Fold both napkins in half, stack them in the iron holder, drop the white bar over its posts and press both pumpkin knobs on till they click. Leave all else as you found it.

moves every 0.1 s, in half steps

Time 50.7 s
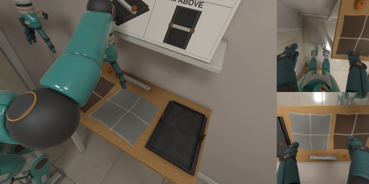C546 R478588350500600500411500545126t500425646i512574647m488574647e469548278 L389590406500600500589500454126t500575645i512426647m488426647e318544429

Rt500501500i500499500m500499500 Lt500499500i500501500m500501500
R484502507504500509500t500509500i500491500m500491500 L498502498502508500500t500491500i500509500m500509500
R462508519512498521500t500512500i500488500m500488500 L499506496504522499500t500488500i500512500m500512500
R450510525519498530500t500511500i500489500m500489500 L497508493505530497500t500489500i500511500m500511500
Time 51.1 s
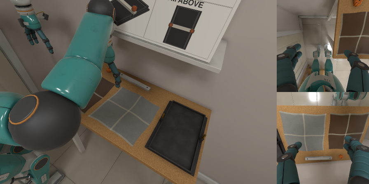C546 R472589353490599505411488544112t500435646i512563647m488563647e470549278 L389591405501600502583500445112t500565646i512436647m488436647e318545429

R446506526520500532500t500508499i500490499m500490499 L497508493505532497500t500492500i500511500m500511500
R446504528518502532500t500506500i500489500m500489500 L497508495506532499500t500493500i500511500m500511500
R447502530518502534500t500506500i500489500m500489500 L497508495506532499500t500494500i500511500m500511500
R450500529518504534500t500506500i500488500m500488500 L495508495506532499500t500494500i500511500m500511500
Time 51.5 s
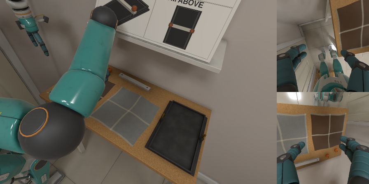C546 R460589359465592519418460542091t500443646i512551647m488551647e471554277 L388593404503600506567502426091t500557646i512449647m488449647e318546430

R450498529518508532500t500507500i500489500m500489500 L495510495506532499500t500494500i500511500m500511500
R451498531516510532500t500508500i500489500m500489500 L497510493506530499500t500493500i500511500m500511500
R455498532516510534500t500508500i500495500m500495500 L497508493506530499500t500492500i500509500m500509500
R459498533514512533500t500509500i500495500m500495500 L497508495506532499500t500491500i500505500m500505500
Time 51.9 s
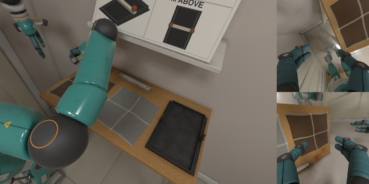C546 R449589367446578533434437541072t500452646i512540647m488540647e472561276 L387595403506599510548506412071t500548646i512461647m488461647e317547431

R461500533512516531500t500509500i500496500m500496500 L497508495506532501500t500491500i500503500m500503500
R463502535510518531500t500504500i500500499m500500499 L497508493506530501500t500491500
R466504536510520531500t500507499i500491499m500491499 L497508493508530502500t500498499i500505499m500505499
R470508537508520530500t500503500i500499500m500499500 L497508493508532502500t500487498i500513498m500513498
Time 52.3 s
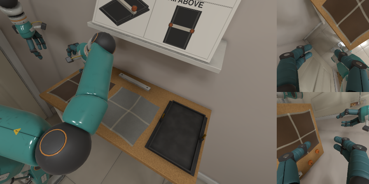C546 R440589375436561547457421544058t500460645i512535646m488535646e472567275 L387597402508599514526512404059t500540646i512464646m488464646e317548431

R472514539506522530500t500509499i500493500m500493500 L497508493508532502500t500495499i500503499m500503499
R472518541504524529500t500501500i500503500m500503500 L497508495508530502500t500499500i500496500m500496500
R474520540503526527500 L495508495508530502500i500493501m500493501
R482516529502520519500 L497506495506522501500
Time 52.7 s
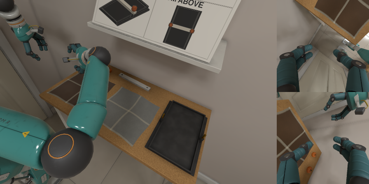C546 R434592384434546560482413547057t500463645i512536646m488536646e472573275 L386598400510598518503518402056t500537645i512464646m488464646e317549431

R491508513500508508500 L498504498502510500500
hold
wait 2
B500499500
B500497500
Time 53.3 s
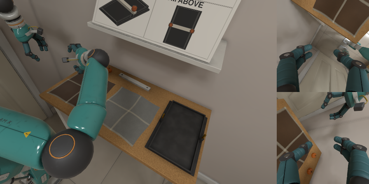C546 R434593385434544561485413547058t500462645i512537646m488537646e473574275 L386599400511598518501518402057t500537645i512463647m488463647e317549431

B500493500
B501489499
B501486499
B501483499
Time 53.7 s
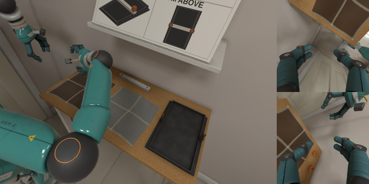C546 R438593383434544561485413547058t500462645i512537646m488537646e476574273 L390599398511598518501518402057t500537645i512463647m488463647e321549429

B501480499
B501478499
B501475498
B502472498
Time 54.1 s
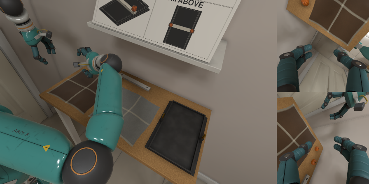C546 R447593378435545561485413547058t500462645i512537646m488537646e485574268 L399599394511598518500518402057t500537645i512463647m488463647e331549425

B502470498
B502468498
B502466498
B502464498
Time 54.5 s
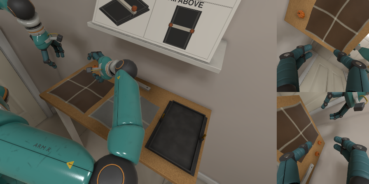C546 R461593372435545562485413547058t500462645i512537646m488537646e498574261 L413599388511598518500518402057t500537645i512463647m488463647e344549420

B502463498
B502463498
B502462498
B502462498
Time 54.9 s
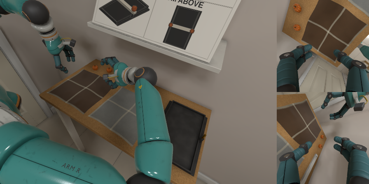C546 R476593364435545562486413547058t500462645i512537646m488537646e513574254 L429599381511598518499518402057t500537645i512463647m488463647e360549413

B502462498
B502462498
B502462498
B502463498
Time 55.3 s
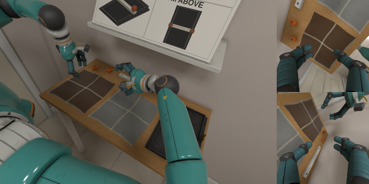C546 R492593356436544563486413548058t500462645i512537646m488537646e528574246 L444599373511598518498518402057t500537645i512463647m488463647e376549406

B502465498
B501467498
B501468498
B502470498
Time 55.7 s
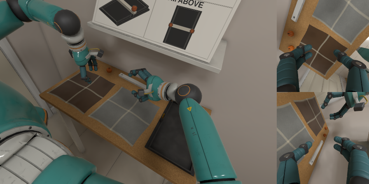C546 R506593349436544563486413548058t500462645i512537646m488537646e541574238 L458599366511598518498518402057t500537645i512463647m488463647e391549399

B502472498
B501475498
B501478499
B501480499
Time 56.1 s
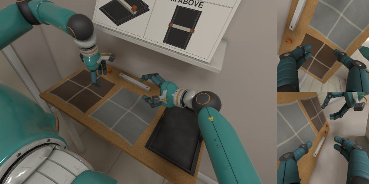C546 R517593344437544563487413548058t500462645i512537646m488537646e551574233 L469599361511598518497518402057t500537645i512463647m488463647e401549395

B501483499
B501487499
B501490499
B500493500
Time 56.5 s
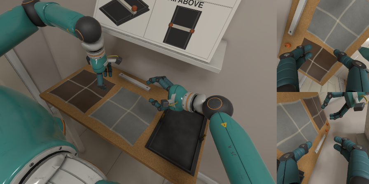C546 R523593341437544563487413548058t500462645i512537646m488537646e557574229 L475599358511598518497518402057t500537645i512463647m488463647e407549392

hold
R500500500
hold
hold
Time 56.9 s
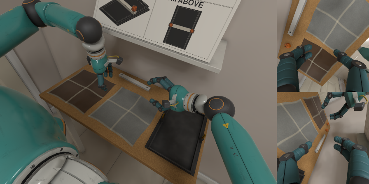C546 R523593340437544563487413548058t500462645i512537646m488537646e557574229 L476599358511598518497518402057t500537645i512463647m488463647e408549391

hold
R502502502500502500500 L498500502
R498512520503514505500 L479506512500504500500
R497522538508526510500 L459510523502510502500
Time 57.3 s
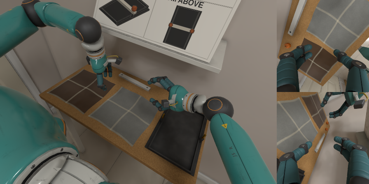C546 R523594342439543567490412547058t500462645i512537646m488537646e557574229 L474599359512598517496518402057t500537645i512463647m488463647e406550392

R494524544512532512500 L452512527502512502500
R488520540513532515500 L452512527502510502500
R479516537515528517500 L454514526502510502500
R469510533517526520500 L455512524501510504500
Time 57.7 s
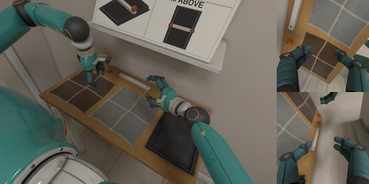C546 R520598352452529583510408539058t500462645i512537646m488537646e557577229 L464602365512598518487519403057t500537645i512463647m488463647e394552396

R462502529518522522500 L455512524499510504500
R457494530518520524500 L457512524500510502500
R458490537517518526500 L459514525502508502500
R463484546515518527500e514514562 L459514523502508502500
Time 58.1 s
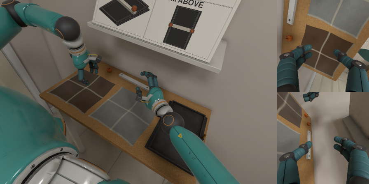C546 R511597359462510592532408523058t500462645i512537646m488537646e559579236 L454605370511598518480520404057t500537645i512463647m488463647e382554398

R470482561509518526500e515522580 L461512521500508502500
R477484575504518523500 L461512523500508502500
R478488590496516520500 L461512523500508502500
R477490597491516517500 L464512519502508502500
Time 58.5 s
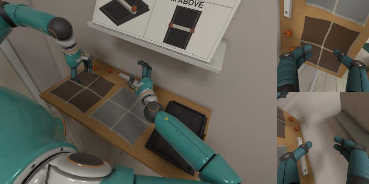C546 R506593376473501596551415515058t500462645i512537646m488537646e562584257 L445607375511598517474519406057t500537645i512463647m488463647e371556398

R471496598485516513500 L466512520502508502500
R465502597480516510500 L466514520499508504500
R456508589472516507500e475468628 L466512518500508502500e457496492
R451516576466514506500e466458620 L466512516500508502500
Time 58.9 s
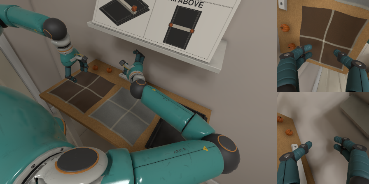C546 R498594397484514598560422520058t500462645i512537646m488537646e558581285 L438610379510598517467519407057t500537645i512463647m488463647e361556396

R448522557465512501500e461458605 L468512516500506502500
R447526541465510499500e458462592 L471512515500506502500
R448530525464510499500e458464577 L473512515500506502500
R451532511464508497500e459464565 L473512515500506502500
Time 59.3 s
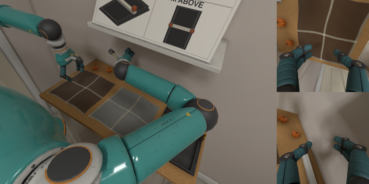C546 R487600406492539592562430535058t500462645i512537646m488537646e549573305 L431613383509598516462518409057t500537645i512463647m488463647e353556394

R451532499464506495500 L473512513500506502500
R453534489462504495500 L473512511500506502500
R455534479462502495500 L475512511500506502500
R459532472464502495500 L477512512
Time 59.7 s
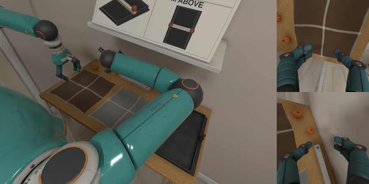C546 R476608404497563578560439551058t500462645i512537646m488537646e540567317 L425616386508598515458517411057t500537645i512463647m488463647e346556391

R463534462465502493500 L480512510500504502500
R464532456463500493500e468480530 L480512508500504502500
R465530450462498495500e468480526 L482512509498504502500
R468526447464498495500e471488523 L484512509498504502500
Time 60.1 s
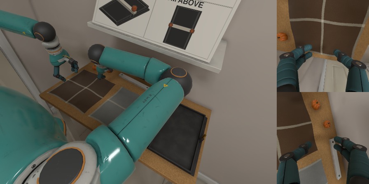C546 R469616394501582557557452567058t500462645i512537646m488537646e533563323 L421619388508599514455516412057t500537645i512463647m488463647e341557389

R471524441465496493500e474488519 L486512508500504500500
R473524438465494493500 L487514506500502502500
R476518434465494493500 L487512504500502502500
R477518430464494495500 L489514502498502502500
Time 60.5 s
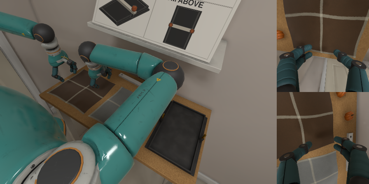C546 R463621379504594534553469579058t500462645i512537646m488537646e528561327 L418621389507599513453515413057t500537645i512463647m488463647e339557387

R481514429464492495500 L492512500
R485510432466492495500 L496510501
R492504458478496496500 L498506502
hold
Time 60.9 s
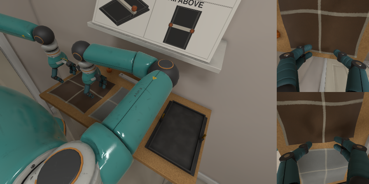C546 R460624366507599513548486587058t500462645i512537646m488537646e525562329 L416624390507599513452514413057t500537645i512463647m488463647e338557387

hold
hold
hold
hold
R495502503 L496500501
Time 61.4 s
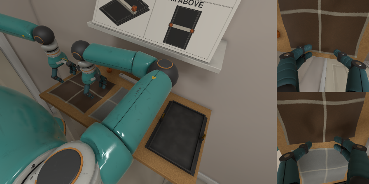C546 R460624366507599512548486587058t500462645i512537646m488537646e524562329 L416624390507599513453514413057t500537645i512463647m488463647e338557387

R488502508500498500500 L489500506 B499497497
R481500515 L480500510 B498493495
R479498516500498500500e479496512 L475500511500498500500 B497490493
R479498516500496500500e475494513 L475500511500496500500 B497489493
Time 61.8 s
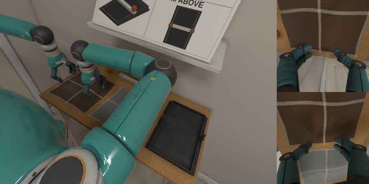C546 R459624366507599512548486587058t500462645i512537646m488537646e523562328 L416624390507599512452514413057t500537645i512463647m488463647e337556383

R479500514e477496512 L477500512 B498490493
R486502511 L484500509 B498493495
R493502507
hold
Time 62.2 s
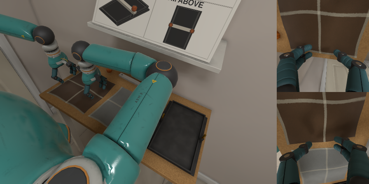C546 R460624365507599512548486587058t500462645i512537646m488537646e523561326 L417624389507599512452514414057t500537645i512463647m488463647e338555380

L498500502
hold
hold
hold
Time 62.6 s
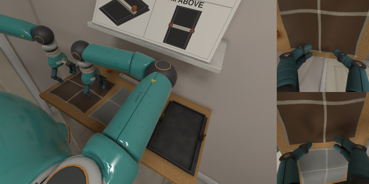C546 R459624366507599512548486587058t500462645i512537646m488537646e523561326 L416624390507599512452514414057t500537645i512463647m488463647e338554380

hold
Rt500509500
Rt500517502
Rt500517502
Rt500518500
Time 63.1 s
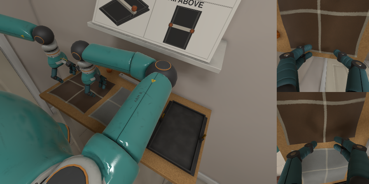C546 R460624366507599512548486587043t500478647i512537646m488537646e523561326 L416624390507599512452514414057t500537645i512463647m488463647e338554380

Rt500515498
hold
Rt500506499
hold
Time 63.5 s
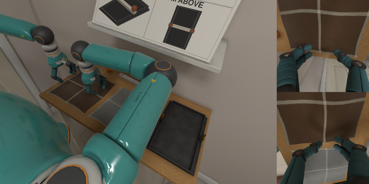C546 R460624366507599512548486587030t500491645i512537646m488537646e523561326 L416624390507599512452514414057t500537645i512463647m488463647e338554380

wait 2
Lt500490500i500499500m500499500
Lt500483502
Lt500483502
Lt500483500
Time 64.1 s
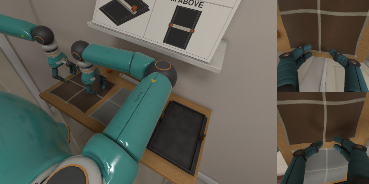C546 R460624366507599512548486587029t500491645i512537646m488537646e523561326 L416624390507599512452514414044t500524647i512463647m488463647e338554380

Lt500485498
hold
hold
Lt500498500
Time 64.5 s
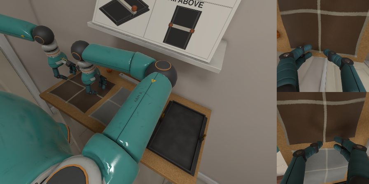C546 R460624366507599512548486587029t500491645i512537646m488537646e523561326 L416624390507599512452514414029t500509645i512463647m488463647e338554380

hold
hold
R492518500491500506500 L500514500491500506500
R485534503484502511500 L502526502482500511500
R489538504484502509500 L501526504482502509500
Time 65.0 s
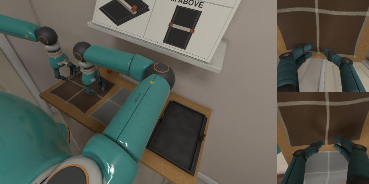C546 R458627366503600505549494587029t500491645i512537646m488537646e522565327 L416627389503600505451506413029t500509646i512463647m488463647e340557382

R493530503489500506500 L500516502489502506500
R496522499 L500508500495500503500
R498516500
hold
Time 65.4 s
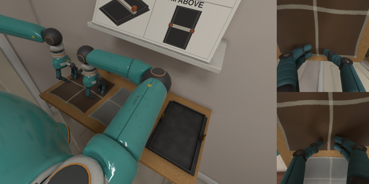C546 R457632366501600500549499587029t500491645i512537646m488537646e521569328 L416629390500600500451500413029t500509646i512463647m488463647e342558383

R500504500
Rt500499501 L500500500
Rt500498501
Rt500498502i500490501m500490501
Rt500497502i500489503m500489503
Rt500496502i500486501m500486501
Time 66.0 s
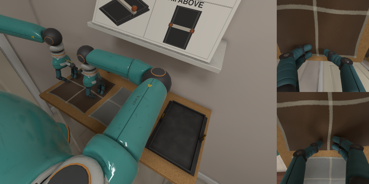C546 R457632366501600501549499587025t500490646i512532648m488531648e521569328 L416629390500600500451500413029t500509646i512463647m488463647e342558383

Rt500498500i500484499m500484499
R497508495498500502500t500501499i500482498m500482498
R497508495i500482498m500483497
Rt500502499i500483497m500485497
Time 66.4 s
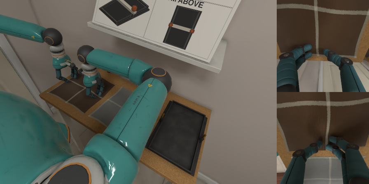C546 R457632367501600502549498587011t500490646i512523648m488512646e521569327 L416629390500600500451500413029t500509646i512463647m488463647e342558383

Ri500482497
Ri500483496
Ri500486497
hold
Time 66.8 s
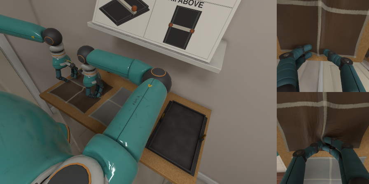C546 R457632366500600501549499587000t500491645i512509646m488505644e521569327 L416629390500600500451500413029t500509646i512463647m488463647e342558383

hold
hold
L498506500
L498510498
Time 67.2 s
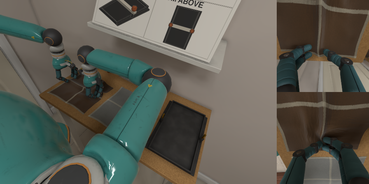C546 R457632366500600501549499587000t500491645i512509646m488505644e521569327 L416630390500600500451500413029t500509646i512463647m488463647e342558383

L498512498
L498512498
L498512498
L498512498
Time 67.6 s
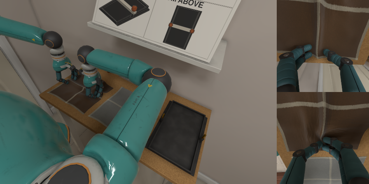C546 R457632366500600501549499587000t500491645i512508646m488505644e521569327 L416632389500600501451501413029t500509645i512463646m488463646e342559383

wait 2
Lt500501500
hold
Lt500502501i500508500m500508500
Lt500504501i500512502m500512502
Lt500502501i500514501m500514501
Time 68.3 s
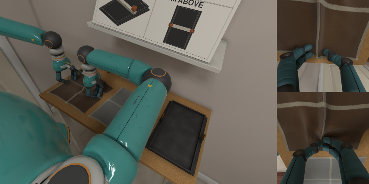C546 R457632366500600501549499587000t500491645i512508646m488505644e521569327 L416632389501600501451502413028t500510645i512465647m488465647e342559383

Lt500500501i500515500m500515500
L497510493t500498500i500517499m500517499
Li500517498m500517498
Li500517498m500517498
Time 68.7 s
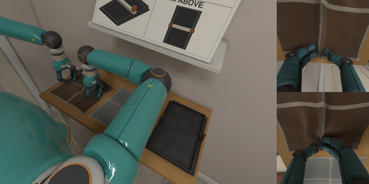C546 R457632366500600501549499587000t500491645i512508646m488505644e521569327 L416632390501600502451503413017t500510646i512473648m488479648e342559383

Li500517498m500516497
Li500517497m500512497
Li500518496
Li500518496
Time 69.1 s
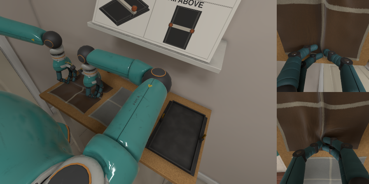C546 R457632366500600501549499587000t500491645i512508646m488505644e521569327 L416632390502600502451503413005t500510646i512480648m488494645e341559383

Li500516497
Lt500501500
Lt500502501
Lt500503501
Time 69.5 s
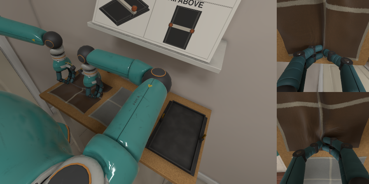C546 R457632366500600501549499587000t500491645i512508646m488505644e521569327 L416632389501600501451501413000t500509645i512491646m488494645e342559383

Rt500504501i500502501m500500503 L496506497t500501500i500499500m500501502
R498502498 L496502497
R498500498t500505500m500499502 L496500497
Rt500506499m500495500 Lt500497499i500502500m500499500
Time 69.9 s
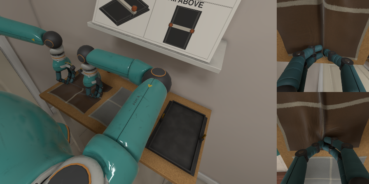C546 R457632366500600500549500587000t500495646i512511647m488505647e521569327 L416632389501600501451501413001t500510645i512490646m488493646e342559383

R500496498502500500500t500504498i500497499m500497499 L498496500500500500500t500492497i500506498m500504498
R498478498507500497500t500509496i500492497m500494497 L498478500505500497500t500488494i500509496m500507496
R498460500513500494500t500513493i500488496m500490495 L500458500512498492500t500488494i500509496m500508496
R498450498515498495500t500513493i500490496 L500452498512498490500t500489495
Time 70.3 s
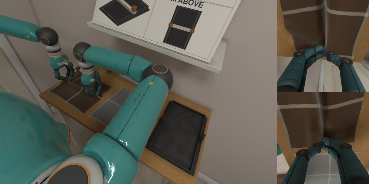C546 R456626366503600507549492587000t500498645i512506645m488504647e521566327 L416625389504600506451508413000t500507644i512493645m488494645e340557381

R500458498513498494500m500490495 L500458498510498492500
R500478500t500511494 L500478500505500495500
Rt500505497i500497499m500494497 L500494500
R500500500m500494497 L500500500500500500500
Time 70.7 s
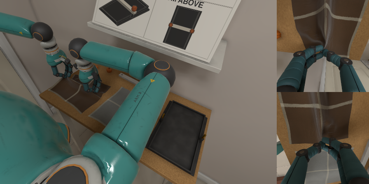C546 R457622366504599512548488587000t500498645i512505645m488503646e522562327 L416621389508599510452512413000t500507644i512493645m488494645e337554379

Ri500496499
Rt500505498i500497499m500495498
Rt500500499i500501500m500499499
Rt500499500m500499500
hold
Rt500501499m500498499
R498506502498500502500t500497500i500503501m500502500
R495510503495500503500t500488501i500509501m500511500
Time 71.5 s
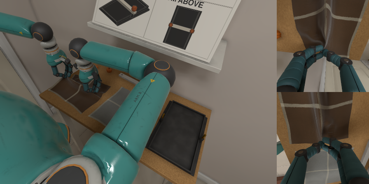C546 R456622366504599511548489587000t500495645i512507646m488504646e522562327 L416621389507599510452512413000t500507644i512493645m488494645e337554379

R495514503493500503500t500482501i500514501m500517500
R495514503491500502500t500484500i500512500m500516500
R496514501491500502500t500491500i500508500m500510500
R496512501493500503500
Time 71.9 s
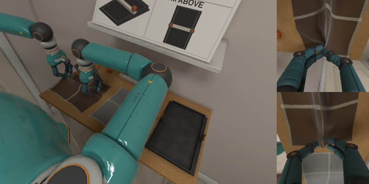C546 R455625366502600505548495587025t500478645i512520646m488520646e520565328 L416621389507599510452512413000t500507644i512493645m488494645e337554379

R495510503493500503500
R495512503493500503500e493502503
R498514502
R500514500
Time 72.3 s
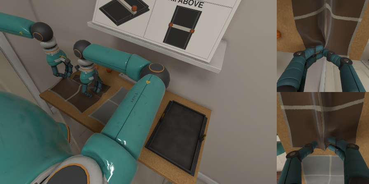C546 R454628366500600501548499588027t500477645i512521646m488522646e519566328 L416621389507599510452512413000t500507644i512493645m488494645e337554379

R500516500
R500518500
R500516500
R500514500
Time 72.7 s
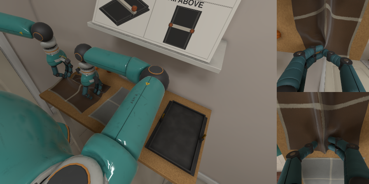C546 R454631366500600501548499587027t500477646i512521646m488522646e519568328 L416621389507599510452512413000t500507644i512493645m488494645e337554379

R500510502
R500508500
hold
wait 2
Rm500499500
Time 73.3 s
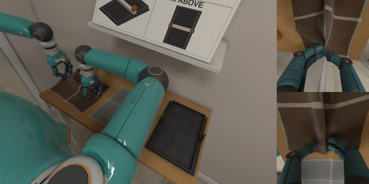C546 R454632366500600501548499588027t500477645i512521646m488522646e519569328 L416621389507599510452512413000t500507644i512493645m488494645e337554379

Rt500504500i500495500m500495500
hold
Rm500495500
Rt500499500i500495500m500495500
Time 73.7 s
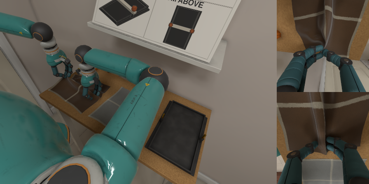C546 R454632366500600501548500588022t500479646i512517647m488518647e519569328 L416621389507599510452512413000t500507644i512493645m488494645e337554379

Rt500499500i500495500m500495500
Ri500495500m500495500
Ri500495500m500494500
R500506500i500495500
Ri500495500m500499500
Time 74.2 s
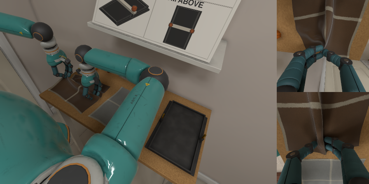C546 R455632367500600501548499587019t500477646i512511647m488515647e519568328 L416621389507599510452512413000t500507644i512493645m488494645e337554379

Ri500494500
Ri500494500
Ri500494500
Ri500494500
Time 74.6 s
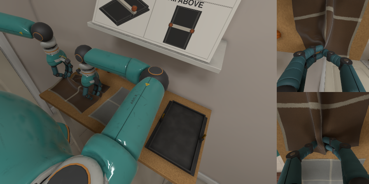C546 R455632367500600501548499587017t500477646i512507647m488514647e519568328 L416621389507599510452512413000t500507644i512493645m488494645e337554379

Rt500504499i500496498m500496499
Rt500509497i500493496m500492497
Rt500514496i500489495m500489496
Rt500512496i500491496
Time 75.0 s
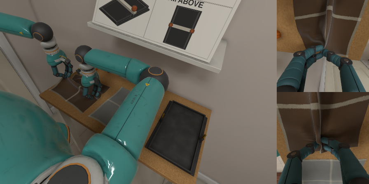C546 R454633367500600501548499587005t500483644i512502645m488508645e519569328 L416621389507599510452512413000t500507644i512493645m488494645e337554379

R500502500t500509497i500492497m500494498
Rt500507498i500493497m500495499
hold
R500500500i500493497
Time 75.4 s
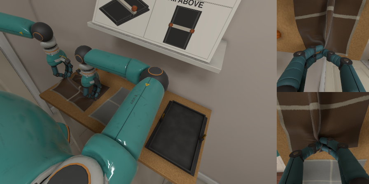C546 R454633366500600501548499587000t500488643i512500645m488502644e519569328 L416621389507599510452512413000t500507644i512493645m488494645e337554379

R500498500t500507497i500492497m500497499
hold
Ri500491497m500497499
Rt500508497
Rm500497499
hold
R500500500m500496499
hold
Rt500509497
hold
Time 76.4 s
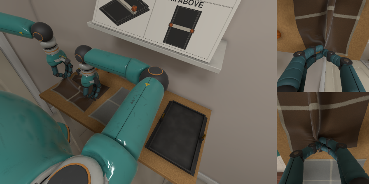C546 R454632367500600501548499587000t500488644i512499646m488501644e519569328 L416621389507599510452512413000t500507644i512493645m488494645e337554379

R500490498502500498500
R502478498507500497500t500509496i500491495m500496498
R503470496509500496500m500495498
R503468496509500496500
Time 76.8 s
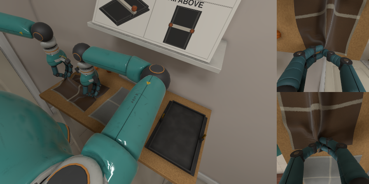C546 R455628366502600505548495587000t500488644i512499646m488501644e520566328 L416621389507599510452512413000t500506644i512493645m488494645e337554379

R503468496509500498500
R503468496509500498500
R500476498507500497500
hold
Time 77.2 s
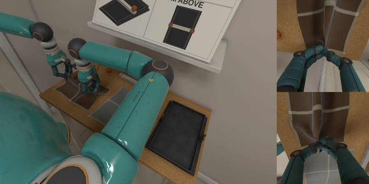C546 R455622366504599511548488587000t500488644i512499646m488501644e521561327 L416621389507599510452512413000t500506644i512493645m488494645e337554379

hold
hold
R510480512511502496500 L508482514510500492500
R517462526524502490500i500492496 L515462529520502483500m500507497
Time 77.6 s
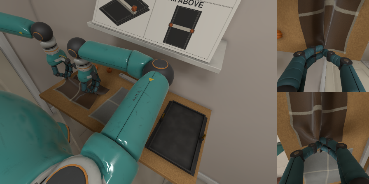C546 R456620367506599515549485586000t500488644i512499646m488501644e521560327 L417620390510599512452516414000t500506644i512493645m488494645e336553378

R522454535529502489500t500508497m500497499 L519456536524502482500t500491496i500507498
R523458539526502491500i500493496e508466491 L523458541522502482500t500492496i500506498m500506498
R528462546526500491500t500507497e506466491 L527462548520502481500
R531464551524500490500 L530464555520500483500
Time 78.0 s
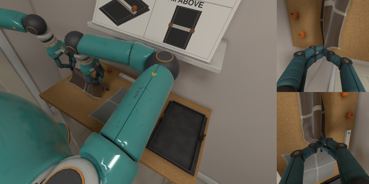C546 R461611376513593535548464580000t500488644i512499646m488501645e522553325 L422610400524593528455536419000t500507644i512493646m488494646e333551375

R532464553522500492500 L532466555519500485500
R531470551520500492500i500493497 L529470550519500487500
R518482532513500494500m500497499 L518482532512500492500t500492497
R505500507504500499500 L504500509
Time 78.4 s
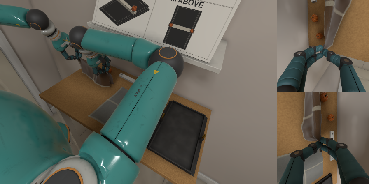C546 R467604386518587547545450574000t500488644i512499646m488501645e523550324 L428604410532587539458549424000t500507645i512493646m488494646e335551377

R496528491493500503500 L494528491493500505500
R487554481484500507500 L488554479486500511500
R481562472480500508500 L483560470483500513500t500492496
R479556463478500508500 L479554463483500513500
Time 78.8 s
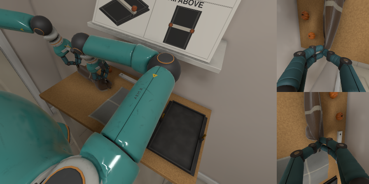C546 R465614382514591538547460578000t500488644i512499646m488501645e523556325 L426613406526591531456540420000t500506645i512493646m488494646e336553378

R476548457478500506500e495522507 L476550457483500513500e504500503
R472546454480500506500e493520507 L475546452485500515500e503504505
R472540454482500507500 L474540454485500513500e502506502
R474536456482500507500 L474536456486500511500
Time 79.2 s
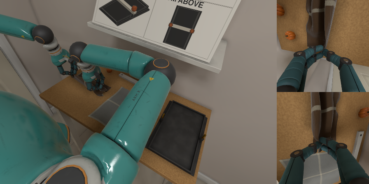C546 R459624372510596525549474583000t500488644i512499646m488501645e521561327 L420624396516597520452526416000t500506645i512493646m488494646e336554379

R477530461485500503500 L475528460490500510500
R479522463487500502500 L477522461492500511500
R479520463489500502500 L479518463492500509500
R478518465489500502500 L482518466493500507500
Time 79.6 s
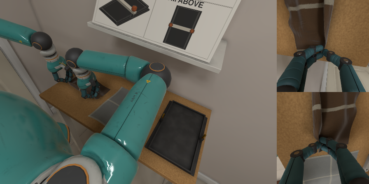C546 R454630364508599515549483585000t500488644i512499646m488501645e519565328 L415629387509599514450516415000t500506645i512493646m488494646e336555378

R488510479 L488512479497500506500
R497502493
hold
hold
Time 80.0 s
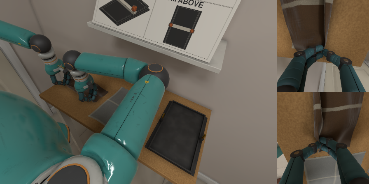C546 R452631361507599512549486586000t500488644i512499646m488501645e519566329 L413630384507599512450514414000t500506645i512493646m488494646e336556379

L500500500
R498500498t500503499i500498498m500502500 L498500498t500497498i500502499m500502499
R497500495t500490501i500516501m500517502 L497500493t500512501i500488501m500488501
R495500493497500504500t500478501i500533501m500529502 L496500491496500501500t500527501i500474501m500474501
R494500491493500505500t500475502i500529501m500526502 L494500491493500503500t500530501i500473501m500473501
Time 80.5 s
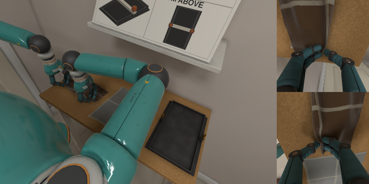C546 R452631360506599511550487586016t500480645i512511647m488514646e519566329 L412630383506599511450513414016t500517646i512484647m488484647e335555378

R492500486491500506500t500482500i500526499m500523500 L494498489491500506500i500480500m500479500
R491498484489500506500i500514499 L493496484489500506500
R491492484489500506500t500497500 L491492484489500506500
R489486484491500504500m500503500 L489486484491500504500i500498500
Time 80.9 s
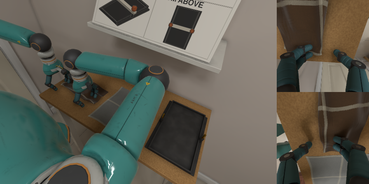C546 R450630356502600504550496587057t500462645i512536647m488536647e519568328 L411629380502600503450504414056t500538646i512464647m488464647e336555378

R492472486493500503500 L492474486493500503500m500499500
R500458490495500503500e505472497 L502460490
R534456484500502502500 L535458487500500502500
R568462475502502498500 L567464479
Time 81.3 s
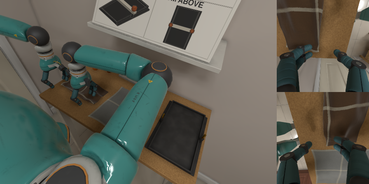C546 R452622353500600501550499586058t500462646i512537647m488537647e522563327 L412622377501600501450501414057t500538646i512463647m488464647e338554380

R590474469 L589476474502502498500
R594486467502502498500 L593486471e604520553
R592494467502502498500 L593494471502502498500e611518546
R592500467502502498500 L591500473504502499500e611514536
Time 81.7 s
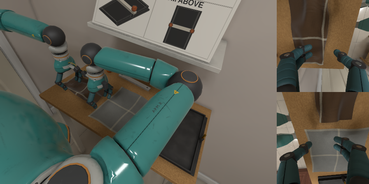C546 R472618346501600503551497586058t500462646i512537647m488537647e540561314 L432618371501600502448502414057t500538646i512463647m488464647e360559391

R592504467503502496500 L591504473505502497500
R592508467 L591506471
R590508469502502498500 L591508473502502498500
R585508470502502498500 L586508476502502498500
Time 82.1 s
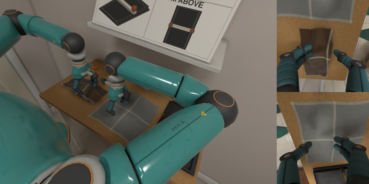C546 R492620339503600505553494585058t500462646i512537647m488537647e554561296 L453619364502600505447505415057t500538646i512463647m488464647e384562396

R581508471 L580508477503502496500
R577508472500502498500e531490423 L576508478503502496500
R568508475503502496500 L569508479503502496500
R561510477 L561510481
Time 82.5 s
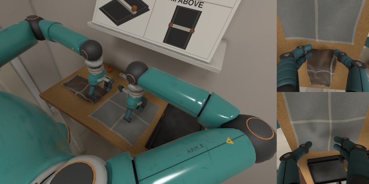C546 R509622333504600507554492584058t500462646i512537647m488537647e562560279 L470621359504600506446507416057t500538646i512463647m488464647e402565394

R548516483 L548516485502500498500e549502487
R535520488500502500500 L533520490
R517514495 L517512495
R504504499
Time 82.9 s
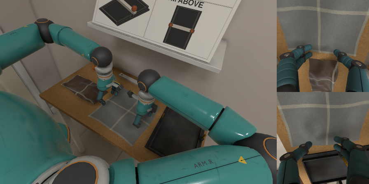C546 R517625330504600507554492584058t500462646i512537647m488537647e564560271 L477624357504600507446508416057t500538646i512463647m488464647e410566392

hold
hold
Rt500511500i500501500m500501500
Rt500518502
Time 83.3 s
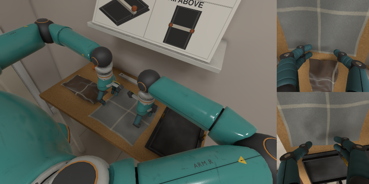C546 R517625330504600507554492584056t500464646i512537647m488537647e564560271 L477624357505600507446509416057t500538646i512463647m488464647e410566392

Rt500518501
Rt500518500
Rt500514498
hold
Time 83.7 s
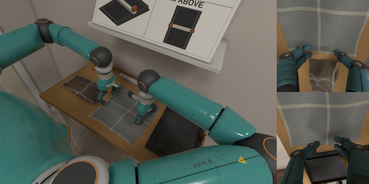C546 R517625330505600507554492584034t500486646i512537646m488538647e564560271 L477624357505600507446509416057t500538646i512463647m488464647e410566392

hold
hold
Rt500501500
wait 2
Lt500480500i500499500m500499500
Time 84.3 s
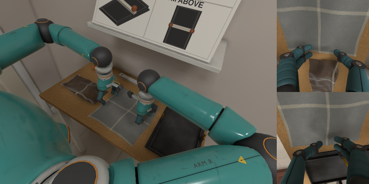C546 R517625330505600507554492584030t500491645i512537646m488538647e564560271 L477624357505600507446509416057t500537646i512463647m488464647e410566392

Lt500483502
Lt500483501
Lt500484499
hold
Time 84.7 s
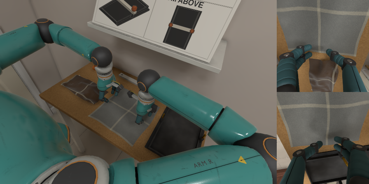C546 R517625330505600507554492584030t500491645i512537646m488538647e564560271 L477624357505600507446509416035t500515646i512463647m488463647e410566392

hold
hold
hold
hold
R504518501495500503500 L502514500495500503500
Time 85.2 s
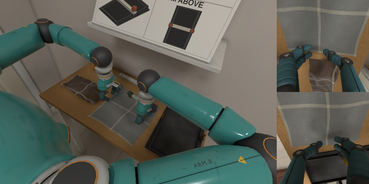C546 R517625330504600507554492584030t500491645i512537646m488538647e564560271 L477624357504600507446508416029t500509645i512463647m488463647e410566392

R506532499491500506500 L502526500489500506500
R504534499491500506500 L502524500489500506500
R502524500493498505500 L502514500493500505500
R500518498
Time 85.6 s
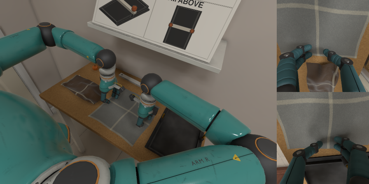C546 R518632330500600500554500584030t500491645i512537646m488538647e564564272 L478629357500600500446500416029t500509645i512463647m488463647e411569392

R500514498
R500508500
hold
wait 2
Ri500490500m500491500
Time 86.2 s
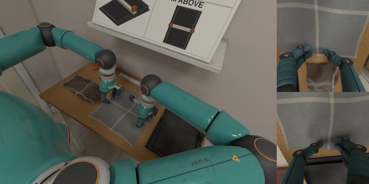C546 R518632330500600500554499584030t500491645i512538646m488538646e564565272 L478629357500600500446500416029t500509645i512463647m488463647e411570392

Ri500489502m500488502
Ri500486501m500486501
Ri500485500m500485500
Ri500483498m500483499
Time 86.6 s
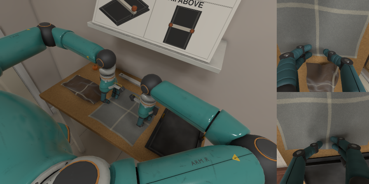C546 R518632331501600502554498584021t500491645i512525648m488532648e564564272 L478629357500600500446500416029t500509645i512463647m488463647e411570392

Ri500483498m500483499
Ri500484497m500483498
Ri500488497m500482497
Rm500481497
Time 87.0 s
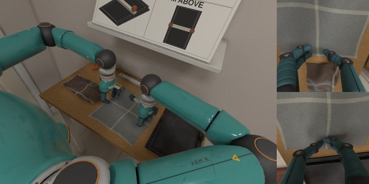C546 R518632331502600502554497584010t500491645i512507645m488528648e564564272 L478629357500600500446500416029t500509645i512463647m488463647e411570392

Ri500496499m500482497
Rm500482497
Rm500483497
Rm500483497
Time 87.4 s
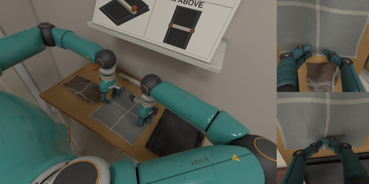C546 R518632331501600502554498584005t500491645i512504644m488520648e564564272 L478629357500600500446500416029t500509645i512463647m488463647e411570392

Rm500483496 L500504500
L500512498
L498518498
L498518498
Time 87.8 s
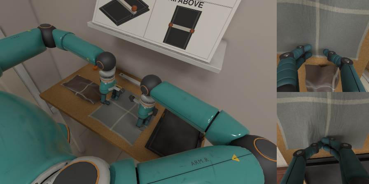C546 R518633330500600501554499584000t500493644i512504644m488506644e564565272 L477632356500600500446500416029t500509645i512463647m488463647e411571392

Rt500496502 L500512500
Rt500493503m500499500
Rt500491504
Rt500489505 L500508500
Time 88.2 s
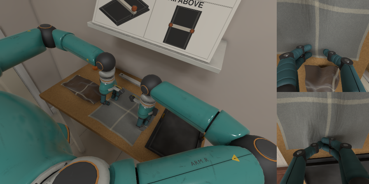C546 R518633330500600501554499584000t500493645i512504644m488505644e564565272 L477632356500600500446501416029t500509645i512463647m488463647e411571392

Rt500488505 Li500501500m500501500
Rt500487505 Li500515501m500515501
Rt500487504 Li500514501m500514501
Li500515500m500515500
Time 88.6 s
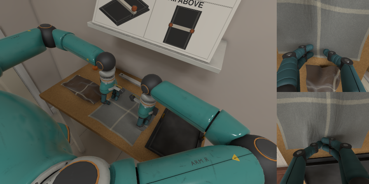C546 R518632331500600501554499584000t500491646i512504644m488505644e564564272 L478631357501600501447502416024t500509645i512468648m488468648e410571392

Rt500488503 Li500516499m500516499
Rt500489503 Li500517498m500517498
Rt500491502 Li500517498m500517498
Rt500493502 Li500516497m500517497
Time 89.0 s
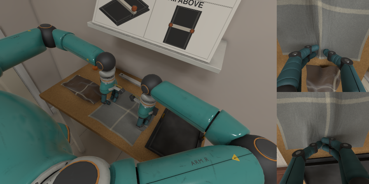C546 R518633330500600501554499584000t500490645i512504644m488505644e564565272 L478631357501600502446502416013t500509645i512484647m488475648e410571392

Rt500494502 Li500514497
Rt500495503 Lm500517497
Rt500496503 Lm500516497
Rt500497504
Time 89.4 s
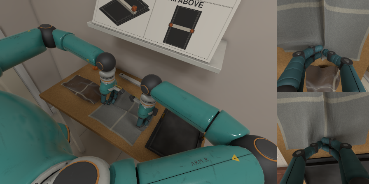C546 R518633330500600500554500584000t500492645i512504644m488505644e564565272 L478632357501600501446501416000t500508645i512492645m488491645e411571392

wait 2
Rt500494502
Rt500493502
Rt500492501
Rt500497499i500505502m500505502
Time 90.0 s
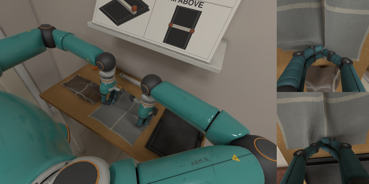C546 R518632330500600500554500584000t500492645i512504644m488505644e564565272 L478632357501600500446501416000t500508645i512492645m488492645e410571392

R500502498t500488500i500513502m500513502
R500492498t500477500i500521502m500521502
R502482502t500474500i500520501m500521501
R501478504t500487500i500512500m500513500
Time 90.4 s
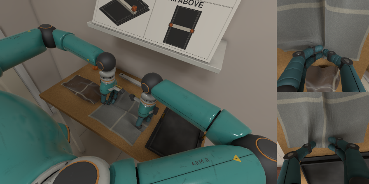C546 R518630330500600500554500584038t500469645i512524647m488524647e564564272 L478632357501600500446501416000t500508645i512492645m488492645e410571392

R501480504t500498500i500505500m500505500
R503484507t500504500
R503490507
R501496504t500502500
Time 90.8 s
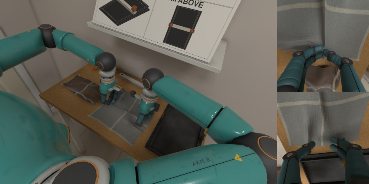C546 R519627331500600500554500584039t500471645i512527646m488527646e564562272 L478632357501600500446501416000t500508645i512492645m488493645e410571392

R501500504
hold
R500500500
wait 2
R494512497t500498500i500503500m500502500
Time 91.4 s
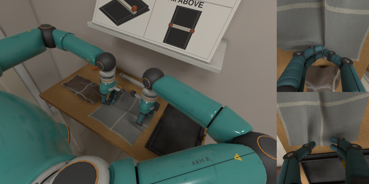C546 R519627332500600500554500584038t500472645i512527646m488527646e564562272 L478632357501600500446501416000t500508645i512492645m488493645e410571392

R489522494t500497500m500503500e499504504
R489522494i500503500
R494518497
R496516497
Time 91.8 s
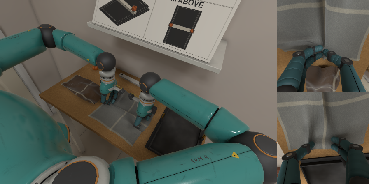C546 R517631331500600500554500584044t500469645i512530646m488530647e564564273 L478632357501600500446501416000t500508645i512492645m488493645e410571392

R498512500
R500508500
R500506500
R500506500500500500500t500500501
hold
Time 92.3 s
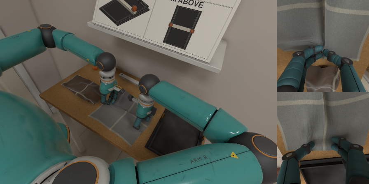C546 R516632331501600501554499584043t500469645i512529646m488530646e564564273 L478632357501600500446501416000t500508645i512492645m488493645e410571392

Ri500501501m500501501
Rt500503501i500497501m500497501
Rt500505500i500496500m500496500
Ri500495500m500495500
Rt500506500i500494500m500494500
hold
Rt500506500i500494500m500494500
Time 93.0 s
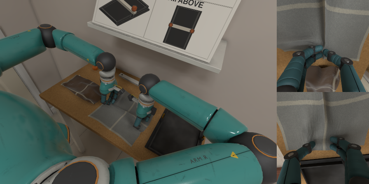C546 R516632331500600501554499584038t500471646i512526647m488526647e564564273 L478632357501600500446501416000t500508645i512492645m488493645e410571392

Rt500507499i500494499m500494499
Rt500507499i500494499m500494499
Rt500507499i500494500
Rt500507499i500495500m500495500
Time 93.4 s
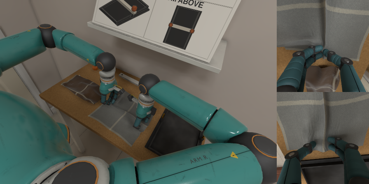C546 R516632330500600500553500584030t500473646i512519647m488522647e564564273 L478632357501600500446501416000t500508644i512492645m488493645e410571392

Ri500495500m500495500
Rt500507499i500495500m500495500
Ri500495500m500495500
Rt500506500i500494500m500495500
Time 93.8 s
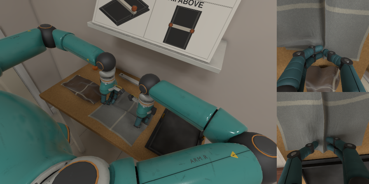C546 R517632331501600501554499584020t500480645i512516647m488518647e564564273 L478632357501600500446500416000t500508644i512492645m488493645e410571392

Rt500505500i500494500m500495500
Rt500505500i500497500m500494500
Rt500505500i500499500m500494500
Rt500505500i500500499m500498499
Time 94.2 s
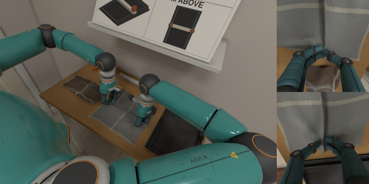C546 R517632331501600502554498584013t500486646i512514647m488517648e564564273 L478632357501600500446500416000t500508644i512492645m488493645e410571392

Rt500505500
Rt500505500
Rt500505500m500499500
Rt500505500
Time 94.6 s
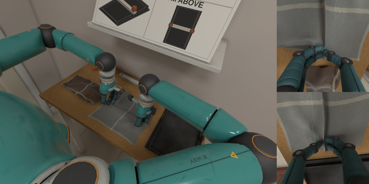C546 R516632331501600501554499584009t500490646i512514646m488519647e564564273 L478632357501600500446501416000t500508644i512492645m488493645e410571392

Rt500506499
Rt500506499
Rt500506499
Rt500505500m500499500
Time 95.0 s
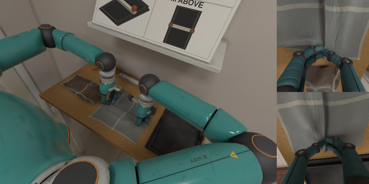C546 R517632331501600501554498584004t500495646i512514646m488518647e564564273 L478632357501600500446501416000t500508644i512492645m488493645e410571392

Rt500504498i500496499m500495499
Rt500508495i500492497m500491497
Rt500512493i500489496m500487496
Rt500511494
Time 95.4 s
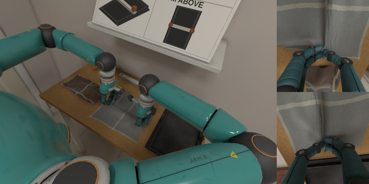C546 R517633331501600501554499584000t500498644i512512646m488513645e564564273 L478632357501600500446500416000t500508644i512492645m488493645e410571392

Ri500491497
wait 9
R500502498
hold
R500500498
hold
hold
R500500500
hold
hold
hold
L498502498t500497501i500497501m500502501
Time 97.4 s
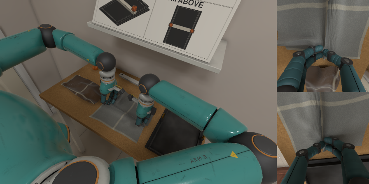C546 R516632331500600501554499584000t500498644i512512645m488512645e564564273 L478632357501600500446500416000t500508645i512492645m488493645e410571392

L498498498
Lm500503501
R500496500 L498496500t500495500m500505500
R500480500507500497500 L498480500505500495500t500495500i500499501m500506500
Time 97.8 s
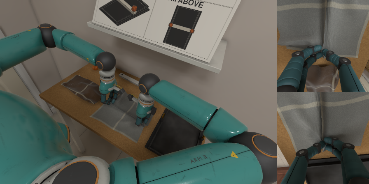C546 R516631331501600501554499584000t500499644i512511645m488512645e564564273 L477631356501600500446501416000t500506646i512488646m488493648e411571391

R500462500511498494500 L500462498510498492500t500497499m500505499
R500452498513498494500 L498452498512498490500t500493496i500505498m500508496
R500456498513498494500 L498456498512498490500t500487493i500510496m500512494
R500474500 L500474498t500484492i500512495m500514493
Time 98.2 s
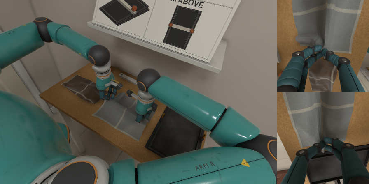C546 R516622331505599511552488584000t500499644i512511645m488512645e564559269 L477621356508599509448512416000t500505646i512490646m488493648e409565392

L500492500i500511496
R502500500500500500500
hold
hold
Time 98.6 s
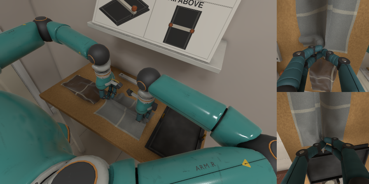C546 R517622331505599511552488584000t500499644i512511645m488512645e564559269 L477621356508599509448512415000t500504646i512491646m488493648e410564392

hold
R496472491502500500500m500494498 L494472491500500498500m500514494
R489444482506498501500t500508496i500493498m500495498 L487444481501498494500t500486493i500508497m500513494
R484434477503496505500i500494498 L481432472499496494500t500487493
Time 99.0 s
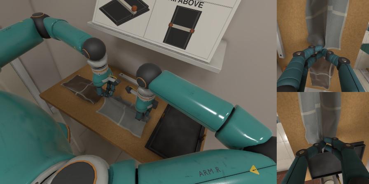C546 R515614328504599514551486585000t500499644i512511645m488512645e564556267 L476613353511599510449514415000t500504646i512491646m488493648e409561392

R482436476498494508500 L478436467493496497500t500487494
R480444476491490513500t500507496e498470479 L477444461484492501500i500507497
R486454477487486516500 L481454453475488501500m500512495
R518468481490484508500 L509468445476482497500t500488494i500506498
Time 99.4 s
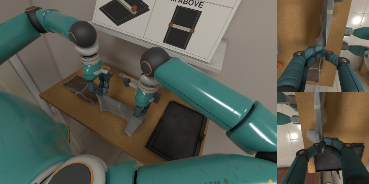C546 R512602323494600508545496589000t500499644i512511645m488512645e564550262 L472601344512599497456503410000t500504646i512492646m488493648e407555392

R554480486496482497500t500507497m500496499 L541482439479476492500
R575490490502482490500 L561490439483472491500
R580494497505480487500 L568494444486472489500e553494478
R571498504508478481500 L565498450488472488500e547494479
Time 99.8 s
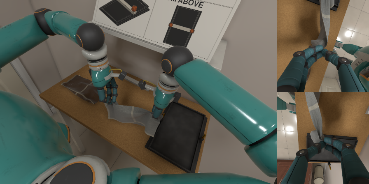C546 R528600322501600509531491595000t500499644i512511646m488512645e564549252 L485599330520597489475494403000t500504646i512492646m488493648e417555388

R561498510512478478500i500494498 L559498457489472486500e541500479
R550498514514478478500 L554500464490474488500e536508483
R544500515512478478500 L549500467490476488500e532508484
R542502516513478476500 L547500468490478488500
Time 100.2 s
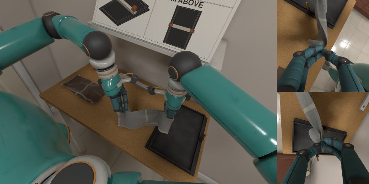C546 R540600325515597520512478597000t500499644i512511646m488512645e563549246 L497599322531594486494487401000t500504646i512492646m488493648e426556384

R539500518513478476500 L545498470490478488500
R537500519512478478500 L547500470490478490500
R537502521512478478500 L548502473489478492500
R533502527514476480500 L549502477487478491500t500489495
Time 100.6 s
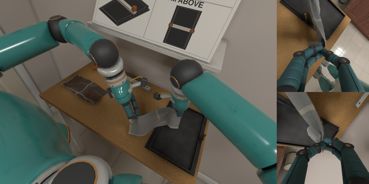C546 R548600330526591533490468594000t500499644i512511646m488512645e563549242 L507599316540590485509479403000t500504646i512492646m488493648e432557380

R528502532515474485500 L549502481487478493500
R523502537516472489500 L549504487488478498500
R517504540518472493500 L551504492490480498500
R512504543519472498500 L547502497490480500500
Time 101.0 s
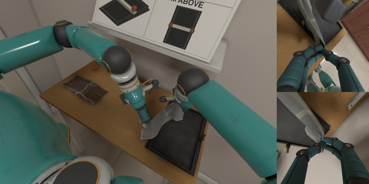C546 R552600339523584550469458585000t500499644i512511646m488512645e562550239 L519600313544588484524471408000t500504646i512492646m488493648e438559375

R508504544520472500500 L545502501491480502500
R506506544520472500500 L547502501491482502500
R506506544520474500500 L547504501491482502500
R505504546523474498500 L544502503491482502500
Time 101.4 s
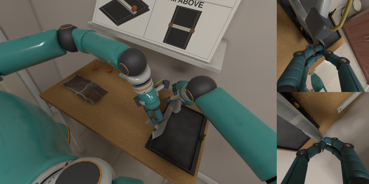C546 R553601349511575566452446570000t500499644i512510646m488512645e563551238 L529600313544588484538465414000t500504646i512492646m488493648e444560370

R506504544521476498500 L540502502491484502500
R505502527513486498500 L524500501494490501500
L508500500
R500498500502500500500
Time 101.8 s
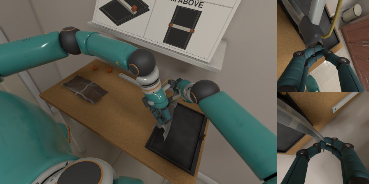C546 R554601354506569572446442560000t500498644i512510646m488512646e563553239 L533600314544588484544463418000t500503646i512491647m488493648e447561366

R500500500
hold
hold
hold
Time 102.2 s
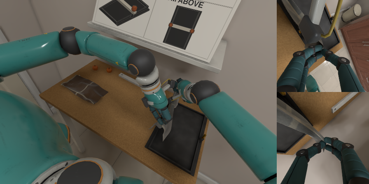C546 R554601354506569572446441560000t500498644i512510646m488512646e563553238 L533600314545588484544463418000t500503646i512490647m488493648e447561367

hold
R500500500
hold
R500502500500498500500 L498502498
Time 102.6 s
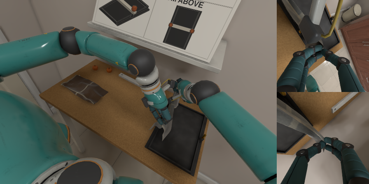C546 R554601354506569572446441560000t500498644i512510646m488512646e563553238 L533601314545588484544463418000t500503646i512490647m488493648e447561367

R505524497495490507500 L504522499
R511550494489482514500 L511550498
R520560490483480513500e505510515 L518562493498500502500
R529556485481480504500e506512522 L525558489495498505500
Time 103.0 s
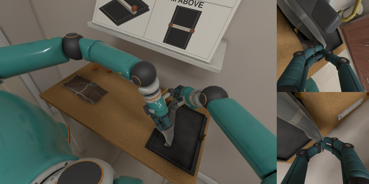C546 R557611352491575565443443559000t500499644i512510646m488512646e564554240 L536611312544588482544462419000t500503646i512491646m488493648e448566365

R534550482476480497500e506512522 L531552486493494507500
R539550479473480493500 L534552480492494509500
R540540483475482491500 L536544481492492509500
R540538481475484491500m500495498 L536538483492490509500
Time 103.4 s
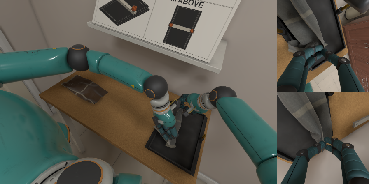C546 R565622348487587548432457559000t500499644i512510646m488512646e565557245 L544621308538590479551460424000t500503646i512492646m488494648e454572357

R536532481477488491500 L532532484494486511500
R534526484481490492500 L532526484496484509500
R534522484481490492500 L532522482498482510500
R532522484483490495500 L530522483498482510500
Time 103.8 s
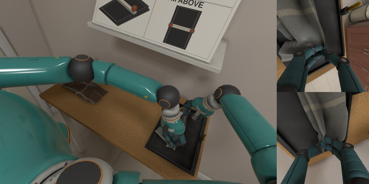C546 R573628344489594534425470559000t500499644i512510646m488512646e566560251 L550627304533592481563463432000t500503646i512492646m488494648e460574344

R523514488489494496500 L520514490499488506500
hold
hold
hold
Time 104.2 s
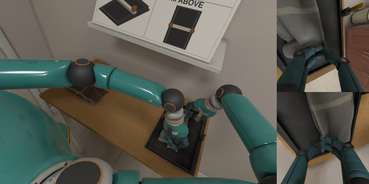C546 R575629342489595530423473558000t500499644i512510646m488512646e566561252 L552628304532593481566464434000t500503646i512492646m488494648e462574338

R500502500
R498498502502502500500 L498496502500502500500
R488480508512508502500 L487480506502508498500
R479462512522514504500 L476462510503514494500
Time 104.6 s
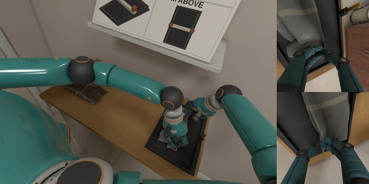C546 R573626344490593536426469560000t500499644i512510646m488512646e566560251 L550626304533593481563464431000t500503646i512492646m488494648e461573340

R475454513527516505500 L471452511505516495500
R473452515528516503500 L471452511505516497500
R473452515526518503500 L469452512507514497500
R470452517526518503500 L468452516509512498500
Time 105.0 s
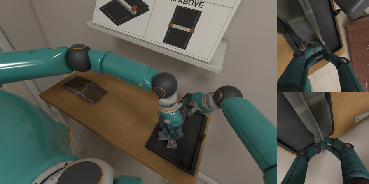C546 R567616347494583555435454561000t500499644i512510646m488512645e564556242 L544615307534592482554466423000t500503646i512492646m488494648e457568351

R468454516524518501500 L466452516509512498500
R468454516522518500500 L466452516508510500500
R468458518520518500500 L466456518510508500500
R468464516518516500500 L466462516510506502500
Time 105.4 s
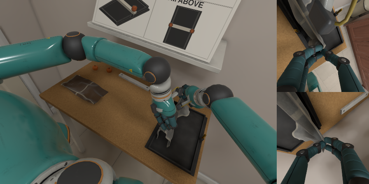C546 R560606351502573568444444561000t500499644i512510646m488512646e563552237 L536605312534593487548471417000t500504646i512491646m488494648e453561358

R468472518515512499500 L464470515507504503500
R472478517511508498500 L466478516505502505500
R486488511 L480490510
hold
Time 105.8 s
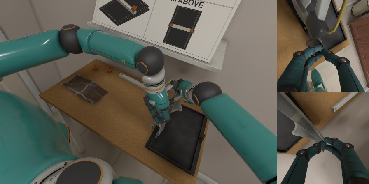C546 R555602354506569573446441560000t500499644i512510646m488512646e563552237 L531601315532594490548475416000t500504646i512491647m488494648e450557362

L500500498
R502502500
hold
hold
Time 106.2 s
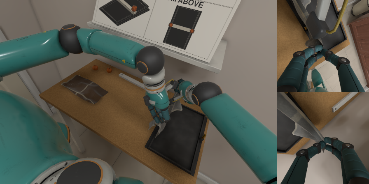C546 R555602354506568573446441560000t500499644i512510646m488512646e563552237 L531601315531594490548475416000t500504646i512491647m488494648e450557362

hold
hold
hold
hold
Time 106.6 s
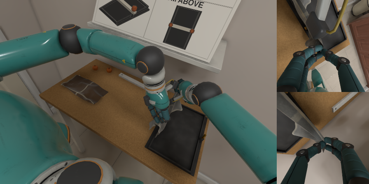C546 R555602354506568573446441560000t500499644i512510646m488512646e563552237 L531601315531594490548475416000t500504646i512491647m488494648e450557362

hold
hold
hold
hold
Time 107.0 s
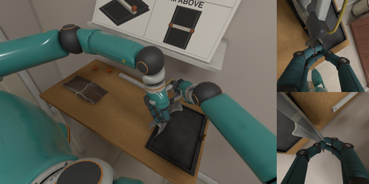C546 R555602354506568573446441560000t500499644i512510646m488512646e563552237 L531601315531594490548475416000t500504646i512491647m488494648e450557362

hold
hold
R509518498495494505500 L507518493498500498500
R517532495490490508500 L514532491497500495500
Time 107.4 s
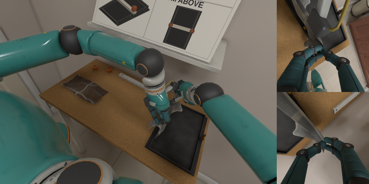C546 R556604353502570571446441560000t500499644i512510646m488512646e563552237 L531603314532594489547474416000t500504646i512491647m488494648e450558362

R529532489490488508500 L525532485495498495500
R536526485491486506500 L537526479493496493500
R543522480489488504500 L542524474493496493500
R543524478487488502500 L546526474493496495500
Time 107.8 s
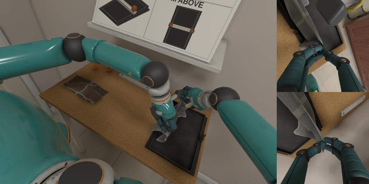C546 R563609349493575565443443559000t500499644i512510646m488512646e563553237 L539608310537592486548468418000t500504646i512491647m488494648e453562358

R543528480486488499500e502504509 L546530474491496496500
R542532482484488497500e504504513 L545534476489494496500
R538532481483488495500 L543536478488492498500
R536534481481488494500 L541536477490490500500
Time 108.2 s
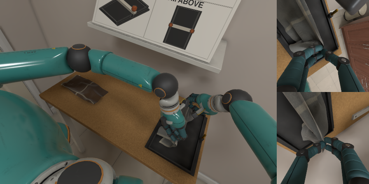C546 R572616345490583555435452560000t500499644i512510646m488512646e564554240 L549615304539590480551461424000t500503646i512491646m488494648e458567350

R534538482479488494500 L539538479490490500500
R531538486479488494500 L536538481492490500500
R529534489481488494500 L532536484491488502500
R525530489481488494500 L527532487493488503500
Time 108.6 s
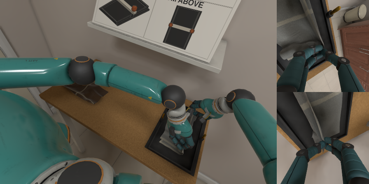C546 R579624341489591541428464560000t500499644i512510646m488512646e565558246 L556623300539589477558457431000t500503646i512491646m488494648e462572339

R523528488481490494500 L523530488494488501500
R518524491481490494500 L520526490496488501500
R511516496 L511516494498492502500
R504506499496498499500
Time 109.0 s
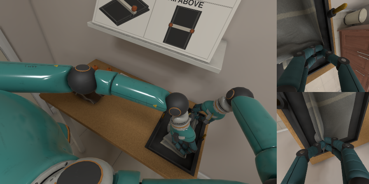C546 R582629339489595530424473558000t500499644i512510646m488512646e566561251 L559628299539589477563456436000t500503646i512491646m488494648e464574331

hold
hold
R502500498 L502502498
R504500499t500502498i500497499m500498499 L505500497t500495496i500503498m500507496
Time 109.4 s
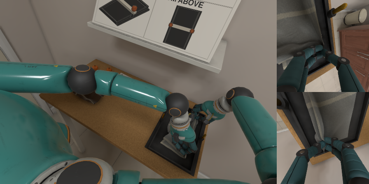C546 R582629339489595530423473558000t500499644i512510646m488512646e566561252 L559628298539589477563456436000t500503646i512491646m488494648e464574330

R507500497504500501500t500490500i500504500m500504500 L507498497498500498500t500507499i500495500m500495498
R507498495506500501500t500480501i500510501m500509501 L509498498t500518500i500488500m500486499
R512494492506500501500t500480501i500512501m500510501 L511496496499500496500t500519501i500487501m500484500
R512490492506500501500t500486501m500507501 L512492492497500495500m500487500
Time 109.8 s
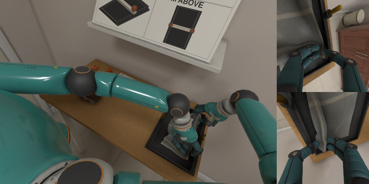C546 R584628338488594533424470557022t500481645i512519646m488520646e566561250 L562627297541588476562454437022t500520646i512481646m488481647e464574328

R514486492510500502500 L514486492495500493500t500506500m500494500
R514480492512500502500 L514478492495500493500
R507464493515500505500 L507462497496500491500
R496452497518502503500 L494452501496500489500
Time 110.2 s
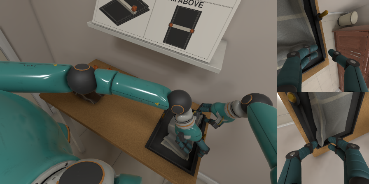C546 R586621337486589543425462554028t500477645i512522646m488522646e565559245 L564620296547584473559448438028t500523646i512478647m488478647e464573330

R482460500513510498500 L466460510504506491500
R469476500509520496500 L440476515515510495500
R462480499507526495500 L425484518523512498500
R456480495507530495500 L415480518525516499500
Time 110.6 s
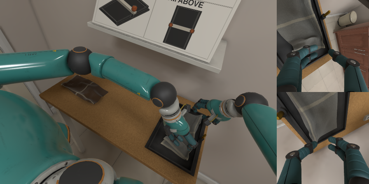C546 R580615337497587550433461563028t500477645i512522646m488522646e563554237 L550615300549585480552454428028t500523646i512478647m488478647e458569348

R450480494507532495500 L408480521526520501500
R447482492504532501500 L410482525526524503500
R447484488501534506500 L413484528526526505500
R450488484498534512500 L419488531523526507500
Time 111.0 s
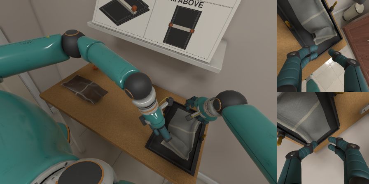C546 R568612335508585551451459577028t500477645i512522646m488522646e560549231 L531611306545588489538470413028t500523646i512478647m488478647e450562362

R450492482493532513500 L424490532519528508500
R452494483491532513500 L428492533517528509500
R452494483491532515500 L432494534517526509500
R453496481491532515500 L435496532517526509500
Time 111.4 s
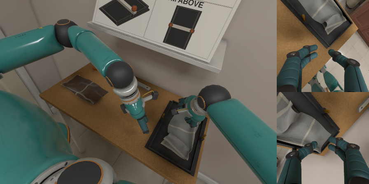C546 R558610330511589544475460588028t500477645i512522646m488522646e560548231 L515609314539592493521484404028t500523646i512478647m488478647e441557372

R450496482489532514500 L434496536515528509500
R443498489489530514500 L429498541514528511500
R434502495489530514500 L422502546512526511500
R426504502489530512500e514506554 L415504551512526511500
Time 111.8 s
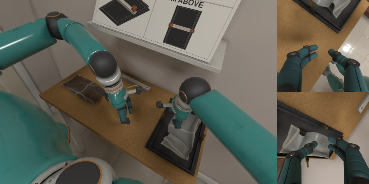C546 R544610328511593534500466594028t500477645i512522646m488522647e562550236 L498609323531595495501495400028t500523646i512478647m488478647e431555380

R421506507490526510500e516512566 L414504555510524510500
R418504514490524508500e517520581 L414506556510522510500
R415510518490522508500e512522594 L414508556510520510500
R414510524492520509500 L416510557508518510500
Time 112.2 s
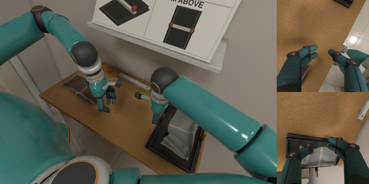C546 R526612331510596525519473595028t500477645i512522646m488522647e565553253 L479611336524597499485502401028t500523646i512478647m488478647e414553389

R413512526493518507500 L416512557506516509500
R411510529493516505500 L416512557506516509500
R410512533495514505500 L416512557506516509500
R410512535495512505500 L417512559506514509500
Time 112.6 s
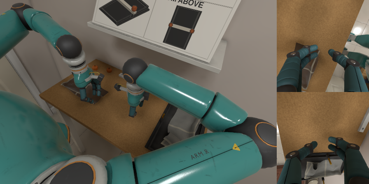C546 R506614337509598519530479593028t500477645i512522646m488522647e562558278 L460613349518598501472506404028t500523646i512478647m488478647e393555394

R410514535495512505500e459510608 L417512559504512509500
R412514536495510505500 L419512558504512509500
R413512536495510505500 L422514554505512507500
R416512535495510505500 L426514553505510507500e408494482
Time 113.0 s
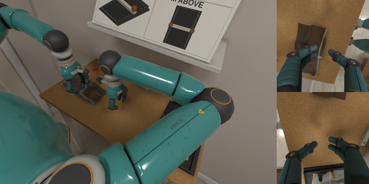C546 R487617345507599514539484591028t500477645i512522646m488522647e551561301 L442616362513599503463507407028t500523646i512478647m488478647e370556394

R420514533495508505500 L429512551505510507500e411488476
R424512534495508503500 L432512548503510507500
R427512531495508503500 L434512546503510507500
R431512529497508504500 L438512545503508507500
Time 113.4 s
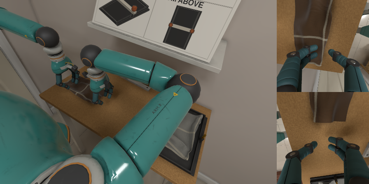C546 R470620352505599510545489589028t500477645i512522646m488522647e538563316 L427619372508600504456507410028t500523646i512478647m488478647e351554388

R436512526497506504500 L443512542503508507500
R440512525497506504500 L448512539503508505500
R449514523495506503500 L453514534501506504500
R460518517495504503500 L462518527499506506500
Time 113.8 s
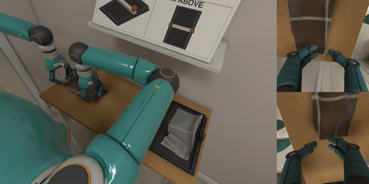C546 R457623357504600506549493587028t500477645i512522646m488522647e526566325 L416622381504600505451507413028t500523646i512478647m488478647e340553381

R473518511495504503500 L476518520499504506500
R489512506 L490510508
hold
R500500500
L500500500
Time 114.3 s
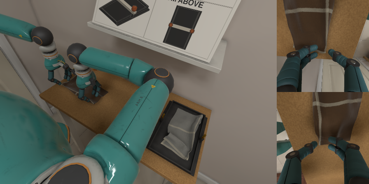C546 R455625358503600504550495586028t500477645i512522646m488522647e522568327 L414624382502600505450505414028t500523646i512478647m488478647e338553380

hold
hold
R534482480e534482480
R567466462502500500500
R580464455502500498500
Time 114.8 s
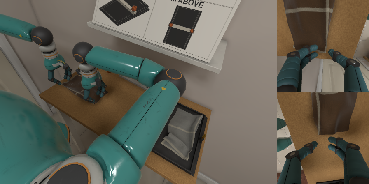C546 R464620352503600506550494586028t500477645i512522646m488522647e530565322 L414624382503600505450505413028t500523646i512478647m488478647e338553380

R582470455502500498500
R586472458502500498500
R590478456
R594486457503500496500
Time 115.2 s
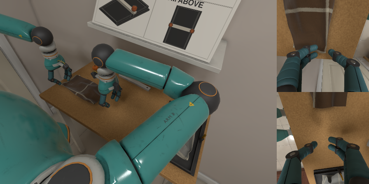C546 R484615343504600508550491586028t500477645i512522646m488522647e546562307 L414624382503600505450505413028t500523646i512478647m488478647e338553380

R596488460
R596490460503500496500e558484401
R595492462505500497500e549482395
R597494462505500497500e542486388
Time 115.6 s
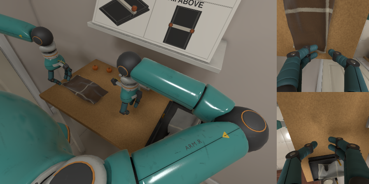C546 R505613334506599511550487586028t500477645i512522646m488522647e560559285 L414624382503600505450505413028t500523646i512478647m488478647e338553380

R597496462503500496500e535486385
R596500466503500496500
R594504469
R593508473502500498500
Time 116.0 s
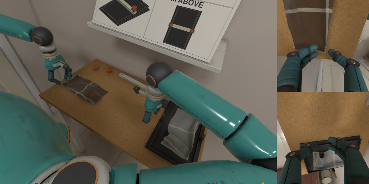C546 R526613327507599513550485585028t500477645i512522646m488522647e565556261 L414624382503600505450505413028t500523646i512478647m488478647e338553380

R590514477
R587522484
R582530489498500500500
R574534494496500501500
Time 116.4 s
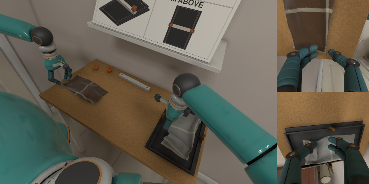C546 R545619324507599513550485586028t500477645i512522646m488522647e565555246 L414624382503600505450505413028t500523646i512478647m488478647e338553380

R565536499493500503500
R550538506491500504500
R531540508489500506500
R513538505486500508500
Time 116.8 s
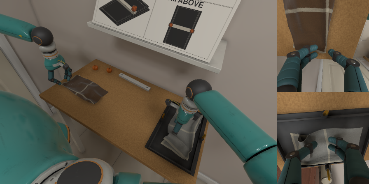C546 R554627325503600505550494586028t500477645i512522646m488522647e565558248 L414624382502600505450505413028t500523646i512478647m488478647e338553380

R502530500488500508500
R491518486493500503500e502500502
R483506470e497488483
R480498466500500500500e495484473
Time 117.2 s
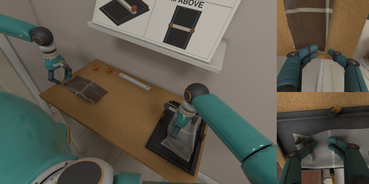C546 R552630321501600501550499587028t500477645i512522646m488522647e566559248 L414624382502600505450505413028t500523646i512478647m488478647e338553380

R478500465
R478500465
R480500466
R480500466
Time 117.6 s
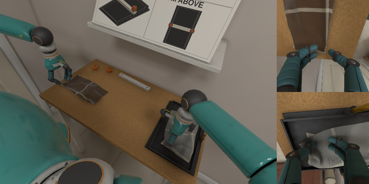C546 R548630313500600501550499587028t500477645i512522646m488522647e564556242 L414624382502600505450505413028t500523646i512478647m488478647e338553380

R480500466
R480500466
R480498468
R481486472
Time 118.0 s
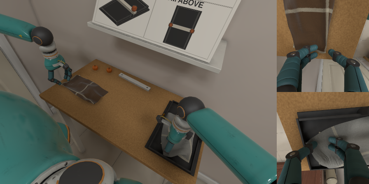C546 R543630306500600501550499587028t500477645i512522646m488522647e562553236 L414624382502600505450505413028t500523646i512478647m488478647e338553380

R484470479
R488458488
R489454492498500502500
R495470495
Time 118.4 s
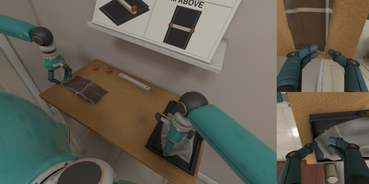C546 R541621303500600501550500587028t500477645i512522646m488522647e560549232 L414624382502600505450505413028t500523646i512478647m488478647e338553380

hold
hold
hold
hold
R498500502
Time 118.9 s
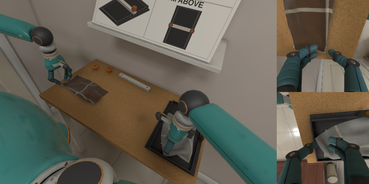C546 R541621303500600500550500587028t500477645i512522646m488522647e560549231 L414624382502600505450505413028t500523646i512478647m488478647e338553380

R495500503 B500498500
R493500505 B500496500
R493500507 B500495499
R490500508 B500494499
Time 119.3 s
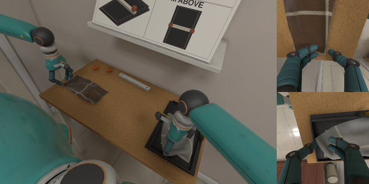C546 R540621303500600500550500586028t500477645i512522646m488522647e562550232 L416624381502600505450505414028t500523646i512478647m488478647e339553379

R486500509 B501492499
R484500511 B501491499
R484500511 B500490499
R479500512500498500500 B500489499
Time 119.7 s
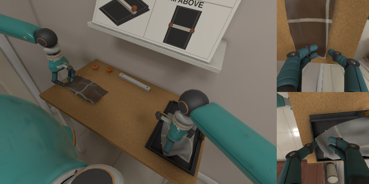C546 R541621303500600500550500586028t500477645i512522646m488522647e567551234 L419624380502600505450505414028t500523646i512478647m488478647e343553378

R477500514 B500488499
R477502516 B501487498
R475502515 B501486498
R474500517 B501485498
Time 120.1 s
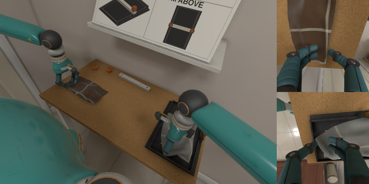C546 R540621303500600500550500586028t500477645i512522646m488522647e573554236 L425624377502600505449505414028t500523646i512478647m488478647e349553375

R472498517 B500484499
R472500517e506508534 B500484499
R472500519500498500500e505508538 B501484498
R470500519e505510538 B501484498
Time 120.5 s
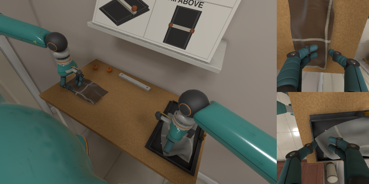C546 R540621303500600500550500587028t500477645i512522646m488522647e581556240 L432624373502600505449505414028t500523646i512478647m488478647e355553372

R470502519e505510538 B501484498
R472500519 B500483498
R472500519 B500483498
R472500517 B501484498
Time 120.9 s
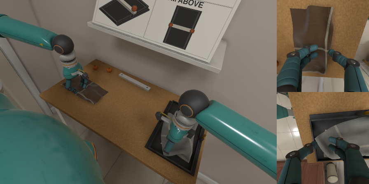C546 R541621303500600500550500586028t500477645i512522646m488522647e587559244 L439624370502600505448505415028t500523646i512478647m488478647e363553369

R472500517500498500500 B501485499
R472500519 B501485499
R474500517 B500486498
R477500516 B500487498
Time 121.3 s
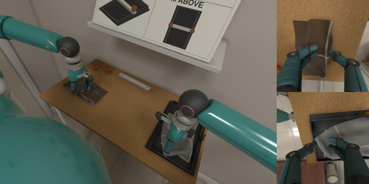C546 R541621303500600500550500587028t500477645i512522646m488522647e593561249 L445624367502600505448505415028t500523646i512478647m488478647e369553366

R477500514 B500487499
R479500514 B501488499
R481500513 B501489499
R484500511 B500491499
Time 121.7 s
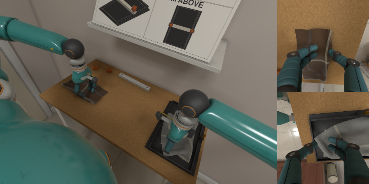C546 R541621303500600500550500586028t500477645i512522646m488522647e596562253 L450624364502600505448505415028t500523646i512478647m488478647e374553364

R484500509500498500500 B500492499
R486498508 B500493499
R491500506 B500494499
R493502505 B500496499
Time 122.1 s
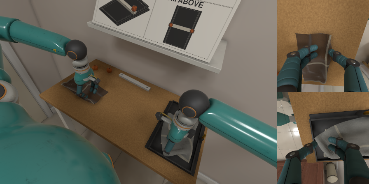C546 R541621303500600500550500587028t500477645i512522646m488522647e598563254 L453624362503600505447505415028t500523646i512478647m488478647e377553362

B500497500
hold
hold
R510500510504486501500t500499500i500501500m500501500 L520494481498486500500t500501500i500499500m500499500
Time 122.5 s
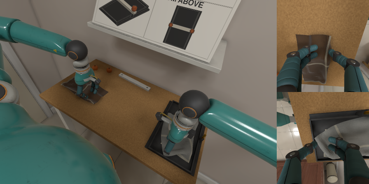C546 R541621303500600500549500587028t500477645i512522646m488522647e598563255 L454624362503600504449505414028t500523646i512478647m488478647e378553362

R520500520508472502500 L542486463496472499500
R528502524510468500500 L551484457496466499500
R528502524510468500500 L549484457496466497500
R524502523508468500500 L547484456496466497500
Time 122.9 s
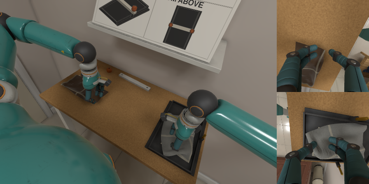C546 R547621308499600507526493596030t500476645i512523647m488523647e599564251 L464620352503600502472503404030t500524646i512477647m488477647e388555368

R524502523509468498500 L547484456496466499500
R526500523511468498500 L549484457496466499500e567498523
R526500523511468498500 L549484457496466499500e568496519
R524502523509466498500 L549486457496466499500e568500517
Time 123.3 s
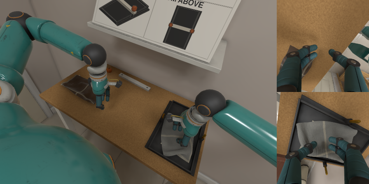C546 R552621314498599514502486599030t500476645i512523647m488523647e600564247 L475617342503600500497500400030t500524646i512477647m488477647e403555373

R524502525507468495500 L549490459494466499500e569496511
R524502523505468495500 L550490461494466497500e568498507
R524502523505468497500 L550490461496466497500e568500505
R524502523505468497500 L550492461496466499500e571498502
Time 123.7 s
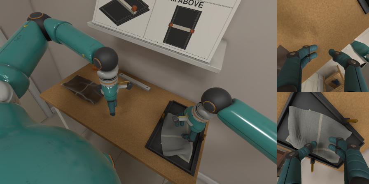C546 R557622319497598517477483596030t500476645i512523647m488523647e600565246 L486615333505600498523497403030t500524646i512477647m488477647e418555376

R524504525503468494500 L550494463496466499500e567498499
R522504525503468494500 L550494463496466497500e564498496
R522502525503470496500 L550496463496466497500e565498492
R522502525501470496500 L552498465496466499500e561496491
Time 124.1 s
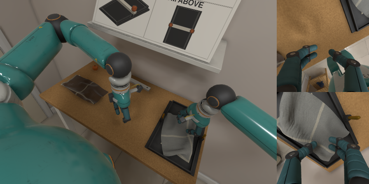C546 R563622325496598518454482587030t500476645i512523647m488523647e600566248 L497613325506600497547494412030t500524646i512477647m488477647e433555375

R522502525499468494500 L552498465494466499500
R520504524499468494500 L552500465494466497500
R521504527499468496500 L551500467496466497500
R521504527497468495500 L551502467496466499500
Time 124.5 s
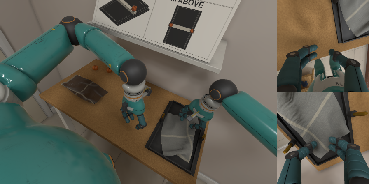C546 R567623330495599516434485573030t500476645i512523647m488523647e599567251 L509614317508600495568491427030t500524646i512477647m488477647e447554372

R522504525497468495500 L551502467496466499500
R520504524499468496500 L551502467494466497500
R520504524499470496500 L551502467494466497500
R521504527496470497500 L553502468494468499500
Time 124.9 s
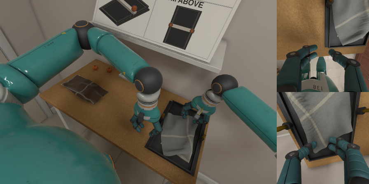C546 R572624336495599513418489556030t500476645i512523647m488523647e598569256 L520614310511599493584487448030t500524646i512477647m488477647e458555367

R520504524496470497500 L549500469496470499500
R511502514500482498500 L530500481498480500500e525494485
R504500503500494498500e500494502 L509500494e507494495
Le498498502
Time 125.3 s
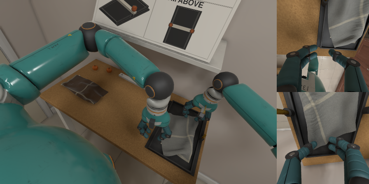C546 R574625338495599511412490546030t500476645i512523647m488523647e597569260 L526614306511599493590487459030t500524646i512477647m488477647e465554363

hold
hold
hold
hold
hold
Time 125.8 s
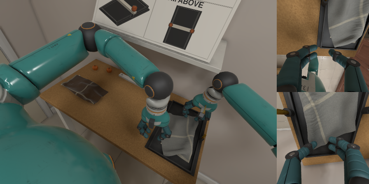C546 R574625338495599511412490546030t500476645i512523647m488523647e597568260 L526614306512599493590487458030t500524646i512477647m488477647e465554363

Le501528504
Le505556505
L500502500e506566503
Le506566499
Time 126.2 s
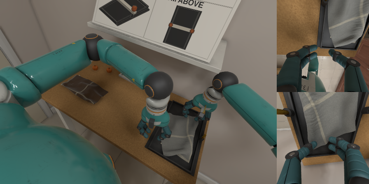C546 R574625338495599511412490546030t500476645i512523647m488523647e597568260 L526614306512599493590486458030t500524646i512477647m488477647e466564364

Le507562495
hold
hold
hold
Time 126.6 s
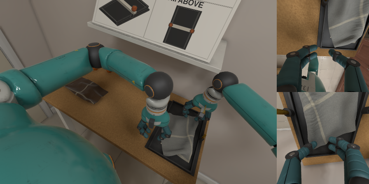C546 R574625338495599511412490546030t500476645i512523647m488523647e597568260 L526614306512599493590486459030t500524646i512477647m488477647e467572363

R496506499496490497500t500498500i500502500m500502500
R493510497491478494500
R491512496489474494500m500502500
R491512496491476494500
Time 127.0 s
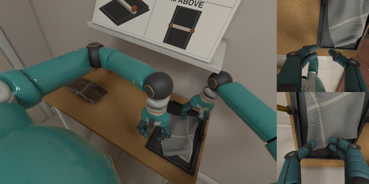C546 R572627337497600504406496533034t500474645i512525647m488524647e596569263 L526614306512599493590487459030t500524646i512477647m488477647e467571363

R493514495491480494500
R494516497493486497500
R496516499
R498514500500498500500
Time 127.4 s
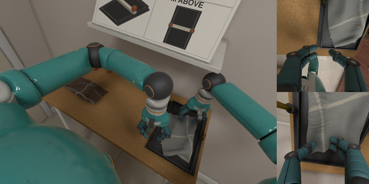C546 R571630337499600500403499525034t500474645i512525647m488525647e595570265 L526614306512599493590487458030t500524646i512477647m488477647e467571363

R500508498
hold
hold
Rt500503500i500497500m500497500
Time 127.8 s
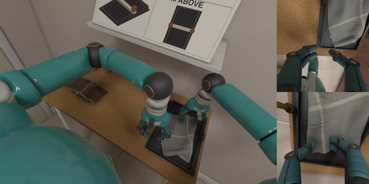C546 R571631337499600500403499524034t500474645i512525647m488525647e595571265 L526614306512599493590486458030t500524646i512477647m488477647e467571363

R500502500t500504500i500495500m500495500
Rt500504500
Rt500504500i500495500m500495500
Rt500504500i500495500m500495500
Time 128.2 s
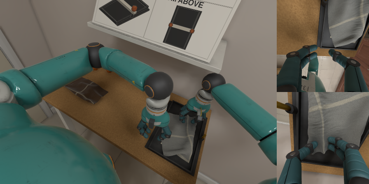C546 R571631337499600500403499524025t500478645i512520647m488520647e595571265 L526614306512599493590487458030t500524646i512477647m488477647e467571363

Rt500504500i500495500m500495500
Rt500504500i500495500m500494500
Rt500505500i500495500m500494500
Ri500495500m500494500
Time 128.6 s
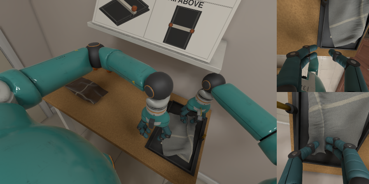C546 R571631337499600500403499524015t500482645i512515647m488514647e595571265 L526614306512599493590487458030t500524646i512477647m488477647e467571363

Rt500505500i500495500m500494500
Rt500505500i500495500m500494500
Rt500505500i500495500m500494500
Rt500505500i500494500m500494500
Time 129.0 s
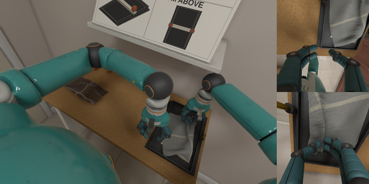C546 R571631337499600500403499524004t500487646i512510647m488507647e595571265 L526614306512599493590487458030t500524646i512477647m488477647e467571363

Rt500505500i500494500m500494500
Rt500505500i500494500m500493500
Rt500506499i500493499m500495499
Rt500502499i500495499m500497498
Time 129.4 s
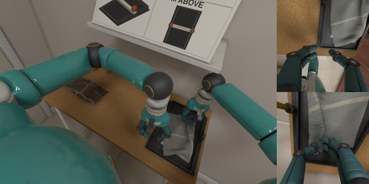C546 R571630337499600501403499524000t500490646i512505648m488504648e595570265 L526614306512599493590486458030t500524646i512477647m488477647e467571363

Rt500507497i500494497m500492496
Rt500512495i500491496m500489495
Rt500515493i500489495m500486494
Ri500490495m500487494
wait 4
R500502500
hold
hold
hold
R502500500
hold
R500500500
hold
hold
R501486506505500505500
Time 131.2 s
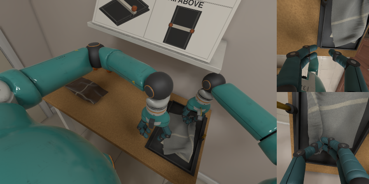C546 R571630337499600500403499524000t500491646i512503647m488503647e595570265 L526614306512599493590487458030t500524646i512477647m488477647e467571363

R502474513508500512500i500491496
R503472517511500514500t500513494m500489495
R502476521512500512500i500492496
R501482525510500512500t500512494
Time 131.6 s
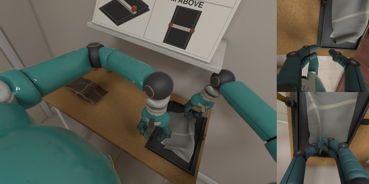C546 R572625340490599508404489524000t500491646i512503647m488503647e596570263 L526614306512599493590487458030t500524646i512477647m488477647e467571363

R498486530510500512500
R498488530510500510500t500512495
R500488531510500510500m500490495
R500490533510500510500
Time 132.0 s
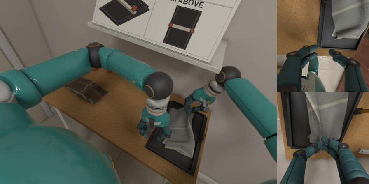C546 R571622347482597515405479523000t500491646i512503647m488503647e595571265 L526614306512599493590487458030t500524646i512477647m488477647e467571363

R498492530508500510500
R500494518
Ri500493497
R500500500502500500500
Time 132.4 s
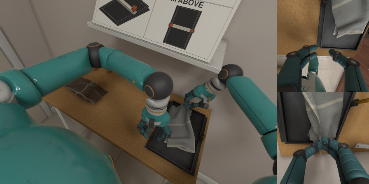C546 R571621351477596519406474522000t500491646i512503647m488503647e594572266 L526614306512599493590487458030t500524646i512477647m488477647e467571363

hold
hold
Rt500511495 L535502497500502500500
L570502495502504502500
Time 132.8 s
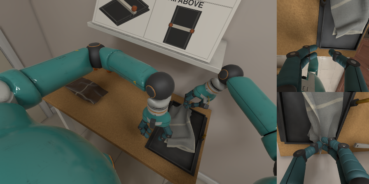C546 R571620351477595519406473522000t500491646i512503647m488503647e594572266 L529614306512599493590486458030t500524646i512477647m488477647e469571362

L583502494
L581502493504502503500
L576504495504504501500
L574504496502504500500
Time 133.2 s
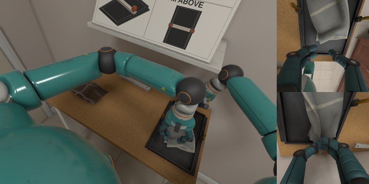C546 R571621351477595519406473522000t500491646i512503647m488503647e594572266 L546615305509599495589490455030t500524646i512477647m488477647e481569351

L570506497502502500500
L564508496502502502500
L564508496502502502500
L558508497
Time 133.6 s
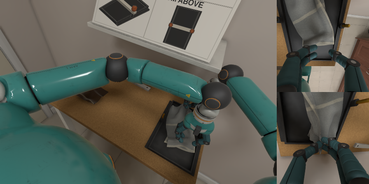C546 R571621351477595519406473522000t500491646i512503647m488503647e594572266 L561617304506600495588493453030t500524646i512477647m488477647e490567339

L535506499502500500500
L512502500
L502500500502500498500
hold
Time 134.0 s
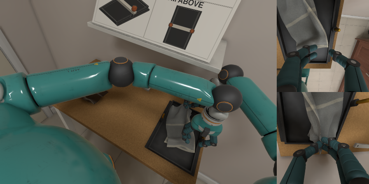C546 R571621351477595519406473522000t500491646i512503647m488503647e594572266 L565617304506600496588493453030t500524646i512477647m488477647e493567334

hold
R509490496500500502500 L500500498509498496500
R518482491499502504500e504486489 L501502496518494491500
R520478490501502506500 L503502494523492488500
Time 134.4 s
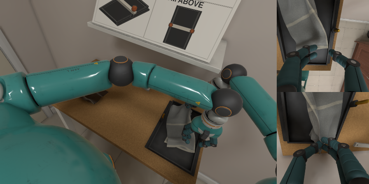C546 R573619350476595519407472522000t500491646i512503647m488503647e595571265 L566618303509600504589494455030t500524646i512477647m488477647e493565334

R520478490501502506500 L503504494525492489500
R520480490499502506500 L503504494522494490500
R520480492499504504500 L503502494520494490500
R511488494 L500502498514496492500
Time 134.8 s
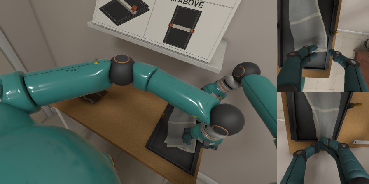C546 R577614348472594520408468524000t500491646i512503647m488503647e596569263 L567618303517596521591493458030t500524646i512477647m488477647e494563332

R505496497
hold
L500500500
hold
hold
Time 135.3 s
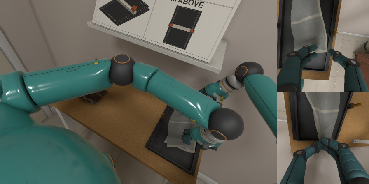C546 R578614348473594520408468525000t500491646i512503647m488503647e596568262 L566618302518596523591493459030t500524646i512477647m488477647e494563332

L513508505505498507500
L524516511508498514500
R500500500 L524520511508498514500
L520520510506498511500
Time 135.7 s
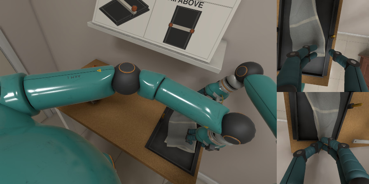C546 R578614348473594520408468525000t500491646i512503647m488503647e596569262 L571622305509596528592503460030t500524646i512477647m488477647e498564324

L515520509505500507500
L507520505504500503500
L503520505
L503520505502500502500
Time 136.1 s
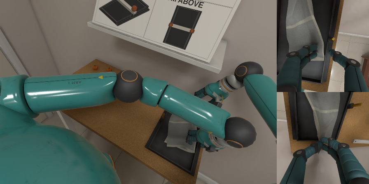C546 R578614348473594520408468525000t500491646i512503647m488503647e596568262 L572626306506595530592507460030t500524646i512477647m488477647e500566318

hold
L500504500
hold
hold
L498502502t500495500i500505500m500505500
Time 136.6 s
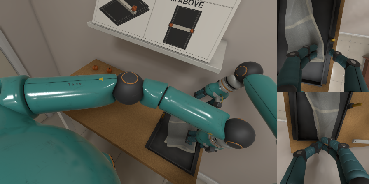C546 R578614348473594520408468524000t500491646i512503647m488503647e596568262 L572627306505595530591508460030t500524646i512477647m488477647e500567317

L495502503
L495502503t500495500i500505500m500505500
L493502503t500495500i500505500m500505500
L491502504t500496499i500503499m500503499
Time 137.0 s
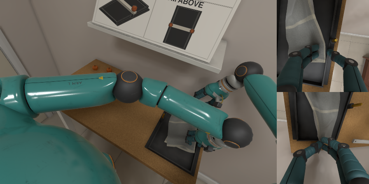C546 R578614348473594520408468525000t500491646i512503647m488503647e596568262 L571628307506595530591507460019t500519646i512483647m488483647e499567319

L491504506t500492497i500506498m500506498
L491508506t500486495i500509497m500509497
L488510508t500484494i500509497m500509497
L486512508m500506498
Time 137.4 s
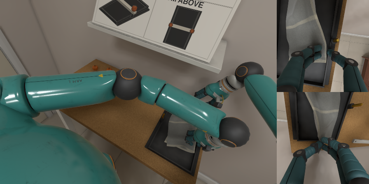C546 R578614348472594520408468525000t500491646i512503647m488503647e596568262 L571628307507595530591506460012t500520646i512491644m488491644e498567322

L486512509i500503499
hold
hold
hold
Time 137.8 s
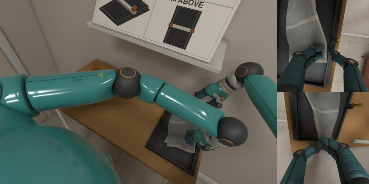C546 R578614348472594520408468525000t500491646i512503647m488503647e596569262 L570628307508595530591505459010t500521646i512494643m488493643e498567323

L500506502
L509500498
R500492500502500500500 L507498497
R500484500502500502500 L500496500t500499500i500492503m500492503
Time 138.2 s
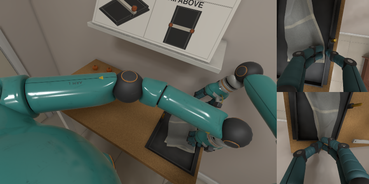C546 R578613348472594520408468524000t500491646i512503647m488503647e596568262 L572628306506595530591507460004t500515645i512494643m488493643e499567319

R498478500 L498496502t500501501
R498478502 Li500493503
R500480500
R500484500502500502500
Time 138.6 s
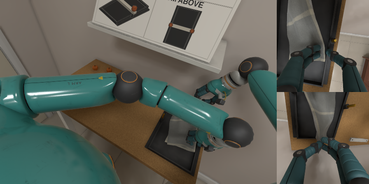C546 R578608348472594520409467524000t500491646i512503647m488503647e596567262 L572627307505595530591507460013t500516646i512486646m488486646e499567318

Lt500499500
R500498500
hold
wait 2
L496500501
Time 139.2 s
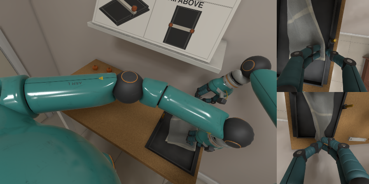C546 R578607348471593521409466524000t500491646i512503647m488503647e596566262 L572627307505595530591507460013t500516646i512486647m488486646e500567318

L491500504
L491504506
L491506506t500497499
L491508506t500495498
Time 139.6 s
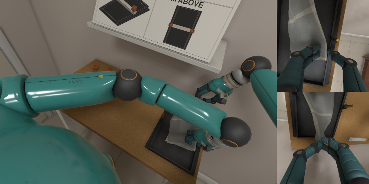C546 R578607348471593521409466524000t500491646i512503647m488503647e596566262 L571627307506595530591507460017t500520647i512486647m488486646e499567321

L493512507t500493498
Lt500491497
Lt500490497
Lt500489497
Lt500489497
Lt500488497
Lt500487496
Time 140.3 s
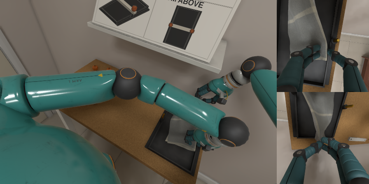C546 R578607348471593521409466524000t500491646i512503647m488503647e596566262 L571628307507595530591506459017t500520646i512486647m488486646e498567322

Lt500486496
Lt500485496
Lt500485495
L500504502t500484495
L506496499t500483495
L504492499t500484495
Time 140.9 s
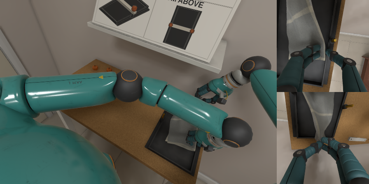C546 R578607348471593521409466524000t500491646i512503647m488503647e596567262 L572627306506595530591507460011t500514646i512486647m488486646e499567320

R500498500 L498490500t500486495
L498494502t500497498
Lt500509503
Lt500511504
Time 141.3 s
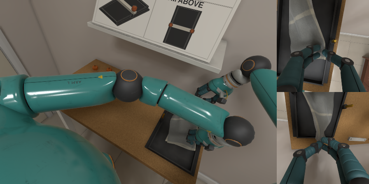C546 R578607348471593521409466524000t500491646i512503647m488503647e596566262 L572626307505595530591507460006t500509644i512486647m488486646e499566319

L500500498t500509503
hold
hold
hold
R491500504502502502500
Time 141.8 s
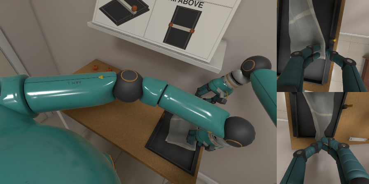C546 R578607348471593521409466524000t500491646i512503647m488503647e596566262 L572626307505595530591508460012t500515646i512486647m488486646e499566319

R482500509503504505500
R479498512505504507500
R481498513505504507500
R479498512505504507500
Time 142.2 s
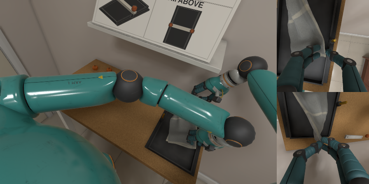C546 R573607351467591525412461526000t500491646i512503647m488503647e596568262 L572626307505595530591508460012t500515646i512486647m488486646e499566319

R480498510505504507500m500490496
R480498510505504507500
R482498511505504507500
R489500506
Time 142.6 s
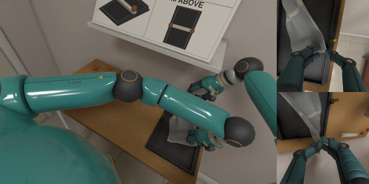C546 R569606353463588529415455527000t500491646i512503647m488503647e596569263 L572626307505595530591507460012t500515646i512486647m488486646e499566319

hold
hold
hold
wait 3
L498494502496514501500t500508500i500492500m500492501
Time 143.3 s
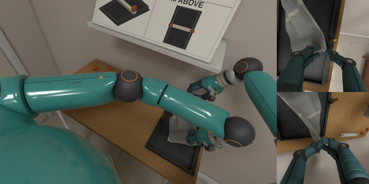C546 R569606353463588529415455527000t500491646i512503647m488503647e596569263 L572626307505595530591507460012t500515646i512486647m488486646e499566319

L493488503491528502500
L493488505489532504500t500506500e486502538
Re502492500 L495490503489532504500m500497500
R502502500 L496492501491534504500
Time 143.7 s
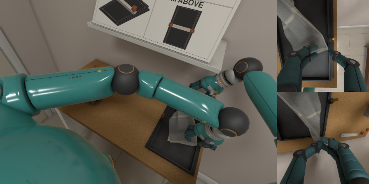C546 R569606353463588529415455527000t500491646i512503647m488503647e596569263 L570624307509597522580506440027t500523646i512479647m488478647e497566326

R502500498498498502500 L498492502493536505500
R502502498 L499496504497534506500
R502504500498498500500 L497500504497534506500
R502504498498498500500 L498502502497534504500
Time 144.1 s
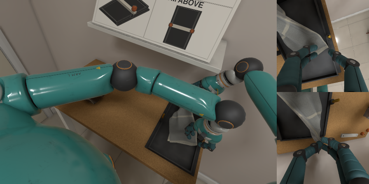C546 R569607353462588528415455527000t500491646i512503647m488503647e596569263 L570623308510598515561506421028t500523646i512478647m488478647e495566330

R502502498498496500500 L500502502497534504500
R502504498498496500500 L500502502499534504500
R502504498498498500500 L499502504499534504500
R504504499498498500500 L499502504499534504500
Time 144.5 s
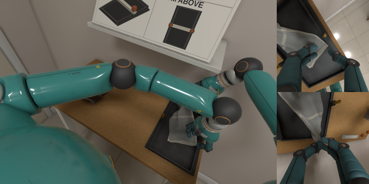C546 R570608352462589525414456525000t500491646i512503647m488503647e595569264 L570623308511599512538507408028t500523646i512478647m488478647e494566332

R504504499498496500500 L500502502497534504500
R502504498498496500500 L500502502498536502500
R502504498496498499500 L500502502500536502500
R502504498496498499500 L498500502500534502500
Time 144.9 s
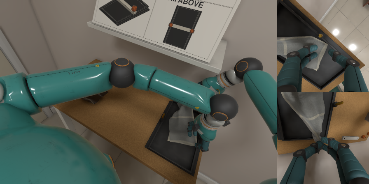C546 R571608352462590523413457524000t500491646i512503647m488503647e595569265 L570623308512599508511506401028t500523646i512478647m488478647e494567333

R502504498498498500500 L498502502500534502500
R502502498498498500500 L499502504498534502500
R502502498498496500500 L500502502498532502500
R502502498 L500500502500520500500
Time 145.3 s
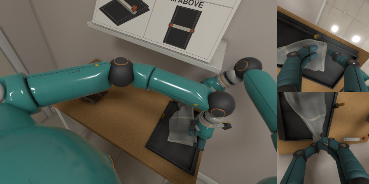C546 R571609352461590520413457523000t500491646i512503647m488503647e595569266 L570624309512599503486505401028t500523646i512478647m488478647e493567335

L500500500
hold
hold
hold
L504512501497500506500
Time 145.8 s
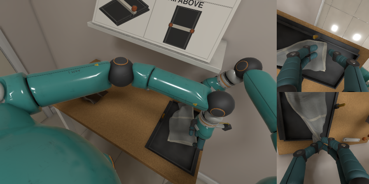C546 R571609351461590520412457523000t500491646i512503647m488503647e595569266 L570624309512599503483505402028t500523646i512478647m488478647e493567335

L508522502496500509500
R500500500 L506524501496500509500
L504520503499500506500
L502518502499500504500
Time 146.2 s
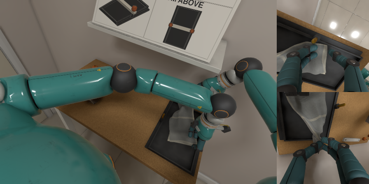C546 R571609351461590520412457523000t500491646i512503647m488503647e595569266 L571628309506600501483502402028t500523646i512478647m488478647e495570331

L502514500
L500508500
L500504500
hold
hold
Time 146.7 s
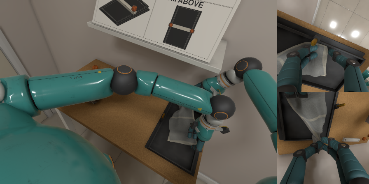C546 R571609351461590520412457523000t500491646i512503647m488503647e595569266 L571630309505600501483502402028t500523646i512478647m488478646e495571330

L502504502504500503500t500495500i500504500m500504500
L501504504505500505500i500505500m500505500
L501504506i500505500m500505500
L502504509t500493499i500505500m500505500
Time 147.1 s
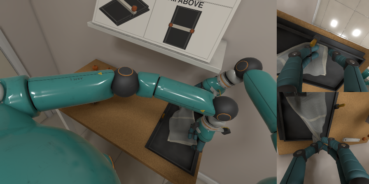C546 R571609351461590520412457523000t500491646i512503647m488503648e595569266 L571630309503600502482503402023t500522646i512482647m488482647e497570327

L502504513i500505500m500505500
L502504511t500493499i500505500m500505500
L500504508t500494500i500505500m500505500
L500504508i500505500m500505500
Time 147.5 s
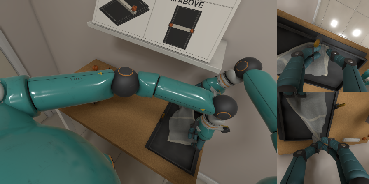C546 R571609351461590520412457523000t500491646i512503647m488503647e595569266 L571630310503600502482503402012t500517646i512488647m488487647e497570327

L502504511t500494500i500505500m500505500
L502504513t500493499i500506500m500505500
Lt500492499i500506500m500505500
L501500506t500493499i500506500m500505500
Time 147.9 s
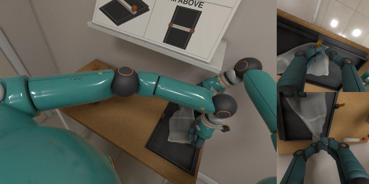C546 R571609351461590520412457523000t500491646i512503647m488503647e595569266 L571630311503600502482503402003t500514647i512494647m488493647e496570327

Lt500493499i500506500m500505500
L500500502502500500500t500493499i500505499m500506500
Lt500495499
Lt500489495i500509496m500507497
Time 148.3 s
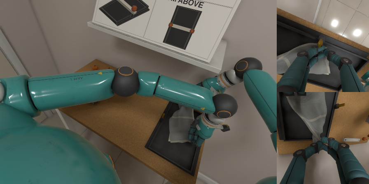C546 R571609351461590520412457523000t500491646i512503647m488503648e595569266 L571630312503600503483504402000t500510647i512497648m488498647e497570327

Lt500481490i500515492m500512493
Lt500476487i500520490m500516491
Li500519490
hold
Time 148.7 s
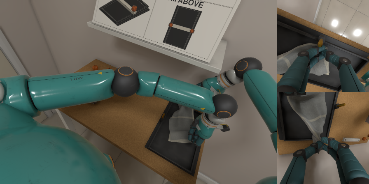C546 R571609351461590520412457523000t500491646i512503647m488503647e595569266 L571630312502600504483504402000t500503644i512498647m488501645e497570327

hold
hold
L502502502499500506500
L500504500496500509500
R496500497 L495504495497502507500
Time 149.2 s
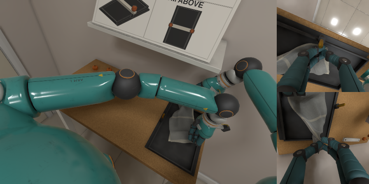C546 R571609351461590520412457523000t500491646i512503647m488503647e595569266 L571630312499600502483502402000t500503644i512498647m488501645e498570324

R493500495500502500500 L487504491499504504500
R491500494 L482504486500506502500
R493500493 L482504486500506502500
R493500493 L482504486500506502500t500483490
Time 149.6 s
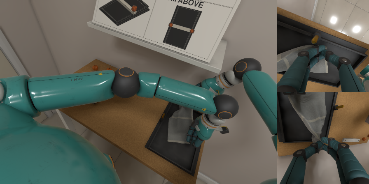C546 R570609350462590521413458523000t500491646i512503647m488503647e595569264 L569630310498600502479501402000t500503644i512498647m488501645e497570326

R493500493502502500500 L482504486500506500500
R491500494 L482504488498506500500
R493500495 L484504489498506502500
R494500497 L489504492500504502500
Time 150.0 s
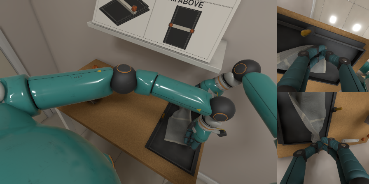C546 R568609349462590522413457524000t500491646i512503647m488503647e596569262 L565630308498600502475501403000t500503644i512498647m488501645e495570331

hold
hold
hold
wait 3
L494504491
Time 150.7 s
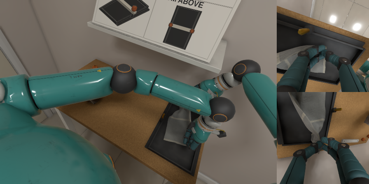C546 R568609349462590522413457524000t500491646i512503647m488503647e596569262 L565630308498600502474501403000t500503644i512498647m488501645e495570331

L489504484
L487504481
L487504483
L492502488
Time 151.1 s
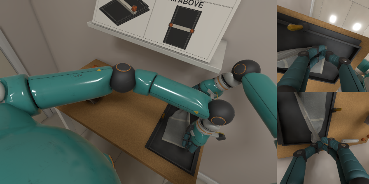C546 R568609348462590522413457524000t500491646i512503647m488503647e596569262 L563630305498600502474502403000t500503644i512498647m488501645e494570332

L497498493
hold
hold
hold
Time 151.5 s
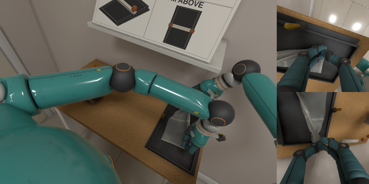C546 R568609348462590522413457524000t500491646i512503647m488503647e596569262 L562630304497600502474501403000t500503644i512498647m488501645e494570332

L498486498503492496500m500513493
L500474498506482491500t500491494i500509494m500505496
L500474498506474491500t500507499i500493498m500489500
L500482500503470493500t500519501i500481499m500483500
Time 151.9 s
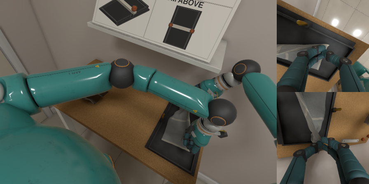C546 R568609349462590522413457524000t500491646i512503647m488503647e596569262 L562625304502600505489506401000t500505643i512497645m488497644e494567334

L502490500503468493500t500520502i500479501m500481501
L502494500503466494500t500514502m500484502
L500496500501466494500t500506501
L500496502501468494500
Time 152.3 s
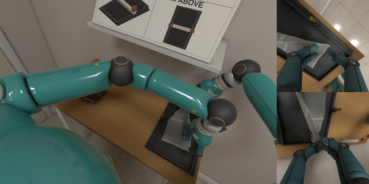C546 R568609349462590522413457524000t500491646i512503647m488503647e596569262 L563624304506600508515507401027t500523645i512479647m488479646e493566335

L502496502501468494500
L502496500501468496500
L500496500501466496500
L500498500499466494500
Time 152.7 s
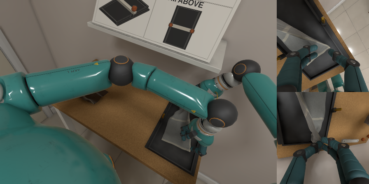C546 R568609349462590522413457524000t500491646i512503647m488503647e596569262 L563623304507599510540507408028t500523645i512478647m488478647e493565335

L502498502499468494500
L502498502499468494500
L500496502501468494500
L500498502501468494500
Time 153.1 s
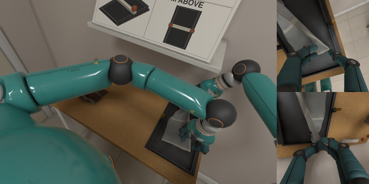C546 R568609349462590522413457524000t500491646i512503647m488503647e596569262 L563622305509599512561504421028t500523645i512478647m488478647e493565335

L502498500499468494500
L502498500499466494500e498508500
L500496502499466494500
L500498500498468491500
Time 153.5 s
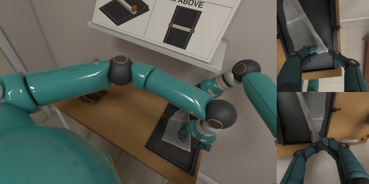C546 R568609349462590522413457524000t500491646i512503647m488503647e596569262 L563621305511598514579500439028t500523645i512478647m488478647e492566335

L502500502500468492500
L502498500499468494500
L500496500497468493500
L500496502497470493500
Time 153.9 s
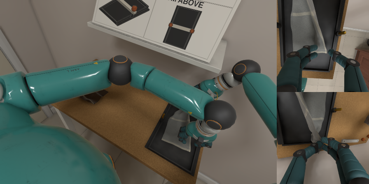C546 R568609349462590522413457524000t500491646i512503647m488503647e596569262 L564621305513598515592494460028t500523645i512478647m488478647e492566336

L500498502499482496500
L500500500500494498500
hold
hold
hold
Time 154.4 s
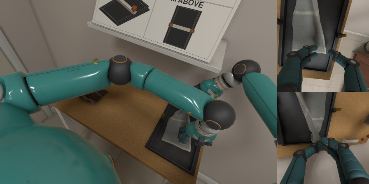C546 R568609349462590522413457524000t500491646i512503647m488503647e596569262 L564621305513598516594493466028t500523645i512478647m488478647e492566336

L502512502497498506500
L505524507496496511500
L506528509495496513500
L505526507496496511500
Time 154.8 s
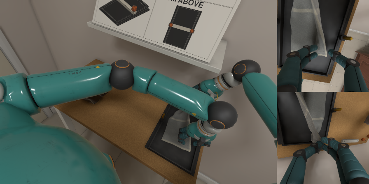C546 R568609349462590522413457524000t500491646i512503647m488503647e596569262 L564626307505599513595499468028t500523645i512478647m488478647e494568333

L503524507494498509500
R500500500 L501520504493498507500
L502516502493498505500
L502514500495500503500
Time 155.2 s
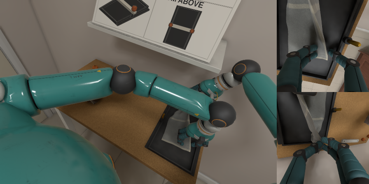C546 R568609349462590522413457524000t500491646i512503647m488503647e596569262 L565630307500600508595503470028t500523645i512478647m488478647e495571331

L500508500498500502500
hold
hold
Lt500496500i500504500m500504500
L498504500t500495500i500505500
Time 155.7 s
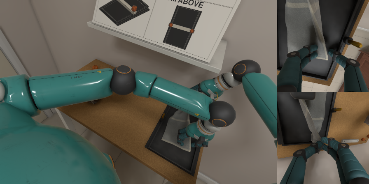C546 R568609349462590522413457524000t500491646i512503647m488503647e596569262 L564630307499600507595503469026t500522646i512480647m488479646e495571331

Lt500495500i500505500m500504500
L496504501500500500500t500494500i500505500m500504500
Li500505500m500504500
L495504503t500494499i500505500m500504500
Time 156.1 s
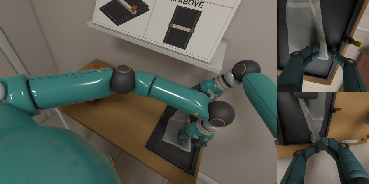C546 R568609348462590522413457524000t500491646i512503647m488503647e596569262 L564630307500600507595502469017t500519646i512486647m488483646e494572331

L493504503t500493499i500505500m500504500
Lt500493499i500505500m500504500
L496504501i500505500m500504501
Lt500495500i500505500m500504501
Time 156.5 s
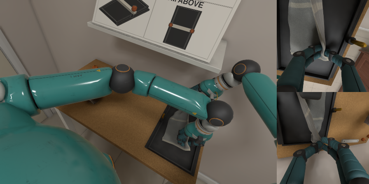C546 R568609349462590522413457524000t500491646i512503647m488503647e596569262 L563630308499600507595503469005t500512645i512491647m488488646e494572332

L498500502t500495500i500506500m500504501
Li500506500m500505500
L502500500t500495500i500506500m500506500
L502498500t500495500i500506499m500506500
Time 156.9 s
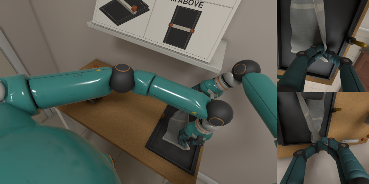C546 R568609349462590522413457524000t500491646i512503647m488503647e596569262 L563630308499600507595503469000t500508646i512495648m488491647e494572333

Lt500494500m500506500
L500500500t500498499m500507499
Lt500495498m500505498
Lt500490495i500511496m500509496
Lt500485493i500514494m500511495
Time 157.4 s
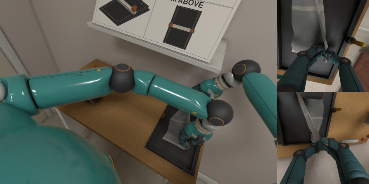C546 R568609349462590522413457524000t500491646i512503647m488503647e596569262 L563630308499600507595503469000t500508647i512496648m488495647e494571333

Lt500483492i500515493m500512494
hold
R498498500500502500500 L494492501502502498500t500485493m500511495
R494492501501504504500 L479474502509508496500i500513494m500510495
R491488502503506507500 L469462502514510492500t500486493
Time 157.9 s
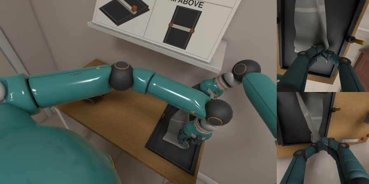C546 R567608349461589523414456525000t500491646i512503647m488503647e596569262 L561627308501599510594502467000t500507646i512496648m488495647e492570335

R489488502503506507500 L467458504516510493500
R489488502503506507500 L467460502515510495500t500487494
R491490502503506507500 L467460502513512496500i500512494m500509496
R489490504505506507500 L467460504513510498500
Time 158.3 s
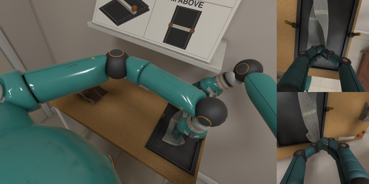C546 R565606349458587526417451528000t500491646i512503647m488502647e597569261 L554618309508597521591501459000t500507646i512496648m488495647e489563341

R487490504505506507500 L466462506512510500500
R487490504503506507500 L464464505510510502500
R487492506503506507500 L462464505509510504500e486456511
R484492507503506507500 L462466507509510508500e484442507
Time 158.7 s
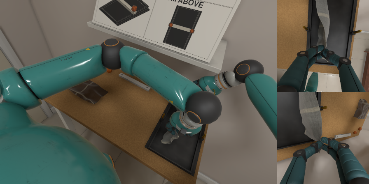C546 R562604350455584531421446530000t500491646i512503647m488502647e597570259 L546610310509595529588506453000t500507646i512496648m488495647e485556345

R482492507503506507500 L462466507506510509500e483440505
R482494507503506507500 L462468509504508511500e482454507
R482494507502506509500 L462468509504508511500e482460507
R487494506503504507500 L470474506504508509500e483464503
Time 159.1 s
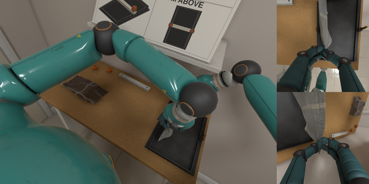C546 R558602352452580535426441533000t500491646i512503647m488502647e597570259 L537602312505594532584514447000t500507646i512496648m488495647e481545346

L485488501
hold
hold
hold
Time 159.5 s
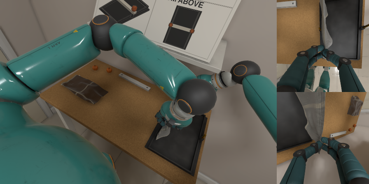C546 R557602352451580535427440533000t500491646i512503647m488502647e597570259 L535601312503594533582516446000t500507646i512496648m488495647e480542346

hold
hold
hold
hold
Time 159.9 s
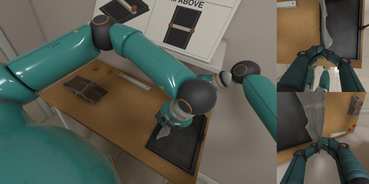C546 R557602352451580535427440533000t500491646i512503647m488502647e597570259 L535601312503594533582516446000t500507646i512496648m488495647e480542346

hold
hold
hold
hold
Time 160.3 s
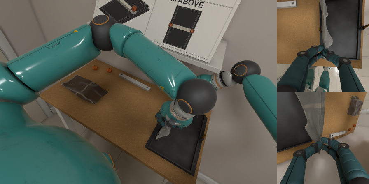C546 R557602352451580536427440533000t500491646i512503647m488502647e597570259 L535601312503594533582516446000t500507646i512496648m488495647e480542346

hold
hold
hold
R493512505502500502500 L493510505500498502500
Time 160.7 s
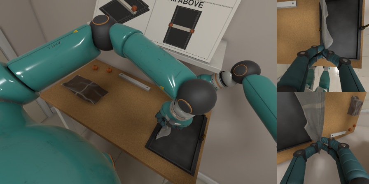C546 R557602352451580536427440533000t500491646i512503647m488502647e597570259 L535601312503594533582516446000t500507646i512496648m488495647e480542346

R491522506 L489522506501496504500
R502526500 L502524498503496507500
R518522489498502498500 L523520486503496507500e529498467
R532516482495504495500e506500489 L537518479503496507500e534488452
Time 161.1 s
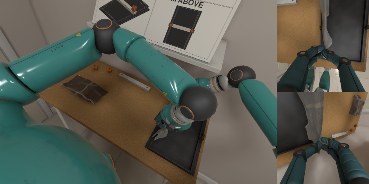C546 R558607352451579536427440533000t500491646i512503647m488502647e597573258 L536606312498594534583521448000t500507646i512496648m488495647e483544344

R539514479493504493500e507492487 L541516477503496505500e535494448
R539520479492502490500 L543520476504496503500
R538522481490502490500 L543522476
R536530481490502490500 L541528477500498500500
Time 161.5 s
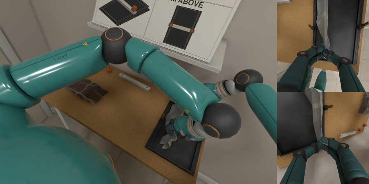C546 R566611347457585531424447538000t500491646i512503647m488502647e598572255 L546610307494593537584524451000t500507646i512496648m488495647e491545332

R536530481490500490500 L541530479
R534532480490500488500 L536534481498498498500
R532536482490500488500 L534536482497498495500
R530536483490500488500 L532536484495500493500
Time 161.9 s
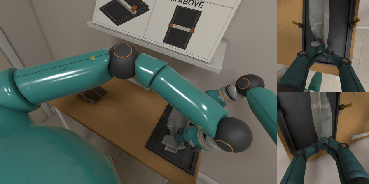C546 R574618343465590525420457542000t500491646i512503647m488502647e599572254 L554617302495594535585523453000t500507646i512496648m488495647e496551325

R527534485492500488500 L527536485495500493500
R523532488492500488500 L523532486495500495500
R520528490490500490500 L520528490495500495500
R518526491490500490500 L518526491495500495500
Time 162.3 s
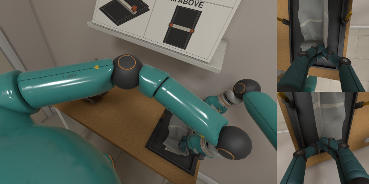C546 R580625340472594519417466544000t500491646i512503647m488502647e599573254 L559625299498595531586517452000t500507646i512496648m488495647e498556322

R514524492492500488500 L516524493495502495500
R507514495495500493500 L509516496
hold
R500500500
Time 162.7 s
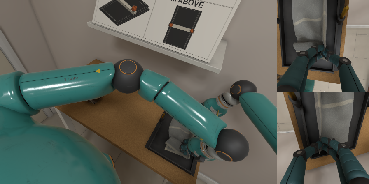C546 R582629339477596515415473546000t500491646i512503647m488502648e598573255 L561628298501596529586514451000t500507646i512496648m488495647e499559321

L500500500
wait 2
R502500500t500509496i500495497m500493496 L502500498t500490495i500509495m500507496
R504500499t500500498i500504499m500503498 Lt500500498i500498498m500497499
R505500497t500490499i500515500m500515499 L505498497498500498500t500512499i500487499m500487499
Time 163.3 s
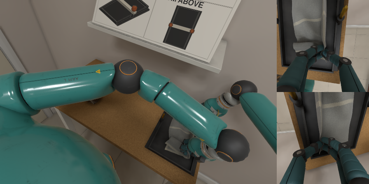C546 R582629339477596515415473546000t500491645i512505646m488504646e598573255 L562628298501596529586514451000t500507645i512494647m488493646e499559320

R507496495498500498500t500486500i500518500m500519499 L507494495499500496500t500516500i500483499m500484500
R509490494t500487501m500517501 L511490496497500493500t500515500i500484499m500486500
R512486492499500496500m500509500 L513486494495500493500t500508500i500491500
R514482492497500495500 L514482492495502493500m500497500
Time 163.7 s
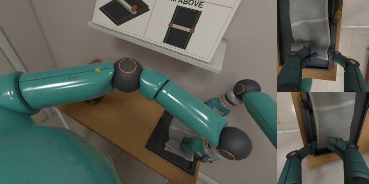C546 R585626337479597514415475546027t500477646i512521646m488521646e599572254 L565626296505596526586509450027t500523645i512479646m488479646e498558321

R511478494497500495500m500501500e500480498 L509478494496502491500
R504464499497500495500e499474504 L502464498494502491500
R495452503497500495500 L495452503494502491500
R486450508497500495500 L486450508494500491500
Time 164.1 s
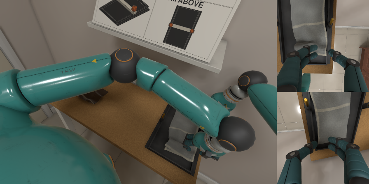C546 R585618337483598512414479546028t500477646i512522646m488522646e598567255 L565617296513597522586500449028t500523645i512478647m488478646e496554325

R482456509497500495500 L482456509496500491500
R489474506 L489476506
hold
L500500500
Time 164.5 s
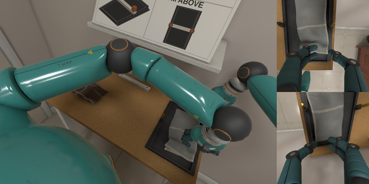C546 R583613338485598511414481547028t500477646i512522646m488522647e597565258 L563613297516596521586497449028t500523645i512478647m488478646e493550330

hold
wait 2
R500500500
hold
R500500498500502500500 L498500500500502500500
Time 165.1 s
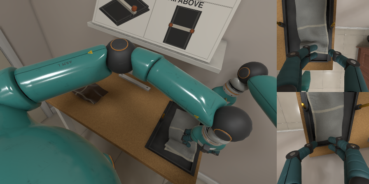C546 R583613338484598511414481547028t500477646i512522646m488522647e598565258 L563613297516597521586497449028t500523645i512478647m488478646e493550330

R502498488500514498500 L482498497500510502500
R504494478501528496500 L467494493501518506500
R505492474503534496500 L459494490502522509500
R505494473503534496500 L461494490502524509500
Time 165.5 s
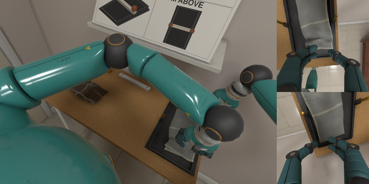C546 R584612334490598515425483563028t500477646i512522646m488522647e599564252 L556612296514597520578501437028t500523645i512478647m488478646e491548333

R505496473503534496500 L461494492502524509500
R503496472502534498500 L460494494504524509500
R502496470500534498500 L462496497504524511500
R501496465500534498500e503480462 L465496499502526511500
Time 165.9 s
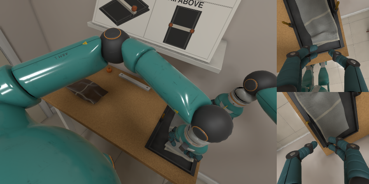C546 R585611327496598518443483581028t500477646i512522646m488522647e600562244 L547610295511597520564508424028t500523645i512478647m488478646e489546337

R499496465502534500500 L465498499502526511500
R497496465502532500500 L467498502502526511500
R496500460500532500500 L469500502502528511500
R496500460500534500500 L469500504502528513500
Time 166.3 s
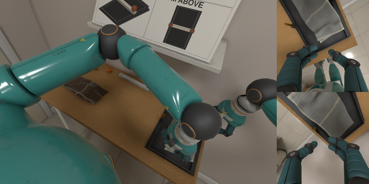C546 R584611319501598519465482592028t500477646i512522646m488522647e601558236 L540610295508598520546514412028t500523645i512478647m488478646e486546340

R494502460500534502500 L468500506502528513500
R492502458502534502500 L470500508502528513500
R490500457502534500500 L472502509502528513500
R490500457502534500500 L472502507502530513500
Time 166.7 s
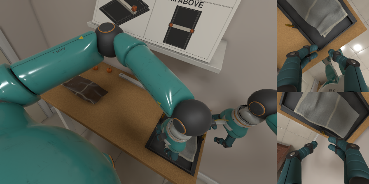C546 R583611310506598520491481598028t500477646i512522646m488522647e600555227 L533610297503598520524518405028t500523645i512478647m488478646e484546343

R490502457502534502500 L472502507502530511500
R492502460502532502500 L474500507502526511500
R494500476500518502500 L483500505500516508500
R499500494500506500500
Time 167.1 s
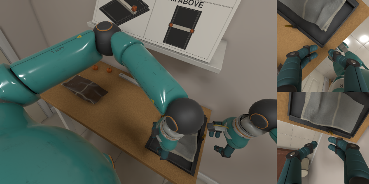C546 R581611303508598520509480598029t500477646i512522646m488522647e599553220 L528610298500598520507520402028t500523645i512478647m488478646e482546346

hold
hold
hold
hold
B500503500
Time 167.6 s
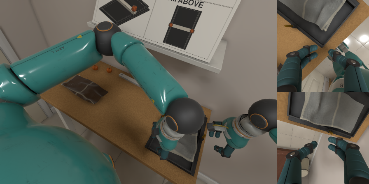C546 R581611303508598520509480597029t500477646i512522646m488522647e599553220 L528610298500598520508520402028t500523645i512478647m488478646e482546346

B500509501
B499515502
B499520503
B499525503
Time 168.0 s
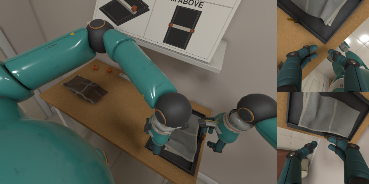C546 R575611307508598520508479598029t500477646i512522646m488522647e594553224 L522610302500598520508520402028t500523645i512478647m488478646e477546349

B499530503
B499533504
B498534504
B498534504
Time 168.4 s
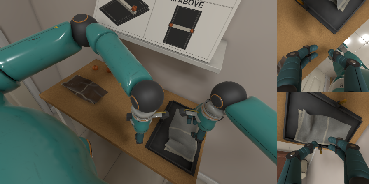C546 R561611316508598520507480598029t500477646i512522646m488522647e582553232 L509610310500598520509520403028t500523645i512478647m488478646e463546356

B499533504
B499532504
B499530504
B499526503
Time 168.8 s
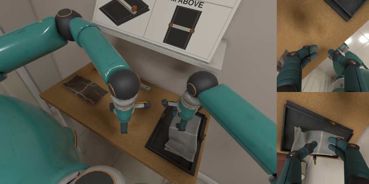C546 R548611324508598520506480598029t500477646i512522646m488522647e570553241 L496610318499598520511520403028t500523645i512478647m488478646e450546363

B499521503
B499515502
B499509501
R502500498
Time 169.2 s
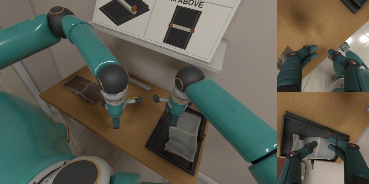C546 R543611328508598520505480598029t500477646i512522646m488522647e564553245 L490610321499598520511520403028t500523645i512478647m488478646e443546367

hold
hold
hold
hold
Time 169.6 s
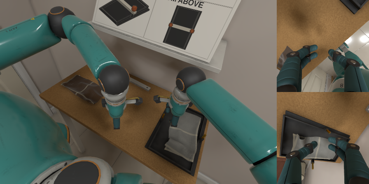C546 R543611327508598520506480598029t500477646i512522646m488522647e564553245 L491610321499598520511520403028t500523645i512478647m488478646e443546366

R457504514498506502500 L464506530498510502500
R417510527497514504500 L428510557495518503500
R401512536497516504500 L413512571493520503500
R400512533495516503500 L413512569495520503500
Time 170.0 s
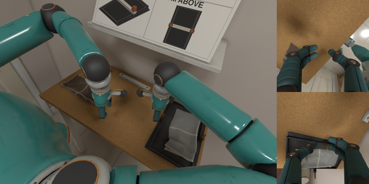C546 R526613333507598517515482597029t500477646i512522646m488522647e565557258 L476612333500599517498517401028t500523645i512478647m488478646e430548378

R402512532495516505500e489520608 L416512565495522503500
R404512532497516506500 L416512565495522503500
R402512532497516504500 L416512567495520503500e385510545
R402512532495516503500 L418512567495520503500e379508535
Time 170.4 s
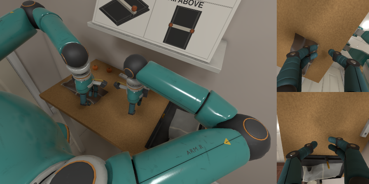C546 R504616340506599513527485595029t500477646i512522646m488522647e561562282 L457615347501599513482513403028t500523645i512478647m488478646e406551391

R404512532495516503500 L418512564495522503500e373506526
R406512531497516506500 L419512562496520501500
R411510529497514504500 L423510560496520501500
R413512528497514504500 L425510559496520501500
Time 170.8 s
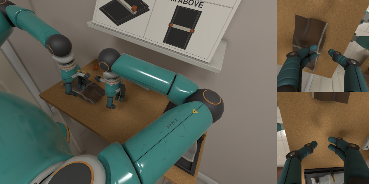C546 R484618346505599510538489592029t500477646i512522646m488522647e549565304 L440618361502600509467510406028t500523645i512478647m488478646e377553394

R417510527497514504500 L430510558496518501500
R422510525497512504500 L432510554498516502500
R426510524498512502500 L437510551498516502500
R430510523498512502500 L440510547498516502500
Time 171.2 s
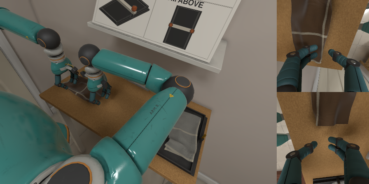C546 R467621351504600506548492588029t500477646i512522646m488522647e535567318 L425620373503600507455507411028t500523645i512478647m488478646e353553388

R435510520497510504500e446502538 L445510544498516500500
R441512519497510504500 L449510541498514500500
R452516515500508502500 L459516533498510502500
R467520512500506500500 L471520525498508502500
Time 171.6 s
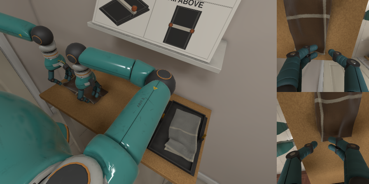C546 R455624355503600505554494584029t500477646i512522646m488522647e524569326 L415623381503600504447505415028t500523645i512478647m488478646e340552381

R484514507 L485514513
hold
R500500500 L500500500
hold
hold
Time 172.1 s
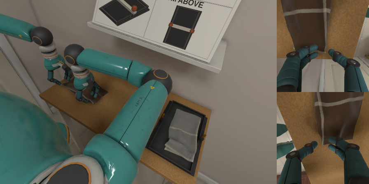C546 R453625356503600505554494584029t500477646i512522646m488522647e522570327 L414624382503600504446505416028t500523645i512478647m488478646e338552379

R501516504497496504500 L505516497498498502500
R502530509495494503500 L507530495495494503500
R505532507495496503500 L507532497
R501524504 L502524498498498502500
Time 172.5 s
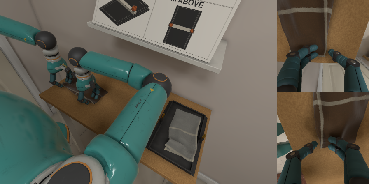C546 R454630357501600502552498585029t500477646i512522646m488522647e522573326 L415629382501600502448503415028t500523645i512478647m488478646e340555382

R500518502498498500500 L500518498e505502505
R500514500 L500512498e502500502
R500508500 L500506500e500500500
L500504500
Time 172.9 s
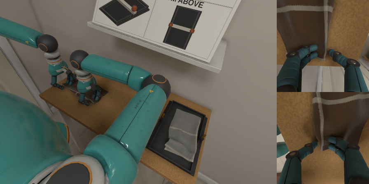C546 R454632357501600501551498586028t500477645i512522646m488522646e522575326 L415632381501600502448502414028t500523645i512478646m488478646e341555382

hold
hold
R502504502t500504500i500497500m500496500 L502502502t500496500i500504500m500503500
R504504503t500505500i500496500 Lt500495500i500505500m500504500
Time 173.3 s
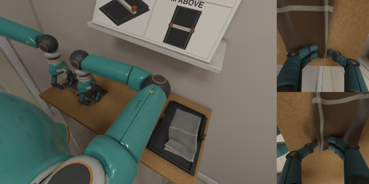C546 R454632357501600501551498586027t500477646i512521646m488521646e522575327 L415632382501600502448502414025t500522645i512480646m488480646e341555382

R503504505i500496500m500495500 L503502505t500495500m500504500
R505506507t500506499i500496500m500495500 L503502505t500495500i500505500m500504500
R505506507t500506499i500496500m500495500 L503502505t500495500i500505500m500504500
R507506507i500496500m500495500 L503502507t500495500i500505500m500504500
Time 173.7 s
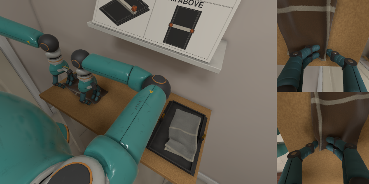C546 R454632358501600501551499586019t500480646i512516646m488516646e522575326 L416632382501600502448502414015t500517646i512485647m488484646e342556383

R507504507t500506499i500496500m500496500 L503502507t500495500i500505500m500504501
R505504507t500505500i500496501m500496501 L503502507t500495500i500505500m500504501
R505504507t500505500i500496501m500496501 L503502507t500494499i500505500m500504500
Rt500505500i500496500m500496500 L503502505t500494499i500505500m500505500
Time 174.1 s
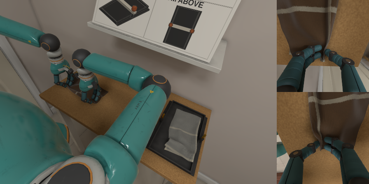C546 R455632359501600501551499586009t500484646i512511647m488510647e522575326 L416632384501600502448502414005t500512646i512490647m488489646e342556383

R504502503t500506500i500495500m500495500 Lt500494500i500505500m500505500
R502500502t500505500i500495500m500495500 L500500502t500495500i500505500m500504500
Rt500506499 Lt500495500i500506500m500505500
R500500500t500507499i500495500m500495500 L500500500t500493499i500506499m500505500
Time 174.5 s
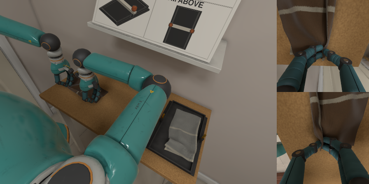C546 R455632360501600501551498586001t500489646i512507647m488505647e522575326 L416631384501600502448502414000t500509647i512493648m488493647e342556383

R500500500t500507499i500494500m500495500 Lt500498499i500502499m500505500
Rt500501500m500495500 Lm500506500
R500498500t500506498i500495498m500496498 L500500502t500492496i500507497m500505497
R500488500t500514494i500489495m500490495 L500486500t500485493i500512495m500510495
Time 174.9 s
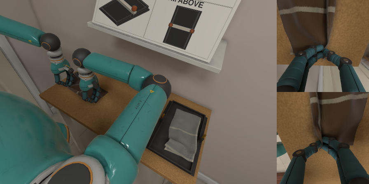C546 R455631359501600501551498586000t500489647i512505648m488504647e522574326 L416631384501600501448502414000t500508646i512495647m488495647e343556383

R498472498t500521490i500485493m500486493 L499472496500498500500t500480490i500515493m500513492
R495464485500500502500 L493466484t500482491i500513494m500512494
R491464474t500517491i500488494m500487494 L489464473498500500500t500484492i500512495
R486466467t500516492 L486464467498500502500m500511495
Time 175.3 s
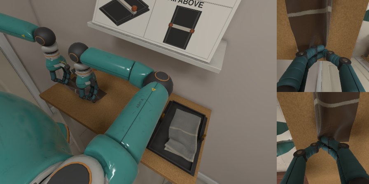C546 R454624356500600501551499586000t500491646i512503647m488503647e523571326 L415623380501600501449501414000t500506646i512496646m488495647e340553381

R486468467498498500500i500489494m500488494 L487468465498498502500t500485493i500511495
R492480478 L492482476
Ri500490495 L497494493
Rt500515493 Lt500486493
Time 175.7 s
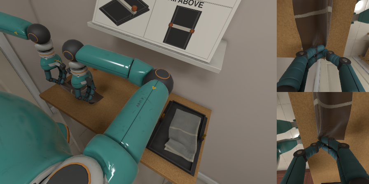C546 R452620352500600500550499586000t500491646i512503647m488503647e522569327 L413620376500600500450500414000t500506646i512496647m488495647e338551379

Lm500511495
hold
hold
R513466496503498505500t500514493i500491495m500489495e523478488 L512466492497498495500t500487493i500510495m500510495
R528432493504494509500t500513494i500491496 L525432485494494491500t500487494i500509496m500509496
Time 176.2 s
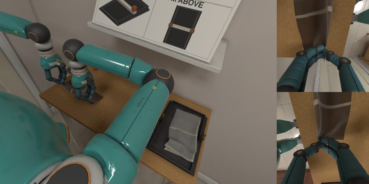C546 R453618352499600501550500587000t500491646i512503647m488503647e524567326 L414617375502600499450500413000t500506646i512496647m488495647e338550379

R543422488506492511500m500490495 L537424477494492491500t500488494
R552436484504492509500i500492496 L547436470494492491500e526482513
R566454476504494503500t500512494 L560454463493492493500i500508496e548484526
R579470469502494500500 L574470455495490493500m500508496e572490537
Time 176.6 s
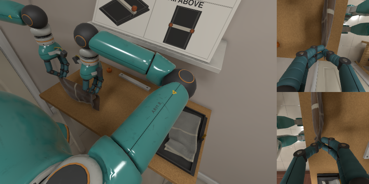C546 R465603348493600505545499589000t500491646i512503647m488504647e536561317 L424603369509599495456500410000t500506646i512496647m488495647e345546382

R587480464502494498500m500491496 L581480449495490495500t500489495e588492540
R589486462502494498500 L584486447495490495500
R591492463501494496500t500512495 L586492447495492495500
R593494461499494496500 L588494446497492495500
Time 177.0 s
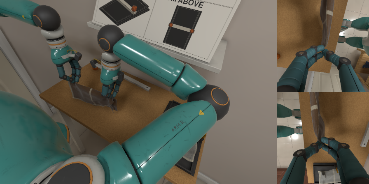C546 R484600340494600506541497591000t500491646i512503646m488503647e551561301 L443600357513599492462498408000t500506646i512495647m488495647e366545390

R594494459501494496500 L588496444497490495500e609490513
R594496459501494496500 L588496444495490495500e605490504
R591496461501494494500 L586496445495492495500e603492496
R591496463501494494500 L586496445495490495500e600492489
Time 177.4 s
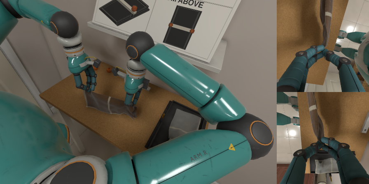C546 R505599331497600507536494593000t500491646i512503646m488504647e562560280 L462599344516598490468496405000t500506646i512495647m488495647e390543392

R590498465502492492500 L588496446495488493500e597494482
R592496469504490491500 L588496444495488493500e592494477
R589498474506488489500 L586498445493486493500e587498472
R585498482509486485500 L586498445494482491500e577496470
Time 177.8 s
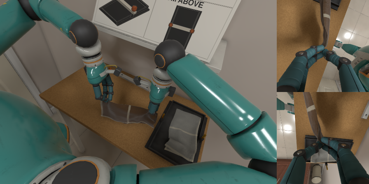C546 R525598325503599510529489595000t500491646i512503646m488504647e565557258 L482598332521597488478493403000t500506646i512495647m488495647e411542387

R577498493512482482500 L579498448492478488500
R567498501512478478500 L570498453490476488500
R555498511513476476500 L559500461490476488500
R546500517513476476500 L551500467490476488500
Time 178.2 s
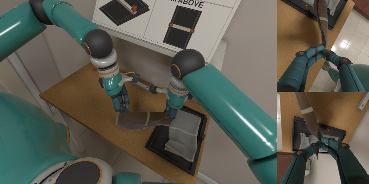C546 R541598325515597521511477597000t500491646i512503646m488504647e564554246 L498598321531594486494488401000t500506646i512495647m488495647e424542380

R539502520513478476500 L549500471488478488500
R539500522515478476500 L548500473488478489500
R536502525514474480500 L548502475489476494500
R531502530515472485500 L551502479491476496500
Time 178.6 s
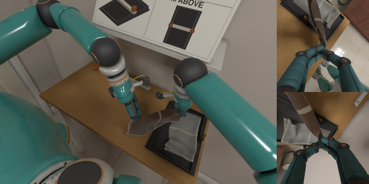C546 R550598330526590535489467594000t500491646i512503646m488504647e563553241 L509598315540590485511479403000t500506646i512495647m488495647e431543376

R525504538518472489500 L549502487490478500500
R518504542520472494500 L548502493491478504500
R512506545519472498500 L545502499493478507500
R510506545520472500500 L542502502495480507500
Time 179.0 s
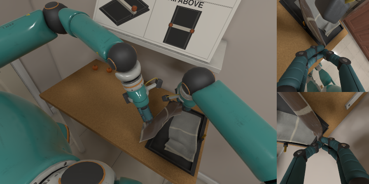C546 R554599340521583552467456584000t500491646i512503646m488504647e563554238 L520598313540591486528473408000t500506646i512495647m488495647e439544370

R508506544522470500500 L542504504496480509500
R505504546522472500500 L542504504496480509500
R505504546523474498500 L540504506496482509500
R506506544523476498500i500493497 L538504505496482509500
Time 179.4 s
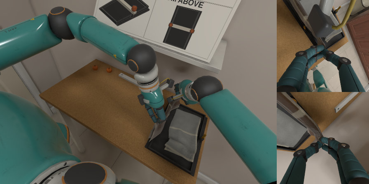C546 R555600350508573568451444566000t500491646i512503646m488504647e563555237 L529599314535593488543473414000t500506646i512495647m488495647e446546363

R505504527515484499500 L524502503
hold
L498500500500500500500
hold
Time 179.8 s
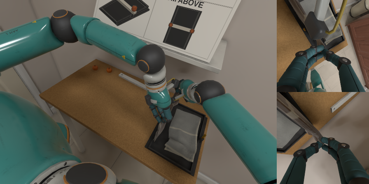C546 R555600354504568573446440559000t500491646i512503646m488504647e563557237 L532599314533594489548473416000t500505646i512495647m488495647e448546360

R500500500
hold
hold
hold
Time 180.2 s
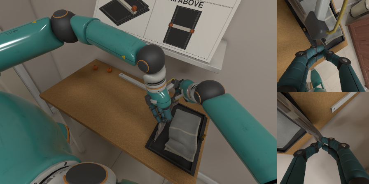C546 R555600354504568573446440559000t500491646i512503646m488504647e563557237 L532600314533594489548473416000t500505646i512495647m488495647e448546360

hold
hold
hold
hold
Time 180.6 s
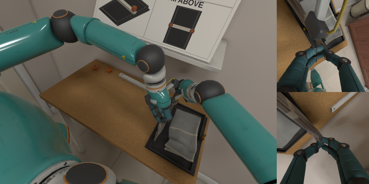C546 R555600354504568573446440559000t500491646i512503646m488504647e563557237 L532600314533594489548473416000t500505646i512495647m488495647e448546360

hold
hold
hold
hold
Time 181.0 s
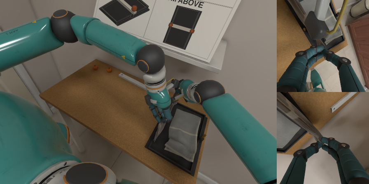C546 R555600354504568573446440559000t500491646i512503646m488504647e563557237 L532600314533594489548473416000t500505646i512495647m488495647e448546360

hold
R513514494498494502500 L512514492500500498500
R527528487493486505500 L525528487499498496500
R540528481489484506500 L539530479495498495500
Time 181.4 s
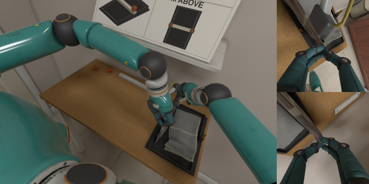C546 R559604352498571570444441558000t500491646i512503646m488504647e563557236 L535603312535593488548472417000t500505646i512495647m488495647e450548358

R547522477487486506500 L546524474491496492500
R548526475484486501500e501502504 L548526475491494494500
R547532477482486499500e504504513 L548532475491494496500
R545536480480486496500e507518518 L548538475489494496500
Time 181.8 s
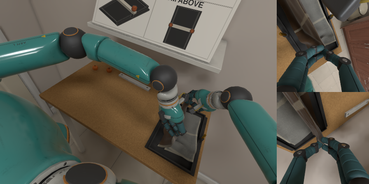C546 R569610346490579560438448559000t500491646i512503646m488504647e563557237 L546610306538591483550464421000t500505646i512495647m488495647e455555351

R541540479479486494500e508524522 L547540477488492498500
R538542481477488493500e507520526 L543542480490490500500
R536540483477488493500e504520531 L539540479489488502500
R531538486479488494500 L534540482491488502500
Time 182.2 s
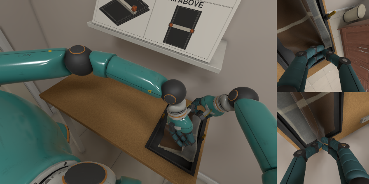C546 R578620342489589545430461560000t500491646i512503646m488504647e565562243 L555619301539590478556458429000t500505646i512495647m488495647e461563340

R527536487479488494500 L532538484491488502500
R525532489479488492500 L527534487494486501500
R520532490481488494500 L520530490496486501500
R511518494488492498500 L513518494498492502500
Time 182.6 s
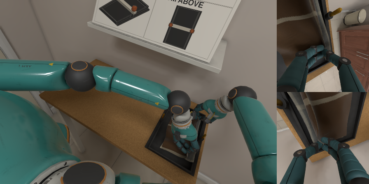C546 R582627339489595531423472558000t500491646i512503646m488504647e566567250 L560626299539589478563456436000t500505646i512495647m488495647e464569329

L505506497
hold
R500500500
hold
hold
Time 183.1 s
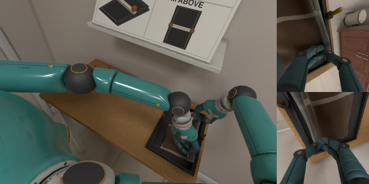C546 R583627339489595530423473558000t500491646i512503646m488504647e566567251 L560627299539589478564456436000t500505646i512495647m488495647e464570327

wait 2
R502500500t500509495i500495497m500493496 L502500500t500492496i500506497m500505497
R504500499t500499498i500505500m500504499 L504500499t500503498i500497499m500496499
R507500497502500500500t500489499i500516500m500515499 L505498495498500498500t500514500i500486500m500486500
R507498495506500501500t500485500i500519501m500518500 L507498495499500496500t500518500i500483500m500483500
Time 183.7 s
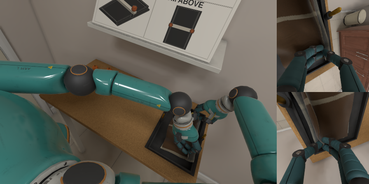C546 R583627339489595530423472558001t500489645i512508646m488508646e566567250 L561626298540589477563455437000t500509645i512492646m488491646e464570325

R509494494510500502500t500486501i500516501m500516501 L509496498497500495500t500516501i500485501m500485501
R509490494512500502500t500493500 L509492496495500493500t500508500m500492500
R509486494512500502500 L507486495496500491500
R507480495512500502500i500501500m500501500 L507478497496500491500i500499500
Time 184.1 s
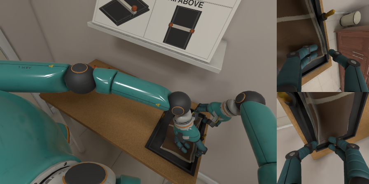C546 R586625338487592538424467555030t500476645i512523647m488523647e566566246 L563624297544586475561451438029t500524645i512477647m488477647e464570328

R502466498513500505500 L502466500495500493500
R498458500511500504500 L496458501495500493500
R496470501 L496470501
R498490502502500500500 L498490502
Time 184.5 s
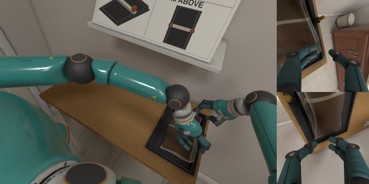C546 R585618338485588545425461553030t500476645i512523647m488523647e565563243 L563617297549583473558446439030t500524645i512477647m488477646e463566334

hold
hold
hold
hold
Rt500497501i500502500m500503500
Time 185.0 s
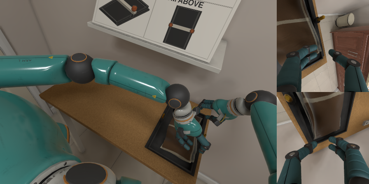C546 R585617338485588545425460553030t500476645i512523647m488523647e565563243 L563617297548583473558446439030t500524645i512477647m488477646e463566335

Rt500485504i500515503m500515503
Rt500468505i500532504m500532504
Rt500456500i500539501m500543500
Ri500536496
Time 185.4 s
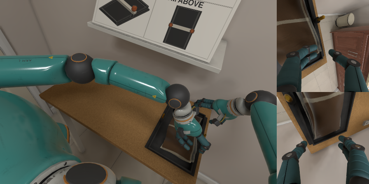C546 R585618338485588545425460553101t500440650i512557651m488558651e565563243 L563617297548583473558446439030t500524645i512477647m488477646e463566335

Rt500480496i500523495m500523495
Rt500489497m500511497
hold
Rt500497499
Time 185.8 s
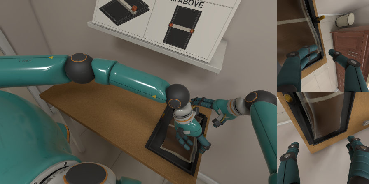C546 R585618338485588545425460553126t500424646i512573647m488574647e565563243 L563617297548583473558446439030t500524645i512477647m488477646e463566335

R489500506500506500500t500509500i500491500m500492500 L480498508502500502500t500509500i500491500m500492500
R470502517500514502500t500513500i500488500m500488500 L445494522504498509500t500510500i500490500m500490500
R457502524500520502500i500488500m500489500 L416492535505498515500
R452502527502522502500t500509499i500489499m500490499 L407490537507498518500e462460580
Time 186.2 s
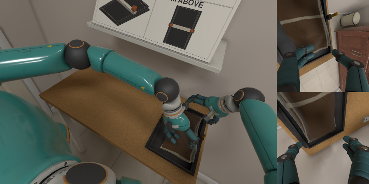C546 R579618342489588546432460561108t500437646i512560647m488562647e565563242 L550616303543587476563452439048t500533645i512468647m488468647e458562347

R454502526502522502500t500507500i500489500m500489500 L408492535507498518500e460454568
R454502526502520502500t500506500i500488500m500489500 L410492533507498518500e460460559
R454502528502522502500t500506500i500487499m500488500 L412490536507498516500
R452506527501522504500t500507499i500488494m500489497 L409494537507498516500
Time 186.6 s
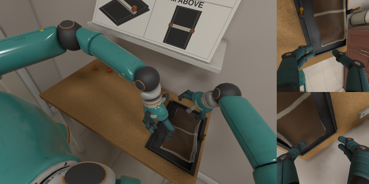C546 R568618348496587549443458571085t500445646i512546646m488548647e565563244 L530614311533593482569463438049t500534645i512467647m488467647e449554361

R451502529501522504500t500508500i500488489m500489493 L411492540507496516500
R450506529499522504500t500508500i500488486m500488487 L412494542505496515500
R447504530499522504500t500509497i500494492m500488487e503510537 L414496544506498513500
R445504532499524506500t500509493i500496494m500496493e502510541 L414498544506498511500
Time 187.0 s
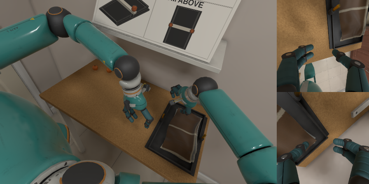C546 R557619354501587549457456579060t500455644i512532633m488532633e566566250 L510613320525596487574473438050t500534645i512467647m488467647e438548372

R443504532499524506500t500509490i500498498m500497496 L416498545504498511500
R443506532499524506500t500512487i500498498m500498498 L417498547504498511500
R441506533498524508500t500512495i500497499m500496498 L417500551504496509500
R441504533498524508500t500498501i500499500m500499499 L417500551504496509500
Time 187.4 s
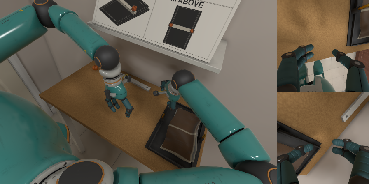C546 R544620361505588547475456586043t500469633i512530631m488530631e566570261 L492613331519598491577480439050t500534645i512467647m488467647e424545381

R441506533497524507500t500498499 L419502551504496509500
R438506535497524507500t500500495 L421504552505498507500e427490529
R438506535499524506500t500504496i500498499m500498499 L420504554505498507500e422488525
R439506533499524506500t500509497i500492497m500492497e481512568 L420502554505496507500
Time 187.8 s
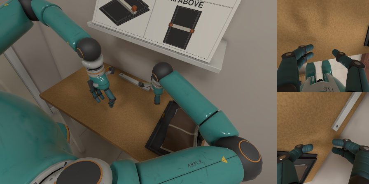C546 R531622369509589544493456590043t500469630i512529630m488529630e563575276 L474613343514599495579486440050t500534645i512467647m488467647e407543388

R441506533497524507500t500501500i500499499m500499500 L424504554505496507500
R446504536499522506500t500499499i500503501m500502501 L426502553505496505500
R448510535499522506500 L428506553505496505500
R450508535497522506500i500503501m500503501 L430504554506498503500
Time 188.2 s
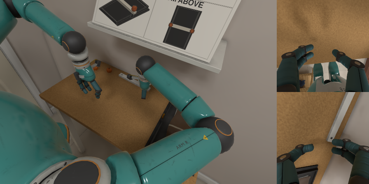C546 R519623376512591541511458590043t500469629i512529631m488529630e557578291 L457614355511599499581491442050t500534645i512467647m488467647e389543392

R454506536497520506500 L432504554506496503500
R459508535499520506500 L436504555506496503500e420498494
R463510534499520504500 L438506555507496503500e427498490
R467510534497518504500 L442506556508496502500e429502486
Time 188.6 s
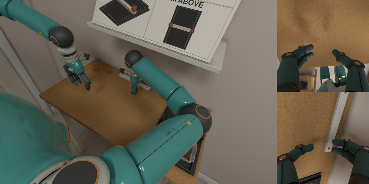C546 R510625384515592537526461588044t500469629i512530631m488530631e549580303 L443615368509599504583495444050t500534645i512467647m488467647e370543391

R472510537497516504500 L444506556508494502500
R478512539499516504500 L448506557508494500500
R483512537497516504500 L452508558511496498500
R487512536497514504500 L454508558511496498500
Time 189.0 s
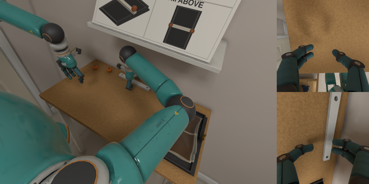C546 R505628392516593532538464585044t500469629i512530631m488530631e540581312 L432617381510599511585498447050t500534645i512467647m488467647e355545387

R487512536497514504500 L454508558511494498500
R486514538497514504500 L456508561511494498500
R490510529500512502500 L465506546508496500500
R495504513 L484502521
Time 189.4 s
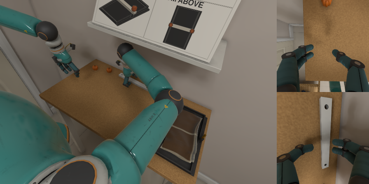C546 R503630399517594529547466581044t500469629i512530631m488530631e533582318 L423618392510598518587500450050t500534645i512467647m488467647e344546382

hold
hold
hold
hold
R505504505486502508500
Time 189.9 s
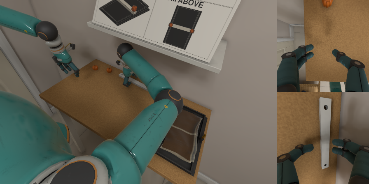C546 R503630399517594530547465581044t500469629i512530631m488530631e533582319 L424618392510598518587500450050t500534645i512467647m488467647e344546382

R512510512475504515500
R513512515472506519500
R513512515474506517500
R519520516479504512500
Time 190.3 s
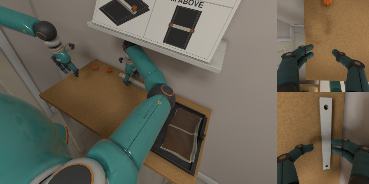C546 R502630399507599514552484584042t500469629i512527631m488529631e526581323 L423617391510598518587500450050t500534645i512467647m488467647e344546382

R521530516i500504500 L504504509500500500500
R521532516i500506500 L504504509
R523528517i500507500m500503500
R524530515i500508500
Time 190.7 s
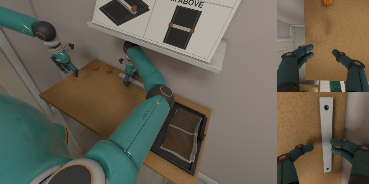C546 R502633399507599515553484583041t500469629i512525631m488528631e526582323 L423617391511598519587500450050t500534645i512467647m488467647e343546381

R502504509500500502500t500502500i500506500m500501500 L506506509
Ri500507500
Ri500503500m500499500
hold
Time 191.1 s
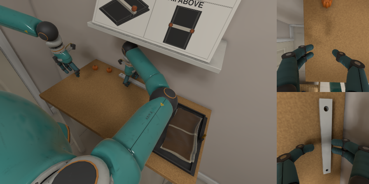C546 R502633400508598519551479583041t500471629i512528631m488529631e528583322 L424618392510598518587500450050t500534645i512467647m488467647e344546382

hold
R507504503m500499500
R508504502
R506502499i500502500
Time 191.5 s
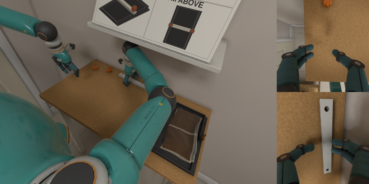C546 R502633400507598517552481584040t500471629i512528631m488528631e528583322 L424618392511598518587500450050t500534645i512467647m488467647e344546382

Ri500502500
R504502499
R503502496
R501500496496502501500t500495501i500507501m500505501
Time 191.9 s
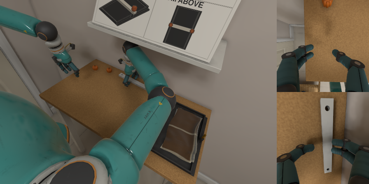C546 R502633399507599516552483584041t500471629i512529631m488528631e528582322 L424618392510598518587500450050t500534645i512467647m488467647e344546382

R499494494496500501500t500492507i500517513m500514512 L500500500
R498486489495500503500t500482516i500527517m500520516
R499484485493502503500t500482514i500518513m500516512
R497484485493502503500i500506504m500509505
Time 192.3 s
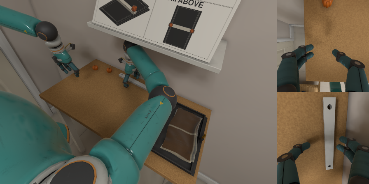C546 R502631397506599512553487584079t500455643i512554646m488547645e528581322 L424618392510598518587500450050t500534645i512467647m488467647e344546382

R496486487493500503500t500495502i500497500
R498488489491500504500
R498490489487500506500t500499499
R500494490484500507500t500499500
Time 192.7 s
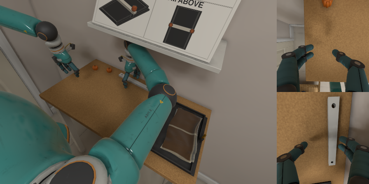C546 R501628394503600505553495584084t500449645i512551646m488550646e527580323 L424618392510598518587500450050t500534645i512467647m488467647e344546382

hold
R500498498
hold
R500500500
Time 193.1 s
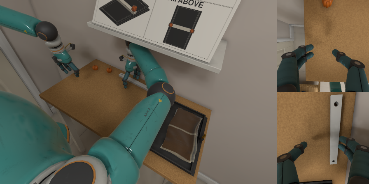C546 R501627393501600501553499585085t500448646i512551646m488550646e526579323 L424618392510598518587500450050t500534645i512467647m488467647e344546382

hold
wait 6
R503504507498500500500
R506510511498500502500
R504512511
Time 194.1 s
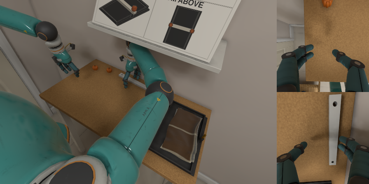C546 R502628395500600500553500585085t500448646i512551646m488550646e525579324 L424618392510598518587500450050t500534645i512467647m488467647e344546382

R503514507
R501518504
R500518502
R500510500
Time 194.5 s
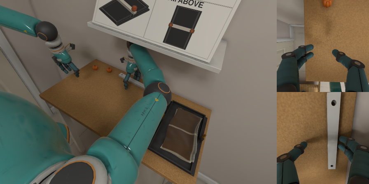C546 R502632396500600500553500585085t500448646i512551646m488550646e524581325 L424618392510598518587500450050t500534645i512467647m488467647e344546382

hold
hold
hold
R500500498t500508498i500491498m500491497
R498500498t500512493i500487493m500487492
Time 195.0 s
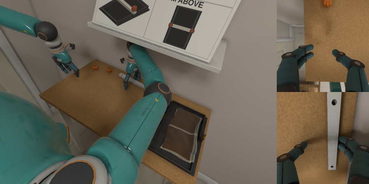C546 R502632396500600500553500585082t500450645i512549646m488548646e524581324 L424618392510598518587500450050t500534645i512467647m488467647e344546382

R499500496t500511492i500487490m500487489
R497498495t500507492i500487486m500503503
Rt500509489i500496493
R498500498t500508492i500500498m500506506
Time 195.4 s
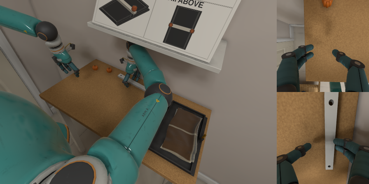C546 R501632395500600500553500585058t500464635i512532633m488544644e525581324 L424618392510598518587500450050t500534645i512467647m488467647e344546382

R499500496t500508500i500500503m500488494
R497500495t500494506i500497498m500495496
R497500495t500497500i500496496m500490486
Rt500498496m500505502
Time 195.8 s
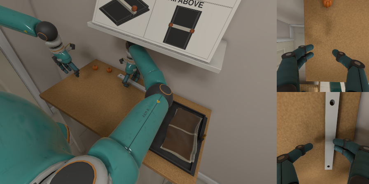C546 R501632394500600500553500585051t500465635i512531632m488536639e525581324 L424618392510598518587500450050t500534645i512467647m488467647e344546382

R499500496t500502494
Rt500502497
Rt500502499
R500498500t500503503i500496499m500492498
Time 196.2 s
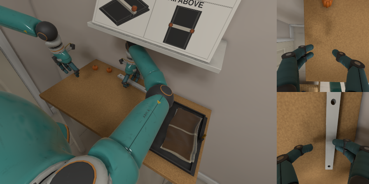C546 R501632393500600500553500585051t500468629i512530630m488542643e526582323 L424618392510598518587500450050t500534645i512467647m488467647e344546382

Rt500511500i500489497m500483496
Rt500500499i500501500m500493490
Rt500498500i500500501m500500499
Rt500496500i500505502m500500492
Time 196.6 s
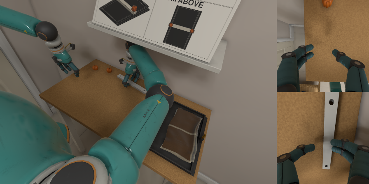C546 R501632393500600500553500585041t500471630i512527630m488531636e526582323 L424618392510598518587500450050t500534645i512467647m488467647e344546382

Rt500498500i500503501
hold
R500502502500502500500
R504506513505510495500
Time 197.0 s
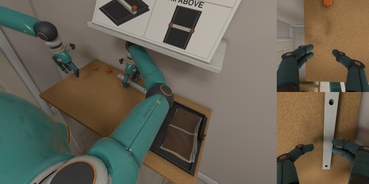C546 R501632393500600500554500584043t500469630i512529631m488530631e526582323 L424618392510598518587500450050t500534645i512467647m488467647e344546382

R508510522512516492500
R505510515509512494500
R503512505
R500512500
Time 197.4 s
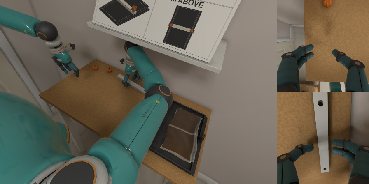C546 R502634397504600505560493579043t500469630i512529631m488530631e525583324 L424618392510598518587500450050t500534645i512467647m488467647e344546382

R500512500
R500512500
R500512500
R500508500
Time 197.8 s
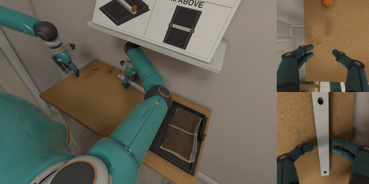C546 R502636397504600505560493580043t500469629i512529631m488530631e525584323 L424618392510598518587500450050t500534645i512467647m488467647e344546382

hold
hold
R500502500t500506500i500495500m500495500
R500500500
Ri500495500m500495500
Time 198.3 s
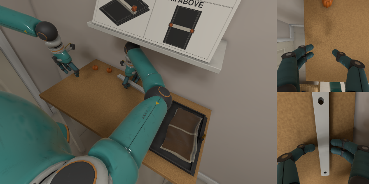C546 R502636397504600505560493580035t500474629i512526631m488526631e525584323 L424618392510598518587500450050t500534645i512467647m488467647e344546382

Ri500495500m500495500
Rt500502500i500495500m500495500
Ri500495500m500495500
Rt500503500i500495500m500495500
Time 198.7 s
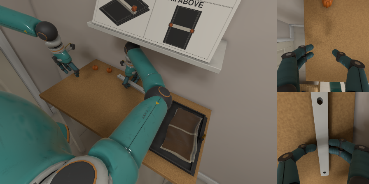C546 R502636397504600505560493580028t500476629i512520631m488521631e525584323 L424618392510598518587500450050t500534645i512467647m488467647e344546382

Rt500503500i500495500m500495500
Rt500504500i500495500m500495500
Rt500499500i500499500m500499500
Rt500502499i500498499m500498499
R500502500t500505497i500496497m500496497
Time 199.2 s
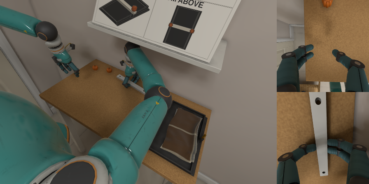C546 R502636397504600505560493580023t500477629i512517631m488518631e525584323 L424618392510598518587500450050t500534645i512467647m488467647e344546382

Rt500508496i500495497m500495497
hold
R497488495505500495500t500508497i500494498m500494498e513490494
R492468486517500487500i500493498
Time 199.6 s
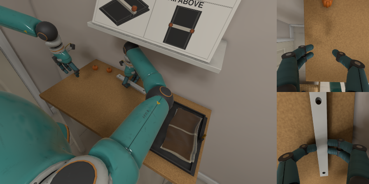C546 R501635396507599508560489579022t500479629i512517630m488517630e526583323 L424618392510598518587500450050t500534645i512467647m488467647e344546382

R485460471521500484500
R477466451516498489500
R472476435509498494500
R468484426505498497500
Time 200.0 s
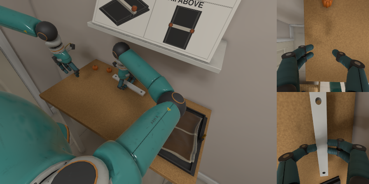C546 R496628385515597520558475578021t500479629i512517631m488517630e535583317 L424618392511598518587500450050t500534645i512467647m488467647e343546381

R463488419502496498500e527500477
R462488413500496498500e529478479
R471486409498496500500e531460478
R484486405496494501500e536462470
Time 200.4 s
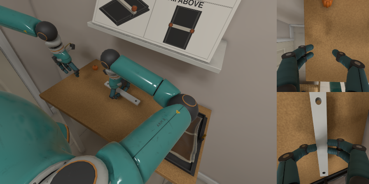C546 R490625365515596522555474579021t500479629i512517631m488517630e541579312 L424618392511598518587500450050t500534645i512467647m488467647e344546382

R504486405496494501500e543474457
R530486408496494501500
R555482419496494501500
R573484429495494503500
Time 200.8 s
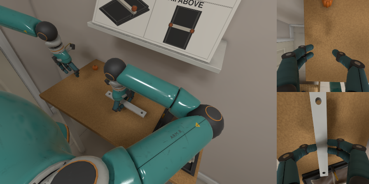C546 R498622346513597521551475582021t500479629i512517631m488517630e552575299 L424618392511598518587500450050t500534645i512467647m488467647e344546382

R583482439
R588484444496496501500
R592486449496494501500
R591486451
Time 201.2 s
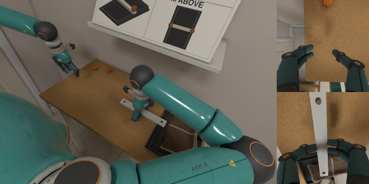C546 R518618334511598519549478584021t500479629i512517631m488517630e564569274 L424618392511598518587500450050t500534645i512467647m488467647e344546381

R591488453498496502500
R590492454496496501500
R591496461
R590502467
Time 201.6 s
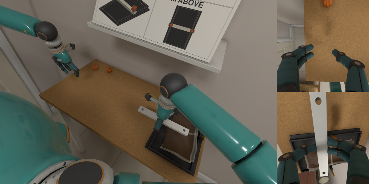C546 R538617324510598517547480586021t500479629i512517631m488517630e565561250 L424618392511598518587500450050t500534645i512467647m488467647e344546381

R583504469
R572504475
R555504480
R538502483
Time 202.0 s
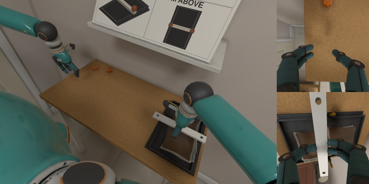C546 R552618319510598517547480586021t500479629i512517631m488517630e563555237 L424618392510598518587500450050t500534645i512467647m488467647e344546381

R522500490
R509500496
hold
hold
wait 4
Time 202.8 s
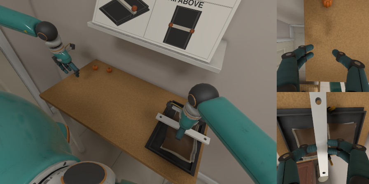C546 R554618318510598517547480586021t500479629i512517631m488517630e562553235 L424618392510598518587500450050t500534645i512467647m488467647e344546382

R506500509500500502500
R515502519
R518502522
R516502521
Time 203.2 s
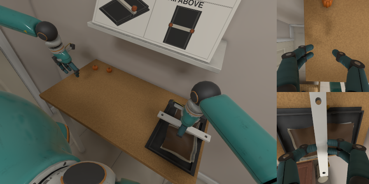C546 R557618322509598517548480586021t500479629i512517631m488517630e563556238 L424618392510598518587500450050t500534645i512467647m488467647e344546382

R516500521
R514502521
R509508514498500502500
R505514505495500503500
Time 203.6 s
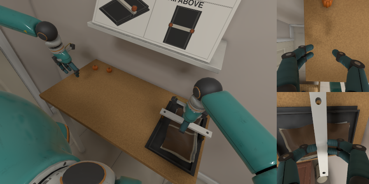C546 R560619326509598516548481586021t500479629i512517631m488517630e564559242 L424618392510598518587500450050t500534645i512467647m488467647e344546382

R500514500493500505500
R500514500493500505500
hold
hold
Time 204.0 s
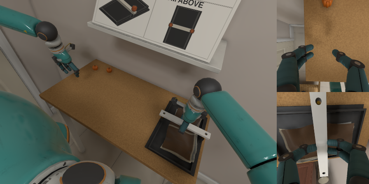C546 R560622326506599512548487587021t500478629i512516631m488517630e565561244 L424618392510598518587500450050t500534645i512467647m488467647e344546382

R502500500
hold
R502502500
R502510502498500502500
R500518502493500503500
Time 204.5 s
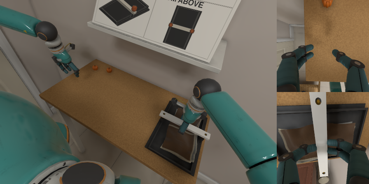C546 R560623326505599511548488587021t500478629i512516631m488517630e565562245 L424618392510598518587500450050t500534645i512467647m488467647e344546382

R500524502491500504500
R502522502493500505500
R502512500495500503500
R500504502
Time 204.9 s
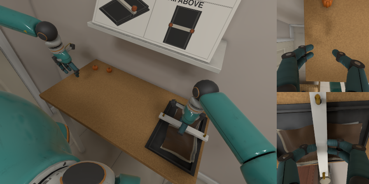C546 R560627326503600506548493587021t500478629i512516631m488517630e566565247 L424618392510598518587500450050t500534645i512467647m488467647e344546382

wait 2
Rt500506498i500495498m500496499
R502498500t500502499i500498499m500499499
Rt500499500i500501500m500501500
R500498500t500498500i500502500m500502500
Rt500497500i500503500m500503500
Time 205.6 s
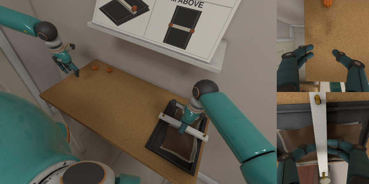C546 R560627326503600506548493587025t500476630i512518631m488518631e566565248 L424618392510598518587500450050t500534645i512467647m488467647e344546382

R500496500502500498500t500496500i500504500m500504500
R498480498509500494500t500491500i500511500m500510500
R491462492516500489500t500495501
R469458484514500492500t500497500
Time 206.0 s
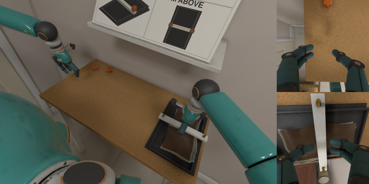C546 R559622325507599513548485586040t500469630i512526631m488526631e565561243 L424618392510598518587500450050t500534645i512467647m488467647e344546382

R443466479m500503500
R429474476497500504500
R429480478493500505500t500501500
R456488485
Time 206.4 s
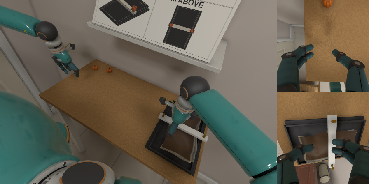C546 R545616320507599513548485586043t500469630i512529631m488529631e564557241 L424618392510598518587500450050t500534645i512467647m488467647e344546382

R485498495
hold
hold
hold
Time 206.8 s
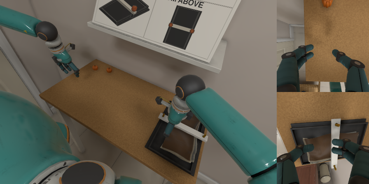C546 R543616319507599512548486586042t500470630i512529631m488529631e564557241 L424618392510598518587500450050t500534645i512467647m488467647e344546382

Rt500495505i500505505m500506505
Rt500484513i500519514m500520514
Rt500470517i500534516m500535516
Rt500463511i500537510m500537510
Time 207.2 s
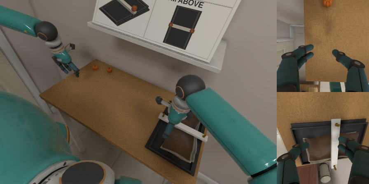C546 R543616319506599512548486587091t500448646i512555647m488556646e564557241 L424618392510598518587500450050t500534645i512467647m488467647e344546382

Rt500472503i500525502
Rt500484498i500512499m500512499
hold
hold
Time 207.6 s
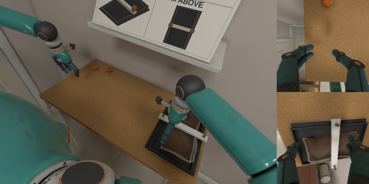C546 R543616319506599512548486587126t500426645i512574647m488574647e564557242 L424618392510598518587500450050t500534645i512467647m488467647e344546382

R465496512503510507500t500504500i500496500m500496500 L508502512502500498500
R431494521506520511500t500514500i500488500m500488500e505512536 L514504521505500497500
R419494527508524514500t500513500m500488500e508514544 L517506526505500497500
R421496529508524514500t500510500i500489500m500489500 L517506526507500497500
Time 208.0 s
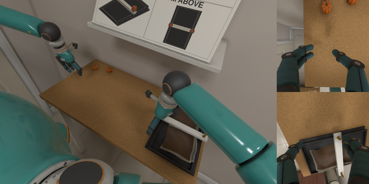C546 R529615324500599516561487578107t500438646i512563647m488562647e565560248 L427619396512597521587500450050t500534645i512467647m488467647e345547383

R424498534508524514500t500506500i500489500m500489500 L515504525507500497500
R427500541508526512500t500505500i500489500m500489500 L516504523505498497500
R428504545508526512500t500504500i500489500m500489500 L516506523505498497500
R433506550508528510500t500505500i500489500m500489500 L514506523505500497500
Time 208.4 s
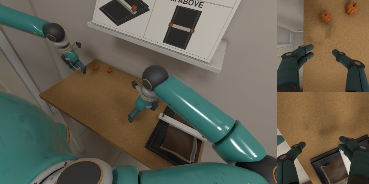C546 R513615333495597522576489564088t500444646i512550647m488549647e566567263 L430620402514596525587500451050t500534645i512467647m488467647e348548385

R436506555510528510500t500507500i500489500m500489500 L515504519505500497500
R436506557510528510500t500508500i500489500m500489500 L515504519507500497500
R438508557510528510500t500509500i500489500m500489500 L513504519
R440508558510528510500t500509500i500495500m500495500e471520574 L512504521505500497500
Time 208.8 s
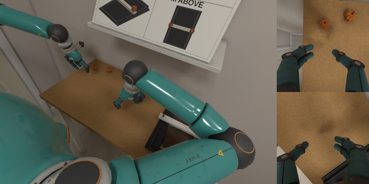C546 R499616346494595530589491545066t500453646i512537647m488537647e561574281 L433621406516595528587500451050t500534645i512467647m488467647e350549386

R444508558511526508500t500509500i500495500m500495500 L513504519505500497500
R446508559511524508500t500509500 L511504516504500499500
R448510557508522510500t500502499i500496499m500496499 L511504518504500499500
R452508558508522510500t500513498i500488498m500488498 L513502519505500497500
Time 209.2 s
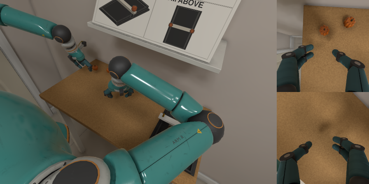C546 R487618359494593537596495528054t500462645i512533647m488532646e553578296 L436622410517593532587501451050t500534645i512467647m488467647e352550387

R454510558509520508500t500503500i500498500m500498500 L511504516505500497500
R458510557507516507500t500514498i500492499m500492499 L511504516
R463508556507512505500t500498501i500505501m500506501 L511504516502498498500
R468508557505510505500 L511504516505500497500
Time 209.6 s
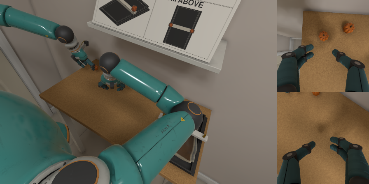C546 R478620372494590542599499516042t500470645i512529646m488529646e545582307 L439623414519592534587500451050t500534645i512467647m488467647e354551388

R473508556503508505500e466502536 L511504516505500497500
R477506555 L511502514504500499500e509500504
R481506555502502500500m500501500 L511502514504500499500e509498504
R485506556 L509502516503500496500e508496502
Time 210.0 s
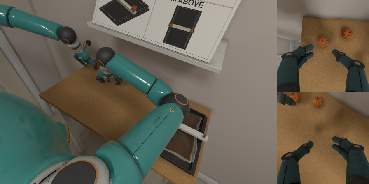C546 R473622384494590543599500513050t500466646i512532647m488533647e537582315 L441623418520591537587500451050t500534645i512467647m488467647e356552389

R485508556 L509504516503500496500e506504503
R486508552 L509504514e506504503
R492504531 L505502507502500500500
L502500502
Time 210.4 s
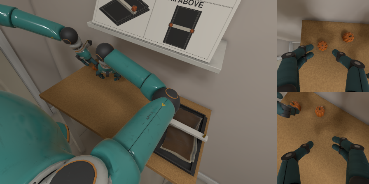C546 R470623393494590543599500513050t500466646i512533647m488533647e531582320 L443624420521590538587500451050t500534645i512467647m488467647e358552390

hold
hold
L500500500
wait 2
R500500500 L506508511493500505500
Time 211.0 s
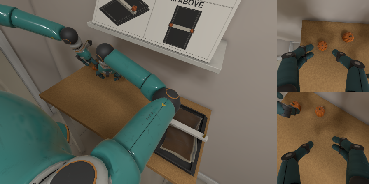C546 R470623393494590544599500513050t500466646i512533647m488533647e531582320 L443624420521590538587500451050t500534645i512467647m488467647e358552390

L512516521484500509500
L514520521482498509500
L511520516487500506500
L504520509493500503500
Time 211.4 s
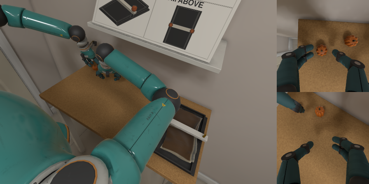C546 R471623393494590544599500513050t500466646i512533647m488533647e531582320 L445628424516595528587500451050t500534645i512467647m488467647e364554392

L502520502
L500512500
L500504500
hold
hold
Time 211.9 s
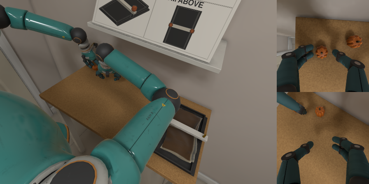C546 R470623393494590544599500513050t500466646i512533647m488533647e531582320 L445631424515595527588500452049t500534645i512467647m488467646e365555392

Lt500495500i500505500m500505500
L500498500
Lt500495500i500506500
L500500500t500495500i500506500m500505500
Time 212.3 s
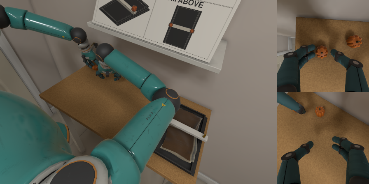C546 R470623393494590544599500513050t500466646i512533647m488533647e531582320 L445630424515595527588500452040t500529645i512473647m488472647e365555392

Lt500495500i500506500m500505500
Lt500495500i500506500m500505500
Lt500495500i500506500m500505500
Lt500495500i500506500m500505500
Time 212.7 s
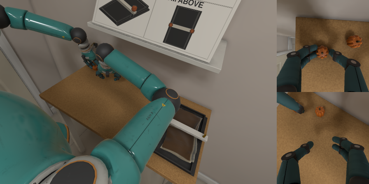C546 R470623393494590544599500513050t500466646i512533647m488533647e531582320 L445631424515595527588500452029t500524646i512478647m488477647e365555392

Lt500501500i500501499m500505500
Lt500494498i500505498m500504499
Lt500481493i500515495m500512496
Lt500470486i500523491m500520492
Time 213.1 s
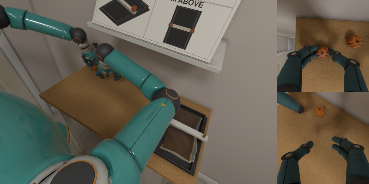C546 R470623393494590544599500513050t500466646i512533647m488533647e531582320 L445631424515595527588500452026t500522645i512480646m488479647e365555392

L499490496504500499500t500468484i500525489m500524490
L496480491509500496500i500526489
L494474489511500494500m500525489
L494476489511500494500
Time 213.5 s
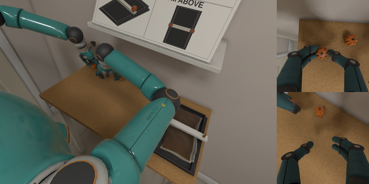C546 R470623393494590544599500513050t500466646i512533647m488533647e531582320 L444626422518592533587500451024t500521644i512481646m488479646e362554391

L497486493
hold
Lt500472487i500524490m500523490
Lt500478491i500519493m500519493
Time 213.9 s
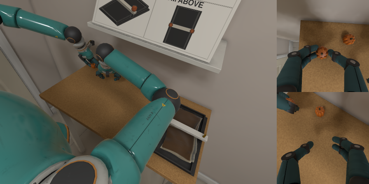C546 R470623393494590544599500513050t500466646i512533647m488533647e531582320 L444625422519592535588500452024t500521644i512481646m488479646e361553391

R499500504 L494500499t500479491i500518493m500518493
R493500523 L473496491
R487502544 L452492483
R486502552 L443492479
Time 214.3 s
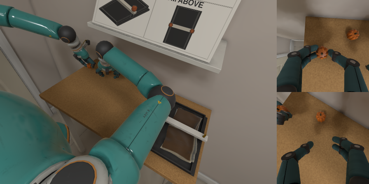C546 R469623400494590543599500513050t500466646i512533647m488533647e527582322 L437624419519592535588500452024t500521644i512480646m488479646e355552389

R485502554 L441492478
R485502554 L441490476
R485502554 L443490477
R485502554 L443492479
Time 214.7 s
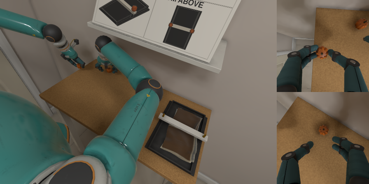C546 R465624412494590543599500513050t500466646i512533647m488533647e517581328 L424622415519592535587500452024t500521644i512480646m488479646e343550382

R486502550 L445492479
R492500531 L466496487
L491498496
hold
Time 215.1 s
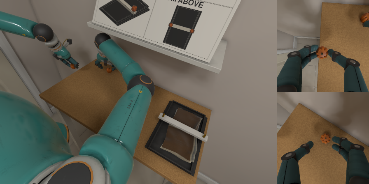C546 R464624417494590543599500513050t500466646i512533647m488533647e510579331 L418621412519592535587500452024t500521644i512480646m488479646e336549377

hold
hold
hold
R504508513490500500500
R506516524482500499500 L500500500
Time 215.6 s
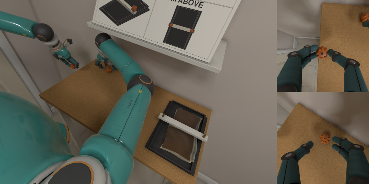C546 R465625418494591541599501513050t500466646i512533647m488533647e508579331 L418621412519592535588500452024t500521644i512480646m488479646e336549377

R502520523482500499500
R501522515486500497500
R501520506492500498500
R502518500
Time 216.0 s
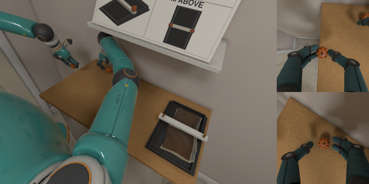C546 R465630421495595531599501513050t500466646i512533647m488533647e497577334 L418621412519592535588500452024t500521644i512480646m488479646e336549377

R502512500
hold
hold
hold
Rt500505500i500495500m500495500
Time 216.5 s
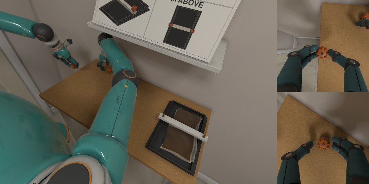C546 R465631421495595531599501513050t500466646i512533647m488533647e497578334 L418621412519592535588500452024t500521644i512480646m488479646e336549377

R500498500
Rt500506500i500495500m500495500
R500500500t500506500i500494500m500495500
Rt500506500i500494500m500495500
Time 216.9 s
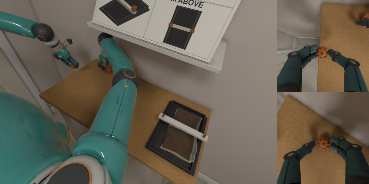C546 R465631421495595531599501513038t500472646i512527647m488528647e497578334 L418621412519592535588500452024t500521644i512480646m488479646e336549377

Rt500506500i500494500m500495500
Rt500506500i500494500m500495500
Rt500506500i500494500m500495500
Rt500501500i500499500m500494500
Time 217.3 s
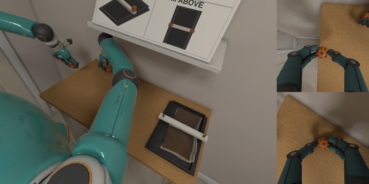C546 R465631421495595531599501513028t500477646i512522647m488523647e497578334 L418621412519592535588500452024t500521644i512480646m488479646e336549377

Rt500513495i500490496m500491497
Rt500525488i500481492m500482493
R500500500t500534482i500474489m500476489
R497490495506500501500t500532483
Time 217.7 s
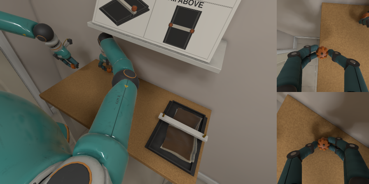C546 R465631421495595531599501513024t500480645i512520646m488522647e497578334 L418621412519592535588500452024t500521644i512480646m488479646e336549377

R496480491510500500500m500474489 Lt500479492i500518494m500519492
R496476489512500500500e542496492
R494476489512500502500
hold
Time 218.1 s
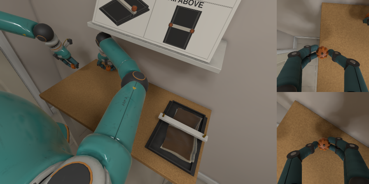C546 R464626419495592539599500513024t500480645i512520646m488522647e506578332 L418621412519592535587500452025t500522645i512481647m488479646e336549377

hold
R500500500 Lt500477490i500519493m500519492
hold
R501498494 L500500498500502500500t500475490i500520493m500521492
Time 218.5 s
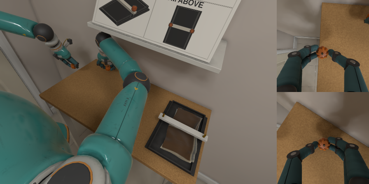C546 R464626419494592539599501513024t500480645i512520646m488522647e506578332 L418621412519592535587500451025t500522645i512481646m488479646e336549377

R506498460500498498500 L507500487500510502500t500475489i500520492
R511496423499498496500 L513498476497518504500t500474489m500521491
R515498403496498497500 L518498471497522504500i500521492m500522491
R515496403496498497500 L518498471497522504500
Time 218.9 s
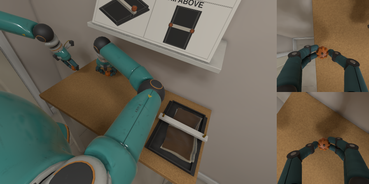C546 R466625402495592539599499514024t500480645i512520646m488522647e519580327 L421621407521593531580502440024t500521645i512481647m488479646e336549377

R513496403496498497500e561502467 L518500471497524506500
R513496403496498497500 L518500471495524503500e513490505
R519496402494498497500 L523498468495522503500e515494509
R525496403494498497500 L527496465497522504500e520496512
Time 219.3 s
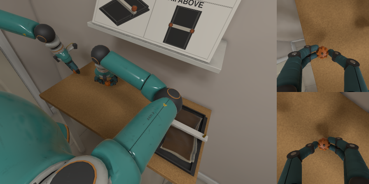C546 R470623381497593537599497516024t500480645i512520646m488522647e532581319 L426620400523594525568502427024t500521645i512481647m488479646e339548379

R532492408494498497500 L535498458498520502500e526496515
R540494408 L544496454498520502500e537500521
R550488412494500499500 L553492449498518502500
R557488415492500500500 L559492446498516502500
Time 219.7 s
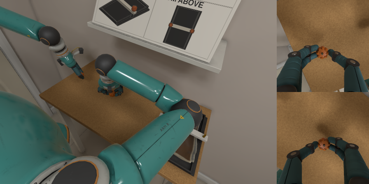C546 R480622361498594534598496517024t500480645i512520646m488522647e544581309 L436620389525595519557502418024t500521645i512481647m488479646e347547384

R564486421492498500500 L566492444500516502500
R570486424492498500500 L569492438500514500500
R575486429492500500500e555474409 L576490435498512500500
R578486434491500502500t500530485e551468398 L580488434498512500500
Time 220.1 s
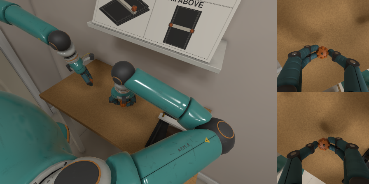C546 R495619345497596529598498518024t500480645i512520646m488522647e557578290 L452617375526595516548502412024t500521645i512481647m488479646e364547390

R580486436491500502500 L582488435500510500500
R582486436491500502500 L582490435500510500500
R581486438494500501500 L582490436498510500500e609490497
R583486443496502501500 L583490439498510500500
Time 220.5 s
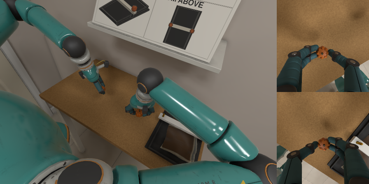C546 R513615331496597524598500518024t500480645i512520646m488522647e565570265 L470615361527595514541501409024t500521645i512481647m488479646e389546392

R586486444496504501500 L587490442500512500500
R588490446496506501500 L588492444500512500500
R592490449498508500500 L590492446500512498500
R593492451500512500500 L591494451498512498500e590498465
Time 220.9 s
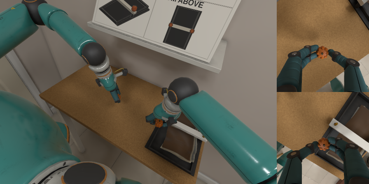C546 R533613319496597523599501512024t500480645i512520646m488522647e564557239 L490614348528595511533501405024t500521645i512481647m488479646e412546388

R594494455502514500500 L594494455498514498500
R597496460504516499500 L595494462500514498500
R598496466507518497500 L596494468500514498500
R594498467506518499500 L593498471498514498500t500473487i500522491m500523490
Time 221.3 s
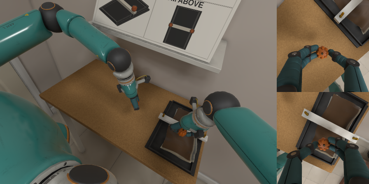C546 R555613311500596526600500500024t500480645i512520646m488522647e554541223 L511612340529595507522501403024t500521645i512481647m488479646e430547378

R587500470506516499500 L587500474498512498500t500470485i500524490m500525489
R580500475506514499500i500474489m500473488e485484483 L578500477500512498500
R569500481504512499500 L567498480500510498500
R558500487504510499500 L558498485500508498500
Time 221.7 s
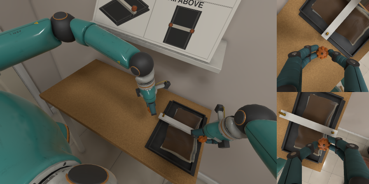C546 R572613306503595530599500490024t500480645i512520646m488522647e550536219 L528612335530595504514500401024t500521645i512481646m488479646e442550368

R544502494502508500500 L547500491
R532500502 L535498497500502498500
R517500505 L518498500
R506500503500500498500
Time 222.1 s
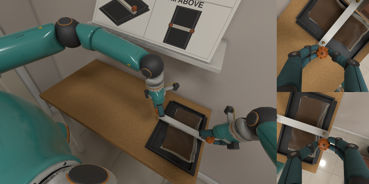C546 R578613306503595531599501487024t500480645i512520646m488522647e551538220 L534612334531595504513500401024t500521645i512481646m488479646e447552363

hold
hold
hold
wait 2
R500500510 L512500500502500502500
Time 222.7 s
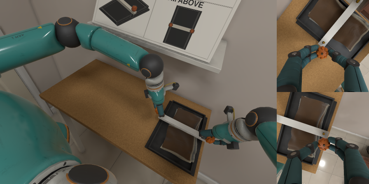C546 R578613306504595531599500487024t500480645i512520646m488522647e551537220 L534612334531595504513500401024t500521645i512481646m488479646e447552363

R504500521498500498500 L524502501
R505502525496500497500 L527502499504500503500
R503502525496502497500 L525502499504500503500
R502504521496500497500 L518504500504500503500
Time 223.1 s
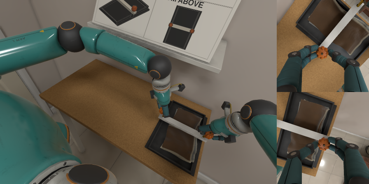C546 R579613311506596529599498487024t500480645i512520646m488522647e555542224 L539613334529596506513502401024t500521645i512481646m488479646e452553357

R501506515 L513506498
R500510508t500529486 L508510500
R500512502 L504512501
R500514500 L500514500
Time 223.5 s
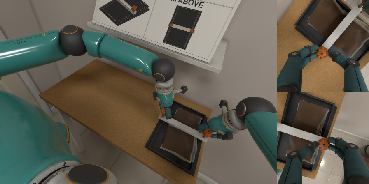C546 R579615313506596528599497487024t500480645i512520646m488522646e557545225 L541615334528596507513503401024t500521645i512481646m488479646e453555354

R500514500 L500514500
L500510500
hold
R500500500
hold
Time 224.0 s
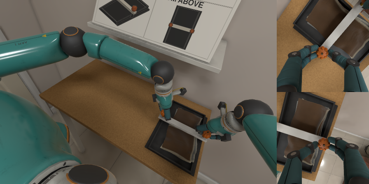C546 R579617313506596528599497487024t500480645i512520646m488521646e557545226 L541617334528596507513503401024t500521645i512481646m488479646e453556355

R500502500
R500508500 L500508502
R500516500 L500516502
R500520500 L500522500
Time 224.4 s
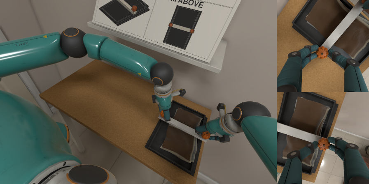C546 R579619313506596528599497487024t500480645i512520646m488521646e557546226 L541619334528596507513503401024t500521645i512481646m488479646e453556355

R500522500 L500522500t500473488i500523491m500524490
R500522500 L500522500t500479491i500518493m500520492
R500528500 L500528500t500477490i500517493m500521491
R500528500 L500528500t500474488i500520492m500524490
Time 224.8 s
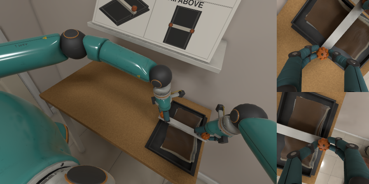C546 R579620313507595529599496487023t500480645i512520646m488521646e558546226 L541620334529595507513503401023t500521644i512483646m488479645e454558355

Rt500531484i500476490m500475491 Lt500470485i500523490m500524491
hold
hold
R498512498 L498514500
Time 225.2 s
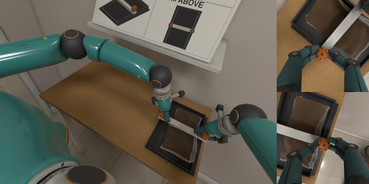C546 R579620313507595529599496487023t500481644i512520646m488522646e558546226 L541620334529595507513504401022t500521644i512483646m488479645e454558355

R498502498 L498504500
R498498500 L498500500
R498496500 L498498500
L498498500
hold
L498498500
hold
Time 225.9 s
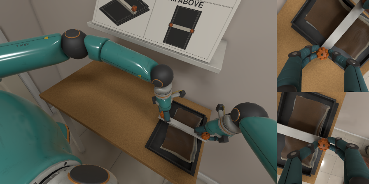C546 R579620313507596528599497487024t500480645i512520646m488522646e557546226 L541620334528596507513504401023t500521644i512483646m488479646e454557355

Rt500524489i500481493m500480493 Lt500477490i500518493m500518494
Rt500508497i500493498m500493498 Lt500492497i500506498m500507498
R498500500t500499500i500501500m500501500 L498500500t500501500i500499500m500499500
Rt500498500i500502500m500502500 Lt500502500i500498500m500498500
Rt500497500i500503500m500503500 Lt500503500i500497500m500497500
Rt500496500i500503500m500503500 Lt500503500i500496500m500496500
R500496498t500487500i500512500m500512500 L498498500t500513500i500484500m500487500
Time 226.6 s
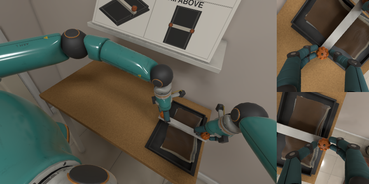C546 R579620313506596528599497487032t500476645i512524646m488526646e557546226 L541620334528596507513503401030t500525645i512479646m488476646e454557355

R498480491498500500500t500485500i500515500m500514500 L492480498t500514501i500483500m500487501
R495462485i500512500m500510500 L485462495
R493458474t500494500i500506500 L473458493
R491462464 L463460491498500502500m500498500
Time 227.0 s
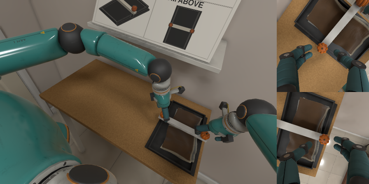C546 R578613310507596527599497487058t500462645i512537647m488538646e554541223 L537613333528596507513503401058t500538646i512463646m488463647e451553358

R487466451 L451466488
R485470440 L440472486m500499500
R484472434 L432472483
R484476438 L436474483
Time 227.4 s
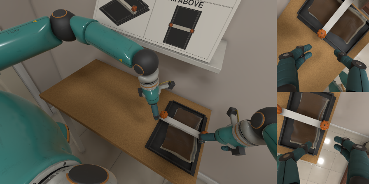C546 R575606297507596527599497487059t500462645i512538647m488538646e543529215 L525606330528596506513503401059t500539646i512462646m488462647e444546365

R489486461t500499500 L461486490
R498496487500500502500
hold
hold
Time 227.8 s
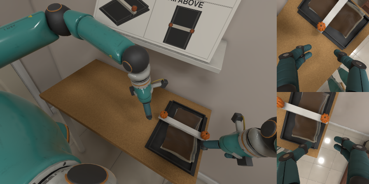C546 R574604292506596527599498487060t500461645i512538647m488538646e539526212 L520604329528596506513503401059t500539646i512462646m488462647e441544368

hold
L498500500
hold
hold
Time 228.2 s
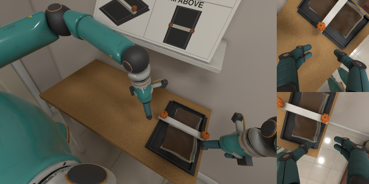C546 R574604292506596527599498487060t500461645i512538647m488538646e539526212 L520604329528596506513503401059t500539646i512462646m488462647e441544368

hold
hold
hold
hold
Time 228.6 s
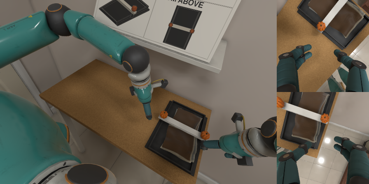C546 R574604292506596527599498487060t500461645i512538647m488538646e539526212 L520604329528596506513503401059t500539646i512462646m488462647e441544368

hold
hold
hold
hold
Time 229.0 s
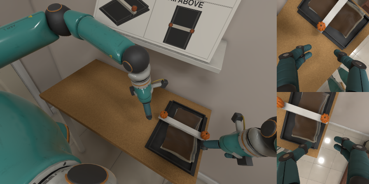C546 R574604292506596527599498487060t500461645i512538647m488538646e539526212 L520604329528596506513503401059t500539646i512462646m488462647e441544368

done
